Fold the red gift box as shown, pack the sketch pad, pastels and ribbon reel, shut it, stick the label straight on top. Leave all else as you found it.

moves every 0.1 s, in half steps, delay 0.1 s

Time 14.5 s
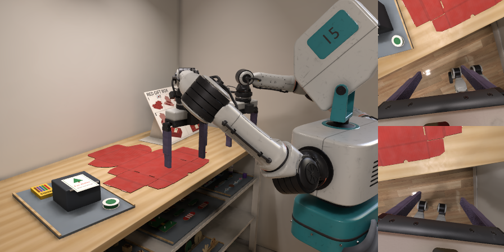C515 R556605582500600500577500564128e630549585 L500597505500600500577500564128e511531431

hold
R500496500 L500496500
R500482500e500482500 L500482500e500482500
R500466500e500464500 L500466500e500464500
R500454500e500456500 L500454500e500456500
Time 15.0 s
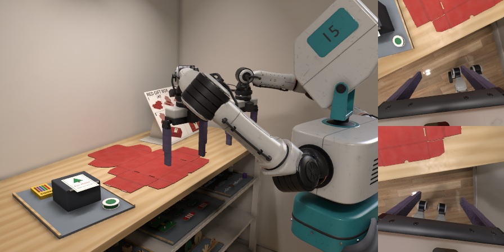C515 R556602582500600500577500564128e630547585 L500594505500600500577500564128e511530431

R500448500e498454498 L500448500e502456500
R500450500e498456498 L500450500e502456500
R500458500e500458500 L500458500e500458500
R500460500e500460500 L500460500e500458500
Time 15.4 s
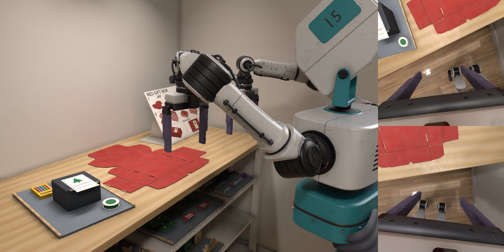C515 R556591582500600500577500564128e630537585 L500583505500600500577500564128e511520431

R500462500e500460500 L500462500e500460500
R500472500e502464502 L500470500e498464500
R500486500e501478504 Le496478499
hold
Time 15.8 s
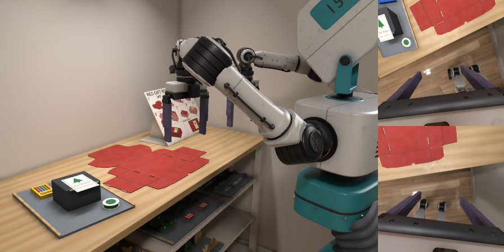C515 R556584582500600500577500564128e630528585 L500576505500600500577500564128e511511431

hold
hold
hold
R525508495500500500460
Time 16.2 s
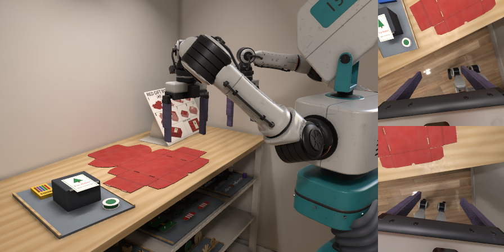C515 R556584582500600500577500564128e630528585 L500576505500600500577500564128e511510431

R552520491500500500460
R572528489500500500460
R580530488
R584532487
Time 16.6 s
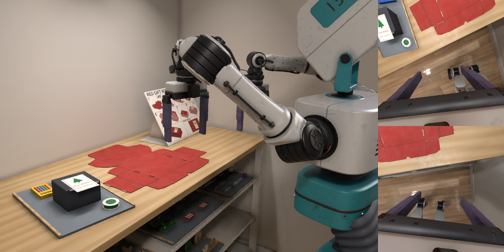C515 R570589579499600501577500563128e644529591 L500576505500600500577500564128e511510431

R586532487
R586532487e579512514
R584532487498500498460e577514510
R584532487498500498460e576518506
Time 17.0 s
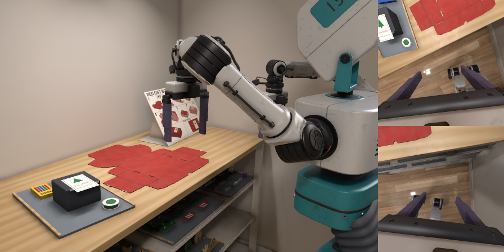C515 R589597576499600501577500563077e662533595 L500576505500600500577500564128e511510431

R584532487498500498460
R574528487500500498460
R560524490500500498463
R535514494
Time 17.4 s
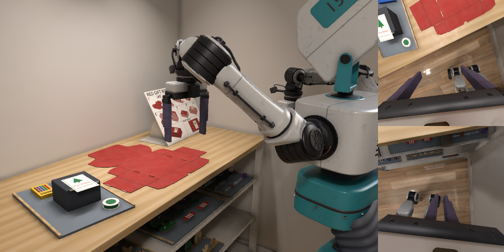C515 R603602574499600501577500564007e674536595 L500576505500600500577500564128e511511431

hold
hold
hold
hold
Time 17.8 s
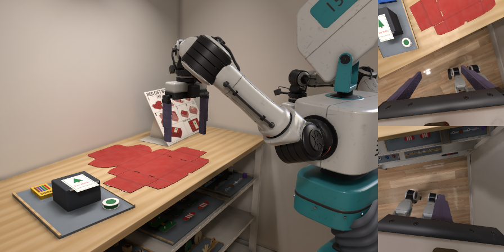C515 R606603573500600500577500563000e678538595 L500576505500600500577500564128e511510431

L498500502
L494502503501502504500
L489504507505506509500
L483504508506510513500
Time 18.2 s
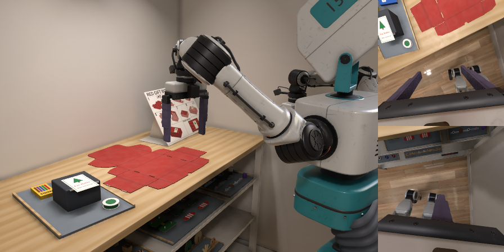C515 R606603574500600500577500563000e678538595 L499576506498600501578501563128e511510431

L474504511508512517500e507492491
L470504516509516521500e511490489
L467502522511522528500e510492487
L464498526512526530500e510496485
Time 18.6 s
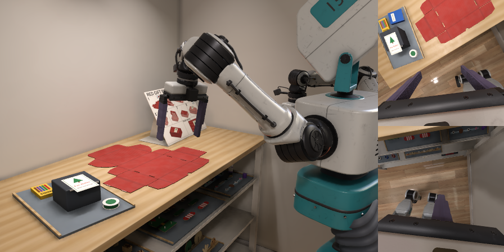C515 R606603573500600500577500563000e678538595 L493577509484598508584509554128e512509429

L464494530514530534500e511496481
L467490536513536538500e511496479
L473484541515542540500e513494477
L482476546515548542500e516494474
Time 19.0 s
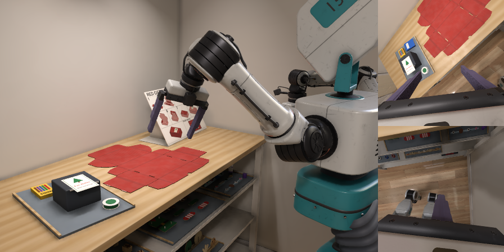C515 R606603573500600500577500564000e678538595 L486576516463589525590528533128e514508425

L495468552514554546500e516496472
L509462556514560548500e516500468
L515452554516562550500e515506460
L514436546518560551500e513516449
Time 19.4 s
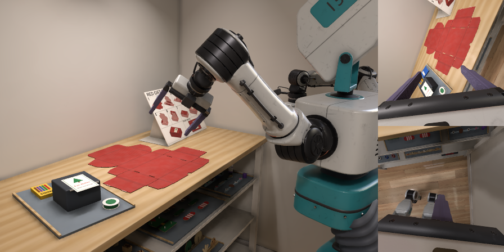C515 R606603574500600500577500564000e678538595 L486567529451566556578562496128e519508417

L505416537521558553500e510530439
L493400523527552558500e507546430
L487394508529544558500e501560432
L492396501526540560500e496568439
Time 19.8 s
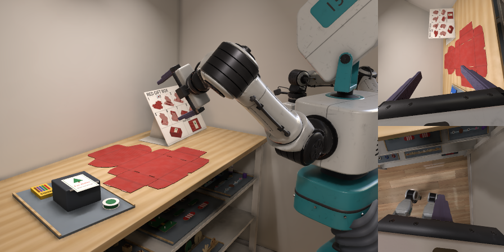C515 R606603573500600500577500563000e678538595 L486549534456537582546588485128e520513407

L506404497524540564500e491574448
L527418493523540568500e486582456
L547434492523540572500
L567452495520542575500
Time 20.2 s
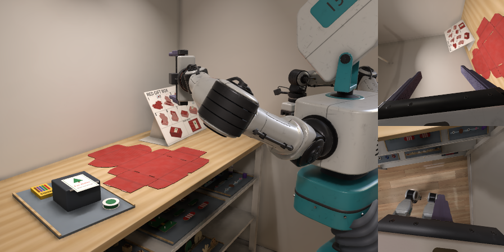C515 R606603573500600500577500564000e678538595 L490529533475503597494600496128e519528395

L583468497518542579500
L599486499518542581500
L615504501520542581500
L625524498519544583500e460570529
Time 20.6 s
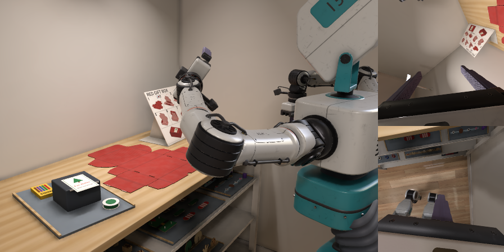C515 R606603573500600500577500563000e678538595 L509524533512484598440578520128e514546393

L632544495519548585500
L632564493519548587500
Re500502500 L627582488519550585500e463536554
L617596483517552585500e462526558
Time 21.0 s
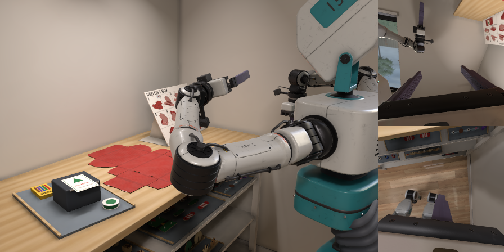C515 R606603573500600500577500563000e678538595 L538535531554492584419523554128e505559401

L604608477517552587500e463512564
L584618473515552585500e468502562
L561620468512554582500e469492565
L537622466510552580500e474484563
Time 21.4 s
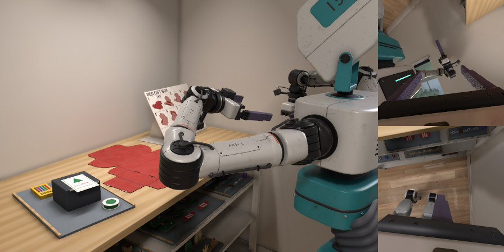C515 R606603573500600500577500564000e678538595 L559559526578526557451469581128e498562414

Re500502500 L514620468508550576500e480476560
Re500500500 L492612469505550573500e484470558
L472600470501548571500e487466557
L455586472499544566500e492462547
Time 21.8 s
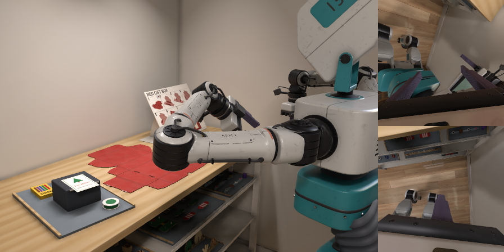C515 R606603573500600500577500563000e678538595 L561585519568567531509451587128e493558427

L445572475498540560500e497462542
L436556478495536556500e499462540
L432542481493532554500e499466536
L433530485494528548500e502468531
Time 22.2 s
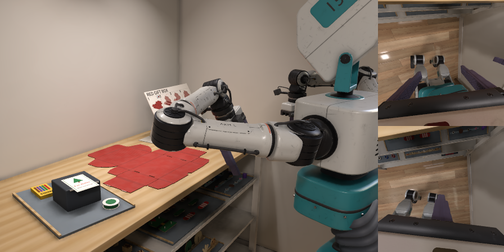C515 R606603574500600500577500564000e678538595 L546600513534593511557470576128e492548438

L439522488493524541500e503468525
L443512489493520535500e505470521
L451506492494516529500e506476519
L463502493495512524500e504482515
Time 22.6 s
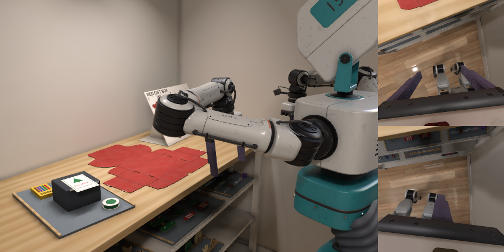C515 R606603574500600500577500564000e678538595 L534603511511599503573490568128e493543442

L472500494496508516500e505486511
L484500496497506510500
L492500499
L498500500
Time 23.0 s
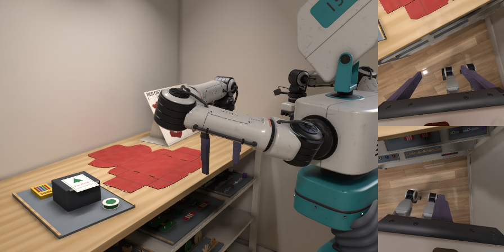C515 R606603573500600500577500564000e678538595 L529604510500600500578500563128e494540444

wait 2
B501500499
B508500496
B520500490
B532500484
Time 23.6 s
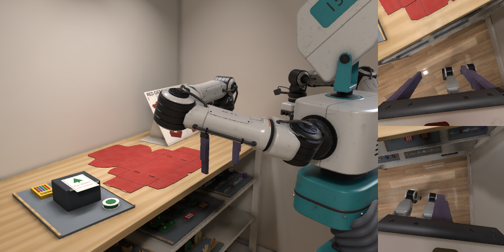C515 R606603574500600501578500563000e678538596 L529603511500600500578500563128e493540445

B543499478
B551498473
B558498470
B562499468
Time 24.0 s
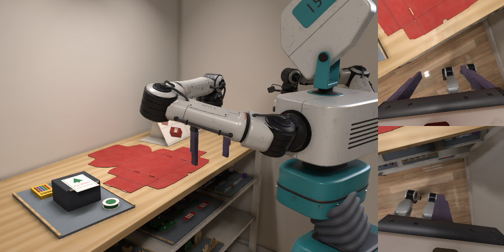C515 R602603589500600501581500558000e675538606 L520603531500600500582500558128e480540468

B563499468
B562498468
L502500500 B559498469
R502500500 B553498472
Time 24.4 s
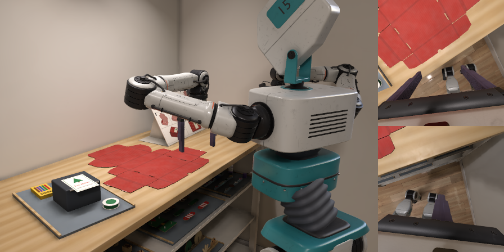C515 R596603613500600500587500550000e671538622 L510604563500600500587500550128e464540504

B545499477
B535499482
B524500487
R500500498 B512500494
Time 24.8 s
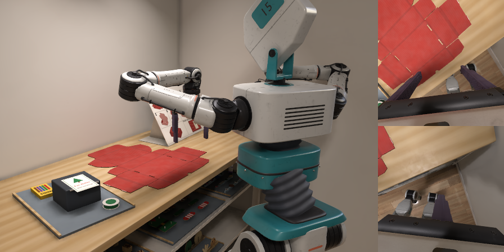C515 R595603631500600500590500543000e670538635 L504604588500600500590500543128e454540532

B503500504
B502500521
L498500498 B504500539
R496500501 B507500551
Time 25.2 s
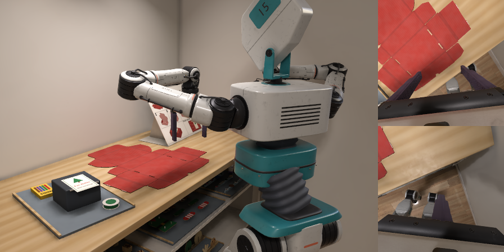C515 R592603634500600500590500544000e667538639 L503603590500600500590500544128e453540533

B508500553
L500498498 B507500546
B505500531
L502500500
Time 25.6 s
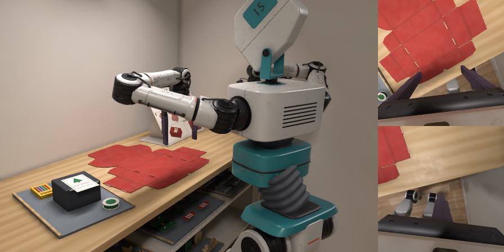C515 R575603637500600500582500558000e648538653 L493604579500600500582500557128e453540515

R502500500 L502500502 B500500502
B500500501
B500500503
R500500500 B501501505
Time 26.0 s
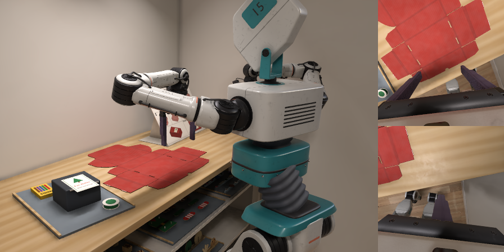C515 R572603637500600500580500560000e645538655 L492603577500600500580500559128e453540513

B501501507
B501500508
B501499510
B502500511
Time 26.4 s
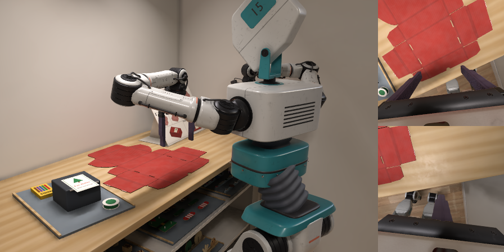C515 R570603637500600500579500561000e642538656 L491604576500600500579500561128e453540510

B502500512
B502500513
B502500514
B502500515
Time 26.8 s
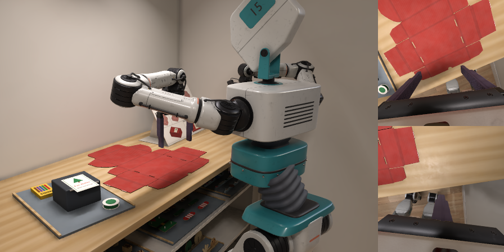C515 R566603637500600500577500564000e638538659 L489604573500600500577500564128e454540506

B502500515
B502500516
B502500517
B502500517
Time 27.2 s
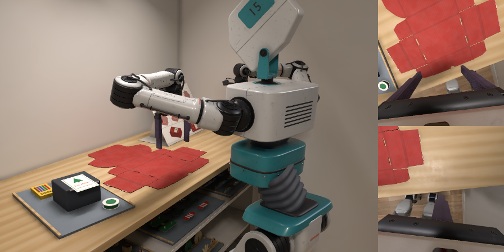C515 R561603636500600500574500568000e631538662 L487604569500600500574500567128e455540501

B502500517
B502500517
B503500518
B503500517
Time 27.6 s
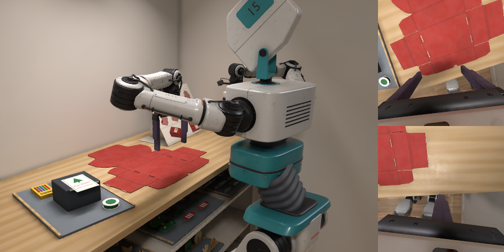C515 R555603636500600500570500571000e624538665 L485604565500600500570500571128e457540495

B502500517
B502500517
B502500516
B502500515
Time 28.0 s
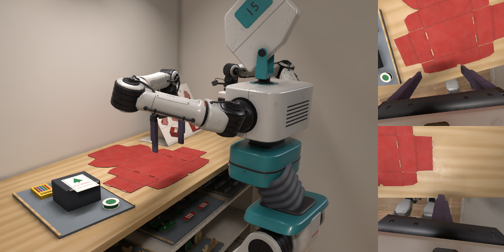C515 R549603635500600500566500575000e616538668 L483604560500600500566500575128e458540489

B502500514
B502500514
B502500513
B501500511
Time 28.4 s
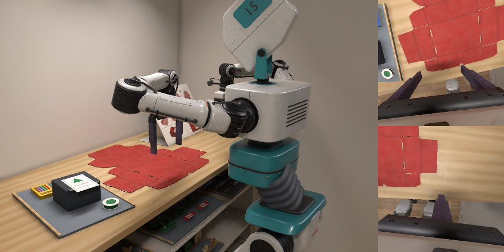C515 R544603634500600500563500578000e610538670 L481604556500600500563500578128e460540484

B501500510
B501500509
B501500508
B501500506
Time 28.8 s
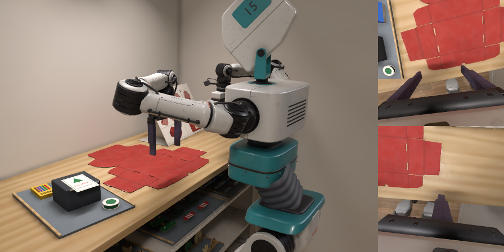C515 R541603633500600500560500580000e605538671 L480604553500600500560500580128e462540480

B501500504
B501500503
hold
hold
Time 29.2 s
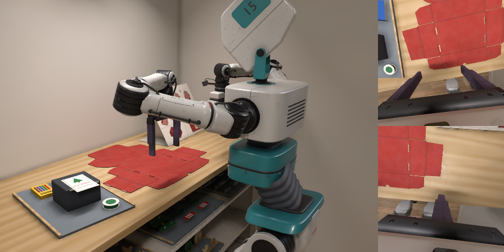C515 R539603633500600500559500581000e603538671 L480604552500600500559500581128e462540479

hold
hold
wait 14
R475510507 L471512506500500500460
R448522515 L440524514500498500460
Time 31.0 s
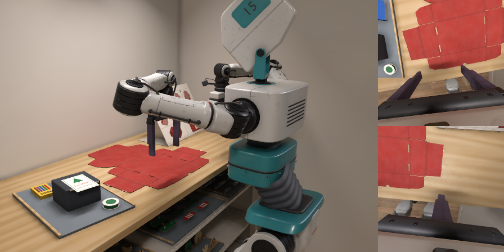C515 R538603633500600500559500581000e603538671 L479604552500600500559500580128e462540479

R427530521500498500500 L419534520500498500460
R418532524 L410538523500498500460
R414532523500498500500e433508489 L406540524500498502460
R414534525e433508485 L402540524500498502460
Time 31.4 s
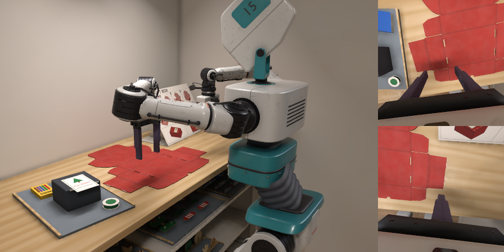C515 R522610638501600500558500581000e591540671 L461611557501600500558500582088e460545481

R414534525500498502500 L402540524502496502460
R414534525 L404540524502496502460e491514537
R414534525502496502500 L404540524502498502460e493510541
R412534525 L404538524502498502460
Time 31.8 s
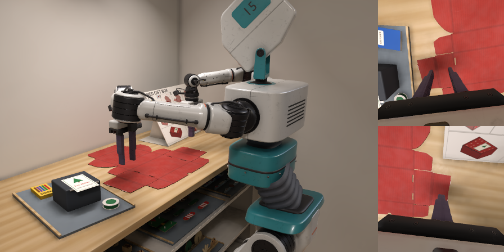C515 R503617643501600499557500582000e576543667 L440620562501600499556500583048e458549488

R412534525 L415534521500498502460
R414532523502498502500 L431528519502498502464
R424530522 L460514513
R439524518
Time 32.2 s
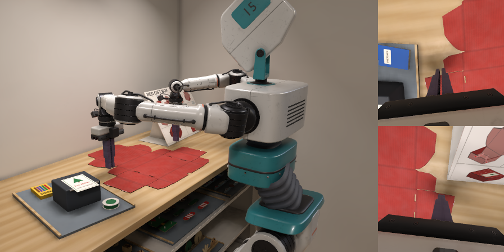C515 R483626649501600500555500583000e557551657 L423628566501600500555499584000e457553500

R466512510
L502500502500500502500
R498498502
L500500500
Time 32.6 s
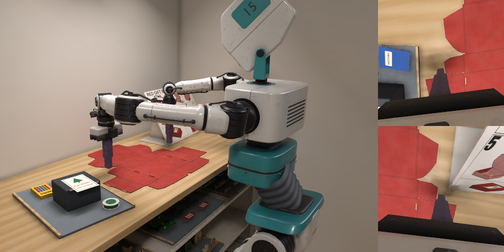C515 R479627650500600500555500583000e553553654 L423627566500600500555500584000e457553500

hold
hold
hold
R500526500 L500526502
R498550500 L500548502
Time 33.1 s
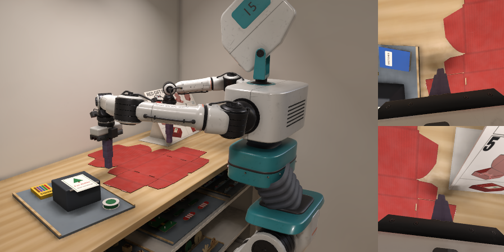C515 R479627650500600500555500583000e553553654 L423627566500600500555500584000e457553499

R498548500 L500546500
R498528498 L502528502
R497512494 L505512505
R493504491 L505504509
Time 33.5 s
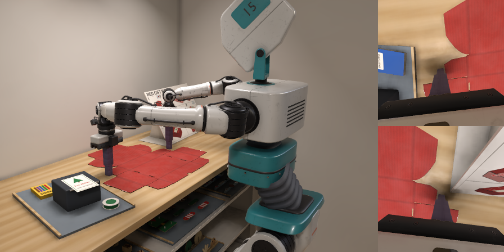C515 R478636650500600500555500583000e552557654 L423636566500600500555500584000e457557500

R493504489
R495500491 L501500504
R497492494 L501490504
R497478494 L503478504
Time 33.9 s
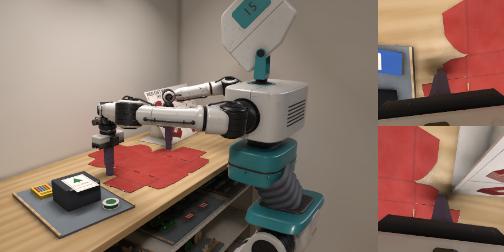C515 R478636649501600501556499583000e552557653 L423636567500600499555501584000e457557501

R495462489 L507464509
R494460487 L507460511
R498482498 L500482502
R505510509 L493510491
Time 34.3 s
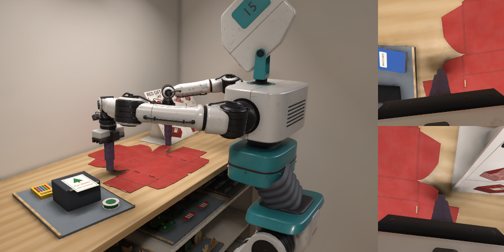C515 R477630648500600501556499583000e551554652 L424630568500600499555501584000e457554501

R507532511 L493530489
R503538504e502512502 L499536496
R498524498 L502524502
R495504493 L503504508
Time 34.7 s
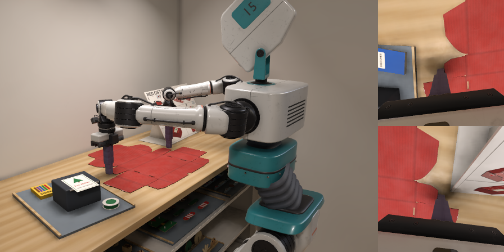C515 R478635650500600500555499583000e552556653 L423635566500600500555500584000e457556500

R495482491 L505482509
R493466489 L509466511
R488458480 L512458518
R485458476 L515460524
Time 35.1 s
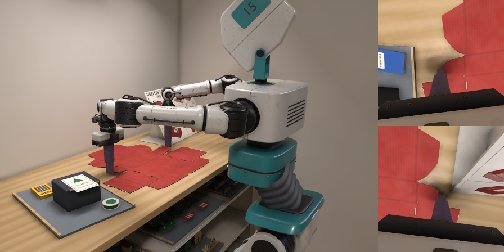C515 R477632649500600501555499583000e551555652 L424632568500600499555501584000e457555501

R480466467 L520466531
R477474463496498501500 L525474538
R471484456494498503500 L529484544506502497500
R470498452491500505500 L532496549509502493500
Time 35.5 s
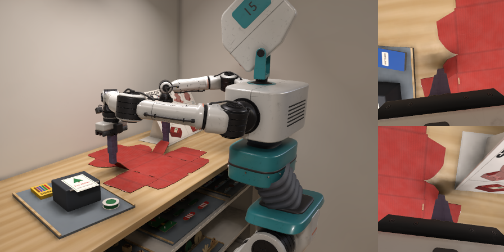C515 R474624644501600501555499583000e548551649 L427624572499600499555501584000e457552504

R471508456491500505500 L527508542509500493500e500502516
R475508462491500507500 L525508538509500495500e500504512
R476510465491500509500 L526510536511500495500e499508510
R476512465489500509500 L523514537511500491500e501510506
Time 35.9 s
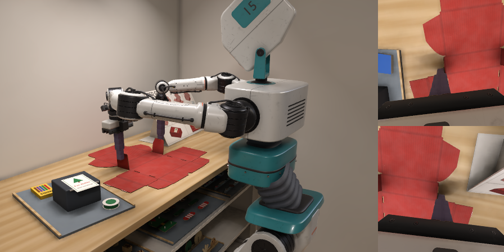C515 R468624634496600494555507583000e545553645 L434624582504600506555493583000e457553508

R476518465487500506500 L522518535511500491500
R478526467487500506500 L520526531511500493500
R483530476491500507500 L517530526511500493500
R488530482493500507500 L512530520509500495500
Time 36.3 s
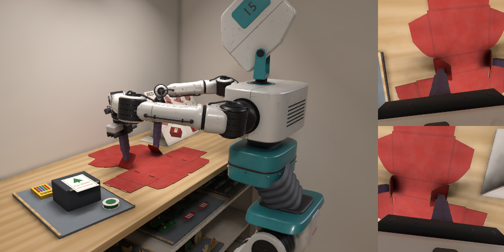C515 R463629627491598485554517582000e544558644 L438629589509599514555483582000e457556510

R492524487 L508526513504500497500
R495518491 L505518507502500498500
R497512496 L502512502
R500506500
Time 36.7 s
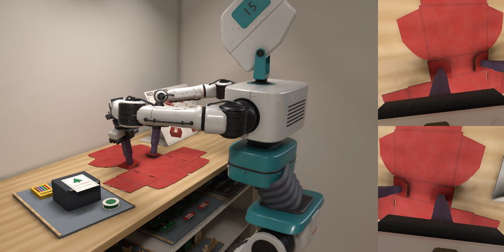C515 R461633624488598483554520582000e543560644 L440633592512598517554479582000e457559510

R503488506502500498500 L497488494496500503500
R508468513507500495500 L492468487491500505500
R515456524511500493500 L485456478489500507500
R522454533513500492500 L478454467487500508500
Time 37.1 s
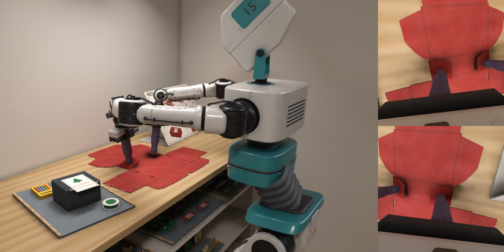C515 R462631626490598485554518582000e543558643 L439631591510598514554483582000e457557510

R529458544515500490500 L471458456485500510500
R538464549515500490500 L470464448485500510500
R552478535511500491500 L488478438489500507500
R567490515 L513490431494500503500
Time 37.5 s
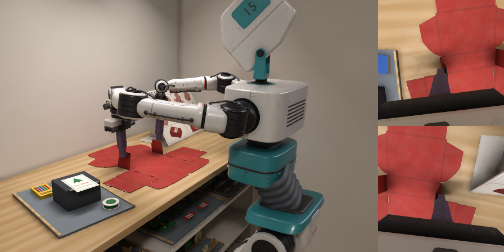C515 R468622634497600496555505583000e545551645 L433622581502600504555495583000e458551508

R583498501502500496500e561474556 L532498424496500501500
R596502492502500496500e567476555 L545502417496500501500
R600508479 L557508419
R597514468500500498500 L566514424e515500415
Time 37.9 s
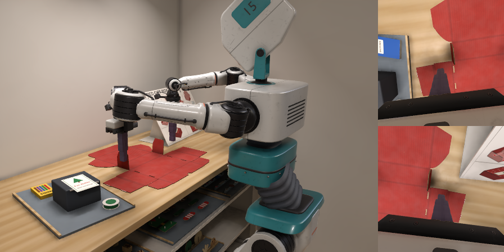C515 R486621636499600500555500584000e558546657 L439621565500600501555500583000e458549492

R595518466 L570518426
R593520464 L572520429
R591524463 L570524430
R588530463 L569530434
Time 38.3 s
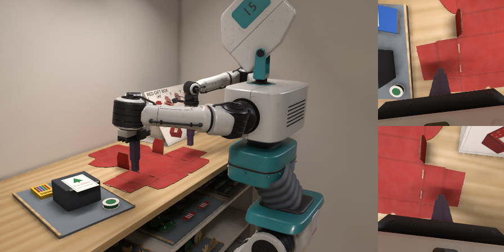C515 R507624629499600501555500584000e572545665 L454624548499600500555500583000e462551474

R569538465e526508514 L559538449
R548542470 L545542467
R524528483 L524528483
R509510495
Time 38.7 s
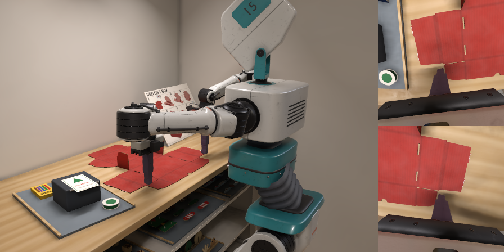C515 R522632621499600501555500583000e578547669 L467632537500600500555500583000e466555462

hold
hold
R500514498 L500514502
R501524496 L502526502
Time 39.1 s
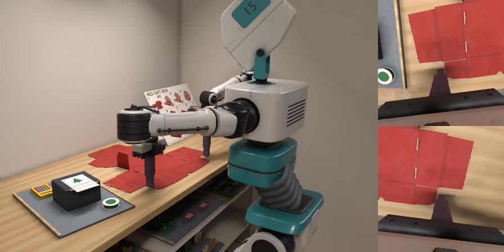C515 R523633621500600500555500583000e578548669 L468633536500600500555500583000e467555462

R497518494 L503520506
R495506491 L505506509
R495502491 L505502507
R497500494 L503500504
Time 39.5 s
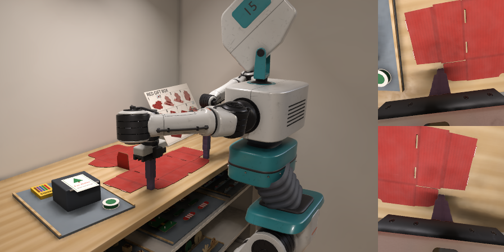C515 R523636620500600501555499583000e576549668 L468636537500600500555500583000e466556463

R497490494 L503490504
R495478493 L503478504
R493464491 L507464509
R493460489 L509460511
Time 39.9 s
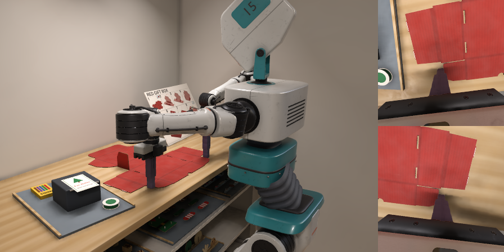C515 R523634619501600501555499583000e576548668 L468634537500600499555501583000e466555464

R498482498 L500482502
R505512509 L493512489
R507532511 L493532489e506502489
R503536504 L499536496e500504500
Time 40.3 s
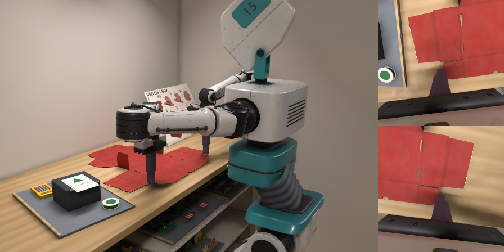C515 R523631619500600500555500583000e577547668 L468631537500600500555500583000e466555463

R498524498 L501522504
R495504493 L503506506
R495482491 L505484509
R493464489 L507466511
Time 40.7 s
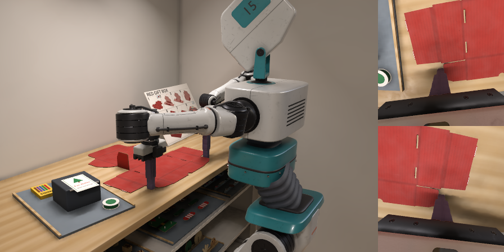C515 R523636619500600500555500583000e576550668 L468636537500600500555500583000e466555464

R488458482 L512458516
R485460478 L515460522
R480466471e478478485 L520466529
R476476465498500502500e472480482 L524474535
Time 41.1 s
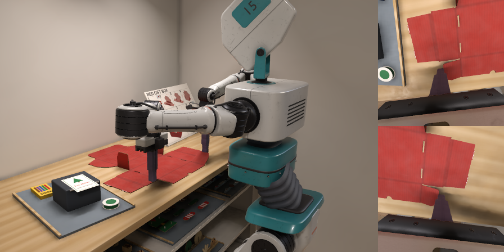C515 R521627617501600501555499583000e575546667 L470628540500600499555501583000e465553466

R471484458494500503500 L527484542506500497500
R470494454491500507500 L530496546509500495500
R473504460491502507500 L527504540509500493500
R477508463491500507500 L526506536509500493500e494496515
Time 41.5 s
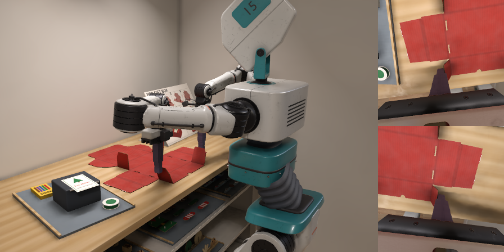C515 R515623608498600497555503583000e568544663 L476623549502600502555497583000e462551474

R476510465489500507500 L524510535511500493500
R474512464489500507500 L521512537513500494500
R476518467489500509500 L522518535513500492500
R478526469489500509500 L520526531511500491500
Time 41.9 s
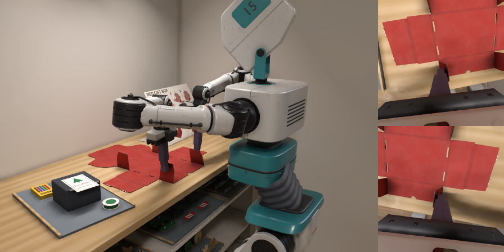C515 R511625601494599491555511583000e565546662 L480625555506599509555489583000e461551476

R483530476489500507500 L517530524509500493500
R488530482491500505500 L514530520509500495500
R493526489496500503500 L508526513
R497520492 L505518507
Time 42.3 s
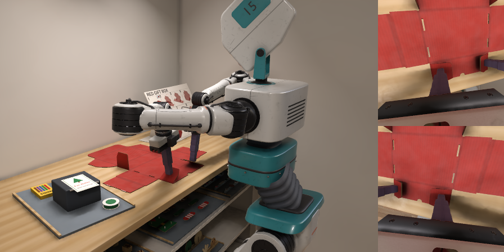C515 R507631596489598483554520582000e564552662 L484631561511598516554480582000e460555478

R499512496 L502512502
hold
R503486504502500498500 L497486496498500502500
R507468511507500495500 L491468489494500503500
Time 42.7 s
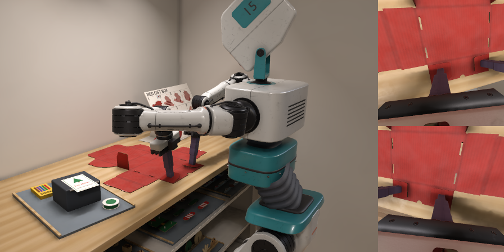C515 R506634595488598483554521582000e563553662 L485634562511598517554480581000e460556478

R513456522511500493500e501460494 L485456478489500507500
R522454533513500492500 L478454467485500510500
R531458544515500490500 L471458456485500510500
R532466549515500490500 L468466451487500508500e511476479
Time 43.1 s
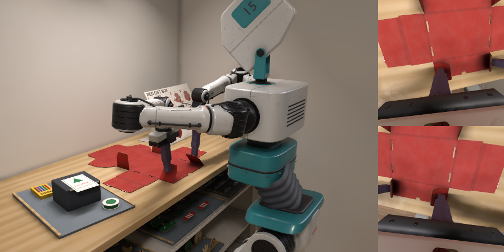C515 R509625599493599490555512583000e564546661 L482625557506599510555488583000e460551478

R522480533509500493500 L478480467491500505500
hold
L500500500498500502500
L500502500
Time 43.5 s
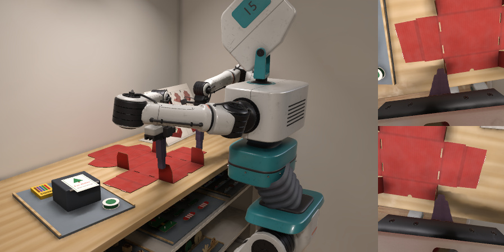C515 R514621606498600497555504583000e567542662 L477621551502600503555496583000e462548475

hold
hold
hold
R514480504502500498517 L493476493498496502513
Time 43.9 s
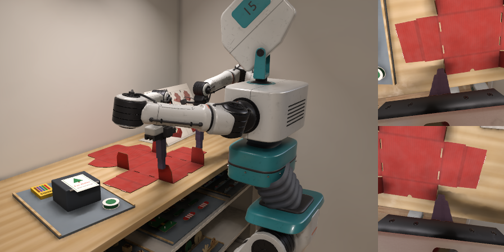C515 R514621606498600497555504583000e567542662 L477621551502600503555497583000e462548475

R528462504506500499525 L488454486496488503523
R525462493511500507500 L489456489496478501500
R514476482514500516522 L495472495496470499532
R501490474515500522500 L496482501498464500500
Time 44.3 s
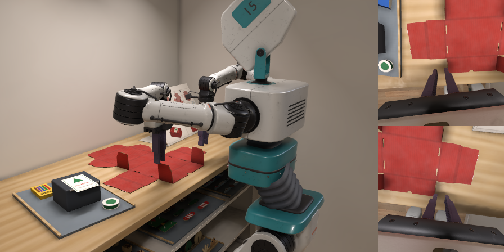C515 R519614605492600504555501583030e569536661 L475613548500600500542500591033e462545474

R494498471517500522500 L498486504500464502510
R493500475516500520500e474470470 L499488504500464500500
R493504479510500517496 L499488504500464500507
R491526493505500511500 L499488506500464500500
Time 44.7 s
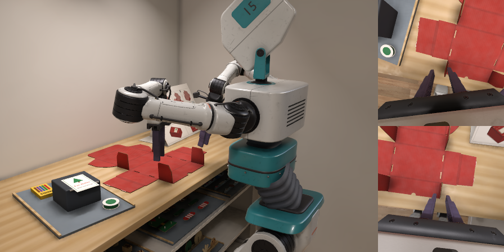C515 R518614600478596515555500583030e564531656 L475610549500600500518500598050e462544475

R487548504 L499488506500464500500e501486504
R485560510 L499490504500468500500
R485556510 L499492504500474500500
R491534505 L498496502500486500500
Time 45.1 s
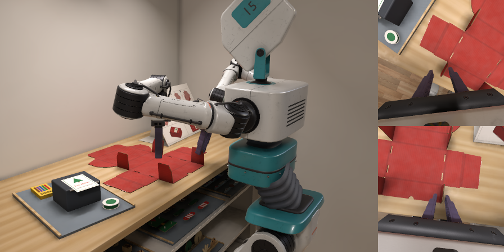C515 R515624601476596516556500583026e560535655 L475607550500600500493500600050e463542476

hold
hold
R500500500502500500474 L502502500500500500505
hold
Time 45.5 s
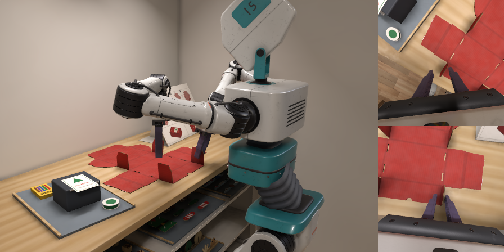C515 R514627601475596516555500583026e559538655 L474607550500600500489500599050e463541476

L500500500
hold
hold
hold
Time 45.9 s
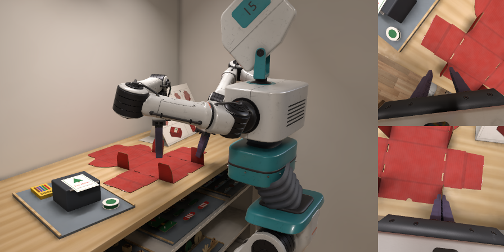C515 R514627601475595517555500583002e559538655 L475607550500600500489500599055e463542476

R500498500498500498500 L500500502500498500508
R500496502495500493500 L497500508502490500500
R498496504492500487500 L494502515504480502508
R495494507486500480500 L493502523504472502500
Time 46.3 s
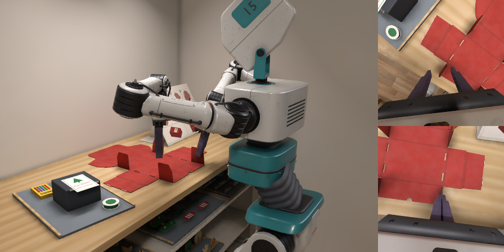C515 R514626601480597513555500583002e560538656 L474607552499600501481498598071e462541477

R495492509483500476500 L490502527506466503508
R497490510482500471500 L490502529506464503500
R499492510482502469500 L490502527506464503507
R498494512482502469500 L490502527505466505500e498490516
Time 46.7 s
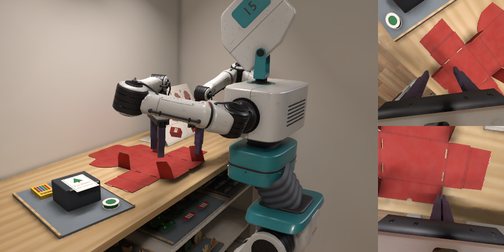C515 R513624603498600501555500584002e562541658 L472608557497600504459495591086e462541480

R500494512480502467500 L490500529507466505508e500486518
R500494512480502467500 L490500529507464505500
R500496514480500467500 L488502527506464503506
R502498514480500467500 L489502525506466503500
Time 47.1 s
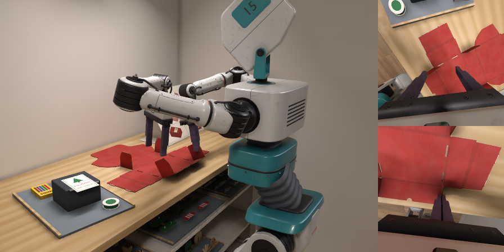C515 R512622606520597486555501584002e560546658 L470608564492599507436489576100e461539484

R500500514482502467500 L490502527506466503500
R500500514482500467500 L493502525506470503500
R498502514482500467500 L493500519506476503500
R496502512482500469500 L495500509504486502500
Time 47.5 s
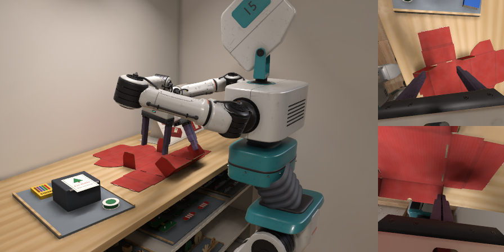C515 R512621609542586471555501584002e554553655 L468608569488599509420485558100e461538489

R494504511484500472500 L498502504500496500500
R493504509485500474500 L500516500497500496500
R493504507489500476500 L500530500495500491500
R496504503494500485500 L500528500502500502500
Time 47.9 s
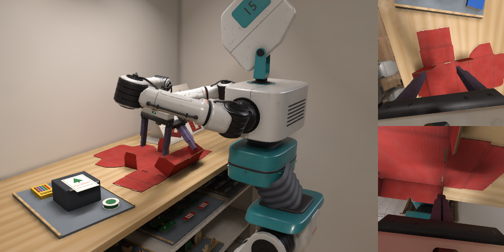C515 R510622611558572460555501583002e546561647 L468611570489599507417487554100e460538491

R500502500499500494534 L500516498508500513500
L502504498509502511500e504496486
hold
L500508500500500502500
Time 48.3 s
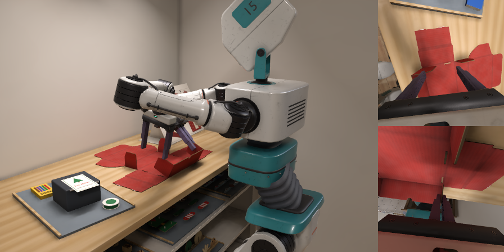C515 R510622611561568459555501583027e543564643 L468613570484598511418481554100e460539490

hold
hold
hold
hold
R485502510505500509500 L489510507503500504500
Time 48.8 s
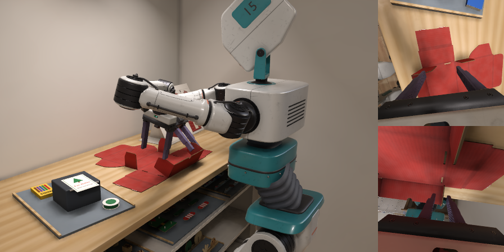C515 R510622611561568459555500583036e543564643 L468613570484598510418481554100e460539490

R467504522512500518500 L480512512505500509500
R456504529515500522500e498472500 L476512515507500509500
R451504532517500524500e502470500 L476514515507500509500
R447504535519500527500e502468500 L476514515509500511500
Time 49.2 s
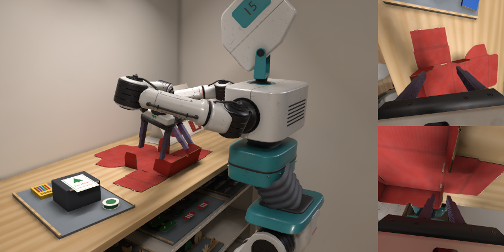C515 R501623617549581467555500583036e543559643 L464613573479597514419475554100e460539491

R445504537518500529496 L480514514509500511500
R441506539518500529500
R434508544518500529494 L496508501501500504500
R425510549517500526500
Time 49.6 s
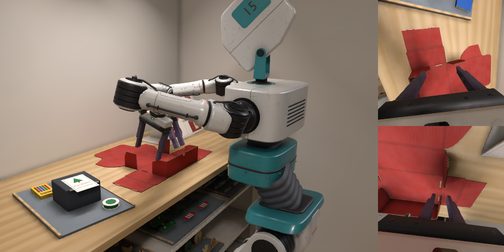C515 R490624624533592478555500583036e543555643 L461614574475595517421470553100e460540491

R419512552517500524500
R425514549516500520500
R438512540512500518500
R463508523
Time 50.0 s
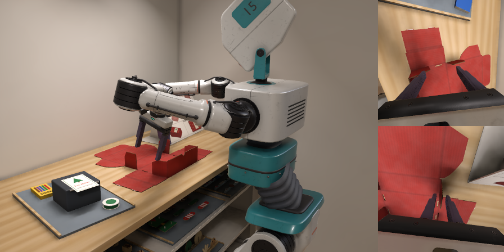C515 R474626635518598489555500583030e538556634 L461614575474595517421469553100e460540491

R487504508
hold
R500500502502500502470
hold
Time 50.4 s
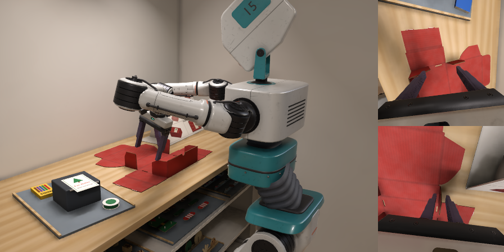C515 R471627637515598490555500583030e535557630 L461614575474595517421469553100e460540491

hold
hold
hold
hold
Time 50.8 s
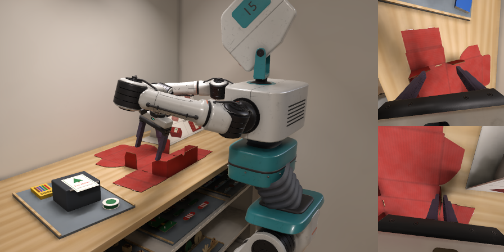C515 R471627637514599490555501584004e536557631 L461614575474595517421469553100e460540491

R499500504
R500498502505502505500
R502496502511502511500
R504492501514502520500
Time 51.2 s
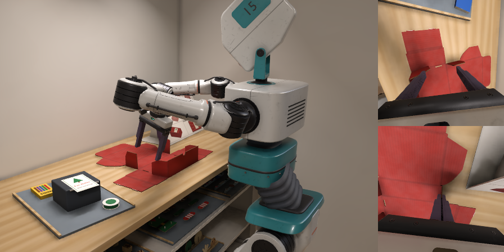C515 R472626636510599494554500584002e540554638 L461614574474595517421469553100e460540491

R506492501517502524500
R508490499518502529500
R510492497520502531500
R512492498520502531500e552454537
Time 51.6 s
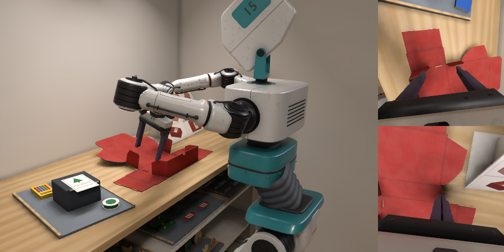C515 R474624635493600505554499584002e549547648 L461614574474595517421469553100e460540491

R513494496520502531500
R513494496520502531500
R513496496520502533500
R513496494520502531500
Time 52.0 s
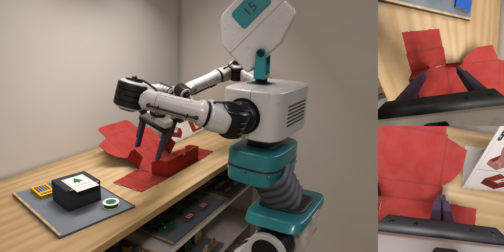C515 R476622633470593520555499584002e558538655 L461614574474595517421469553100e460540491

R515498494520502531500
R515500494520502531500
R515502494518502529500
R515502494518502529500
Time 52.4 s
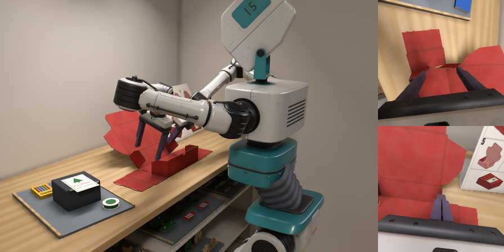C515 R480621631449579534555499584002e562534656 L461614575474595517421469553100e460540491

R515504492518500529500
R513504492518500529500 L502508498500500500484
R511506493517500526500
R509506493514502520500 L504512497499500496483
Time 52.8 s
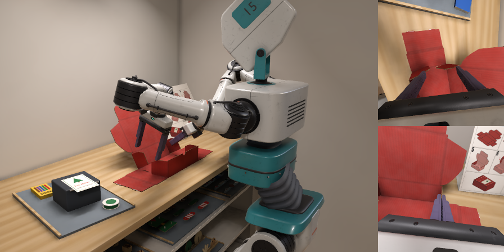C515 R483621629433560544555500584002e558538655 L461614575474595517421469553100e460540491

R507504495508502515500 L509518495493498489500
R504504497505500509500 L506518497488498482500
L506520497487500478500
R500502500500500502528 L504518497488502482500
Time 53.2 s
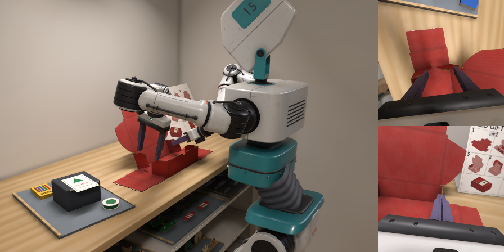C515 R484622628428550548555500583002e554543652 L462616574484598511418480554082e459541493

hold
L502510498498500498500
R500502500
hold
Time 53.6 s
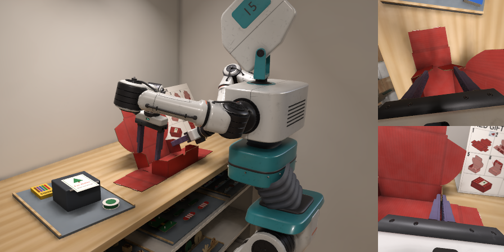C515 R484622628428550548555500583016e554543652 L462617574490599507417487555083e459542495

hold
hold
hold
R522484489499500496500 L507512493498500498478
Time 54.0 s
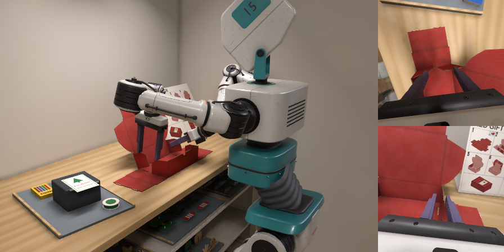C515 R484622628428550548555500583030e554543652 L462617574489599507417487555083e459542495

R543468477495500491500 L511514489497500496469
R547460480490500485497 L516518488493500491500
R544462490485500476494 L513522490490500487466
R540470501482500471500 L509516493492500487500
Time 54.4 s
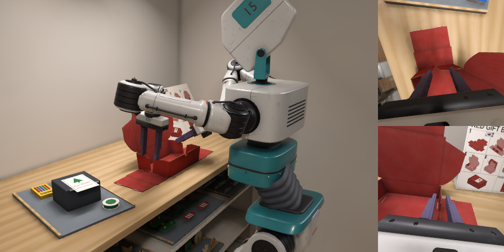C515 R493615625432558545555500583029e558537654 L464618573493600504417492555047e459542495

R537480509482500471495 L509510493493500489500e499502508
R532492520482500471500 L509510493493500489500e501496510
R529500528480500471495 L509510493493500491500e499502508
R528508536480502469500
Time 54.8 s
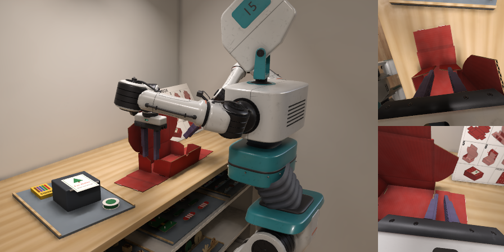C515 R501612628447577535555500584013e573529660 L465619572500600500417500555046e459542497

R525512540482500469496
R525516542482500471500
R527514542482500471500e536508515
R527514540482500471500e527508512
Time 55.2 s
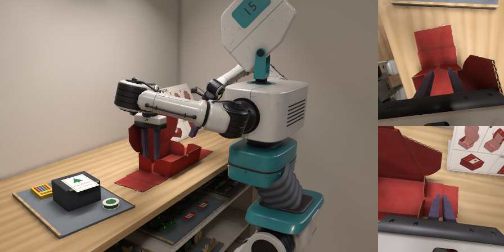C515 R507614636466591523555500583009e584530665 L465619572501600499417501555045e459542498

R527514540482500471491
R529516542482500471500
R529518542482500471500
R533534545483500474500
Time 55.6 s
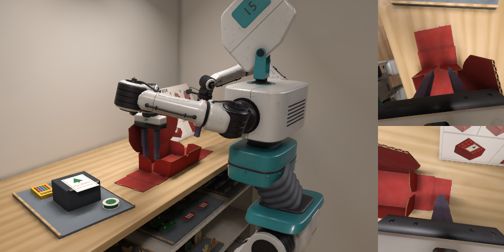C515 R513617645487599508555500583000e589533668 L465618572501600499417501555046e459542498

R532550547487500478500
R527560542494500487500
R518558531499500496500e505520507
R508536515e502508502
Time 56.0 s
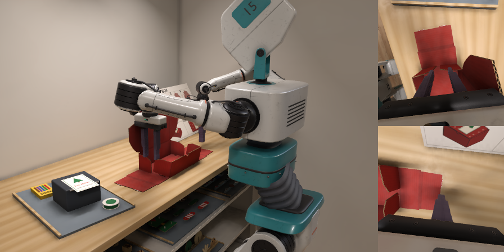C515 R519628654500600499555500584000e590540670 L465619572501600499417501555045e459542498

Re504506502
R500500500
hold
L504510497498500498493
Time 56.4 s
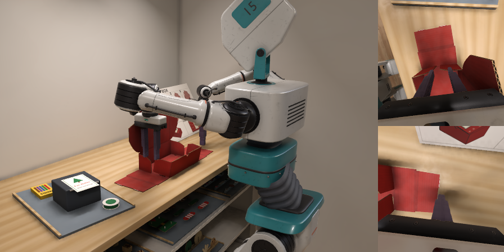C515 R520631655500600500555500583000e590541671 L465618572501600499417501555045e459542498

L502512496502500502500
L502514498505500507490
L500514498507500511500
L498512500508500513500
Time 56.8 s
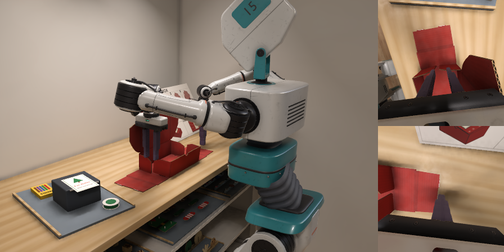C515 R520631655500600500555500583000e590541671 L465619572495600503417494555035e459542496

L498512500510500515500
L498512500510500517500
L500512498507500511500
hold
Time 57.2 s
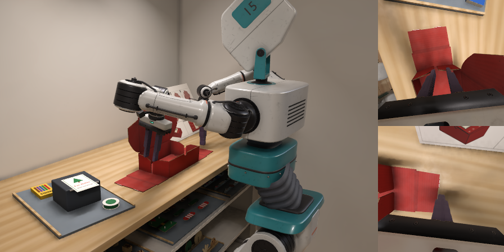C515 R520631655500600500555500583000e590541671 L464619572484598510418481554035e459541493

hold
R499514504500498500500
R497526506500494500500
R498526504
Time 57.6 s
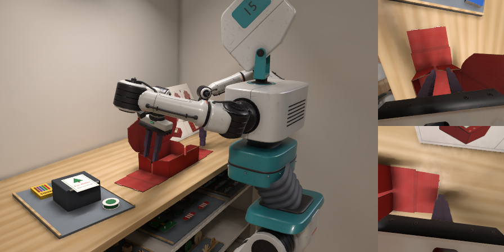C515 R520633656500600500554500584000e590542671 L464619572483598511418480554035e459541493

R496518499
R495508493
R493502489
R495502489
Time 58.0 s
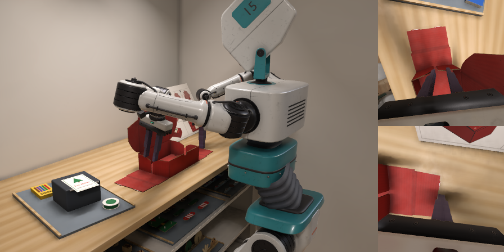C515 R519636655500600500553500585000e589544671 L464619572483598511418480554035e459541493

R497500494
R497492494
R497480494
R493466491
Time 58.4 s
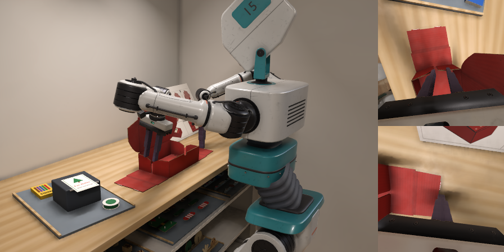C515 R519635655500600501553499585000e588543671 L464619572483598511418480554035e459542493

R492456487e501476494
R488448482
R486450480
R485462478
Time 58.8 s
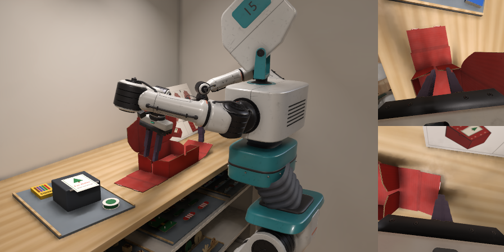C515 R518625653500600501553499585000e588539670 L464619572483598511418480554035e459541493

R483476476
R481486473
R485492478
R503498508
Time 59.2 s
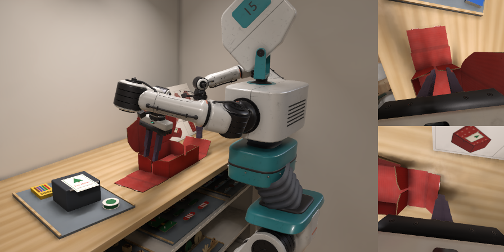C515 R515620648500600501553499585000e585536668 L464619572483598511418480554035e459541493

R523510539
R527546544e530522514
R520578533e513530512
R508558515
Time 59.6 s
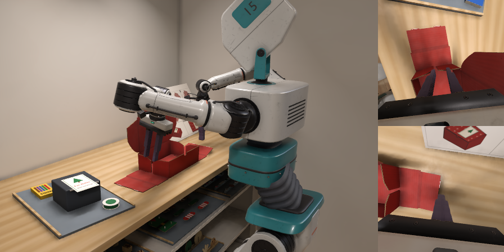C515 R519627655500600500553500585000e590539670 L464619572483598511418480554035e459541493

R501520504
hold
hold
R497512496
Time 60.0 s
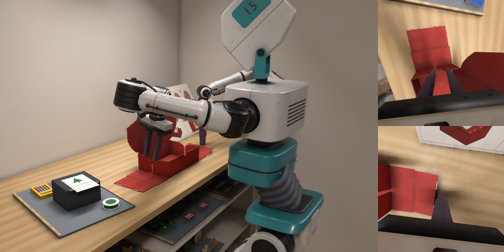C515 R520632656500600500553500585000e590542671 L464619572483598511418480554035e459541493

R493522489
R492518487
R492504487
R493484491
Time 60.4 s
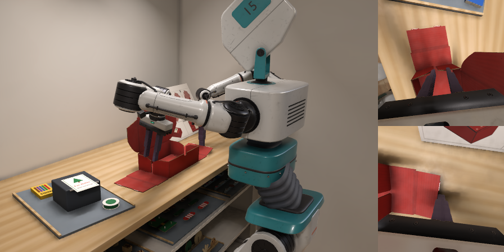C515 R519635654500600500553500585000e588543671 L464619572483598511418480554035e459541493

R493466491
R492450487
R486440480
R481436473
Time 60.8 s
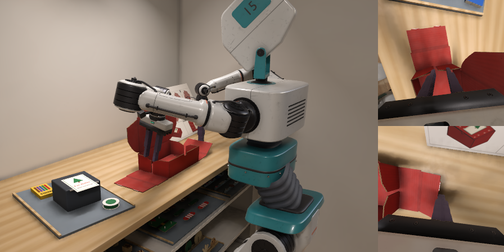C515 R517627652500600500553500585000e588540670 L464619572483598511418480554035e459541493

R478438467498500502500e486470486
R473446460487500508500e499478492
R470456454476500515500
R465468447469500518500
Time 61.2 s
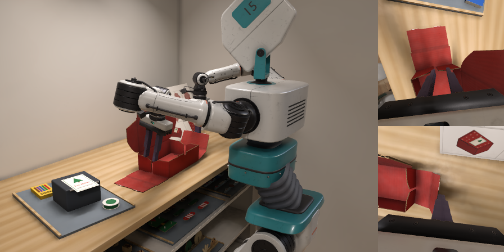C515 R512614644496600494553508585000e586534668 L464619572483598511418480554035e459541493

R462478439467500520500 L502512498
R458492434471500518500
R460506436476500515500
R461516441485500508500
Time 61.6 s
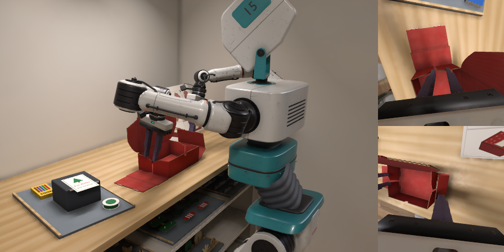C515 R504610631482594472550533580000e588538670 L464619572483598511418480554035e459541493

R472516454e469502492
R500494500e504492499
R530472550e547494510
R547476577e566504517
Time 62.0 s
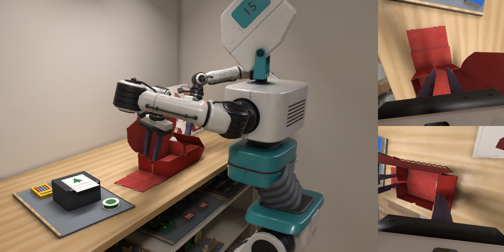C515 R502610626480593469549537579000e585540669 L464619572483598511418480554035e459541493

R548490581e567510515
R550508583
R548526581
R540552568504500497500
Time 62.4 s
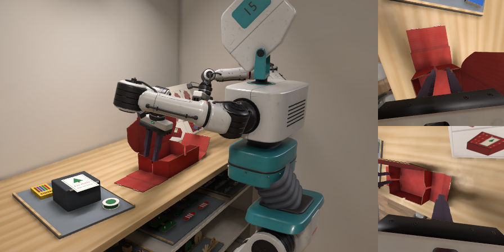C515 R513609644480593468549538579000e599542672 L464619572483598511418480554035e459542493

R530566548507500495500
R517546526
R505516509502500498500
R500502502
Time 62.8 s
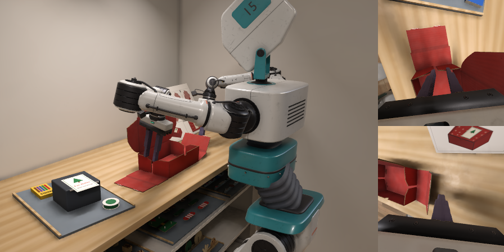C515 R518619653482594470550535580000e605547674 L464619572483598511418480554035e459542493

hold
R496506498
R490528487498500502500
R481552475496500503500e482514502
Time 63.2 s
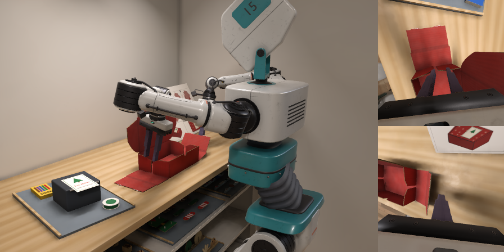C515 R518620652482594471550535580000e605548674 L464619572483598511418480554035e459541493

R476562467496500503500e476514501
R476554465
R480534467
R483508474498500502500
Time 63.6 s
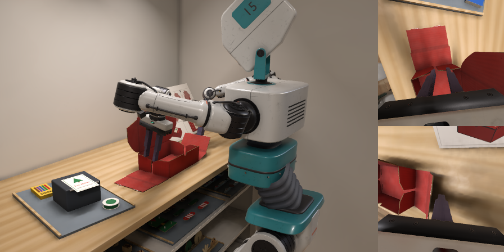C515 R513633644480593468549537579000e598551674 L464619572483598511418480554035e459542493

R478476469491500505500
R475456460485500508500
R478456465483500510500
R483464476482500512500
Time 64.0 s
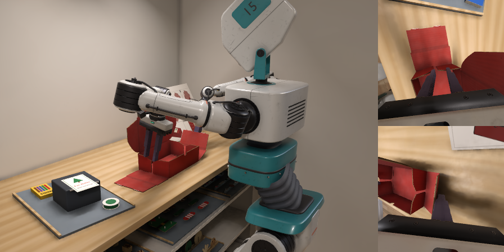C515 R508627638476589461547545576000e597551674 L464619572483598511418480554035e459542493

R485470478482500512500
R483474476480500512500
R480478471480500512500
R480482469480500512500
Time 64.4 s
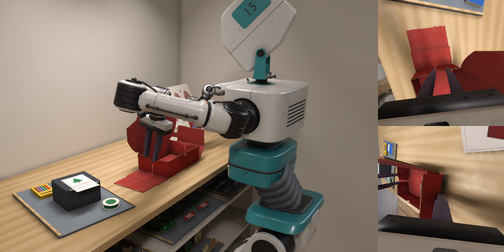C515 R505620633469581450542559569000e599553674 L464619572483598511418480554035e459542493

R478486467482500512500
R478490467482500512500e502512500
R478494465480500512500 Le499500504
R480496467483500510500e496524501
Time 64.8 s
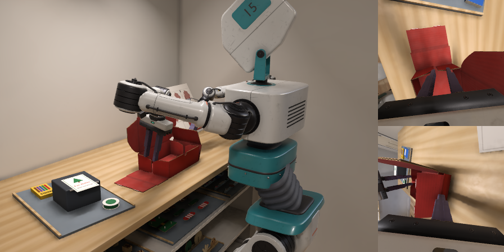C515 R501617625462570439537571560000e600557674 L464619572483598511418480554035e459542493

R486500480489500507500e498520500
R495502493e500510500
hold
hold
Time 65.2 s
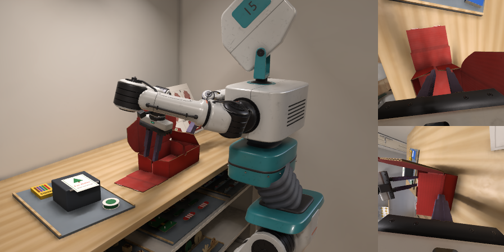C515 R498617622460564435534577555000e599560674 L464619572483598511418480554035e459541493

R495498491504500497531
R490496485511500493533
R490500487515500492500
R493506493517500490526
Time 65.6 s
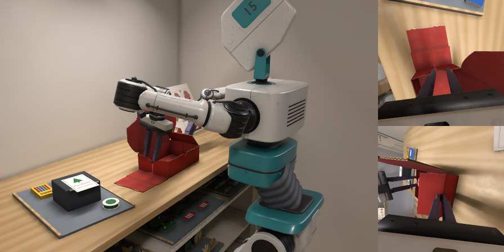C515 R497616620462570439536571560030e595557674 L464619572483598511418480554035e459541493

R495510493520500486500
R495510493524500483500
R497508494526500483500
R497508496526500483500
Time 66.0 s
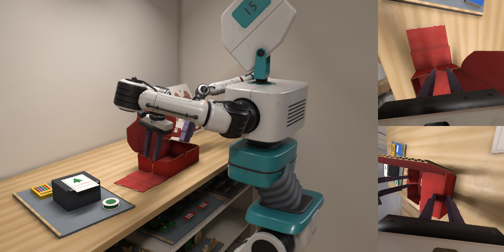C515 R496617619469581451543558569034e589551672 L464619572483598511418480554035e459541493

R496510498526500483500e449452475
R496512498524500485500
R496512498522500487500
R498512498522500487500
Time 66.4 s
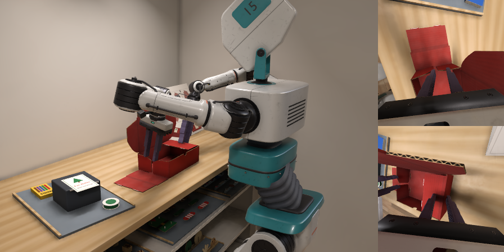C515 R496619618479592467548539578034e579541668 L464619572483598511418480554035e459541493

R498510498522500485500
R498512498524500485504
R498524498526500483500
R498536498529500482506
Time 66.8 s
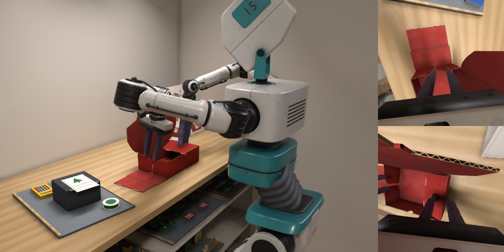C515 R496620617489598483551520584034e570535661 L464619572483598511418480554035e459541493

R498542500531500482500
R502544502529500482489
R503538508529500482500e443498444
R507532511526500483477e450498447
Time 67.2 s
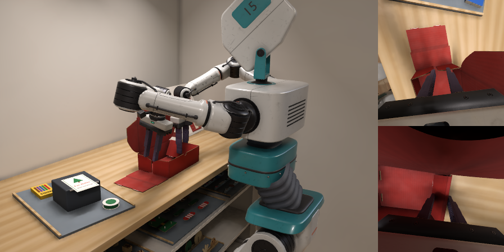C515 R496629618505600507552491585040e553533647 L464619572483598511418480554035e459541493

R507518511517500490500
R505508509506500497475
R507510511
R503510504504498497490
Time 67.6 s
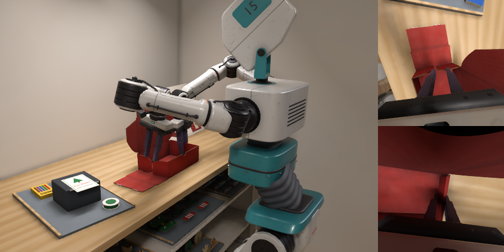C515 R497630620507599513552486584015e551533645 L464619573483598511418480554036e459541493

R503510504500498498492
R503508504496500501493
R503508504494500503493
R503506504492500503494
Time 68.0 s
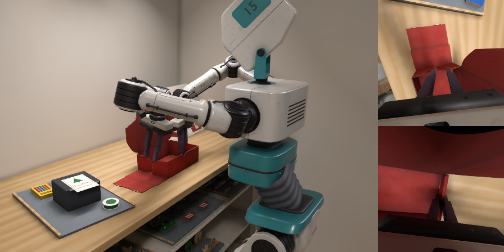C515 R496630619504600507552492585012e553533648 L464619572483598511418480554036e459541493

R505506505492500503494
R505506507494500503495
R503504504496500501500
R501504504494500501500
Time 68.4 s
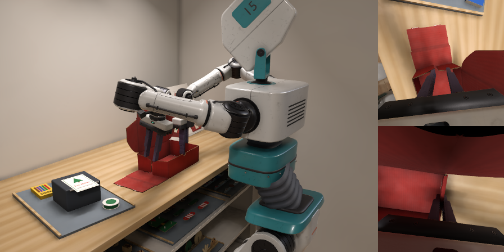C515 R497630619499600500553500585008e558534653 L464619572483598511418480554036e459541493

R501506504496498499500
R502506502500500498500
hold
hold
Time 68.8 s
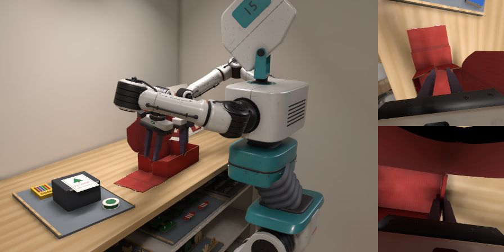C515 R497630620499600500552500585008e558534653 L464619572483598511418480554035e459541493

L511482495498502498490
L525456493502506498480
L543450512513520506500
L556462532525534511473
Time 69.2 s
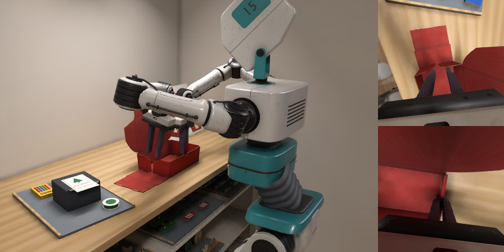C515 R497630620499600500552500585008e558534653 L468613572483598513420479557036e460539491

L561474544531542512500
L561482546531544512492
L563484546531544512500e500508484
L562484548531544510500e500510486
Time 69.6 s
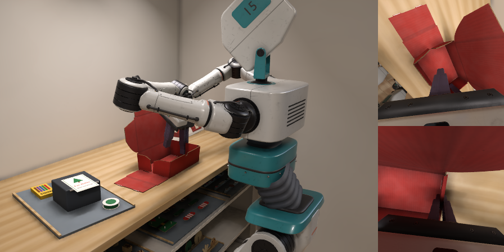C515 R497630620499600500553500585008e558534653 L482608581482590540444458571000e460539487

L560490552531542510500e495520493
L555496558531542512500e491528505
L552504567533544512500e490534513
L547512575533544512500
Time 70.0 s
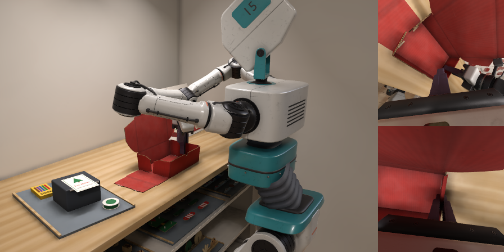C515 R497630620499600500553500585008e558534653 L495606593492576564473436572000e460543487

L545516576531544512500
L543518574531542510500
L538516565529538510500
L531514552523530509500
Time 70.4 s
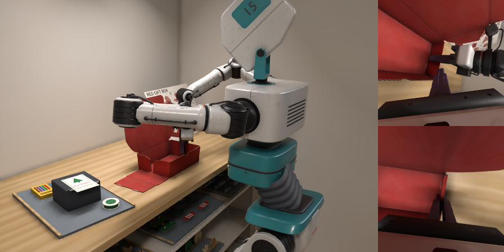C515 R497630620499600500553500585008e558534653 L505609609510560580502420560000e457553493

L516510530513518506500
L503504510
hold
hold
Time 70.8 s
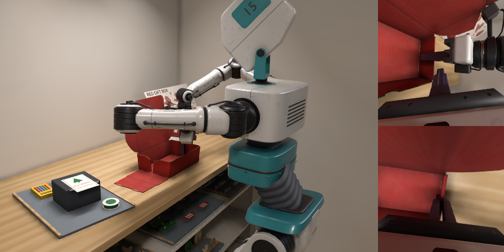C515 R497630620499600500553500585008e558534653 L508610614517553583511415552000e457559497

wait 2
L498502502
hold
L498502502
hold
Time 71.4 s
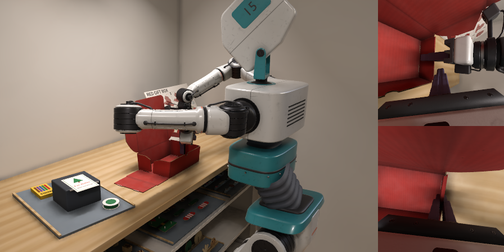C515 R497630620499600500553500585008e558534653 L508610615517553583511415552000e457559497

hold
R500506500498500500509 L500512500
L500524500
R500508500 L500526502
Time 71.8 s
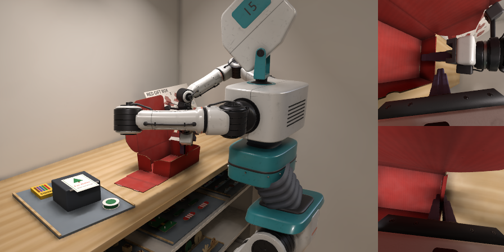C515 R497630620499600500552500585008e558534653 L508612615517553583511415552000e457560497

R500510500 L500520502
R500512500 L498516500e500506500
R500514500 L498520500
R500516500 L498526500
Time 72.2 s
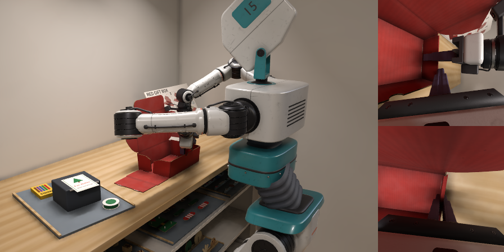C515 R497631620499600500552500585009e558535653 L508615615517552584512415551000e457564497

R500516500 L498532500
hold
R500512500500500498500 L498526500
R500508500 L498498500
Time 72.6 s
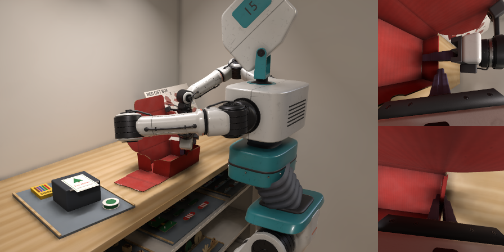C515 R497632620499600500552500585009e558535653 L508615615517550585512414549000e457566496

R500506500 L496470498490500497500
R500504500 L486464480486504502500
L477476459479506507500e512382487
L469486446472508511500e523368481
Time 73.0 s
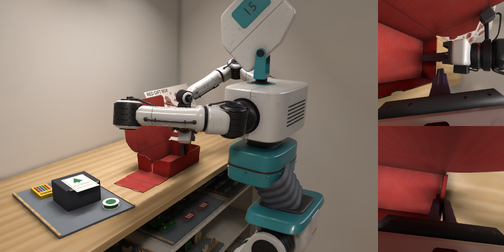C515 R497632620500600500552500585009e558535653 L506610612518557580513418556000e457556495

L463488441470510512500e531382476
L458486438468510512500e528422467
L456486434466510514500
L458490432464512513500
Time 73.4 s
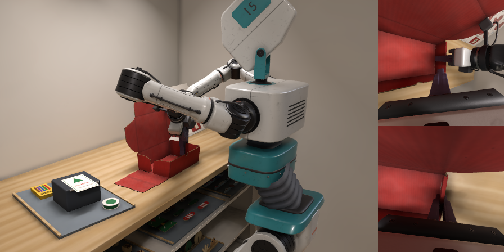C515 R497632620500600500552500585009e558535653 L496607596516577562526437573000e463531487

L458494436464514513500
L453498443464514513500
L450504451464512513500
L447506455464512513500e505478527
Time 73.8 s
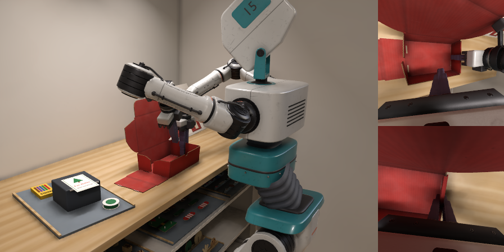C515 R497632620500600500553500585009e558535653 L488605585513590541537457582000e465529485

L447506455464512513500e506476531
L445508455464512513500e506478533
L444508452466510514500
L437510441470510512500
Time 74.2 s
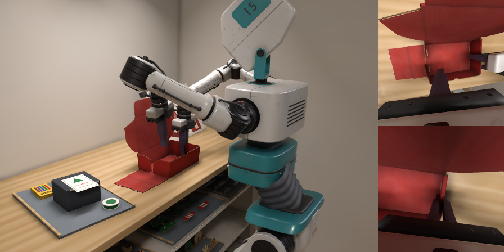C515 R497632620500600500553500585009e558535653 L476607575506599515548484586000e466525491

L431516426474508511500
L430520416485504508500
L435522413
L437522411e501548417
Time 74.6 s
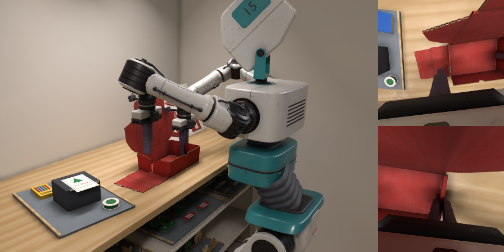C515 R497632620500600500552500585009e558535653 L461610559500600501552500585000e465527487

L437526413498500500500e504554420
L444544422e505560434
L456568436
L468578453
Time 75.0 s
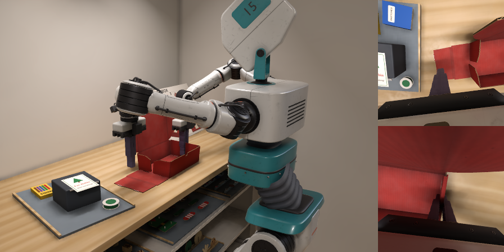C515 R497632620500600500552500585009e558535653 L447621539501600500552499585000e466541467

L480576469e498544482
L490552483
L495520493
hold
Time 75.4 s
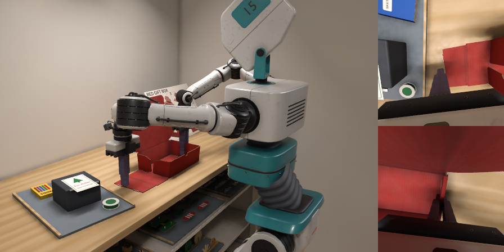C515 R497632620500600500552500585009e558535653 L445632535500600500552500585000e466547465

L500500502
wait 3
L502500500
hold
hold
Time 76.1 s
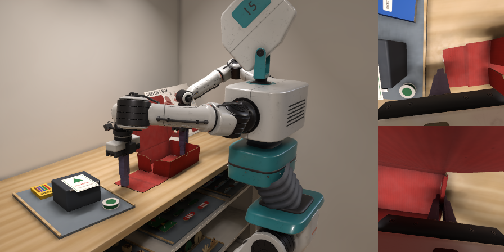C515 R497632620500600500552500585009e558535653 L445632535500600500552500585000e466547465

R500504500498500500490 L500512500
L502524500
L502526502
L501518504
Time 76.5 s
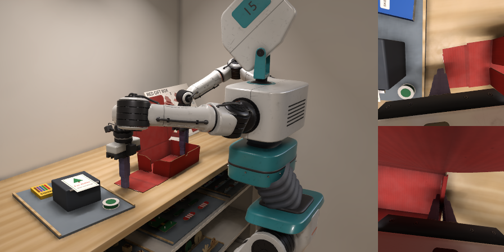C515 R497632620500600500552500585009e558535653 L445634535500600500552500585000e466548465

L503510508
L507504511
L506504513
L505500509
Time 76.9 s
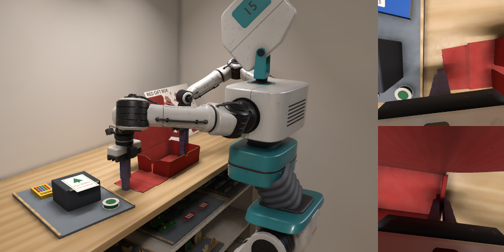C515 R497632620500600500552500585009e558535653 L446636536500600500552501585000e465548466

L505494509
L505482509
L505466511
L506454513
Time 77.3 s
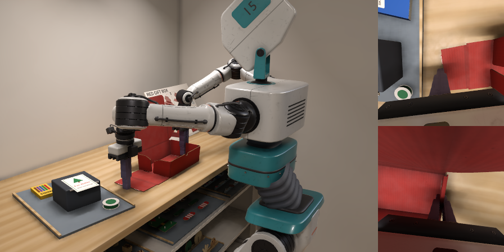C515 R497632620500600500552500585009e558535653 L446634536500600499552501585000e465548467

L510450517
L513450522
L515462524
L515476524
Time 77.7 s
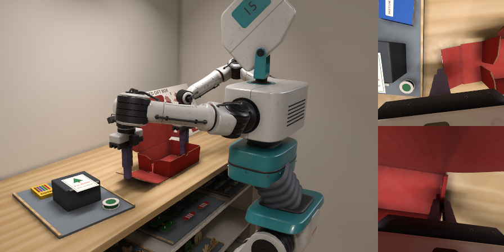C515 R497632620500600501553500585009e558535653 L447624539500600499552501585000e465545467

L517486526e496486518
L515492522e498484514
L495498491
L475510460
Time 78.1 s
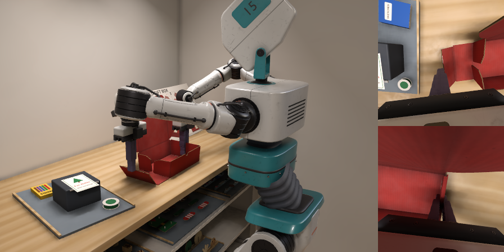C515 R497632620500600501553500585009e558535653 L450620543499600499552501585000e465542470

L471548456
L480578467
L492556485
L497518496
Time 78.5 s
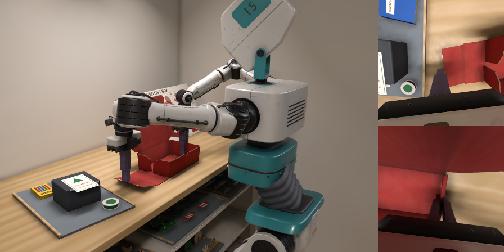C515 R497632620500600500553500585009e558535653 L445630535500600500552500585000e466547465

hold
L500500500
L500502502
L501512504
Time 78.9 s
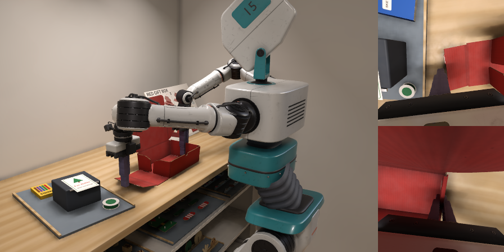C515 R497632620500600500553500585009e558535653 L445632534500600500552500585000e466548464

L503524508
L505520511
L506506513
L507482511
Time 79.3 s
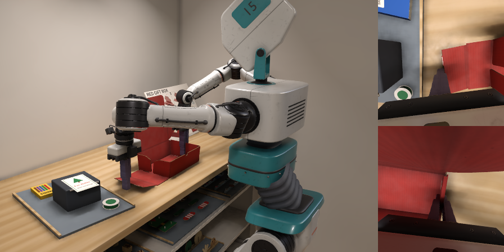C515 R497632620500600500552500585009e558535653 L446636536500600500552500585000e465549466

L507464511
L508448515e504476501
L512440520
L517436526
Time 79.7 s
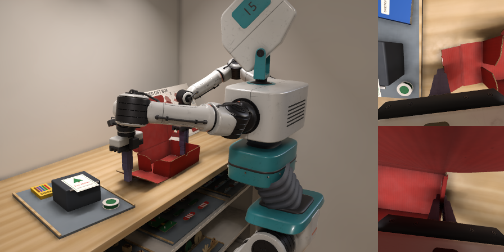C515 R497632620500600500552500585009e558535653 L447627539500600500552500585000e465546467

L520438533502500498500
L525446542513502492500
L528456548524500485500
L531468554531500480500
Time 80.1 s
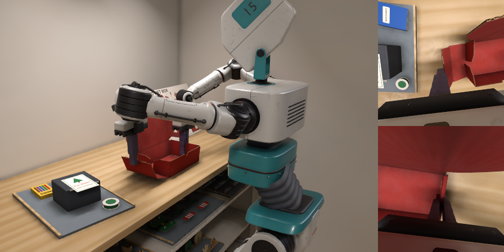C515 R497632620500600500553500585009e558536653 L453613548505599509552489585000e466542468

L536478561533500480500
L538492565528500484500e498508498
L540504566524500485500e495504509
L536514561515500490500
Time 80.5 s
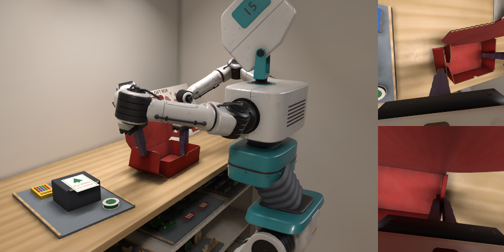C515 R497632620500600500553500585009e558535653 L461610560517595528550468580000e465544467

L526516546
L498494500
L468472449
L453474423
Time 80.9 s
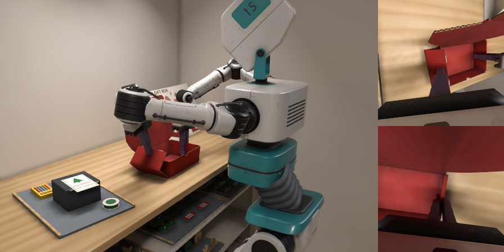C515 R497632620500600500553500585009e558535653 L463610564520593532549463579000e464544470

L450492419
L448508419e527518449
L450524419498500502500
L458550432496500503500
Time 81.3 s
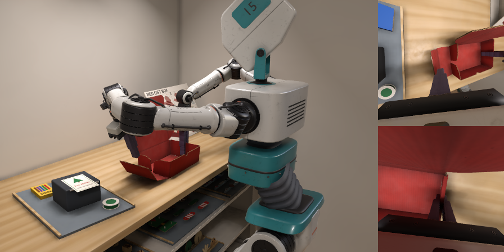C515 R497632620500600500553500585009e558535653 L452609547520592533549462578000e470548458

L470568450492500503500
L483548474
hold
hold
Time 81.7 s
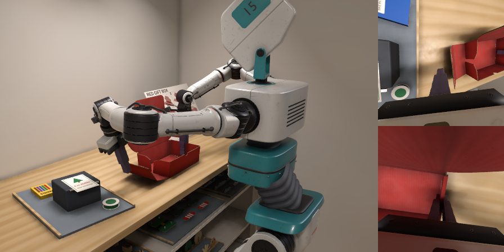C515 R497632620500600500553500585009e558535653 L447620537519594529549465580000e472553453

hold
hold
L508528517502500498500
L518554533504500499500
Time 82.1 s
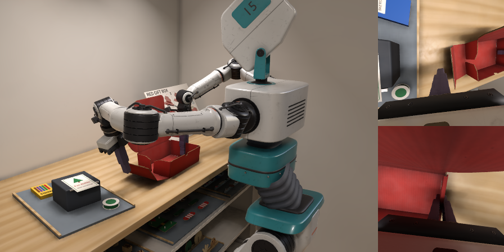C515 R497632620500600500553500585009e558535653 L447620538518594530549465580000e472553453

L521564537504500499500
L521556537
L520534533
L516508528502500498500e492492513
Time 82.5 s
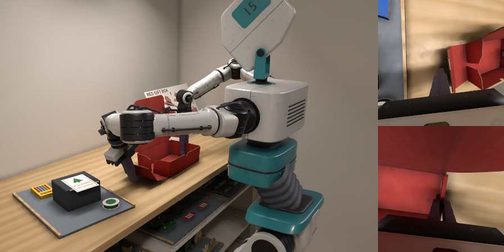C515 R497632620500600500552500585009e558535653 L452633547520593531549463579000e469554458

L518478531509500495500
L520458535515500492500
L518456531518500488500
L515464524518500488500
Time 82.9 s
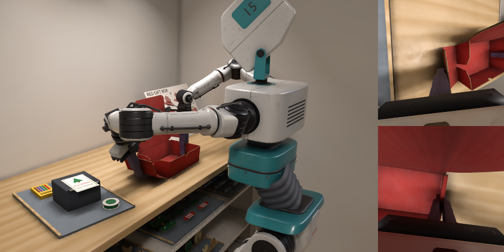C515 R497632620500600500552500585009e558536653 L456627553524589538547455576000e469553459

L513470524520500488500
L514472528520500488500
L518476531518500488500
L518480533518500488500
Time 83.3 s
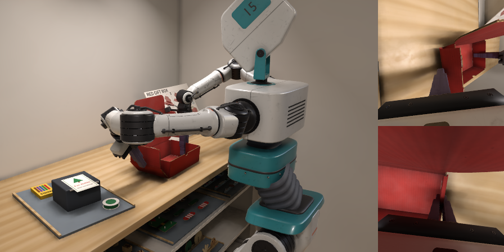C515 R497632620499600500553500585009e558536653 L459620558531581550543441568000e470554457

L520486533520500488500
L520490535520500488500
L522492535518500488500
L520496535517500490500
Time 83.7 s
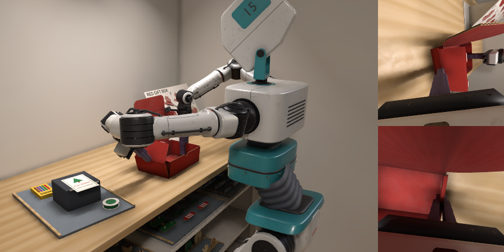C515 R497632620500600500553500585009e558536653 L464617565538570561537429559000e469556457

L513500522511500493500
hold
hold
hold
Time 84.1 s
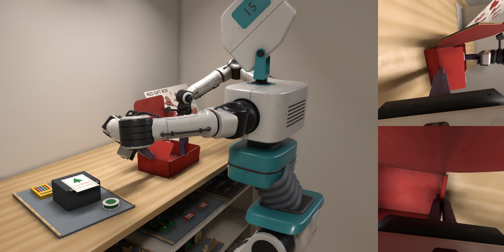C515 R497632620500600500552500585009e558536653 L466617569541564565534423554000e469558458

L505498507496500503531e497486506
L508496513489498507533
L508500513485498508500
L507506511483500510534
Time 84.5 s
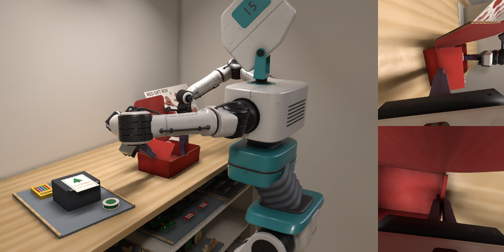C515 R497632620500600500552500585009e558535653 L467616571538569562536428559000e468556460

L507508511480502514500
L505508509476500515500
L503508504474500515500
L501510504472500514500
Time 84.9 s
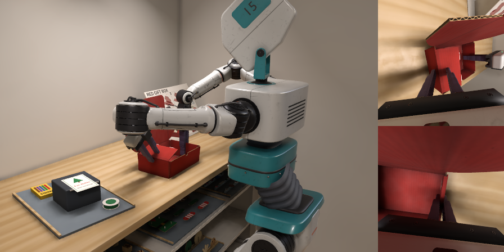C515 R497632620500600500553500585009e558535653 L468618572530581549543442569034e465551466

L502510502474500515500
L502510502476500515500
L502512502478500513500e492466549
L502512502478500513500e494466550
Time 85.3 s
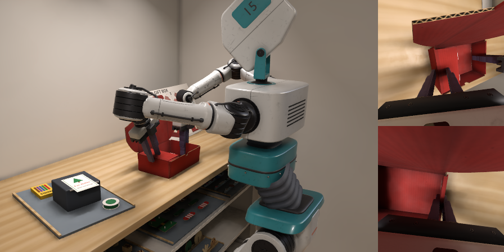C515 R497632620500600500553500585009e558535653 L469619573520592533548461578034e462544476

L500510502476500513500e495468556
L500512500476500515504e496470560
L500524502474500517500e499472572
L502538502469500518506
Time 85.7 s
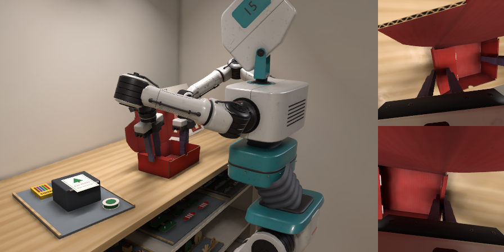C515 R497632620500600500553500585009e558535653 L469620573510598517552480583034e461537487

L502544500469500518500
L498546498470500516482
L495540491472500516500
L493532489474500517477
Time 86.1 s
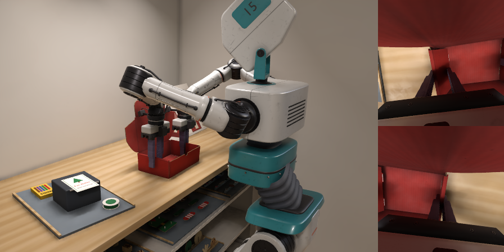C515 R497632620500600500553500585009e558535653 L469629574497600495553506585040e462533506

L493518489483500510500
L495508491494500503469
L495504491
L495500493500500500467
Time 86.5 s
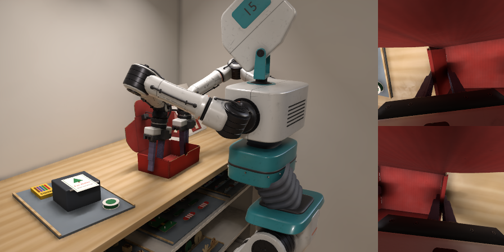C515 R497632620500600500553500585009e558535653 L468631571491598485552517584035e463533515

L498502498504500497500
L502502502507500495492
L500502502507500495493
L500504500506500497494
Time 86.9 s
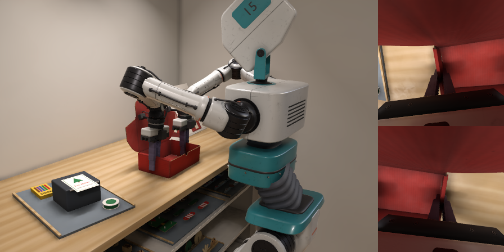C515 R497632620500600500553500585009e558535653 L467631571496600493553508585012e462534508

L500504500506500497495e498500486
L500500502507500495495e500498486
L500500502504500497500
L502500502504500497500
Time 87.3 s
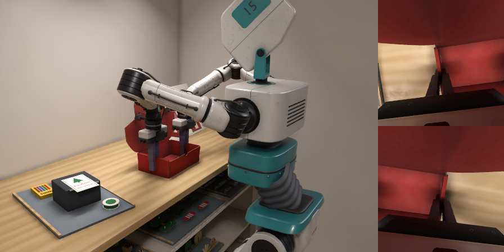C515 R497632620500600500553500585009e558535653 L467631571500600500553500585008e461535502

hold
L502500502500500500500
hold
hold
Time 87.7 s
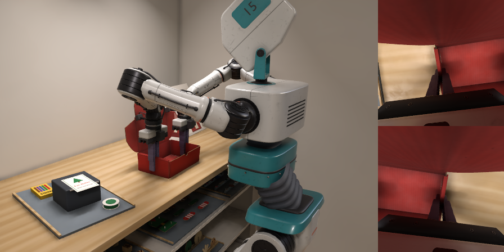C515 R497632620500600500552500585009e558535653 L467631571499600500553500585008e461534502

R498504498498500500521
hold
hold
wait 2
R500498498500500500500
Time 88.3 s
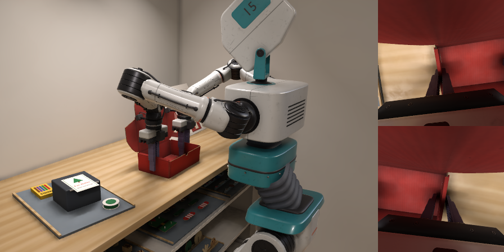C515 R497633620500600500552500585030e558536653 L468631571499600500553500585008e461534502

R500496498
R502476498
R506446497500500500491
R509422491e523456497
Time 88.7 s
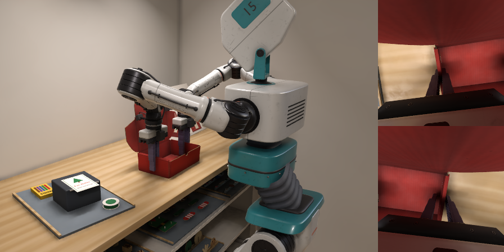C515 R497629619500600500552500585030e558535653 L468631571500600500553500585008e461534502

R512412485498502502481e529452498
R505424460486506512500e537464509
R489440428475512525489 L500502498496498501500
R478458406466516532500
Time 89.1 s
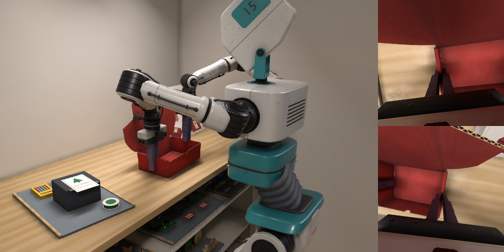C515 R500613616495600496556507583009e565526654 L467631570502600504554496584010e461535499

R466466389461518539500 L508500513489494505494
R452470375456518545500 L515500524491494505493
R499502506502498498500 L500500502500500500491
L507500505502500498490
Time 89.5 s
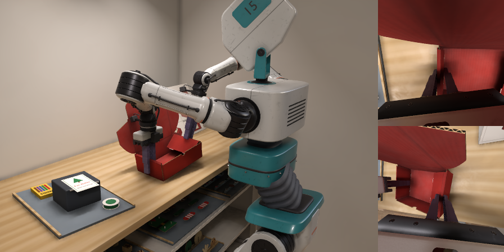C515 R501608605478596484564526573015e574524659 L463631566502600502554498584020e460536496

R493516507 L502504502493496505493
L501500504493498505495
L500498500498498504494
L498500498498498502494
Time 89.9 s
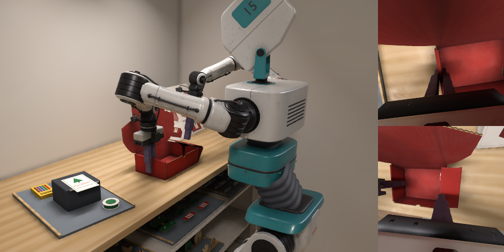C515 R500610609484598488561519577000e571525657 L465632567502600502555497584009e460536496

R496498485496502503500
R488494466489504511500 L500498500498500502500
R479488445482508518500e504498501 L500496500498500504500
R471486430477510521500e500496498 L500496500497500506500
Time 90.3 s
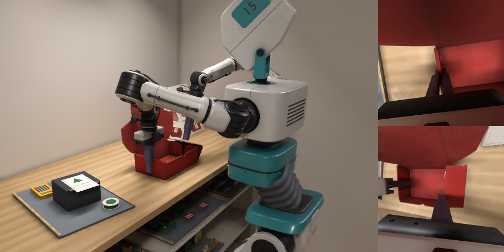C515 R498609603478596483562527574000e572526658 L464631567501600500554499584008e460536497

R467486425477510523500 L500498500498498504500
R468488423475512525500
R467492427475512525500
R465500431477512525500
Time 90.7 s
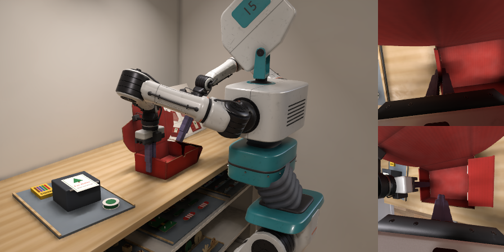C515 R491606587460586469561551561000e571525657 L464631567499600499554501584008e461535498

R460506434477512525500
R462510439477512523500
R463514441477512521500e460582513
R462514439477512523500e458634525
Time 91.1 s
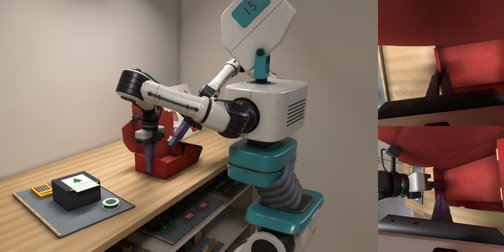C515 R483607573443572460555570546000e565527654 L464631567499600499553501584008e461535498

R459512444477514525500e462644513
R462508451479514521500
R470506464484510516500
R484502484493506511500
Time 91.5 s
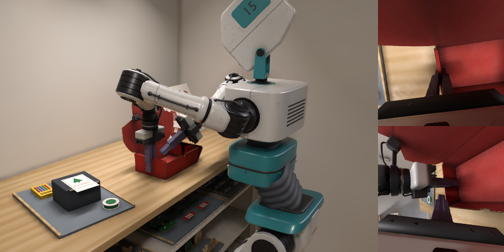C515 R475610561429555456547584529000e556554657 L464631567499600499553501585008e461535498

R494500497
hold
hold
R501514504500498500500 L500500500500500500509
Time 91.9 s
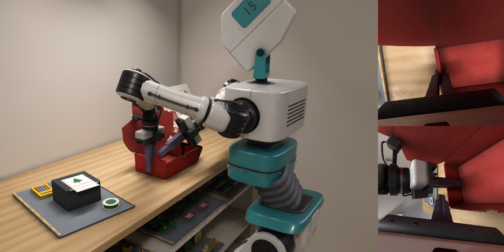C515 R474610560427552456544586526000e555561656 L464631567499600499553501585008e461535498

R501526506
R501524506 L500504500
R500520502 L500506500
R500518500 L498506500500500502500
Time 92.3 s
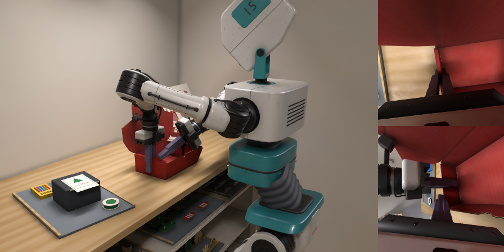C515 R474614560427551455544586527000e556564657 L464632567500600499554501584009e461535498

R500520500500500498500 L500506498
R500526500 L500508498
R500532500 L500510498
hold
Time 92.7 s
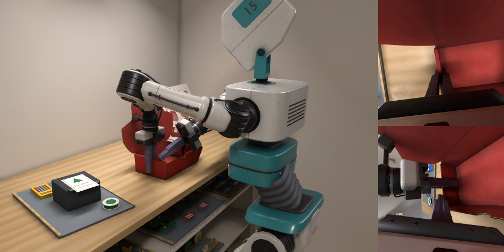C515 R474615561426550455542587526000e557567657 L464632567499600500554501584009e461535498

R500530500 L500510498
hold
hold
hold
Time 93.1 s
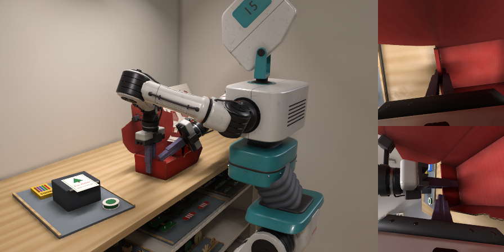C515 R474615561425549455541587526000e557568657 L464632567499600500554501584009e461535498

hold
hold
hold
hold
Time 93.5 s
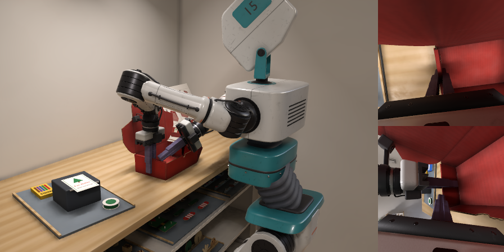C515 R474615561425549455541587526000e557568657 L464632567498600500554501584009e461536498

hold
hold
hold
hold
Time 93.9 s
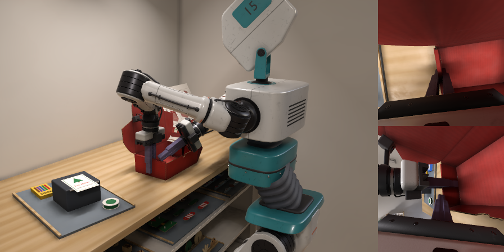C515 R474615561425549454541587526000e557568657 L464632567498600500554501584009e461536498

hold
R500518500 L500504498498500500490
R500508500 L500498498498500500517
R500508500
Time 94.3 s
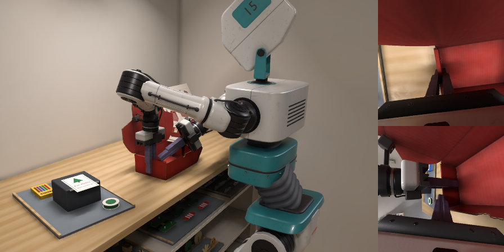C515 R474615561426550455542587526000e557568657 L464632567498600500554501584009e461535498

R500508500
hold
hold
hold
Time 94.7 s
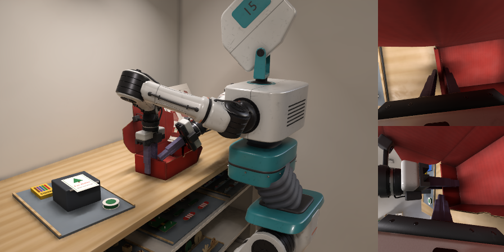C515 R474615560427551455543586526000e556566657 L464632567499600499553502584026e461535498

R500504500
R500486500
R500468500e496458499 Le500500502
R502472500
hold
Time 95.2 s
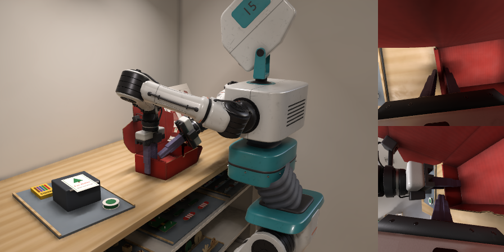C515 R474610561427552455544586527000e556560657 L464632567499600499554502584026e461535499

R500500500
hold
hold
Re504530501
Re511560506
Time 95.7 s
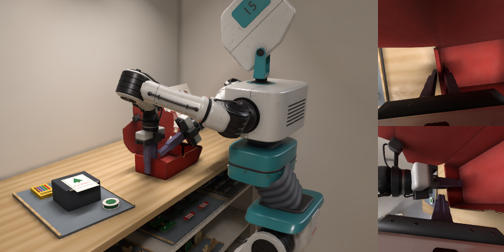C515 R474610560427552455544586527000e556562657 L464632567499600499554502584026e461535499

Re514574502
Re516580498
Re517580492
Re516580486
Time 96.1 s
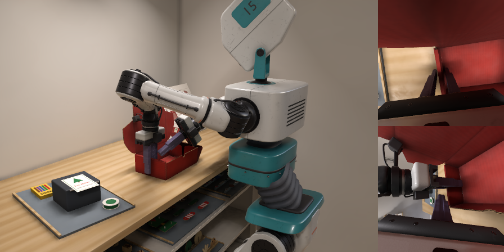C515 R474610560427552455544585527000e559575657 L464632567499600499554502584026e461535498

Re517580480
Re517580474
Re518578468
Re517576460
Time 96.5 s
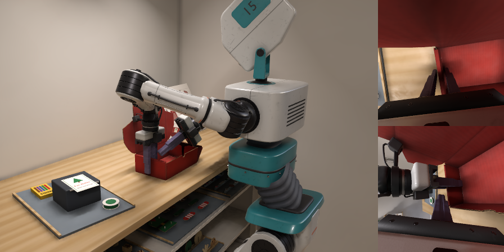C515 R474610560427552455544585527000e562592653 L464632567499600499554502584026e461535498

Re518574454
Re517572448
R507496511502498500500e519550466 L500500500500500500474
R521490537504494497500e523508511
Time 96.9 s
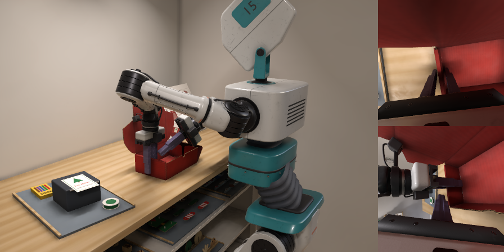C515 R474610560427552455544585527000e566608643 L464632567499600499554502584026e461535498

R536484561505490493500 L500498502
R545480576505486491500 L501498504500498500500
R550480583507484489500
R551482587507484489500
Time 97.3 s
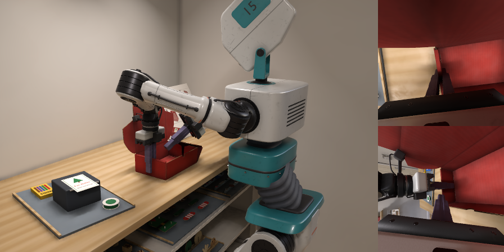C515 R481607572433557452546582533000e573605651 L464631567499600499553501585009e461535499

R549488591507484491500
R542498594507482493500e565470541
R538506596505482495500e563478528
R536512597503484494500
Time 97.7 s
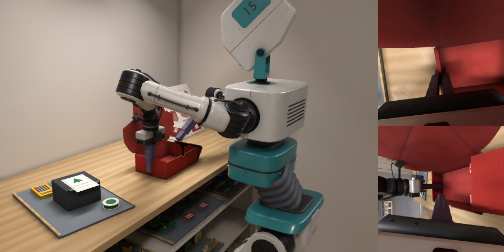C515 R492604592443564448546577544000e587596663 L465631567499600499553501585009e461535499

R534512597503484494500
R534512597504482497500
R534514597504482497500
R534516597504484497500
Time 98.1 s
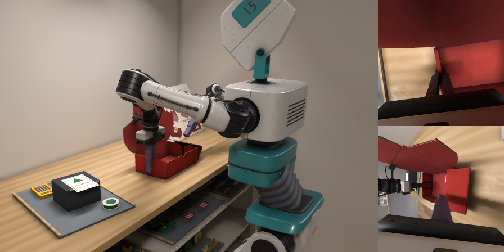C515 R500607614452567442542575551000e599592667 L465631567499600499553501585009e461535499

R528530582502484498500
R515560554498488502500
R503580523494492503500
R494578499494498503500
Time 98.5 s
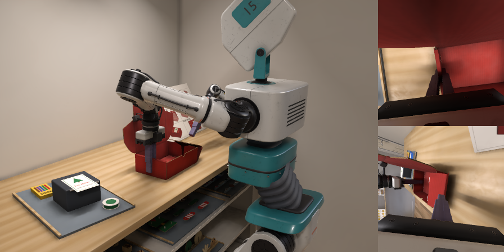C515 R506614631460567438536574556000e604592668 L465631567499600499553501585009e461535499

R490554485496500503500
R486516480
R486488480
R485478478
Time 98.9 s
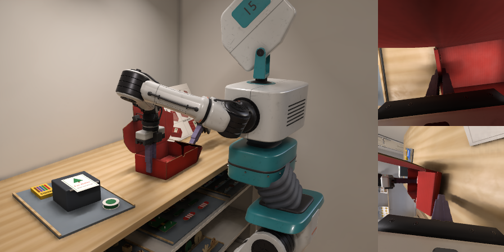C515 R504625629459563434534578553000e605597665 L465631567499600499553501585009e461535499

R485480476
R483484474
R484488472
R482490469
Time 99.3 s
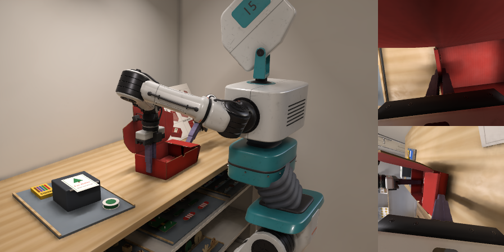C515 R500621624459564435534577554000e601597665 L464631567499600499553501585009e461535499

R485494476
hold
R498500498 L500500500
hold
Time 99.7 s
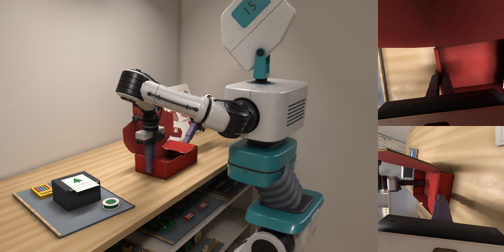C515 R497620619459564435534577554000e597597664 L464632567499600499553501585009e461535499

hold
R491484489504500499531
R484470480509500495533
R486480482513500492500
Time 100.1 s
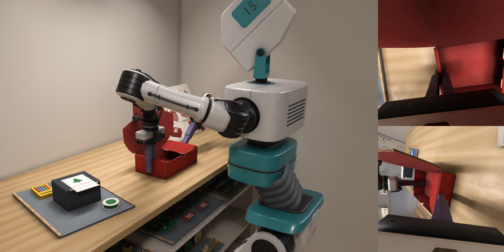C515 R496618618460565436535576555000e596597664 L465632567499600499553501585009e461535498

R491500489518498488534
R495512491522500485500
R497508494524500485500
R499506496524500485500
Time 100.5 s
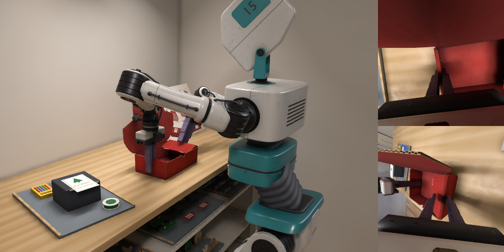C515 R494617615467578446541563566034e587592665 L464632567499600499553501585009e461535498

R498506498526500483500
R498506498524500485500
R496506498522500487500
R498508498522500487500
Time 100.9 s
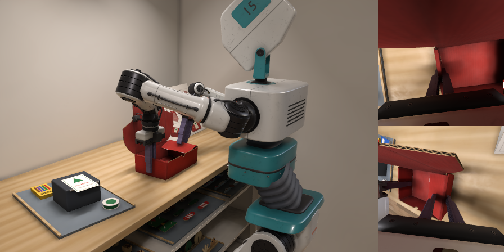C515 R494619614477590462548544576034e577586664 L464632567499600499553501585009e461535499

R498508498522500487500
R498506498522500487500
R498508498522500487504
R499520496524500485500
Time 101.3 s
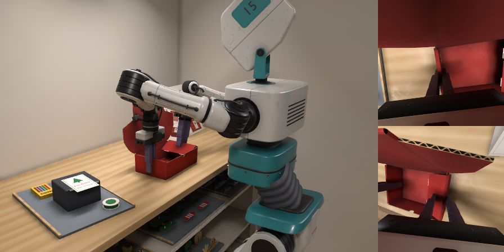C515 R494620614488597480552523582034e565580660 L464632567499600499553501585009e461535499

R499532496528500484506e449474471
R498538498529500482500e451466471
R500538500528500484482e457468472
R503534506526500483500e461464473
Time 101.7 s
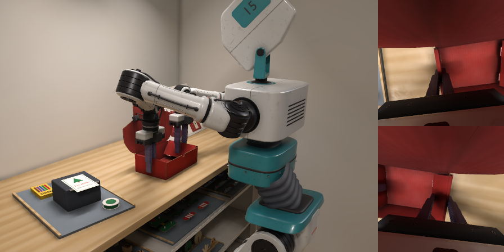C515 R493627613500600499553501585040e557575655 L465632567499600499553501585009e461535499

R507530509524500485476e469468476
R505518511515500492500e482478486
R503504506504500499475e496480499
R502504500500500500500e503492504
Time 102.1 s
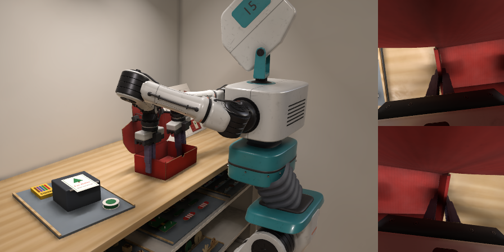C515 R495631616509599514553484584017e550568650 L464632566499600499552501585009e461535498

R502504500500500500492
R502502502498500502500
R502502502496500503493
R502502500494500503493
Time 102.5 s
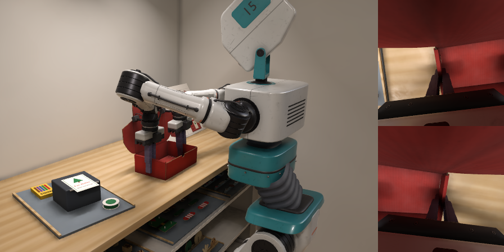C515 R495631616505600508553490584013e552567653 L464632567499600499553501585009e461535498

R502502500494500503494
R502502500494502503495
R500502500491502505495
R500500500493500505500
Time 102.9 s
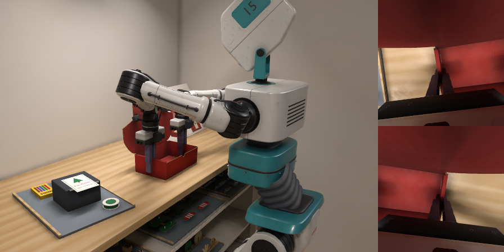C515 R495631616500600500553500585009e557569657 L464631567499600499553501585009e461535498

R500500500494500503500
R498500500498500502500
R498500498500500500500
hold
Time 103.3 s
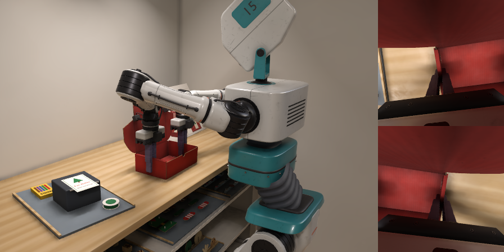C515 R495631616500600499553501585008e558570658 L465631567499600499553501585009e461535499

hold
hold
L500500500500500500523
hold
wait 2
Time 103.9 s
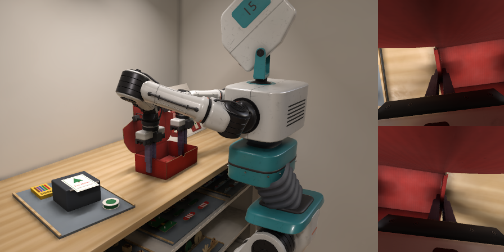C515 R495631616500600499553501585008e558570658 L465631567499600500553501585031e461535498

hold
hold
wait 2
L502470498
L506436497500500500496
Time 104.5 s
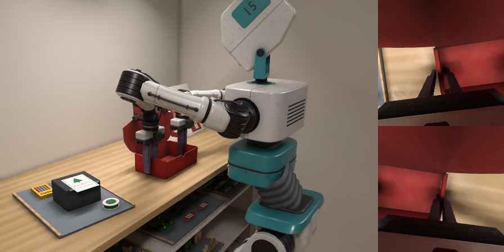C515 R495631616499600499553501585008e558570658 L465631567499600499553501585032e461535499

L514412498502498498500e515460476
L522408501506496497492
R500500500 L536432517515492494500
L548462532525488491497
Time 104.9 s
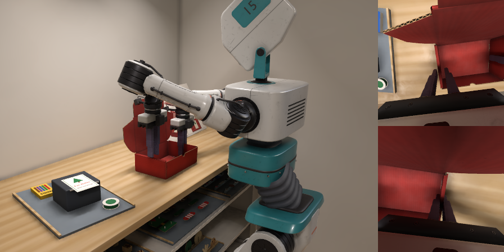C515 R495631616499600499553501585008e558569658 L469612568500600504551497586024e464528493

L549478539532488488500
L549486541532486488496
L549488543532486488500e504508472
L549488543532486488496
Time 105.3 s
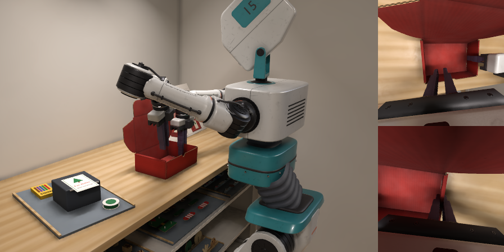C515 R495631616499600499553501585008e558569658 L480608576506596526541473587017e464529486

L547490542532486488500
L545492544534486488496
L544498550534486488500
L541504556532486490500
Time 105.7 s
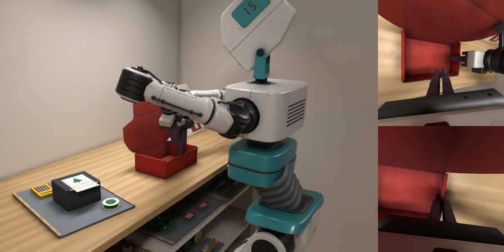C515 R495631616499600499553501585008e558570658 L490606586510586550528449581007e464532481

L540510562532486490500e488512529
L540514566532488488493e481528536
L540516564532488488500
L538516563532488490500
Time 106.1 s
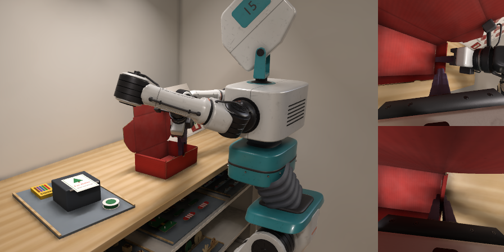C515 R495631616499600499553501585008e558569658 L500609601510569572514428568000e460539489

L533512557530488490500
L526508548525488491500
L513502528517492496500
hold
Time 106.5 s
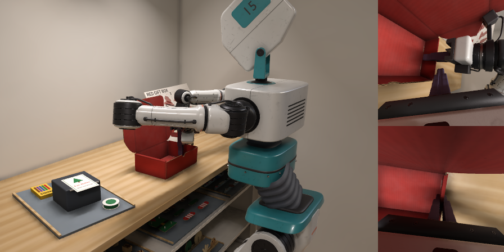C515 R495631616499600499553501585008e558569658 L506610611509556583505417555000e457555495

hold
hold
R500500500500500500509 L500514500
L500526500
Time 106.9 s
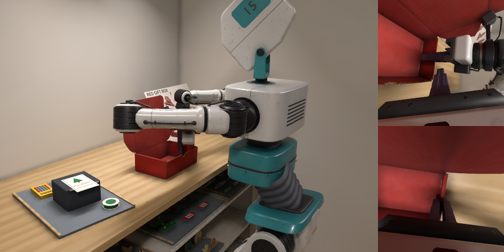C515 R495631616499600499553501585008e558569658 L506610611508554584505416554000e457558495

R500502500 L500526500e501514506
R500506500 L500520500e500510502
R500508500 L500516500e500516498
R500510500 L500522500e500522498
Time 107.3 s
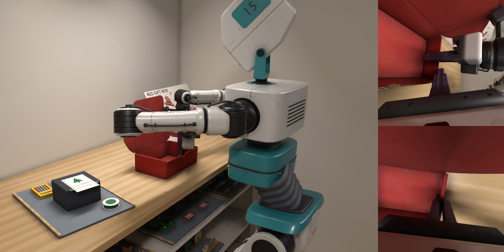C515 R495631616499600499553501585009e558570658 L506615611508554584505416553000e457562496

R500512500 L500526500e502530498
R500512500500500500509 L500530500e502532498
L498532500e501518504
hold
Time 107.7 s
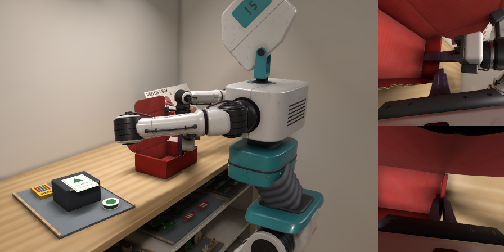C515 R495632616499600499553502585010e559570658 L506615611508551585506414551000e457567494

hold
hold
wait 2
R500502500500500498490 L498518500
R500498500500500498520 L498508500
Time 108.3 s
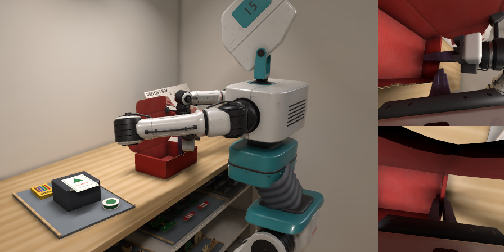C515 R495632616499600499553502585010e559570658 L506615611508551586506414551000e457567493

L500508500
L500508500
hold
hold
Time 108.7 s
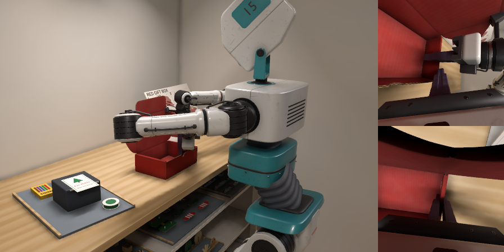C515 R495632616499600499553501585019e558570658 L506615611508553584505415553000e457566494

hold
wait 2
L500486502
R500496500 L498468498496500499500
R500472500 L490468483490504503500
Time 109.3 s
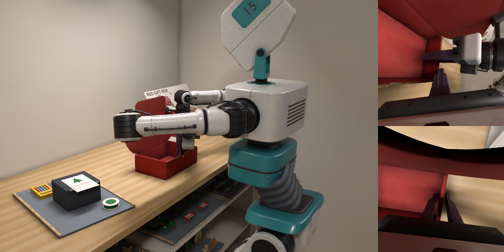C515 R495632616499600499553501585030e558570658 L506614611508554584504416554000e457564494

R500448500 L478482465481508506500
R500438502 L470488452475510509500
R502438502 L465488443472512511500e522398467
R502438502 L464486439470514510500e527408463
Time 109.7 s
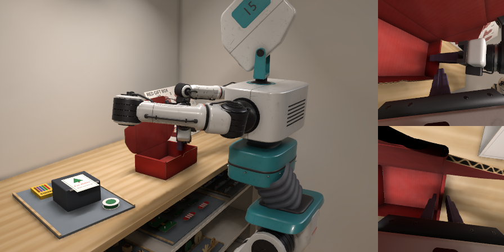C515 R495622616499600499553501585030e558565658 L502609604510564576511423563000e458549490

R502442502 L462486439468512510500
R500466500 L461490441468512510500
R500490500e500484500 L463494443468514510500e509486489
L460496448468514510500e509480495
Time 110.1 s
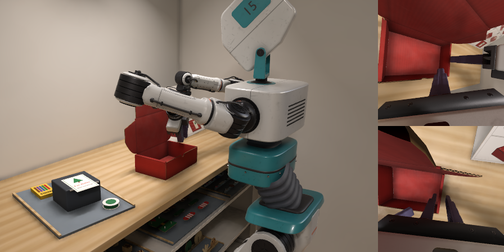C515 R495611617499600499553501585030e557559658 L493606591510580559523440577000e463534482

L458500452468514510500
L455504456468514512500
L455506460468512512500
L455506462468512510500
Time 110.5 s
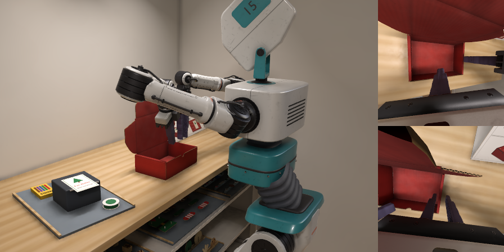C515 R495611617499600499553501585030e557558658 L484605580509592538535461585000e464531482

L454506464468512510500
L452506464468512510500e502482534
L454506464470512510500e504480535
L460504467472512511500
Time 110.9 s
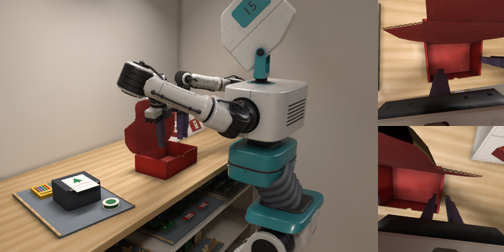C515 R495611617499600499553501585030e557558658 L474607572504599515545485588000e464528488

L467502472477510509500
L480500485
hold
hold
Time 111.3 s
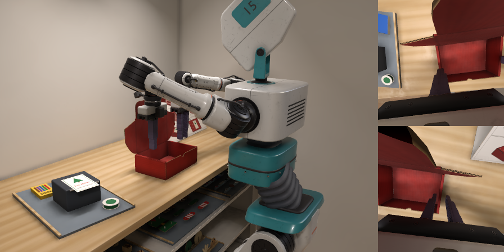C515 R495611617499600499553501585030e557558658 L467607567499600499552501585000e465526493

hold
L496518503
L491536505
L489544505
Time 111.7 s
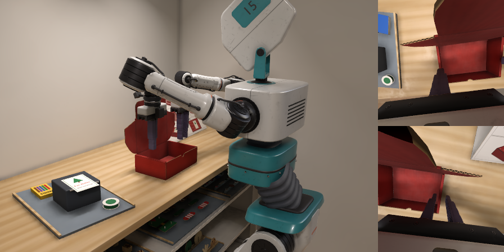C515 R495611617499600499553501585030e557558658 L467608567499600500552501586000e464526493

L491540505
L494528503
L498520502
L500516502
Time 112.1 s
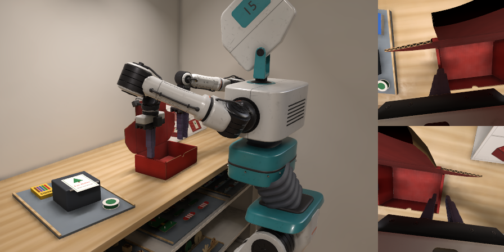C515 R495611617499600499553501585030e557558658 L465617568499600499552501586000e463530495

L498522500
L498528500
L498532498498500500500e499504508
L498532498
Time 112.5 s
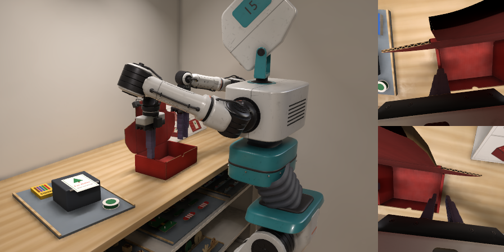C515 R496611616499600499553501585030e557558658 L465617568499600500552501586000e462530496

L498530498
L498514498
L498492498
L498460500
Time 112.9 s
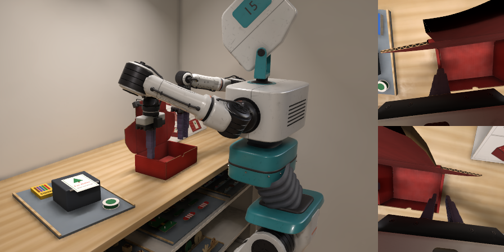C515 R496611616499600499553501585030e557559658 L465617568499600499552502586000e463530497

L500436502
L502454500
hold
L498500500
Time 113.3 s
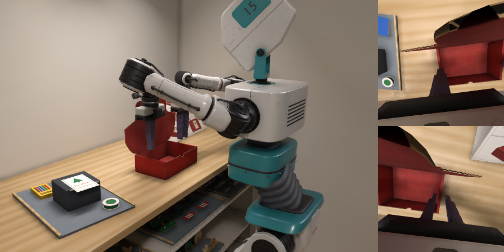C515 R495611617499600499553501585030e557558658 L465608568499600499552502586000e464527495

hold
hold
hold
R500500500500500500470 L493500475500490502540
L484500450499478506540e508494453
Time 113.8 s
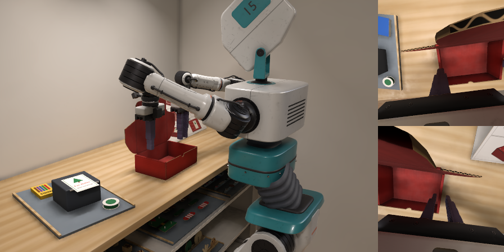C515 R495611617499600499553501585030e557558658 L465608568499600499552502586000e464527495

L479500433501472508540
L475500428501468506540
L467502431499466506540
R498502500 L456502438497464508540e505526448
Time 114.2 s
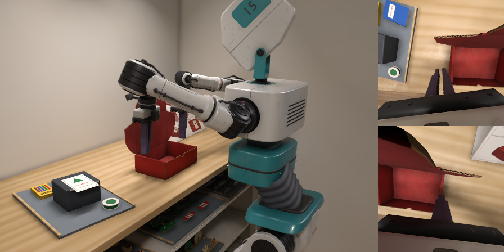C515 R495611617499600499553501585000e557558658 L460608554495600499534503594021e466527481

R498512500 L441500454497464508540e500524468
R498520500 L427500468497464508529
R498524500 L413500485499464510500
R498524498 L404500494499464510500
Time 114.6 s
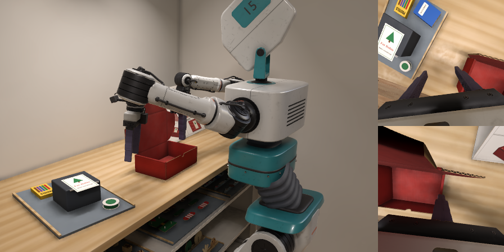C515 R495613616499600499553501585000e557559658 L448608544490599496507505600090e467532473

R498520498 L401500499499464510500e486510530
R498518500 L399500501499464510500e483514536
R500516500 L399500499499464510500e484508544
R500520500 L399500501499464510500
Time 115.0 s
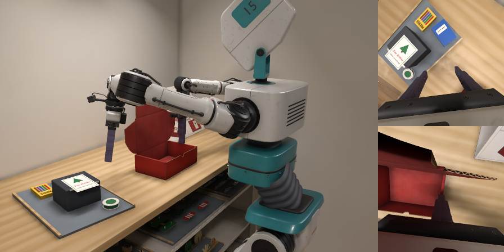C515 R495617616499600499553501585000e557561658 L426608543485599491478505597090e464534480

R502526502 L399502503501464510500
R502532502 L399504503501464510500
R502534502 L399510503499466510500
R502530502 L403520503499468510500
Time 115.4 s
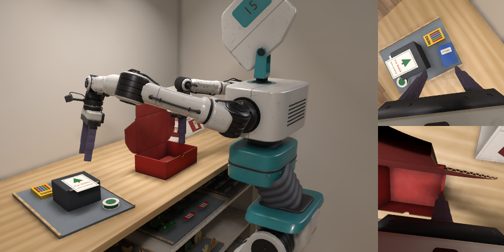C515 R495617616498600499553502585000e557562658 L404608543483598486451504587090e461536492

R502514502 L431544503499478508500
R502494502500502498510 L465562504499490506500
R506466503500506498508 L485542504499496504500
R512444504500510500510 L496512501
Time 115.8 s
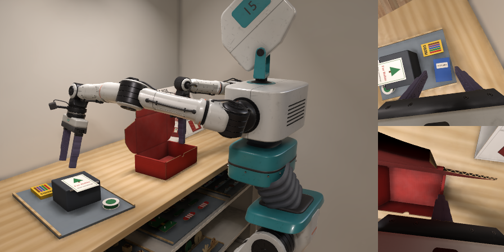C515 R495617616499600499553501585000e557561658 L390617543481597482437502577090e458544505

R523452509500520500500e522454515
R533472512500532500511e530462520
R536486515500538500500e535478523
R538492515498538500505e532494520
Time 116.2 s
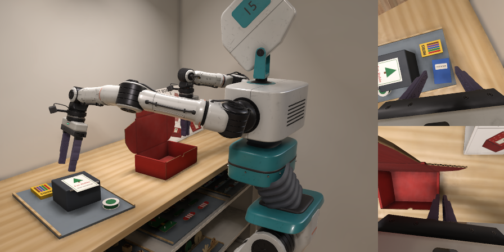C515 R499607618499600499566501575015e561554660 L389618543480596482436501577090e458544505

R538492515498536500500e534498521
R539492513500536500504
R537492513500536498500
R536492515500538498505
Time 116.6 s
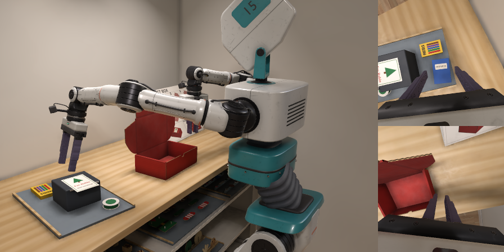C515 R508606621498600499584502554024e569552665 L389618543480596482436501577090e458544505

R538492515500538500500
R538492515500536500504
R538492515500536498500
R538492515498536498505
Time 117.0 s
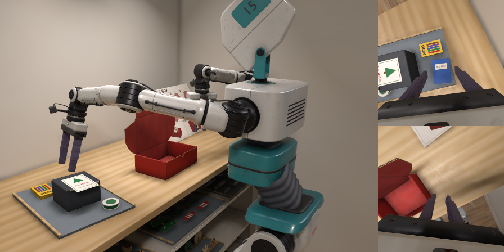C515 R516604624498600500596502527033e576552669 L389618543480596482436501577090e458544505

R538492515500536500500
R538492515500538500505
R539492513500538498500
R537492513500536498504
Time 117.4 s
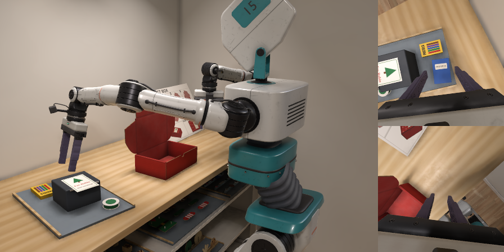C515 R525602628498600500600502499043e585551671 L389618543480596482436501577090e458544505

R536492515500536500500
R538492515500536500503
R538492515500536500500
R536494515498536498500e540492503
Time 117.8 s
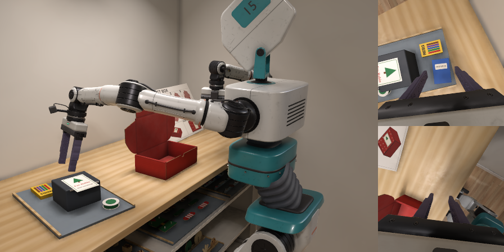C515 R534600631498600501595502468050e596550673 L389618543480596482436501577090e458544505

R535494513498532498500
R527494510500526500500
R515496506500516500500
hold
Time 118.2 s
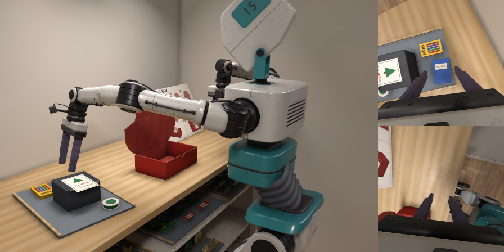C515 R541599634498600500585502448050e603549674 L389618543480596482436501577090e458544505

hold
hold
L500520500500502500500
L500540500
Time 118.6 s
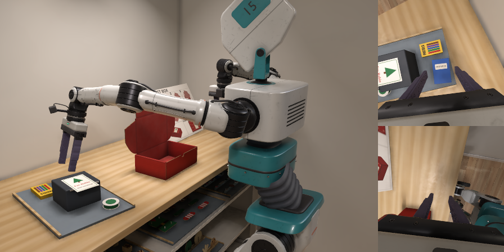C515 R541598634499600500585501447050e603549674 L389618543480596482436501577090e458544505

L500550498
L500548498
L500540500
L500528500
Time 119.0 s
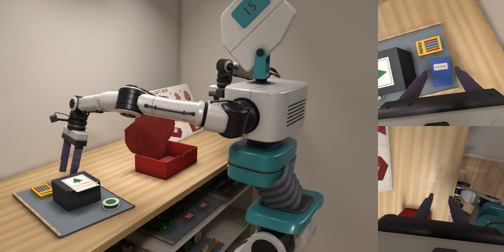C515 R541598634499600500585501447050e603549674 L389628543480596482437502578090e458549505

L500514500
L500504500
hold
L500500500500500500460
L500500500500500500460
L500500500500500500460
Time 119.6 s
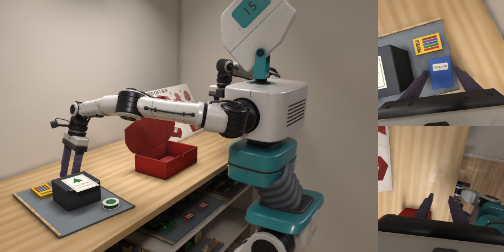C515 R541598634499600500585501447050e603549674 L389632543480596482437501578090e457551506

hold
L500500500500500500460
L500500500500500500490
L500496500500500500490
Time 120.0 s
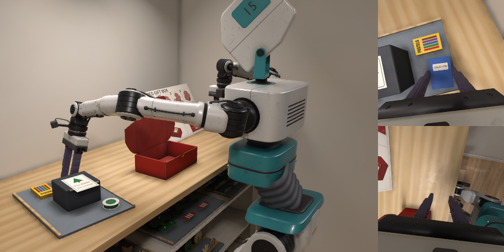C515 R541598634499600500585501447050e603549674 L389632543480596482437501578069e457551506

L500472500500500500490e504478499
L500444500
L500424502
L500418500
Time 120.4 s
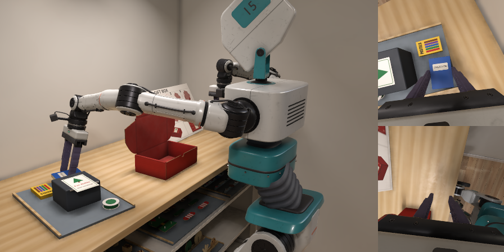C515 R541598634499600500585501447050e603549674 L390624543480596482437501578069e458547505

L500422500
L502436500
L502464500
L500488500
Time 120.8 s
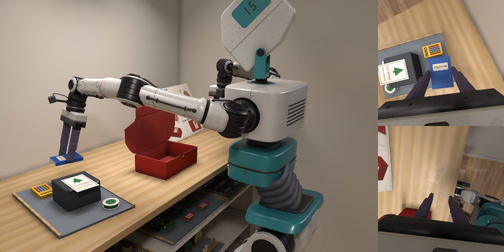C515 R541598634499600500585501447050e603549674 L390608543480596483437501578069e459540505

hold
hold
L532500500500510500500
L566500501500520500500
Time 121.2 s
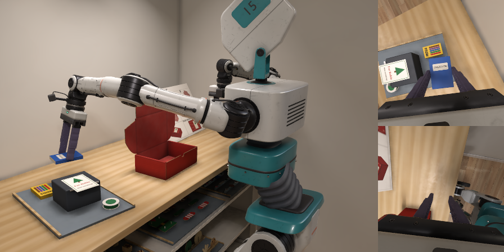C515 R541599634499600500585501447050e603549674 L390608543480596482438502578069e459540505

L591498498502524500500
L601500499500526498500
L605500502501528496500
L607500502501528496500e517486444
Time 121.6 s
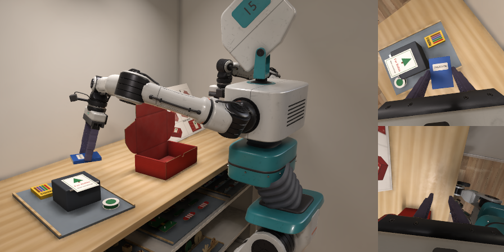C515 R541598634499600500585501447050e603549674 L410608543476596487454501589069e462535488

L607498502500528498500
L607498500498528498500
L607500502498528498500
L604500505498528498500
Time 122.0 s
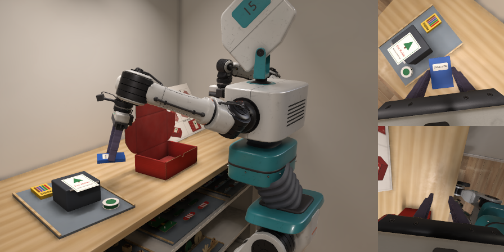C515 R541598634499600500585501447050e603549674 L436608543474596493477501597069e466533474

L603500515500530498500
L599500531500530498500e502482512
L586500555498532498500e496470546
L571498578498532498500e490470573
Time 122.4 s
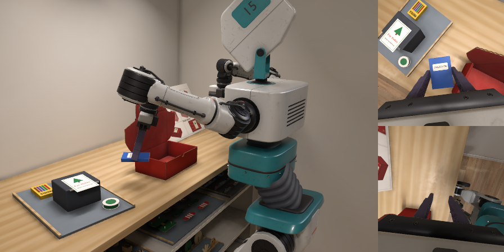C515 R541598634499600500585501447050e603549674 L455608548473596498497501600069e467531474

L559500590500530498500e491474586
L550500595502528498500e494478590
L546500599502530498500e498484591
L548500599500530498500
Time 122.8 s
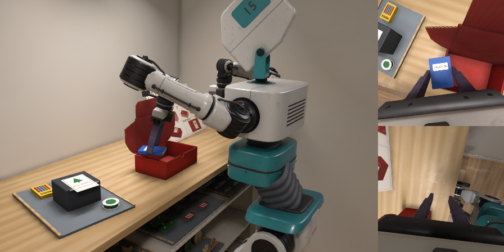C515 R541598634499600500585501447050e603549674 L468607568474596503519502598069e465525493

L548498599502528500500
L546500597502528500500
L544510594502528500500
L543524588502526500500e518512581
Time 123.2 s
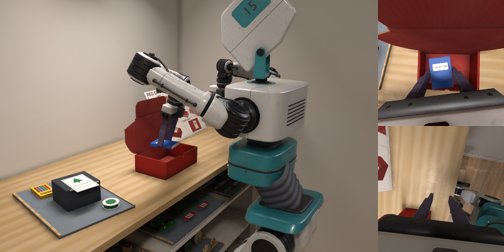C515 R541598634499600500585501447050e603549674 L478608589475597509540502592069e467524513

L532554567502520500500e512524566
L517580539502512500500e500538548
L506588517e494540531
L501580504
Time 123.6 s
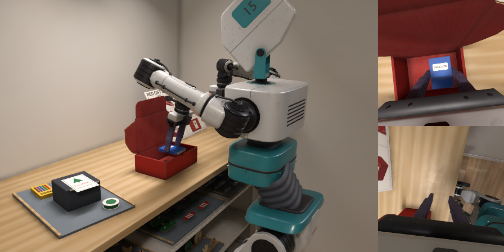C515 R541598634499600500585501447050e603549674 L484623602477596512552502586069e469531531

L500558500
L500538498500500500513
L498518498
hold
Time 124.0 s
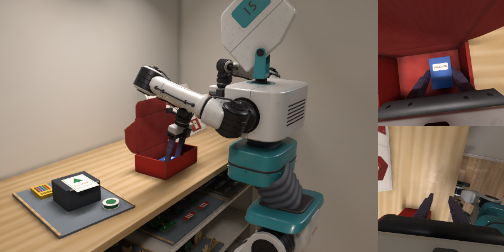C515 R541598634499600500585501447050e603549674 L484633602477597512551502586069e468536533

L498500500
L500500500
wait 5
L500500498
hold
hold
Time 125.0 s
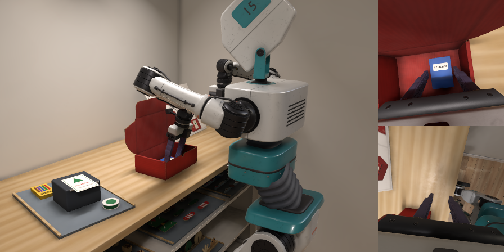C515 R541598634499600500585501447050e603549674 L484633601477596512551501586082e468536533

hold
L500464500
L498428500500500500506
L495406491500498500500
L491406479500494500511
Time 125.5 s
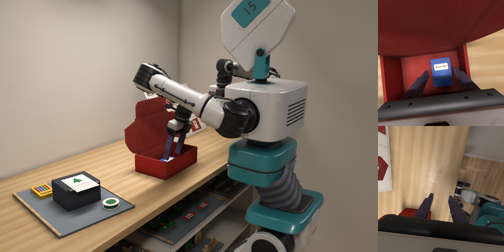C515 R541598634499600500585501447050e603549674 L484625601477596513551501586082e468532530

L476426451500486502500e500456441
L462452422499480504506e495464427
L454476405497476506500
L451494399497472506505
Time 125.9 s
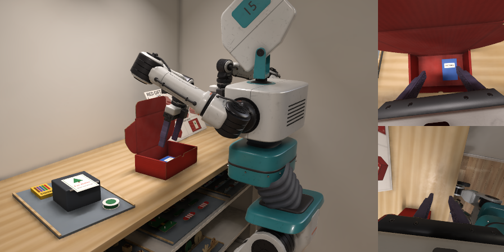C515 R541599634499600500585501447050e603549674 L479609591474596511543502590098e468523517

L449502399497472506500
L449502399497472506505
L451500399497472506500e501504413
L448500401499472506500e507506412
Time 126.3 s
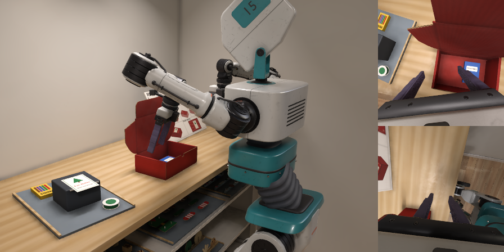C515 R541599634499600500585501447050e603549674 L468608569468595504523504597108e466524498

L444500404497470508500
L435500409497470508500
L419500425497470506500
L407500441497470506500e497538459
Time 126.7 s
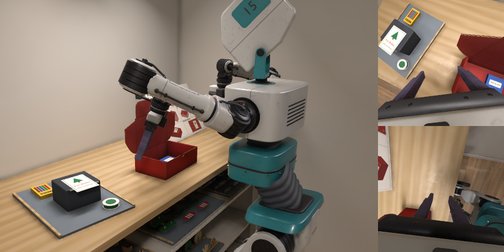C515 R541598634499600500585501447050e603549674 L455608548464593496501505600108e467527478

L397502458497470508500
L393502470497470508500
L392500476499472508500
L390498478499474508500
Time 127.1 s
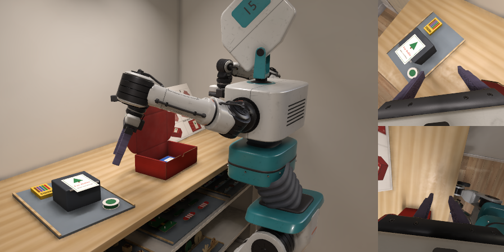C515 R541598634499600500585501447050e603549674 L434608538462592487478505597108e466533473

L390498478499472508500e484520526
L392500478499472508500
R500500500 L392500478499474508500
L390498480499474508500
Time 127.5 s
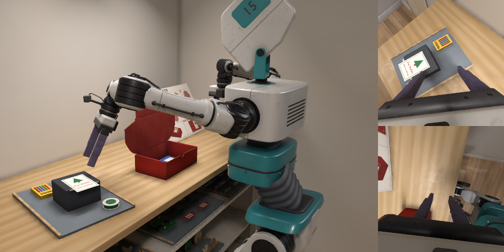C515 R541599634499600500585501447050e603549674 L410608532463590478458505591108e463537478

L392500480499474508500
L394500480499474510500
L403504483499476510500
L415508487499480508500
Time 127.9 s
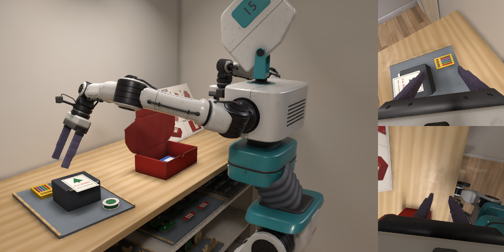C515 R541599634499600500585501447050e603549674 L384608526464588468438503578108e459541495

L429522489499484506500
L452546494499490506500
L474554501499496504500
L488532502
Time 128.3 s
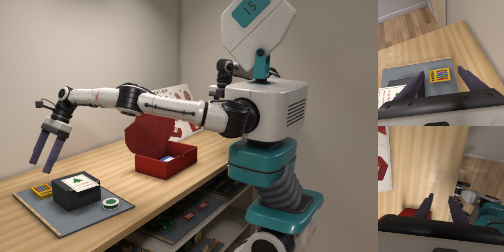C515 R541599634499600500585501447050e603549674 L372613523466587464429502571108e458548507

L498510504502500502500
hold
L500500502
hold
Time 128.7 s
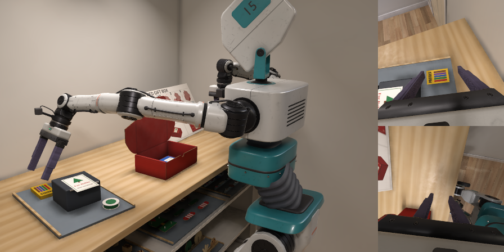C515 R541599634499600500585501447050e603549674 L371617524465587464429501570108e458551508

hold
L500500502
L499500504
hold
hold
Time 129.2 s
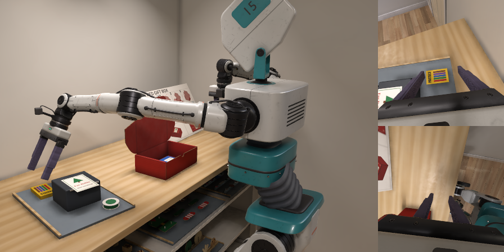C515 R541599634499600500585501447050e603549674 L371617524465587464429501571108e458551509

hold
L505522493
L510542487
L516548484
L522544487
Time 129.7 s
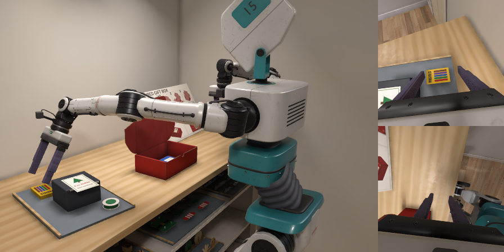C515 R541599634499600500585501447050e603549674 L372622523465587464429501571108e457552506

L517536492
L506528497500498500500
L502516500
hold
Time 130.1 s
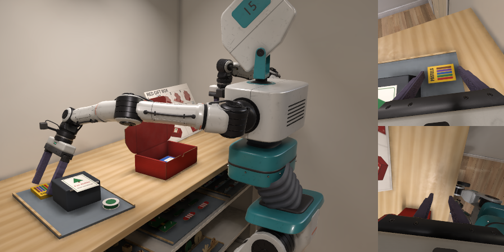C515 R541599634499600500585501447050e603549674 L375630521465586464429501570108e457554501

hold
L500500500500502500460
L498500500500500500460
L498498500500500500460
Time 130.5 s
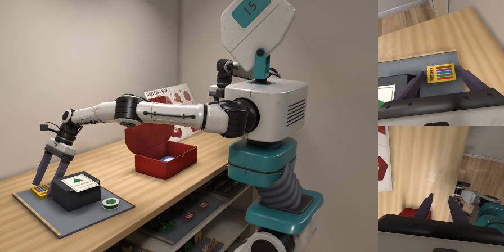C515 R541599634499600500585501447050e603549674 L375631521465586464429501570108e457554501

hold
L500500500500500500460
L500500500500500500490
L500496500500500500490
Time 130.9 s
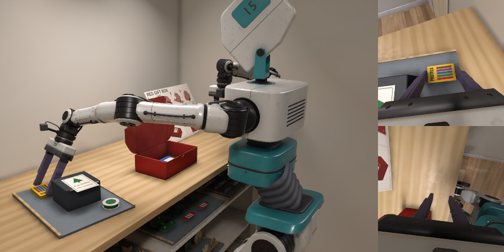C515 R541599634499600500585501447050e603549674 L375631521465586464429501570089e457554502

L492474503500500500490
L483450508
L480430512
L481422510
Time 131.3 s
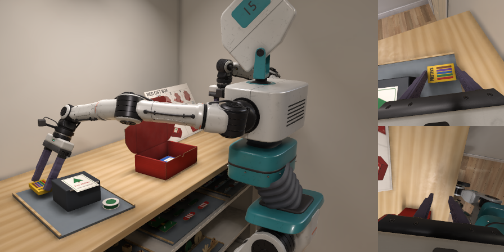C515 R541599634499600500585501447050e603549674 L373625522465587464429501570089e457553504

L489422505
L498434502
L498462500
L498488500
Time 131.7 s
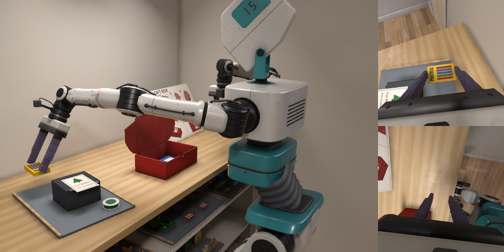C515 R541599634499600500585501447050e603549674 L371609523465587464429501570089e458548508

hold
hold
hold
hold
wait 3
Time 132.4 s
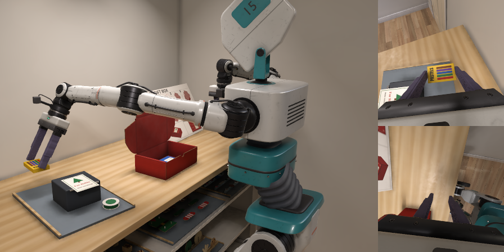C515 R541599634499600500585501447050e603549674 L370608523465586464429501570089e458547509

L524500505500506500500
L549500510500512500500e504462426
L565498512500518500500
L580500519500522498500
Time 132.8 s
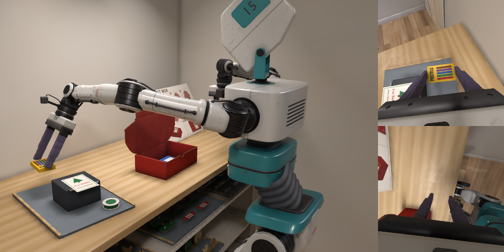C515 R541598634499600500585501447050e603549674 L377608524462586466434500575089e458543500

L592500522500524498500
L600500523500524498500
L602500525501526496500
L604500526501528496500
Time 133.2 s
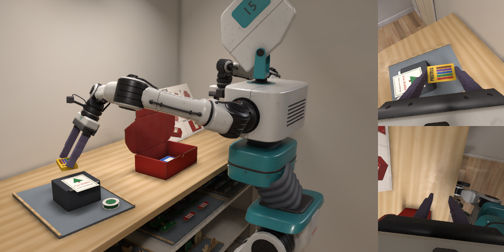C515 R541599634499600500585501447050e603549674 L397608529456586474449500586089e462538483

L604500526500528498500
L604500526500528498500
L606498526498526498500e511490479
L606498526498526498500e510486487
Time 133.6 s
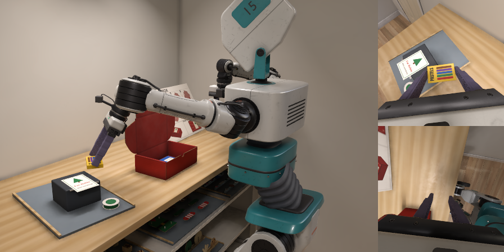C515 R541599634499600500585501447050e603549674 L423608535451586485471500596089e465537472

L603500528500528498500e507490493
L603500530500528498500e502492500
L600500535500528498500e499484520
L594500551498530498500
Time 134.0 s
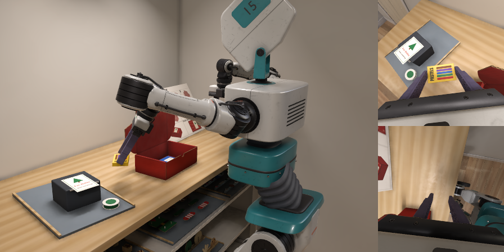C515 R541598634499600500585501447050e603549674 L443607541450586494489500599089e466535471

L586500568498532498500
L572500582500530498500
L561500593500528498500e494472592
L556500600500530500500e498474596
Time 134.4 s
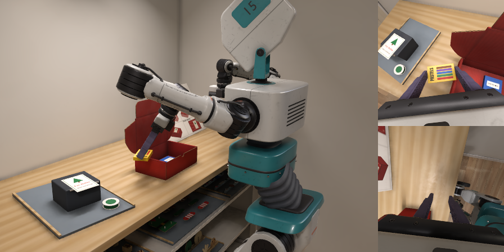C515 R541599634499600500585501447050e603549674 L460607556450586505511501599089e464530484

L551500601502530500500e502484593
L551500601502528498500e507490588
L551500601502528498500e511494584
L550502599502528500500
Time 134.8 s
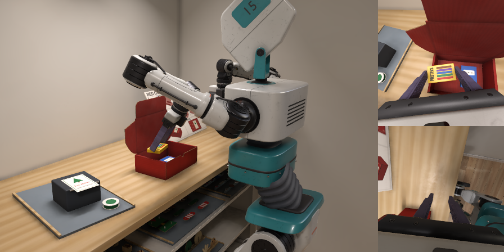C515 R541599634499600500585501447050e603549674 L472607578452586515532501595089e465525506

L548512595502528500500
L540538580502524500500
L530564560500518498500
L516576532
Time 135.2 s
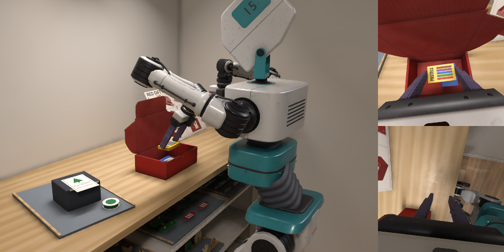C515 R541599634499600500585501447050e603549674 L481613597456586524549501587089e468527524

L503574508502504500500
L498558498
L498538498500500500513
L500518500
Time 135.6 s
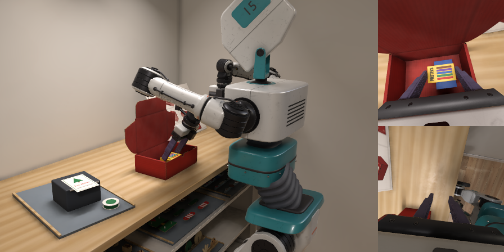C515 R541598634499600500585501447050e603549674 L483628599457586526552501585089e467536531

hold
hold
hold
hold
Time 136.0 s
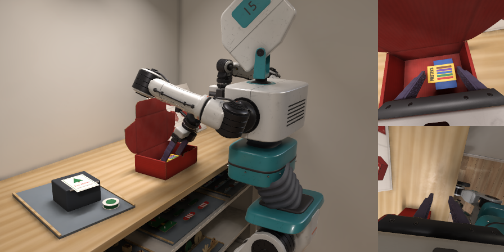C515 R541599634499600500585501447050e603549674 L483629600457586525552501586102e467538532

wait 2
L500468500e503476490
L498434498500500500493e507456479
L496414485500498498500
L490416468499496496487
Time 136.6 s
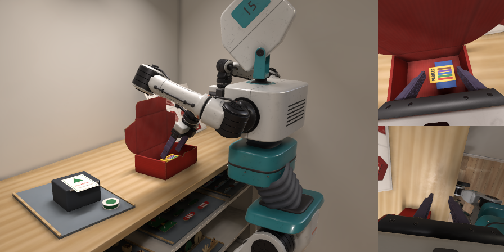C515 R541599634499600500585501447050e603549674 L482622599457586525552501586102e468533529

L475440442497492492500
L466468419496488487486
L464488407496486487500
L462498404496486487495e488508394
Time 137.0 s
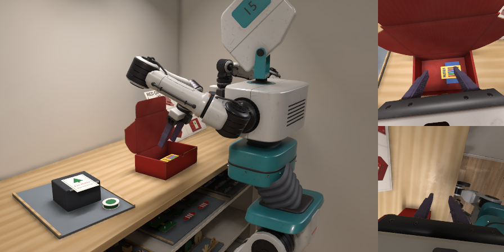C515 R541599634499600500585501447050e603549674 L477608585462590521546499589082e464528506

L462502404494486485500
L462500404494486485500
L462502402494486487500
L462502402494486487500
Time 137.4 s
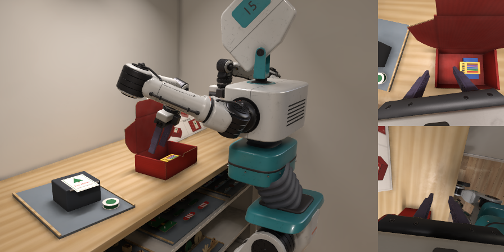C515 R541599634499600500585501447050e603549674 L469608566469594515537497593077e463531487

L462500404494486487500
L462500404494486487497e530536407
L462500404494484485500e535538414
L462500404494484485500e536544424
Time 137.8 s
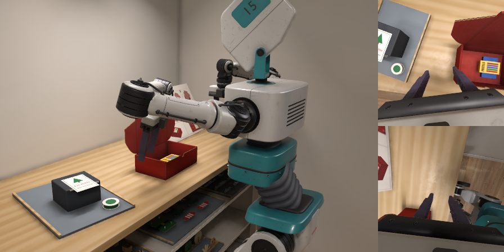C515 R541599634499600500585501447050e603549674 L461608545478597509528497596077e468540464

L462500404494486487500e539542430
L462498404494486487500
L462498404494486487500
L462502404494486487500
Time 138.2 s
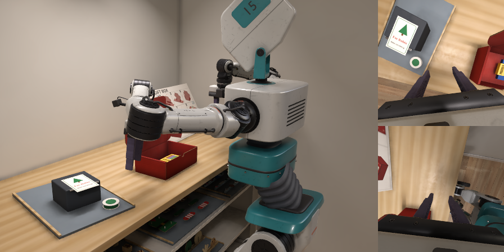C515 R541599634499600500585501447050e603549674 L453608524488599504517498599074e477550448

L462510406492486487500
L465522413491488489500
L475544442495492493500
L487560474
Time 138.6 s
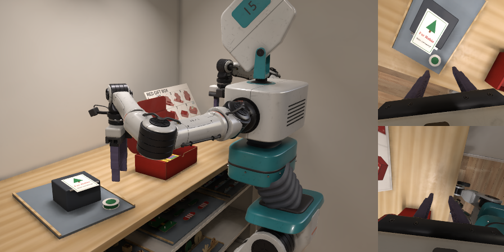C515 R541599634499600500585501447050e603549674 L446610504499600500507500600074e484558440

L495542491
L498514498498498502500
hold
hold
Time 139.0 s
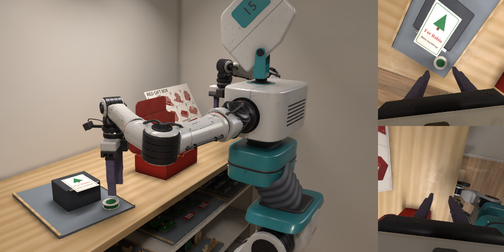C515 R541599634499600500585501447050e603549674 L444619500500600499505501600074e486560439

L494522501
L486542500
L478548499
L474544499
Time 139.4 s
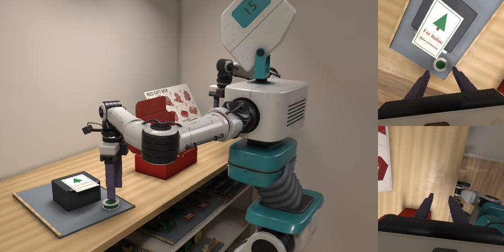C515 R541599634499600500585501447050e603549674 L443623500500600498505502600074e485560439

L482538500
L494528501
L500514500
L500504500
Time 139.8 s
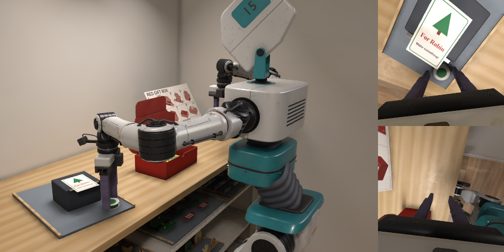C515 R541599634499600500585501447050e603549674 L439632500500600498505502600074e483559441

hold
L500500500500500500460
L500500500500500500460
L500500500500500500460
hold
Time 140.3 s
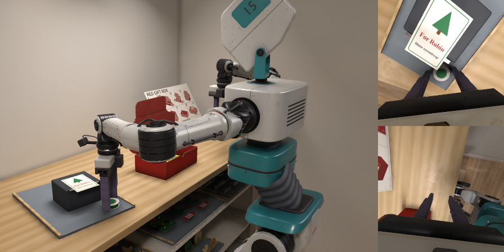C515 R541599634499600500585501447050e603549674 L439632500499600498505502600074e484559441

L500500500500500500460
L500500500500500500490
L502496500500500500490
L512472500500500500490
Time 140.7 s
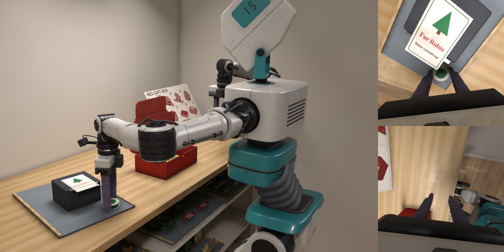C515 R541599634499600500585501447050e603549674 L439632500499600498505502600052e484559441

L520446501
L522426501
L520416501
L512420500
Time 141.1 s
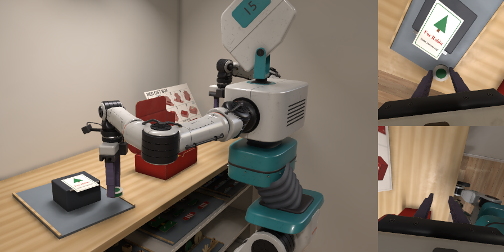C515 R541599634499600500585501447050e603549674 L443620501499600499505501600052e485560439

L504432501
L500460500
hold
hold
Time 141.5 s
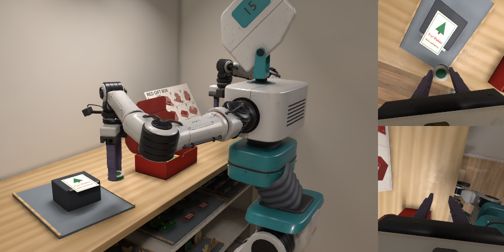C515 R541599634499600500585501447050e603549674 L444608500499600499505501600052e484558440

hold
L512500534500512500500
L526500566500526500500
L533498587500534500500e462460541
L538498596502536500500e459452549
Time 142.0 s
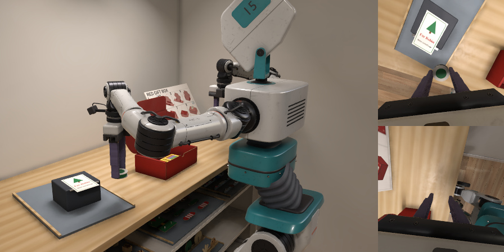C515 R541599634499600500585501447050e603549674 L447608507499600498514502599052e481555443

L538498598502536500500
L539500600502538498500
L539500600502538498500
L539500600502538500500
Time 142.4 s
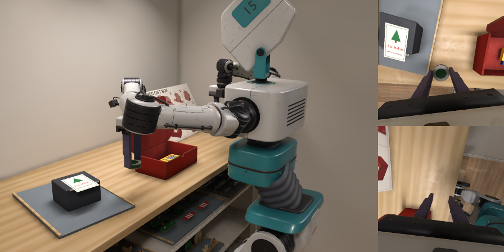C515 R541599634499600500585501447050e603549674 L456608531499600498545502589052e469543461

L539498602502538500500e468458589
L539498602502538498500
L539498602502538498500
L539502600502536500500
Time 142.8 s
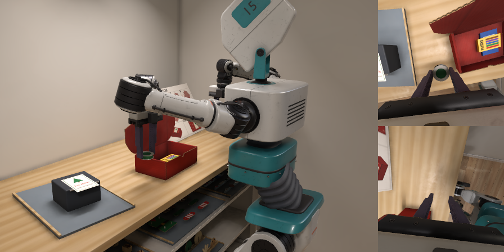C515 R541599634499600500585501447050e603549674 L464607550498600498566502575052e464536477

L538510598502536500500
L536524593502536500500e494496596
L527554570502526500500e494512576
L515584542502516500500e492532549
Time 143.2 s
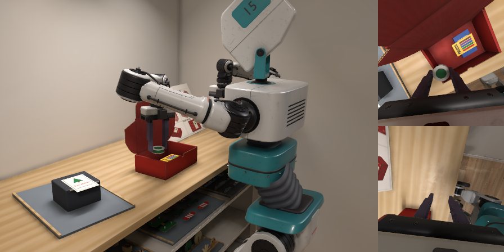C515 R541599634499600500585501447050e603549674 L473610572498600498584502554052e461534499

L506592519e490540527
L501582506e490538513
L500560500502500500500e493528505
L498540498502500500514
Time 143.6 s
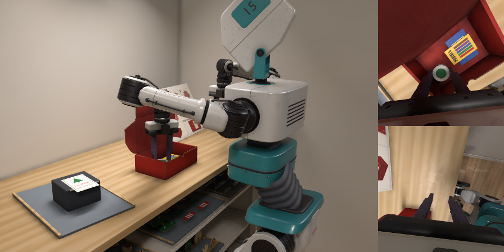C515 R541598634499600500585501447050e603549674 L475628578499600499588502548052e459542508

L498520498
hold
hold
hold
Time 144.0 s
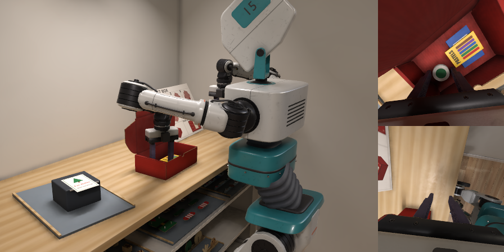C515 R541599634499600500585501447050e603549674 L475634577499600500588501548066e459544508

hold
R470486496502500498500 L500468500
R441470492504500497500 L500434500
R419460487505500495500e412448476 L498410500500498500500
R409456488505500495500e414430465 L498404498498494500497
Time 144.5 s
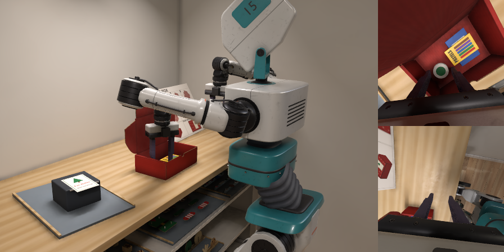C515 R534595633500600502585501447050e595547673 L475626578498600500588501548066e459541506

R405454490506500497500e417426453 L493414493498482502500
R403454489506498497500e418438447 L489434489500470502500
R401458489504498497500e421444439 L488454486500464502500
R398464493504500499500e422458435 L488466486500462502500
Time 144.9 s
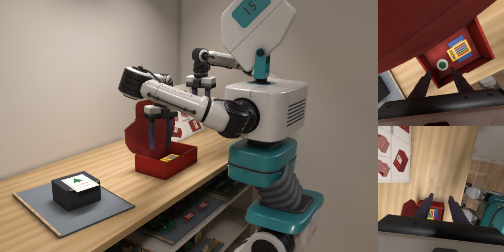C515 R514585631505600506585499447050e575532663 L473608576497600500581502559063e462533503

R395476500504500501500 L489474489498464502500
R396490507 L487478488498464502497
R406502512 L487482488500464502500
R422506512502500502500 L488480486500464502500
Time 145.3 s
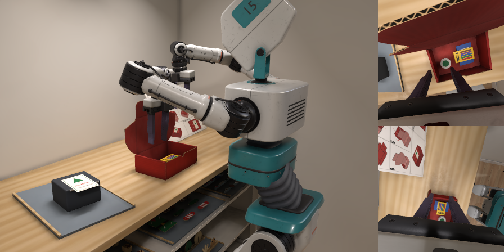C515 R489580631507599507585498447050e553528645 L470601573496600498558504582060e463529500

R455504506 L490482487500464502500e507484489
L490482487500462502500e509482489
L490482487500464502500
L487482488500464502497
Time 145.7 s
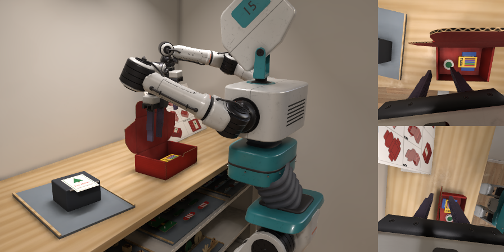C515 R481580632507599508585499447050e549529640 L468598570495600497536505593060e464526498

L488484486500464502500
L488484486500464502496
L490484487500464502500
L489482489498464502500
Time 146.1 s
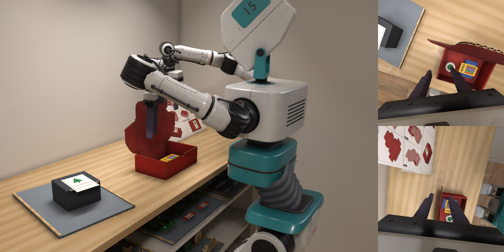C515 R481580632506599508585499447050e549529641 L466594567495600495509505600060e465524495

L487482488498464502500e509484495
L490484487500464502500
L490484487499464504500
L488482486500464502496
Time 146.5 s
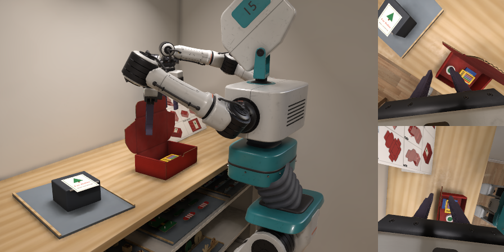C515 R481580632506599508585499447050e549529641 L463590565495600493480506598056e467522494

L487482488500464502500
L490484487500462502500
L490484487500462502500
L487482488500464502500
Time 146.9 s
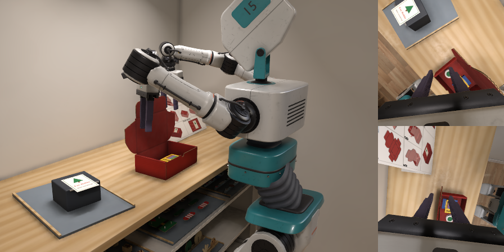C515 R481580632506599508585499447050e549529641 L461586562495600492454505588052e468520492

L485482492498464504500e510484501
L485484494498464504497e510484503
L482484498500464502500e507488507
L475486505500464502500
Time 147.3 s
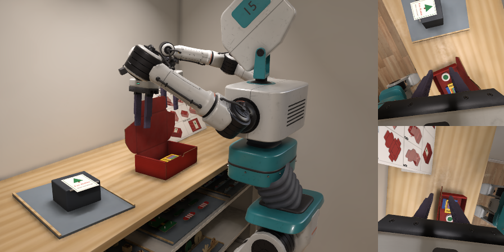C515 R481580632506599508585499447050e549529641 L457582560496599490428504569051e470517492

L464490526500470502500
R500500502 L456494547500476502500
L454500559500486502500
L458504557
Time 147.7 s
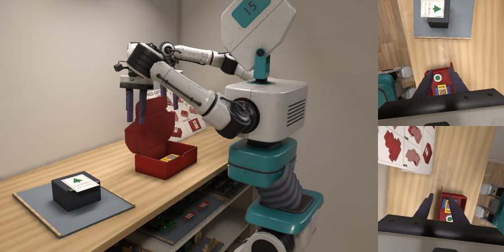C515 R481580632506599508585499447050e549529641 L450580565498599489416504554049e470517500

L475502535
hold
R500500498 L498500502
hold
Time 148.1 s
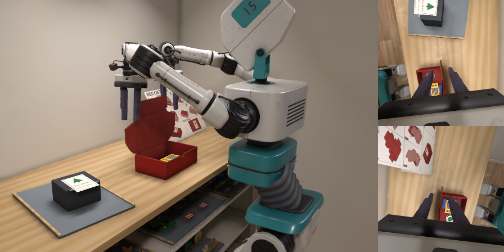C515 R481580632506599508585499447050e549529641 L445580573498599488415504552049e469518509

L500500500
R500500502 L500500500
R499500504 L499498506 B499500502
R499500510500502500500 L496500512500502500500 B497500506
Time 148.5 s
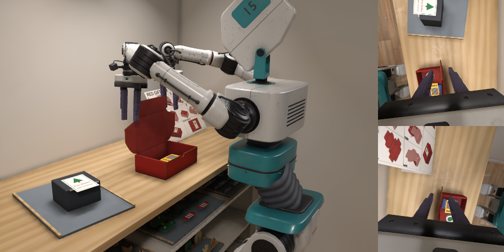C515 R481580632506599508585499447050e549529641 L444580573497599489415503552049e469518509

R498500514 L494500515 B495500511
R498500516500502500500 L491500519500502500500 B493500514
R497500522500504500500 L490500527500504500500 B491500517
R498500528500506500500 L490500533500506500500 B490500519
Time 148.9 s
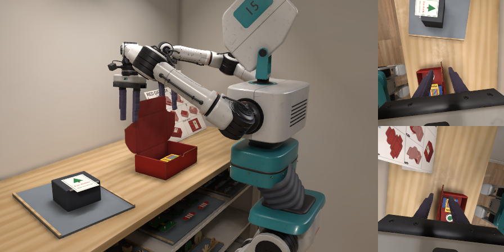C515 R479581630506600508586499449050e547530638 L444580570498599489414504550049e473519508

R502500531502506500500 L489500537500506500500 B490500520
R504500533502506500500 L491502541500506500500 B490500520
R506498535500506500500 L492500545500506502500 B490500519
R509498536500506500500 L494500544500506502500 B491499517
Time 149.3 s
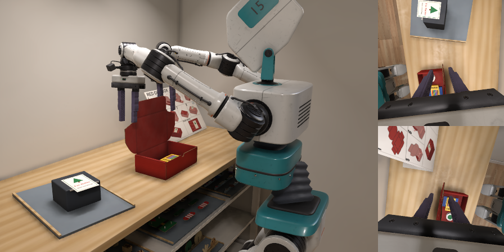C515 R477581628506599509587499450050e546530635 L443580568498599488413504549049e478521509

R510500534500506500500 L495500540502508500500 B493499515
R510500530500506500500 L497502536502506500500 B495500511
R509500521500506500500 L498500528500504500500 B497500507
R510500515500504500500 L501500522500504500500
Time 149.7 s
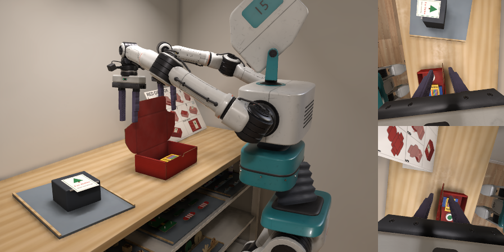C515 R479580629506599508586499449050e547530636 L444580569498599489413504549049e484524513

R512500516500504500500 L504500519500504502500
R509500511 L502500514500504502500
R505500505500502500500 L501500508
R504500502 L501500504
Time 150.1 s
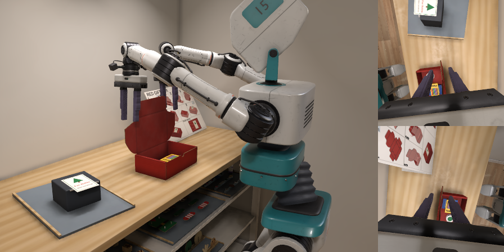C515 R481580632506599508585499447050e549530639 L444580573497599489415503552049e486525517

R500500500 L500500500
R500500500 L500500502
hold
L502500500
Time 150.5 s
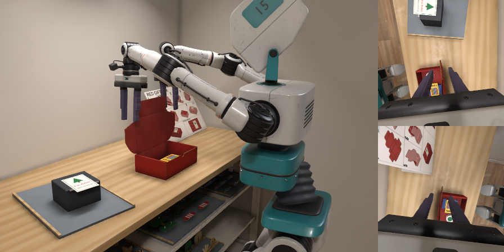C515 R481580632506599508585499447050e549530639 L444580573497599489415503552049e486525518

hold
R500504500500500500480 L500504500500500500481
R500520500 L498520498
R502538500498500498500 L497538496
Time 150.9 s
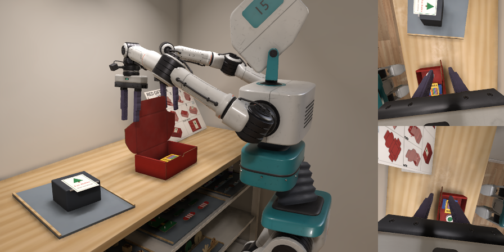C515 R481581632506599508585500447050e549530639 L445581573497599489415503552049e486525517

R502546500 L497546494502502500500
R502542502500500498500 L499544496
R502524500500500498500 L501526496
hold
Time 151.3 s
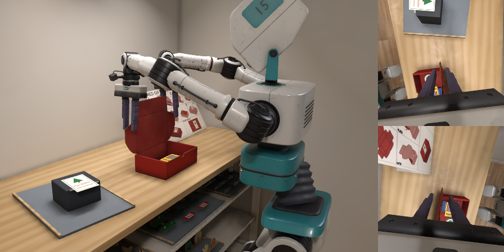C515 R481590632508599508585498447050e549534641 L444590572497599490415503553030e483527513

hold
R500500500500498500469 L500498500500500500470
hold
L500500502
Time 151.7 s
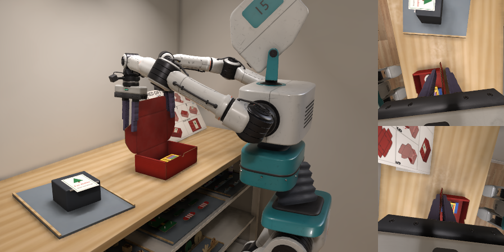C515 R481591632508599508585497448002e549535641 L444590572497599490415503553030e483528513

hold
hold
hold
R500500500500504500500 L500500498500498500500
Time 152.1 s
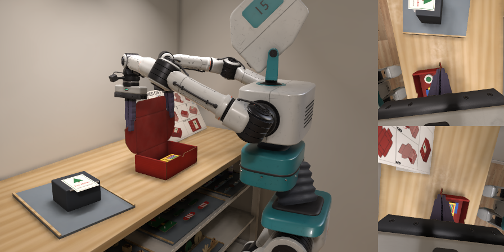C515 R481591632508599508585497448002e549535641 L444590572497599490415503553002e483528513

R504500497500516500500 L502500496500484500500
R507500495500528500500 L507500495500470500500
R509500493500534500500 L509500495500466502500
R509500493502536500500 L511500495500464502500
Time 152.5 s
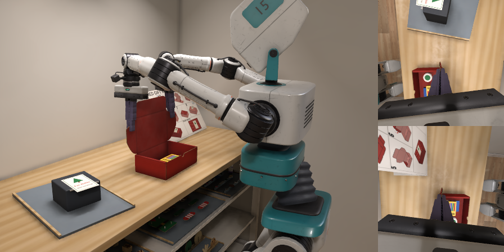C515 R482590631509599507577498436002e549535641 L445590571498599489408502540002e483527513

R509500491502536502500 L511500495500464502500
R509500491500538502500 L510500497500464502500
R507500491500538502500 L512500498500464500500
R507500491500536502500 L512500498500464500500
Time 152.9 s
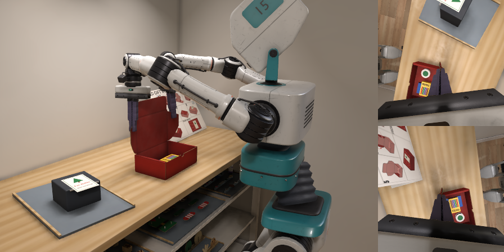C515 R484590629510599506556499417002e550534643 L448590571499599489401501514002e483526511

R506500489502536502500 L514500498502464502500
R506500489501536504500 L514502498502462502500e503486490
R507500489501536504500 L514502500502462502500
R506502489501536504500 L514502500502464502500
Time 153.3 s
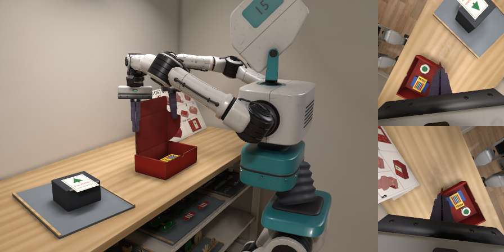C515 R486591627509599504532501405002e551534643 L451591570500600490401499486002e483524509

R506502487501536504500 L514502500502464502500
R504502486499536504500 L514502500504464502500
R504502486499536504500 L514502502504464502500
R504502486501536506500 L514502504504464502500
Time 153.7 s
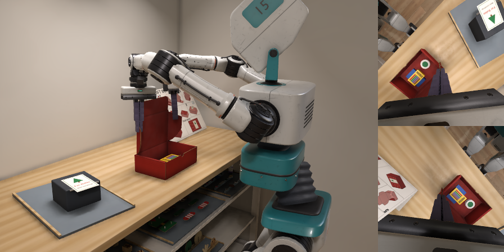C515 R487591624507600503505503400002e553533645 L454591570500600493409497460002e484522506

R504502486501536506500 L514502504506464503500
R504502486501536506500e512486504 L514502504506464503500
R504502486499536508500 L514502504506464503500
R502504486499536508500 L514502504506464503500
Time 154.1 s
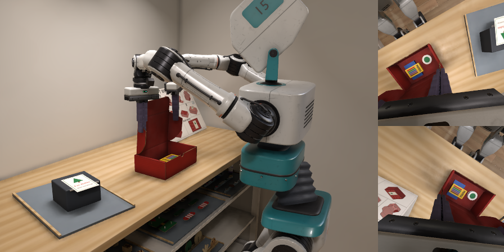C515 R488591621502600502475503403002e556530647 L457591571498600497425497434002e485519503

R502504486501536508500 L514504504508464503500e510482487
R502504486501536510500 L514504504508466503500
R500504488499536510500 L511504506508466503500
R500504488500532512500 L511504506509466505500
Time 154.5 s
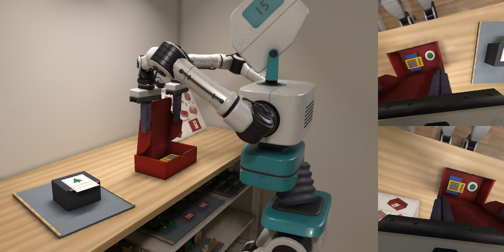C515 R488592618497600503452501412002e558529648 L460592572496600502442499418002e486516500

R505510491508520519500 L510510499514478514500
R507516493514508528500 L509516495517492524500e508480451
R502522498518502531500 L502522496518498531500e502492452
R491524507520500531500 L492524503518500531500e497502463
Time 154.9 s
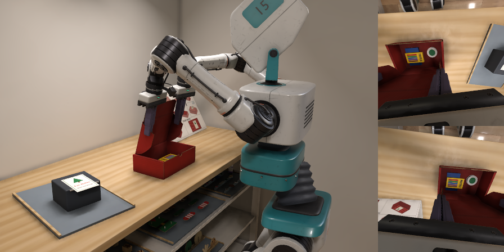C515 R489595616481598511442498419002e563527651 L462595572481597512453502412002e488512493

R482526514520500531500 L480524512518500529500e493508477
R476526517518500531500 L474526515518500529500e488516486
R471528520520498531500 L470528516516502530500e481528491
R471530522522496529500 L468530516514504532500e472540496
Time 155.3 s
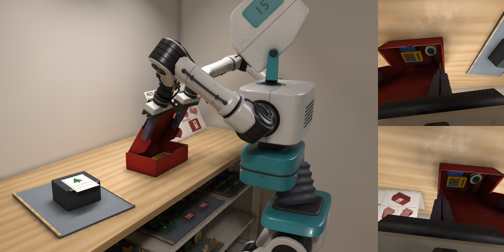C515 R485600619459588525443496418002e567526653 L458600574459588526452504412002e487513487

R473532521522496529500 L470532514516504532500e468548498
R476534517520498531500 L474534511516500530500e469552504
R487536510520500531500 L483536506518498531500e473552509
R493532505518502529514 L492534503517500526514
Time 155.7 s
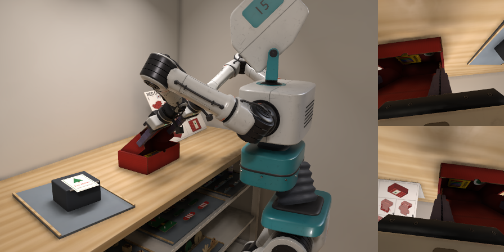C515 R480607623440571536446498416002e564529653 L452607577440571537449502414002e481523487

R498520502510502517500 L496520501510500515500
hold
hold
R500500500500500500500 L500500502500500498500
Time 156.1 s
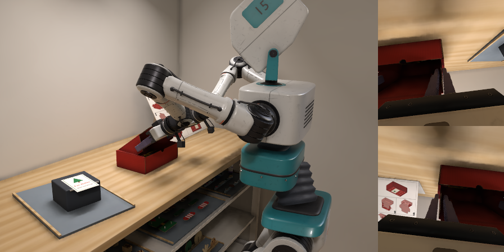C515 R479611623433562541446497416016e560534651 L451611578433561542449503414016e477530489

hold
R504498499 L504496499
R518484488 L518482488
R535470482e512474498 L529470476
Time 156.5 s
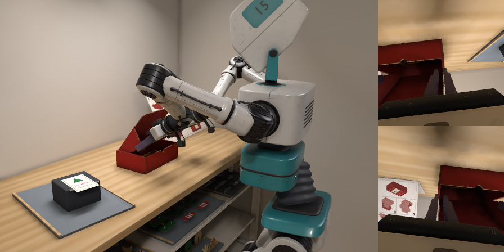C515 R480610623433562541446497416016e560534652 L452610577433562542449503414016e477530488

R542470499 L519472462
R541482524 L498482453
R537492541 L483492447e500528423
R533496545 L476496449e497548417
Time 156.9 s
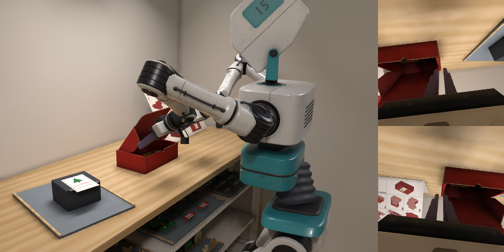C515 R489605624433561541446497416016e566530654 L455605569433561542449503414016e479527480

R520498529 L482500467e499534447
Le500512484
hold
L500500500
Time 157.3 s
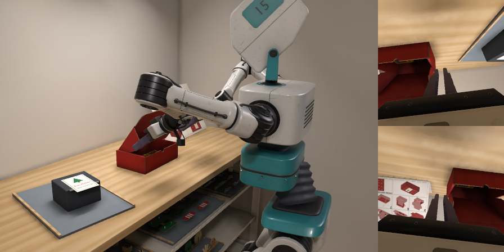C515 R493605629433562541446497416016e574530659 L452605563433562542449503414016e479534468

hold
hold
R501498506482500498507 L478502495500504484511
R503496510462500495512 L457504490500508468516
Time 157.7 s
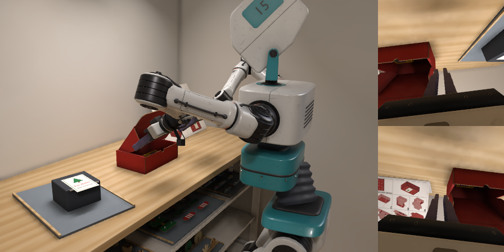C515 R493605629433563540446496416016e574530659 L452605563435563542448504414016e479534468

R503492510450498494500e598516541 L447500491501510460500e515512447
R503490510444498495516e599520533 L442500495502512456521e504526466
R503488510440498494500 L447500503502512452500e491536493
R503486510440498494505 L460500515502512450503e479534525
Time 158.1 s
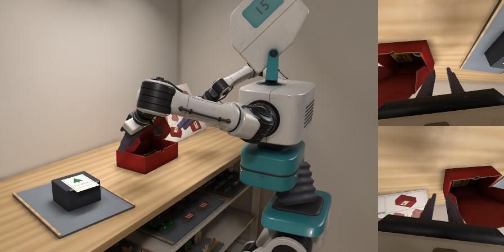C515 R493603632436576513445467423032e592533667 L439605561460579546446521418037e482536458

R503482510438498494500 L476500533502514450500
R503482510438498494504 L486500547504514450500
R501482508438498494500 L492500547504512454500
R499480504439498492505 L495500542503510464500
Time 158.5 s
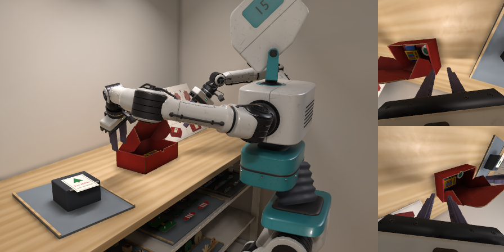C515 R494599635439576476444438445041e606541670 L434605569498586550451543424040e476543469

R500476500439498492500 L497498526503506480500
R498474498440498494505
R495472495440498496500 L500500500500498500500
R491470493438498494506
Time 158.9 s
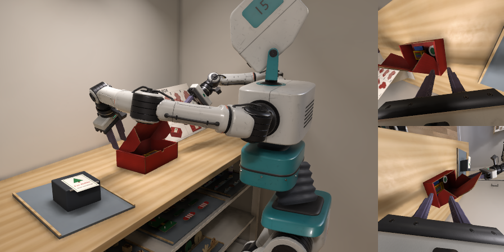C515 R493593635443560444441423477051e607549672 L434605574511585551454550427040e473547480

R487470490438498494500 L498500500500500500500
R485470488438498494503
R483470488438498494500
R481468488440498494500
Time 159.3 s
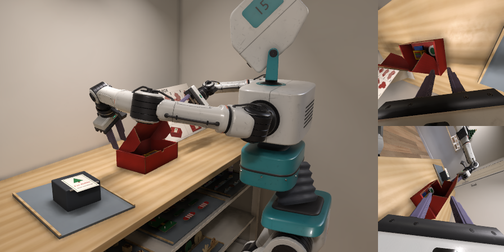C515 R490587633446530421437423513060e601557672 L433605573511585551454550426040e473547480

R483472488446500495500
R485476490454500496500
R491486495472500498500
R496496498
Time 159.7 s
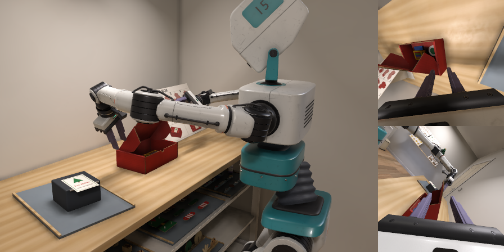C515 R487581631447501415435436540060e595565671 L434605574511585551454550426040e473547480

hold
hold
R484500472500500500480
R465500443e470492496
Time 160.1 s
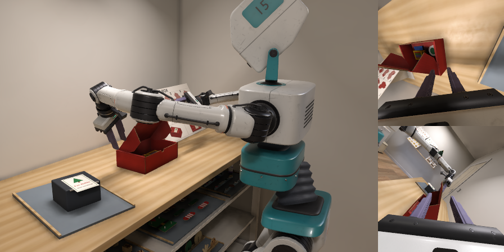C515 R486581631447500415435436541060e594566671 L434605574511585551454550426040e473547480

R457500430500500498500e467496494
R460500436e471504492
R477500461e480502495
hold
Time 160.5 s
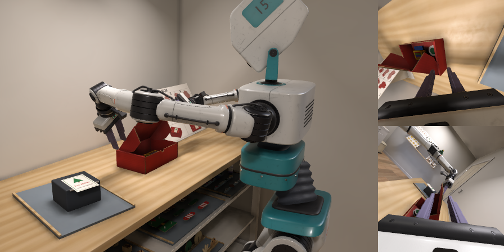C515 R478581616448500415434437541040e587566670 L433605573511585551454550426040e473546480

hold
R502498502500500500460
hold
hold
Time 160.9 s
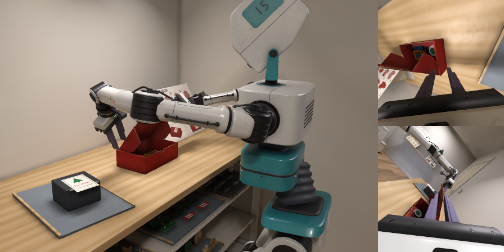C515 R478581616447500415434437541002e587566670 L433605573511585551454550426040e473547480

hold
R500502500502500502500
R506508497508500513500
R513516492515500526500
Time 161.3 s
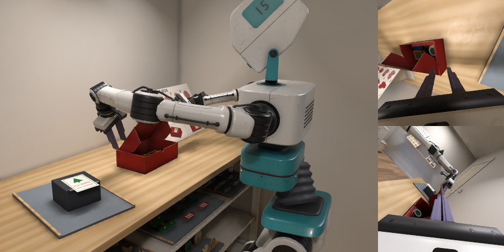C515 R478581616447500415435435540002e587566670 L434605573511585551454550426040e473547480

R515520490518500531500
R513520492520500531500
R513520492520500531500
R513522492520500533500
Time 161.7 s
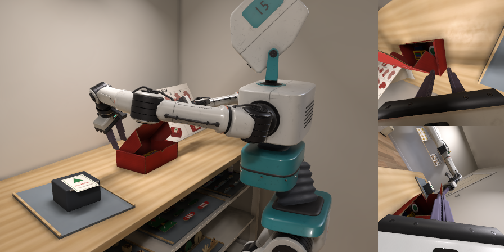C515 R481585614447500415452417530002e590569670 L434605573511585551454550426040e473547480

R511522493520500533500
R511520493520500533500
R511522493520500533500
R509522495520500533500
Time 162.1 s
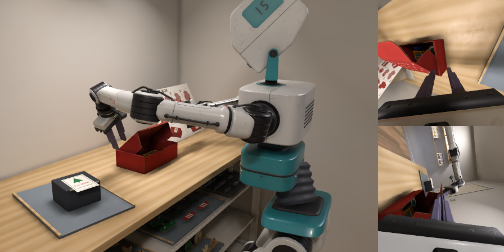C515 R484590612447500415474405516002e592573670 L434605573511585551454550426040e473547480

R509522495520500533500
R509522495520500533500e506510499
R506522497520500533500
R506522497520500533500 L500500500500500500515
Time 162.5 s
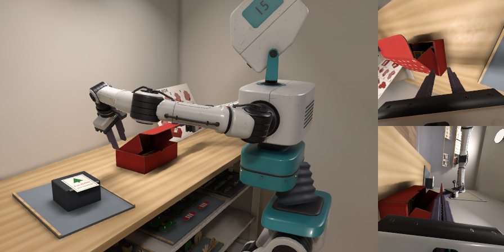C515 R486594611447500415497400502002e594576670 L434605573511585551454550426040e473547480

R504524497520500531500
R504524497520500531500 L502500502500500500529
R502522498520500533500 L508498513
R500520500520500533500 L515496526500500500536
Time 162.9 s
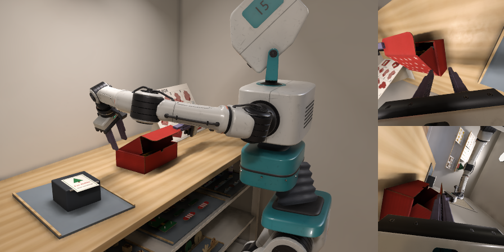C515 R487600610448500415524404485002e595581669 L434605575511585551454550426069e473547481

R498516502520500533500 L518496531
R496514501520500531500 L520496531500500500515
R496510503520500531500 L520496531
R494510503520502533500 L518496531500500500514
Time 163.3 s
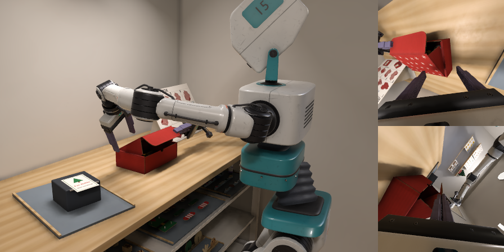C515 R486603611448500415543414474002e594584668 L438604581511585551454550426099e473546484

R491510505520502533500 L518496533
R491510505520500531500 L520496533500500500505
R491510505520500531500 L520498533
R493508505516500528510e492502497 L518502531
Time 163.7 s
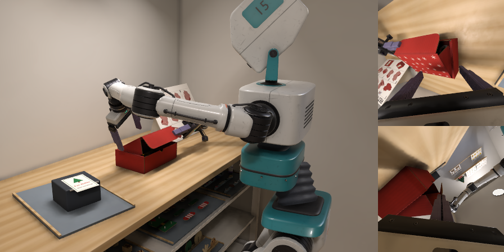C515 R485605612448500415562431462002e593587666 L442603588511586551454550426118e473545488

R500502500503500506500e500498500 L517518526
R504494497490502483522e507492505 L514532520
R506490497484502472500 L507524511
R506492497482500469512
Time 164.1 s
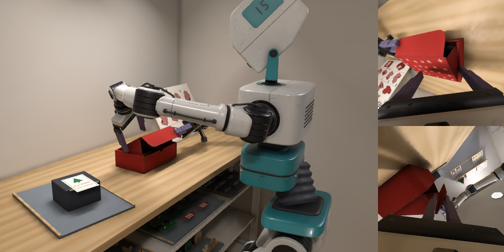C515 R485605612447500415561430462024e593587666 L446607593511586551454550426118e473546492

R506492497482500469500 L500500500
R506490497482500469500
R506490497482500469500
R506492499483500474500
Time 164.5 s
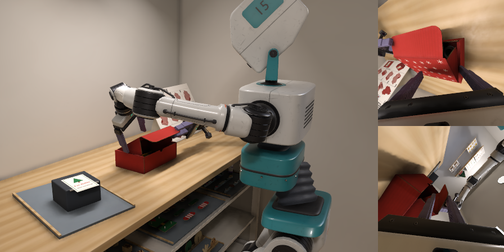C515 R486603611447500415542413473036e595584668 L446608593511585551454550426118e473546492

R512494514490498485500
R520498531
R525500540
R524500535500500500500
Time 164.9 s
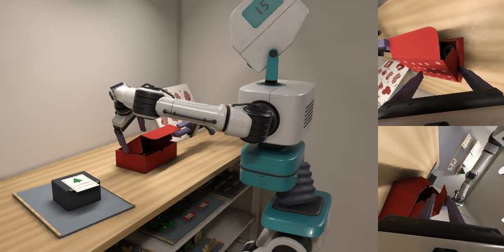C515 R490602616448500415533408479036e598582669 L446608593511585551454550426118e473546492

R513500522
hold
hold
hold
hold
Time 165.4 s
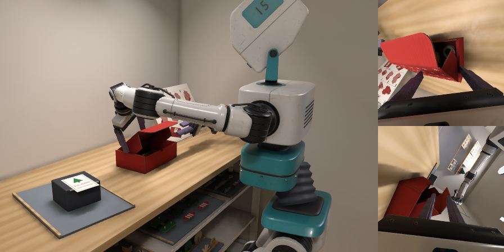C515 R492602619448500415533408479036e599581669 L446608593511585551454550426118e473546492

R504496497507502507489 L500506502
R509490495516506514483 L497512506500498500500
R513486496522506519500 L499514506
R515486494525506521476 L499514504498498500500
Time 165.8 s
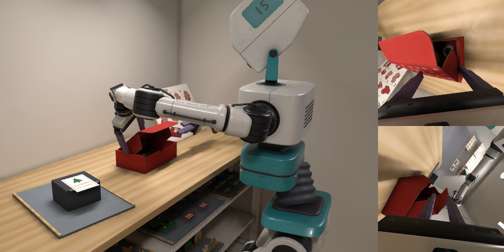C515 R494600618445504417541414469036e604579670 L445609594511585551455550426118e473547493

R515484494527506522500 L498512504
R515484496525508521472
R513484496525508523500e536478503 L500510502
R513484494527506524493
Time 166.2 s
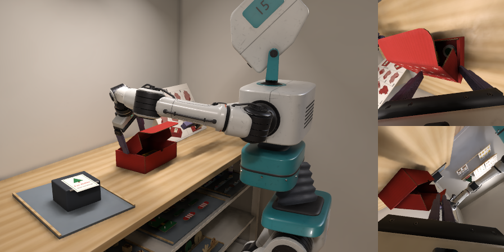C515 R497596617439511422552431450006e612575671 L445609594510586550456549425118e473547494

R513484494527506522500
R511484491525506521500
R502484482525506521500
R490486468522506519500 L500510502502500500500
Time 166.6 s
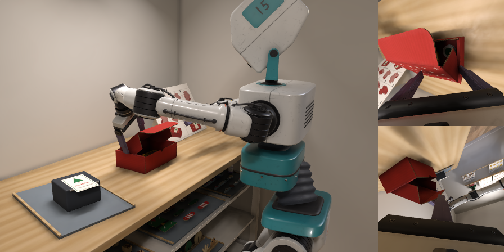C515 R499593615433515427558449437000e617572671 L445609594510586550456549425118e473547494

R467490445513504512500
R447498429
R443500430
R453500443500500500500
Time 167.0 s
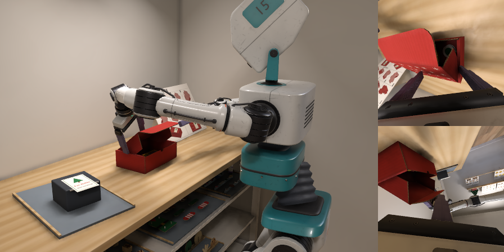C515 R490591600431516430560459432000e608574671 L445609594510586550456549425118e473546493

R465500473 L500510502502502500500
R476504499
R489516507
R498528504
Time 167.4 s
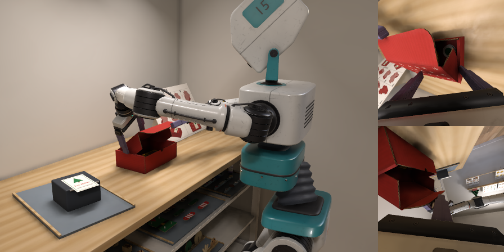C515 R485592597431516429561460432000e602575671 L445609594510586550456549425118e473547493

R498534502
R498536502e499516496
R498544502505500505500e499518496
R494550503511500509500
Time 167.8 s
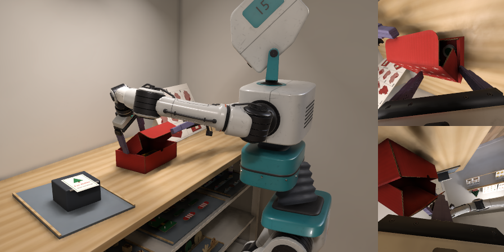C515 R485599597431516430561460431000e601578670 L445609594510586550456549425118e473547493

R491542505513500510500
R489530507511500507500
R489526507509502507500
R487526506509502507500
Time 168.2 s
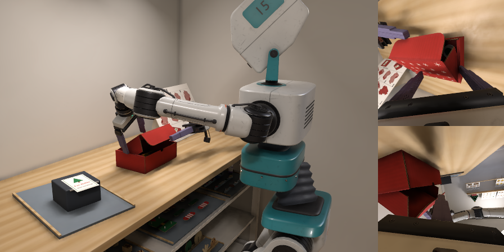C515 R483607598430516431564471428000e601583669 L445609594510586550456549425118e473547493

R481526510517500512500
R474526513522500519500
R468522516522500519500
R465514518518500514500
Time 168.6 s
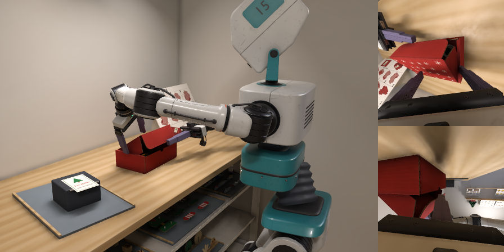C515 R479612600428517433566488426000e599588667 L445609594510586550456549425118e473547494

R476506513511502509500
hold
hold
R494500501500500498500
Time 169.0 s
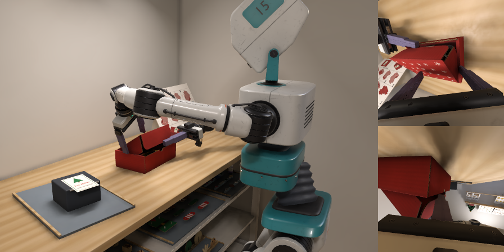C515 R476613602426517435566497425000e597590666 L445609594509586550455549425118e473547493

R490500503 L502510502500500498500
R492500503 L501514504494500503500
L503520504485500508500e506478529
L503522506480500512500
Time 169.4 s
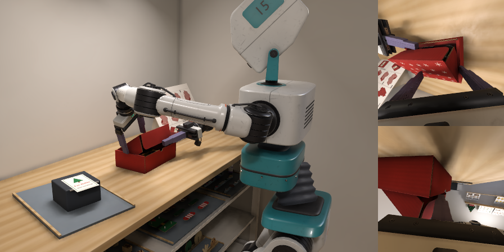C515 R475613603427518434566497425000e596590666 L445610594507588547454544423118e473546495

L505522507480500512500
L508524503478502511500
L508526503478502511500
L506524503481502510500
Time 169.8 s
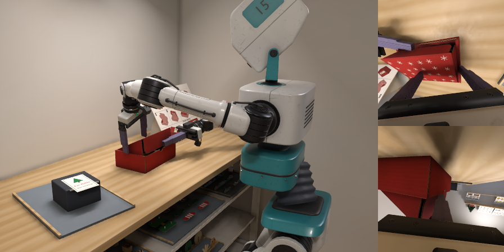C515 R475614603427518434566496425000e596590666 L445612596499594534451529417118e475540503

R500494500 L506520501483502506500
R520490486 L504518501489502505500
R541488477 L504514501491502505500
R542492485502500496500 L502514500487500506500
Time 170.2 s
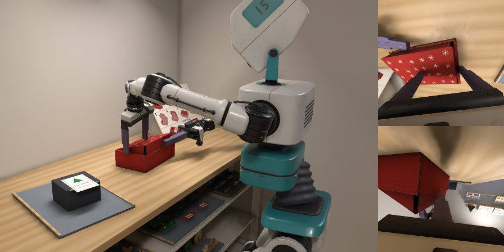C515 R479612600426518435566497425000e600588667 L446614596494597525450519416118e477539510

R528494504507498493500 L502518502483500508500
R519492512507498493500 L502518502483500510500
R518492514507500491500 L502516502485500508500
R518492514507500491500 L502512502489500507500
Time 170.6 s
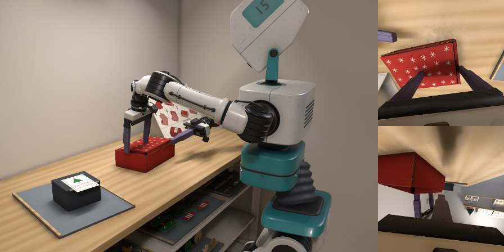C515 R485610602428525436566497425000e603580670 L446616596488598513449505414118e480538518

R518492514507498491500 L502510502491500507500
R519492512507498491500 L502508502491500505500
R516492514507500493500 L502506502494500503500
R511496507505500495500
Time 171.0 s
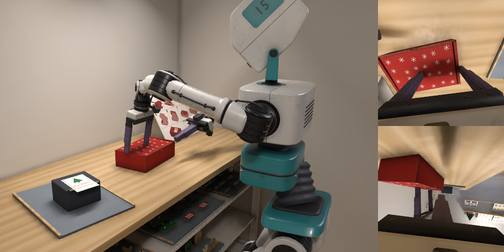C515 R489608605430533437566497425000e606572671 L446617596484598507449498414118e482538522

hold
hold
hold
R490492515501510492510 L500472498500500500491
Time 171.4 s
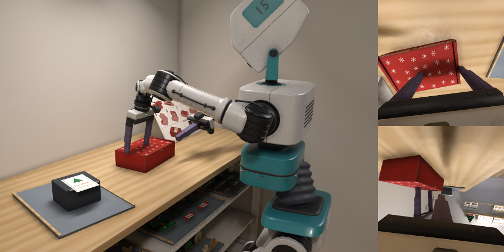C515 R489608605430535437566497425000e606571672 L446617596484598507449498414118e482538522

R482484528502520484511 L499440492500504502482
R479484536503526478500 L492438469501516506500
R477494539503528474500 L489460444503528510500
R474498545503532474509e471416494 L483474427502534512479
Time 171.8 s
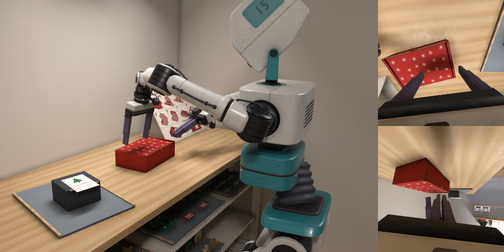C515 R486606611427545449553490416011e604561672 L445607592482598509442497419102e482533517

R476498547506534472500e465416487 L482482419502540514500
R475498551506536471504 L481486415502542516490
R473498555504540468500 L480488407501544520500
R474500557504542466504 L478490402501548522491e507498370
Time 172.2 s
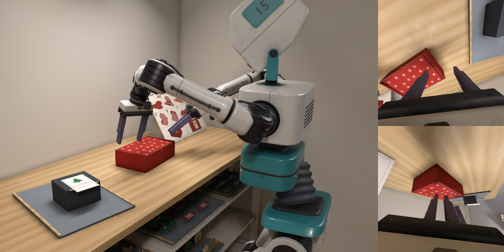C515 R480606622427562470527485405019e597544670 L441603573474595518421490440081e479527493

R474498557506542467500 L479490400499548522500e517508371
R474498557506542467504 L481492401497546524491e524522374
R477498555504542468500 L481496399497546526500e532536375
R479496554506540469503 L479494400496546528491e542544376
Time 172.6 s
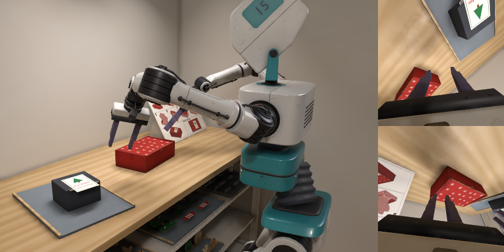C515 R474605636442581496488487402027e582531663 L436601549464588531408470476063e484532457

R479496552506540467500 L479496400494544529500e547566383
R479496550506540469500 L479498400494542529490e554580394
R484496544506534472500 L477502398492542531500
R489496535505526478500 L477500398492542533491
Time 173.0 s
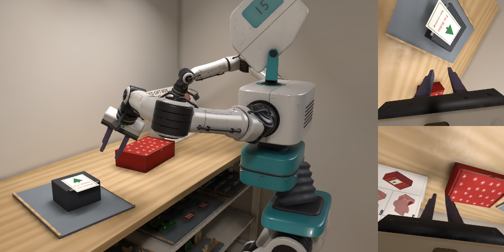C515 R470604646461591512461495408030e570527655 L432600529457581540412452504045e493543438

R493498519502516488500 L479500398489540535500
R497500506 L479502398489538537496
R500500500502500500500 L479504400489538537500
L478508404489536535500e573566469
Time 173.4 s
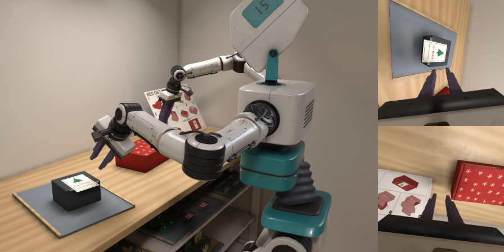C515 R469604649470594516452500412030e562527650 L427600507450571549434432531032e510561421

L483528427490526529500e555554483
L490540454493516519500
L495526479495508509500
L499508494
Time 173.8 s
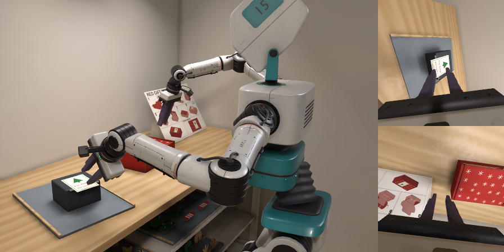C515 R469604649470594517453500412030e562527650 L424606493446564555455423546032e523573416

hold
hold
L500518502
L499534504
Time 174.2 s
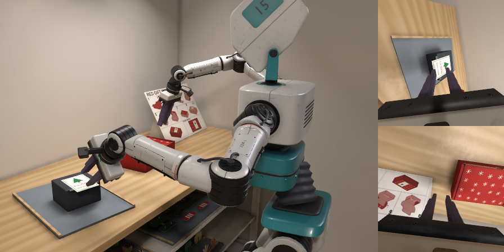C515 R469604649470594517453500412030e562527650 L424606493446564554455423546032e523573416

L498540504e498486498
L498538504
L493522509
L486506514500500500494
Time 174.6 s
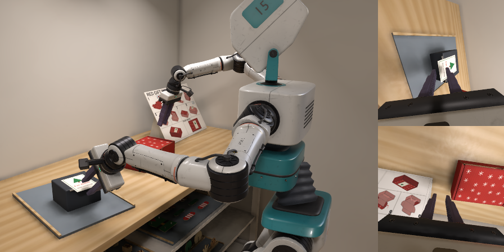C515 R469604649470594517453500412030e562527650 L424615494446565554455424546032e523571416

L484500516
L486498514500500500487e479476505
L493498509e490484503
L500498502500500500480
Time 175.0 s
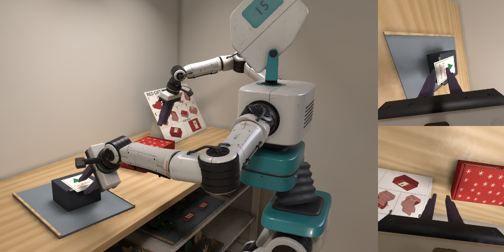C515 R469604649470594517453500412030e562527650 L421615497447565554454424546027e519567417

hold
L498500504
hold
L502498498500500500488
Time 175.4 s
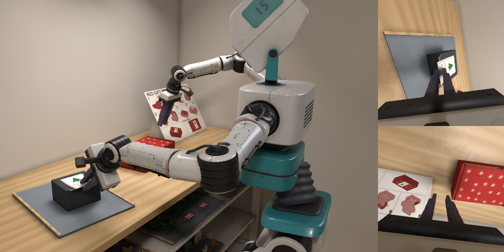C515 R469604649470594517453500412030e562527650 L421614497446564554455424546012e518566417

L502498498
L505512495
L505504495
L502490496
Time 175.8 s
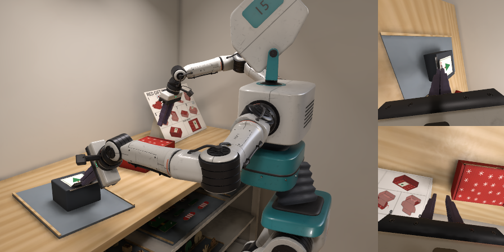C515 R469604649470594516453500412030e562527650 L420612498445562555457422545000e519566417

L498470500
L491450509
L484450516
L481454520
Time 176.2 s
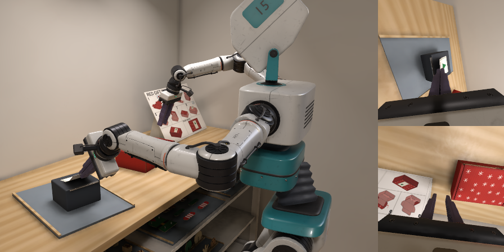C515 R469604649470594517453500412030e562527650 L418603499446564554455424546000e515564419

L481454522
L479452521
L479452521
L479456519
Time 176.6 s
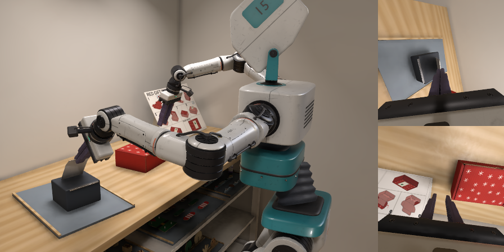C515 R469604649470594517453500412030e562527650 L414594503446565554455424546000e511561421

L482462518
L486470514
L493484507
hold
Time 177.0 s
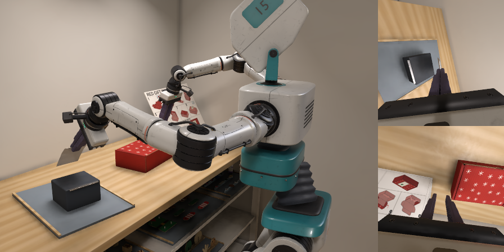C515 R469604649470594517453500412030e562527650 L411587507446565554455424546000e505557424

hold
L509500523502498500500
L522498549502496500500
L531498571500494500500
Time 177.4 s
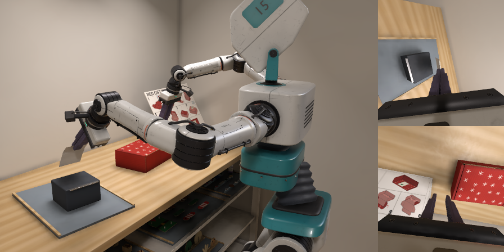C515 R469604649470594517453500412030e562527650 L412586510446564554454423545000e505556425

L536498583498492500500e470470526
L539498590500492500500e466464532
L539496590500492500500e460462541
L541502590500492498500e457460549
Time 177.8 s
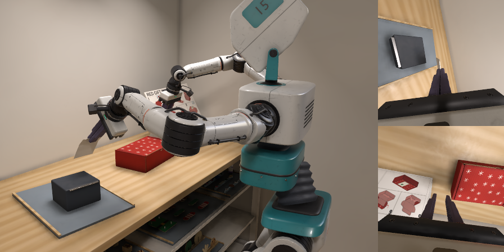C515 R469604649470594517453500412030e562527650 L421586531442565550452424543000e497549432

L541502590500492498500
L539502590500492500500
L538502592502492500500
L538504592502492500500
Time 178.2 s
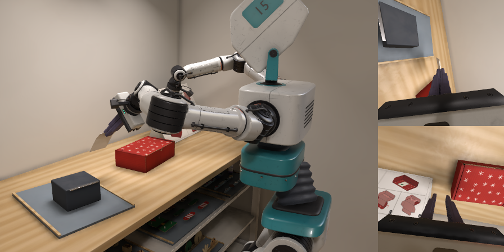C515 R469604649470594517453500412030e562527650 L429586549440565546449424540000e489542442

L541504590500492500500e462462590
L541506590500494500500e467464597
L539506590502492500500e473470601
L539508590502492498500e478478604
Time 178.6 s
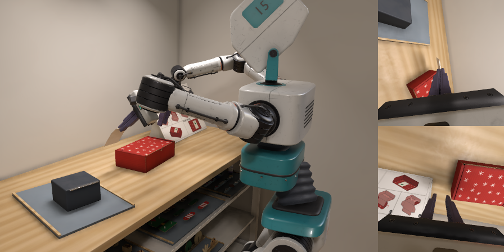C515 R469604649470594517453500412030e562527650 L438587569437565543447424537000e481534462

L539510590500492500500e486482609
L539512588500492500500e493488612
L539512590500494500500e502494611
L539512590500494500500
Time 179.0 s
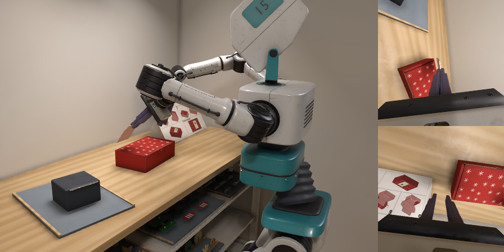C515 R469604649470594517453500412030e562527650 L446590588435565539444424533000e477530487

L539510586502494502500
L533510573502494502500
L525508556500496500500
L514504530500498500500
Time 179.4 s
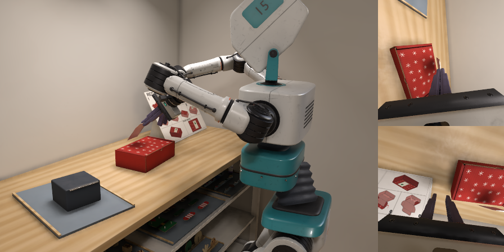C515 R469604649470594517453500412030e562527650 L454592606432564535443424530000e480531509

hold
L500500500
hold
L500502500
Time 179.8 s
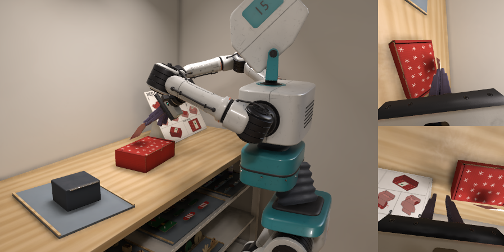C515 R469604649470594517453500412030e562527650 L455592608432564535443423530000e481531514

L507512495
L515524492500498500500
L515532492500498502500
L511534495501498504500
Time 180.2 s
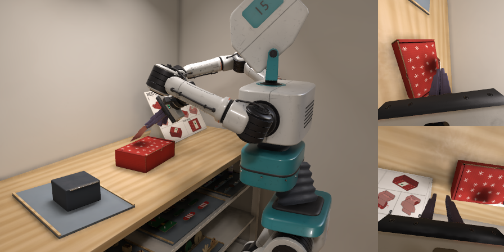C515 R469604649470594517453500412030e562527650 L457596607432564535443423529000e481532514

L509532495503500506500
R497500496 L511532495503500508500
R480502471 L513532494503500508500
R459504444 L513530494505500509500e502510514
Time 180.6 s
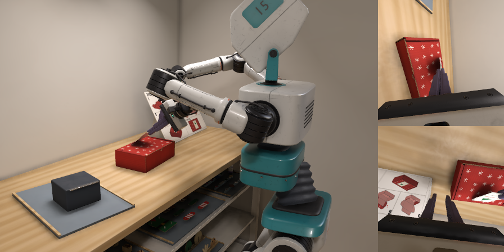C515 R468604648470594517452500412030e562527650 L460603606428560536447420528000e481536517

R451506429500498500500 L509532493
R451506429 L511534493502500502500
R452506431 L511534495
R452504431500498500500 L509530495
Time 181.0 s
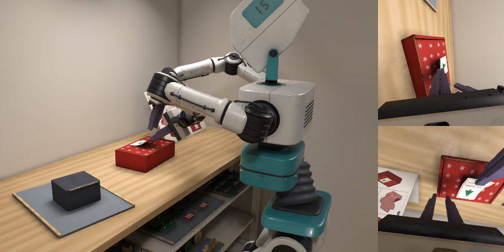C515 R458605633470594516453500412030e552529641 L462610605426556537450417526000e481539519

R452508431 L506520497
R454516434
R461534441
R470550452
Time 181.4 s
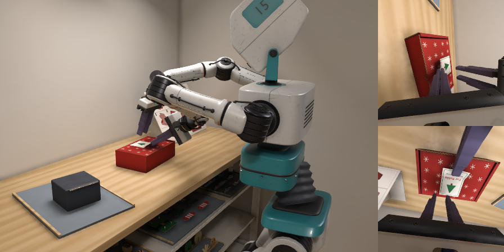C515 R448608618471594516454500411030e541534628 L463614604426556537450417526000e481542521

R483542474 L500500500
R495524493
R500514502
R500512502
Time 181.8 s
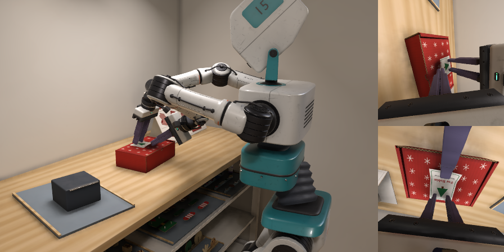C515 R445616614470594516454500411030e536539622 L463614604426556537450417526000e481541521

R500510500
R500510502
hold
hold
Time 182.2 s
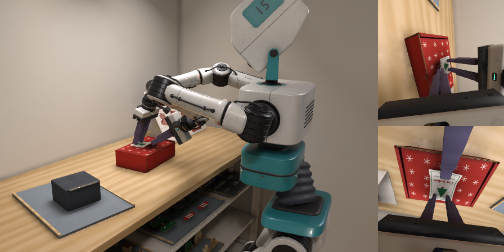C515 R445616614470594516454500411030e536540623 L463613604426556537450417526000e481541520

L500502500500500500516
hold
hold
hold
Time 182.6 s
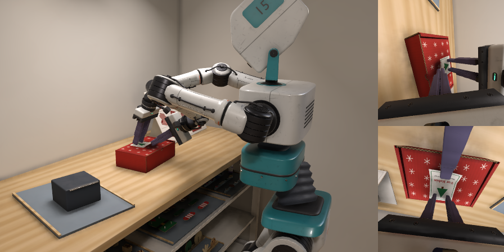C515 R445616614470594516454500411030e536540623 L463614604426556537450417525000e481542521

hold
hold
hold
hold
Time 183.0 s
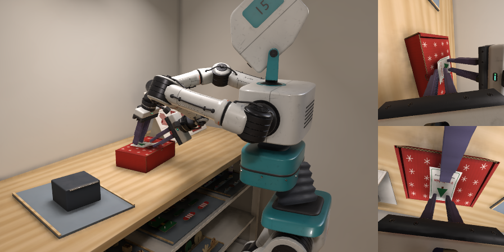C515 R445616614470594516454500411030e536540623 L463614604426556537450417526016e481542521

L509494495
L517492490
L522490489
L524488485498500498509
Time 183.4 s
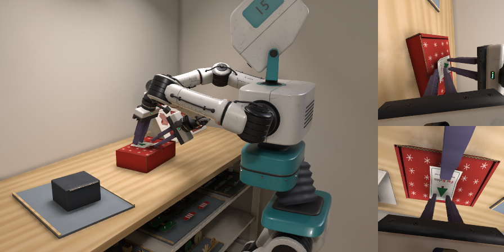C515 R445616613470594516454500411030e536540623 L466613603426556537450417526016e481541520

R500510502 L514478472497500494500
R500508502 L500470454494500487516
R500494502 L484466439492500483500
R506482499 L471466430490500483500
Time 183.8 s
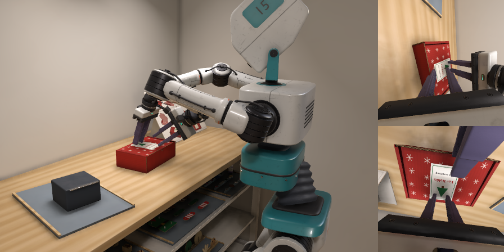C515 R445616613470594516454500411030e536540623 L468607595430562536445421528032e479536514

R533482482 L459468426490500485500
R560494470e531448526 L453472427492498485504e497480401
R545514478 L451476427492498485500e501486401
R517528492 L449476427492500487500e506492406
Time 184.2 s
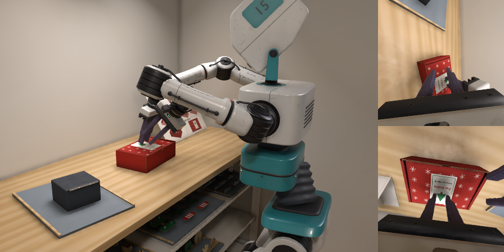C515 R453614609469594516454500411030e540533626 L459600579438572531436431533036e477531492

R502524500 L447476429494500487500
R500506500 L451476429494500487504
R500494500 L456480438494500487500
R506482497 L464484449493498489500
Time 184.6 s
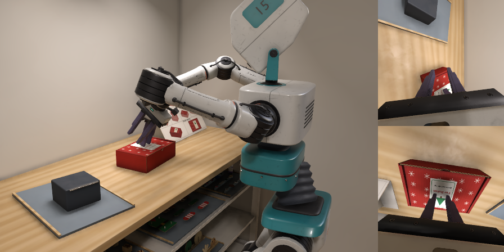C515 R454616609470594516454500411030e541532627 L447595561447580527429440537040e479532468

R537480483 L480490471
R565492468
R549514476
R517528492
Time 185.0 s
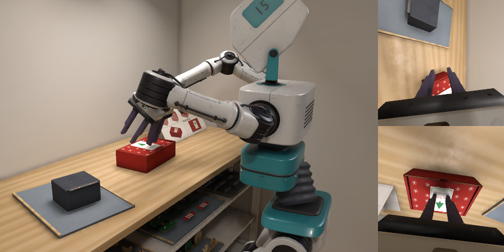C515 R463614604469594516454500411030e544527629 L444593558449582526427443537040e480532466

R500522498 L498502500
R500508500
hold
hold
R500476500500500500504
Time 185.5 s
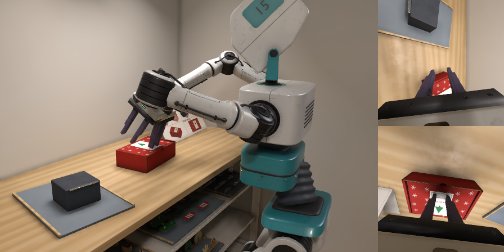C515 R463617604470594516454500411030e544527629 L444593558448582525427443537040e480532466

R503446506500500500508
R516430530
R533438555500500500512
R545454574
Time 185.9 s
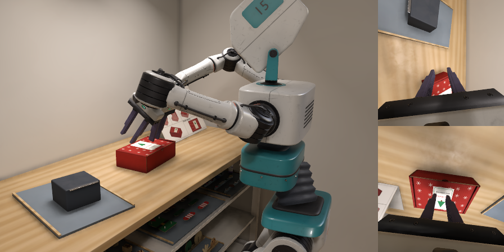C515 R465607607469594516454500411038e548523631 L444593558448582525427443537040e480532466

R550468583500500498505e563480557
R551476587e565486555
R551476587500500498503e568492553
R551476587e570498549
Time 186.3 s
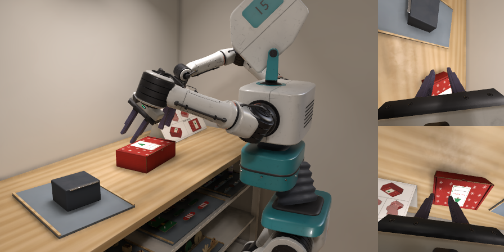C515 R475599624469594516454500411047e562518644 L444593558448582525427443537040e480532466

R551476585e569502545
R545478574e562504538
R536482561e549506529
R522492535e528504514
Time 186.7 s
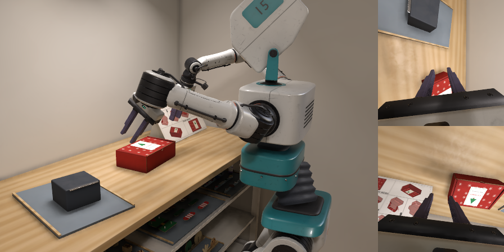C515 R486594643469594516454500411050e578518654 L444593558448582525427443537040e480532466

Re508500503
R498500500500500500500
R498500500
hold
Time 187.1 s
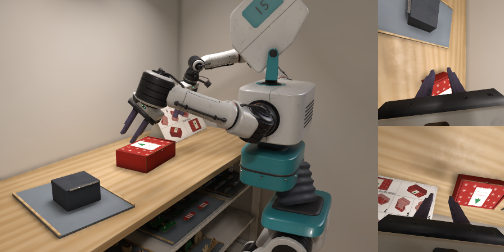C515 R489593647470594516454500411050e581519656 L444593558448582525427443537040e480532466

hold
hold
hold
hold
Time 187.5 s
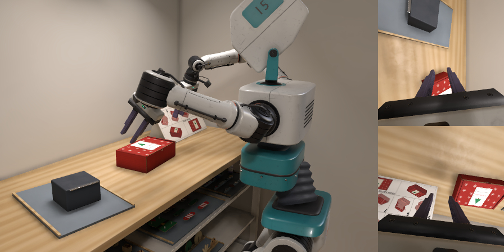C515 R489593647470594516454500411050e581519656 L444593558448582525427443537040e480532466

hold
hold
hold
hold
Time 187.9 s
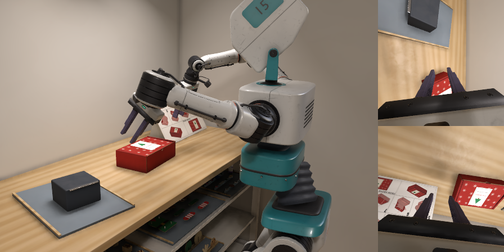C515 R489593647470594516454500411050e581519656 L444593558448582525427443537040e480532466

done
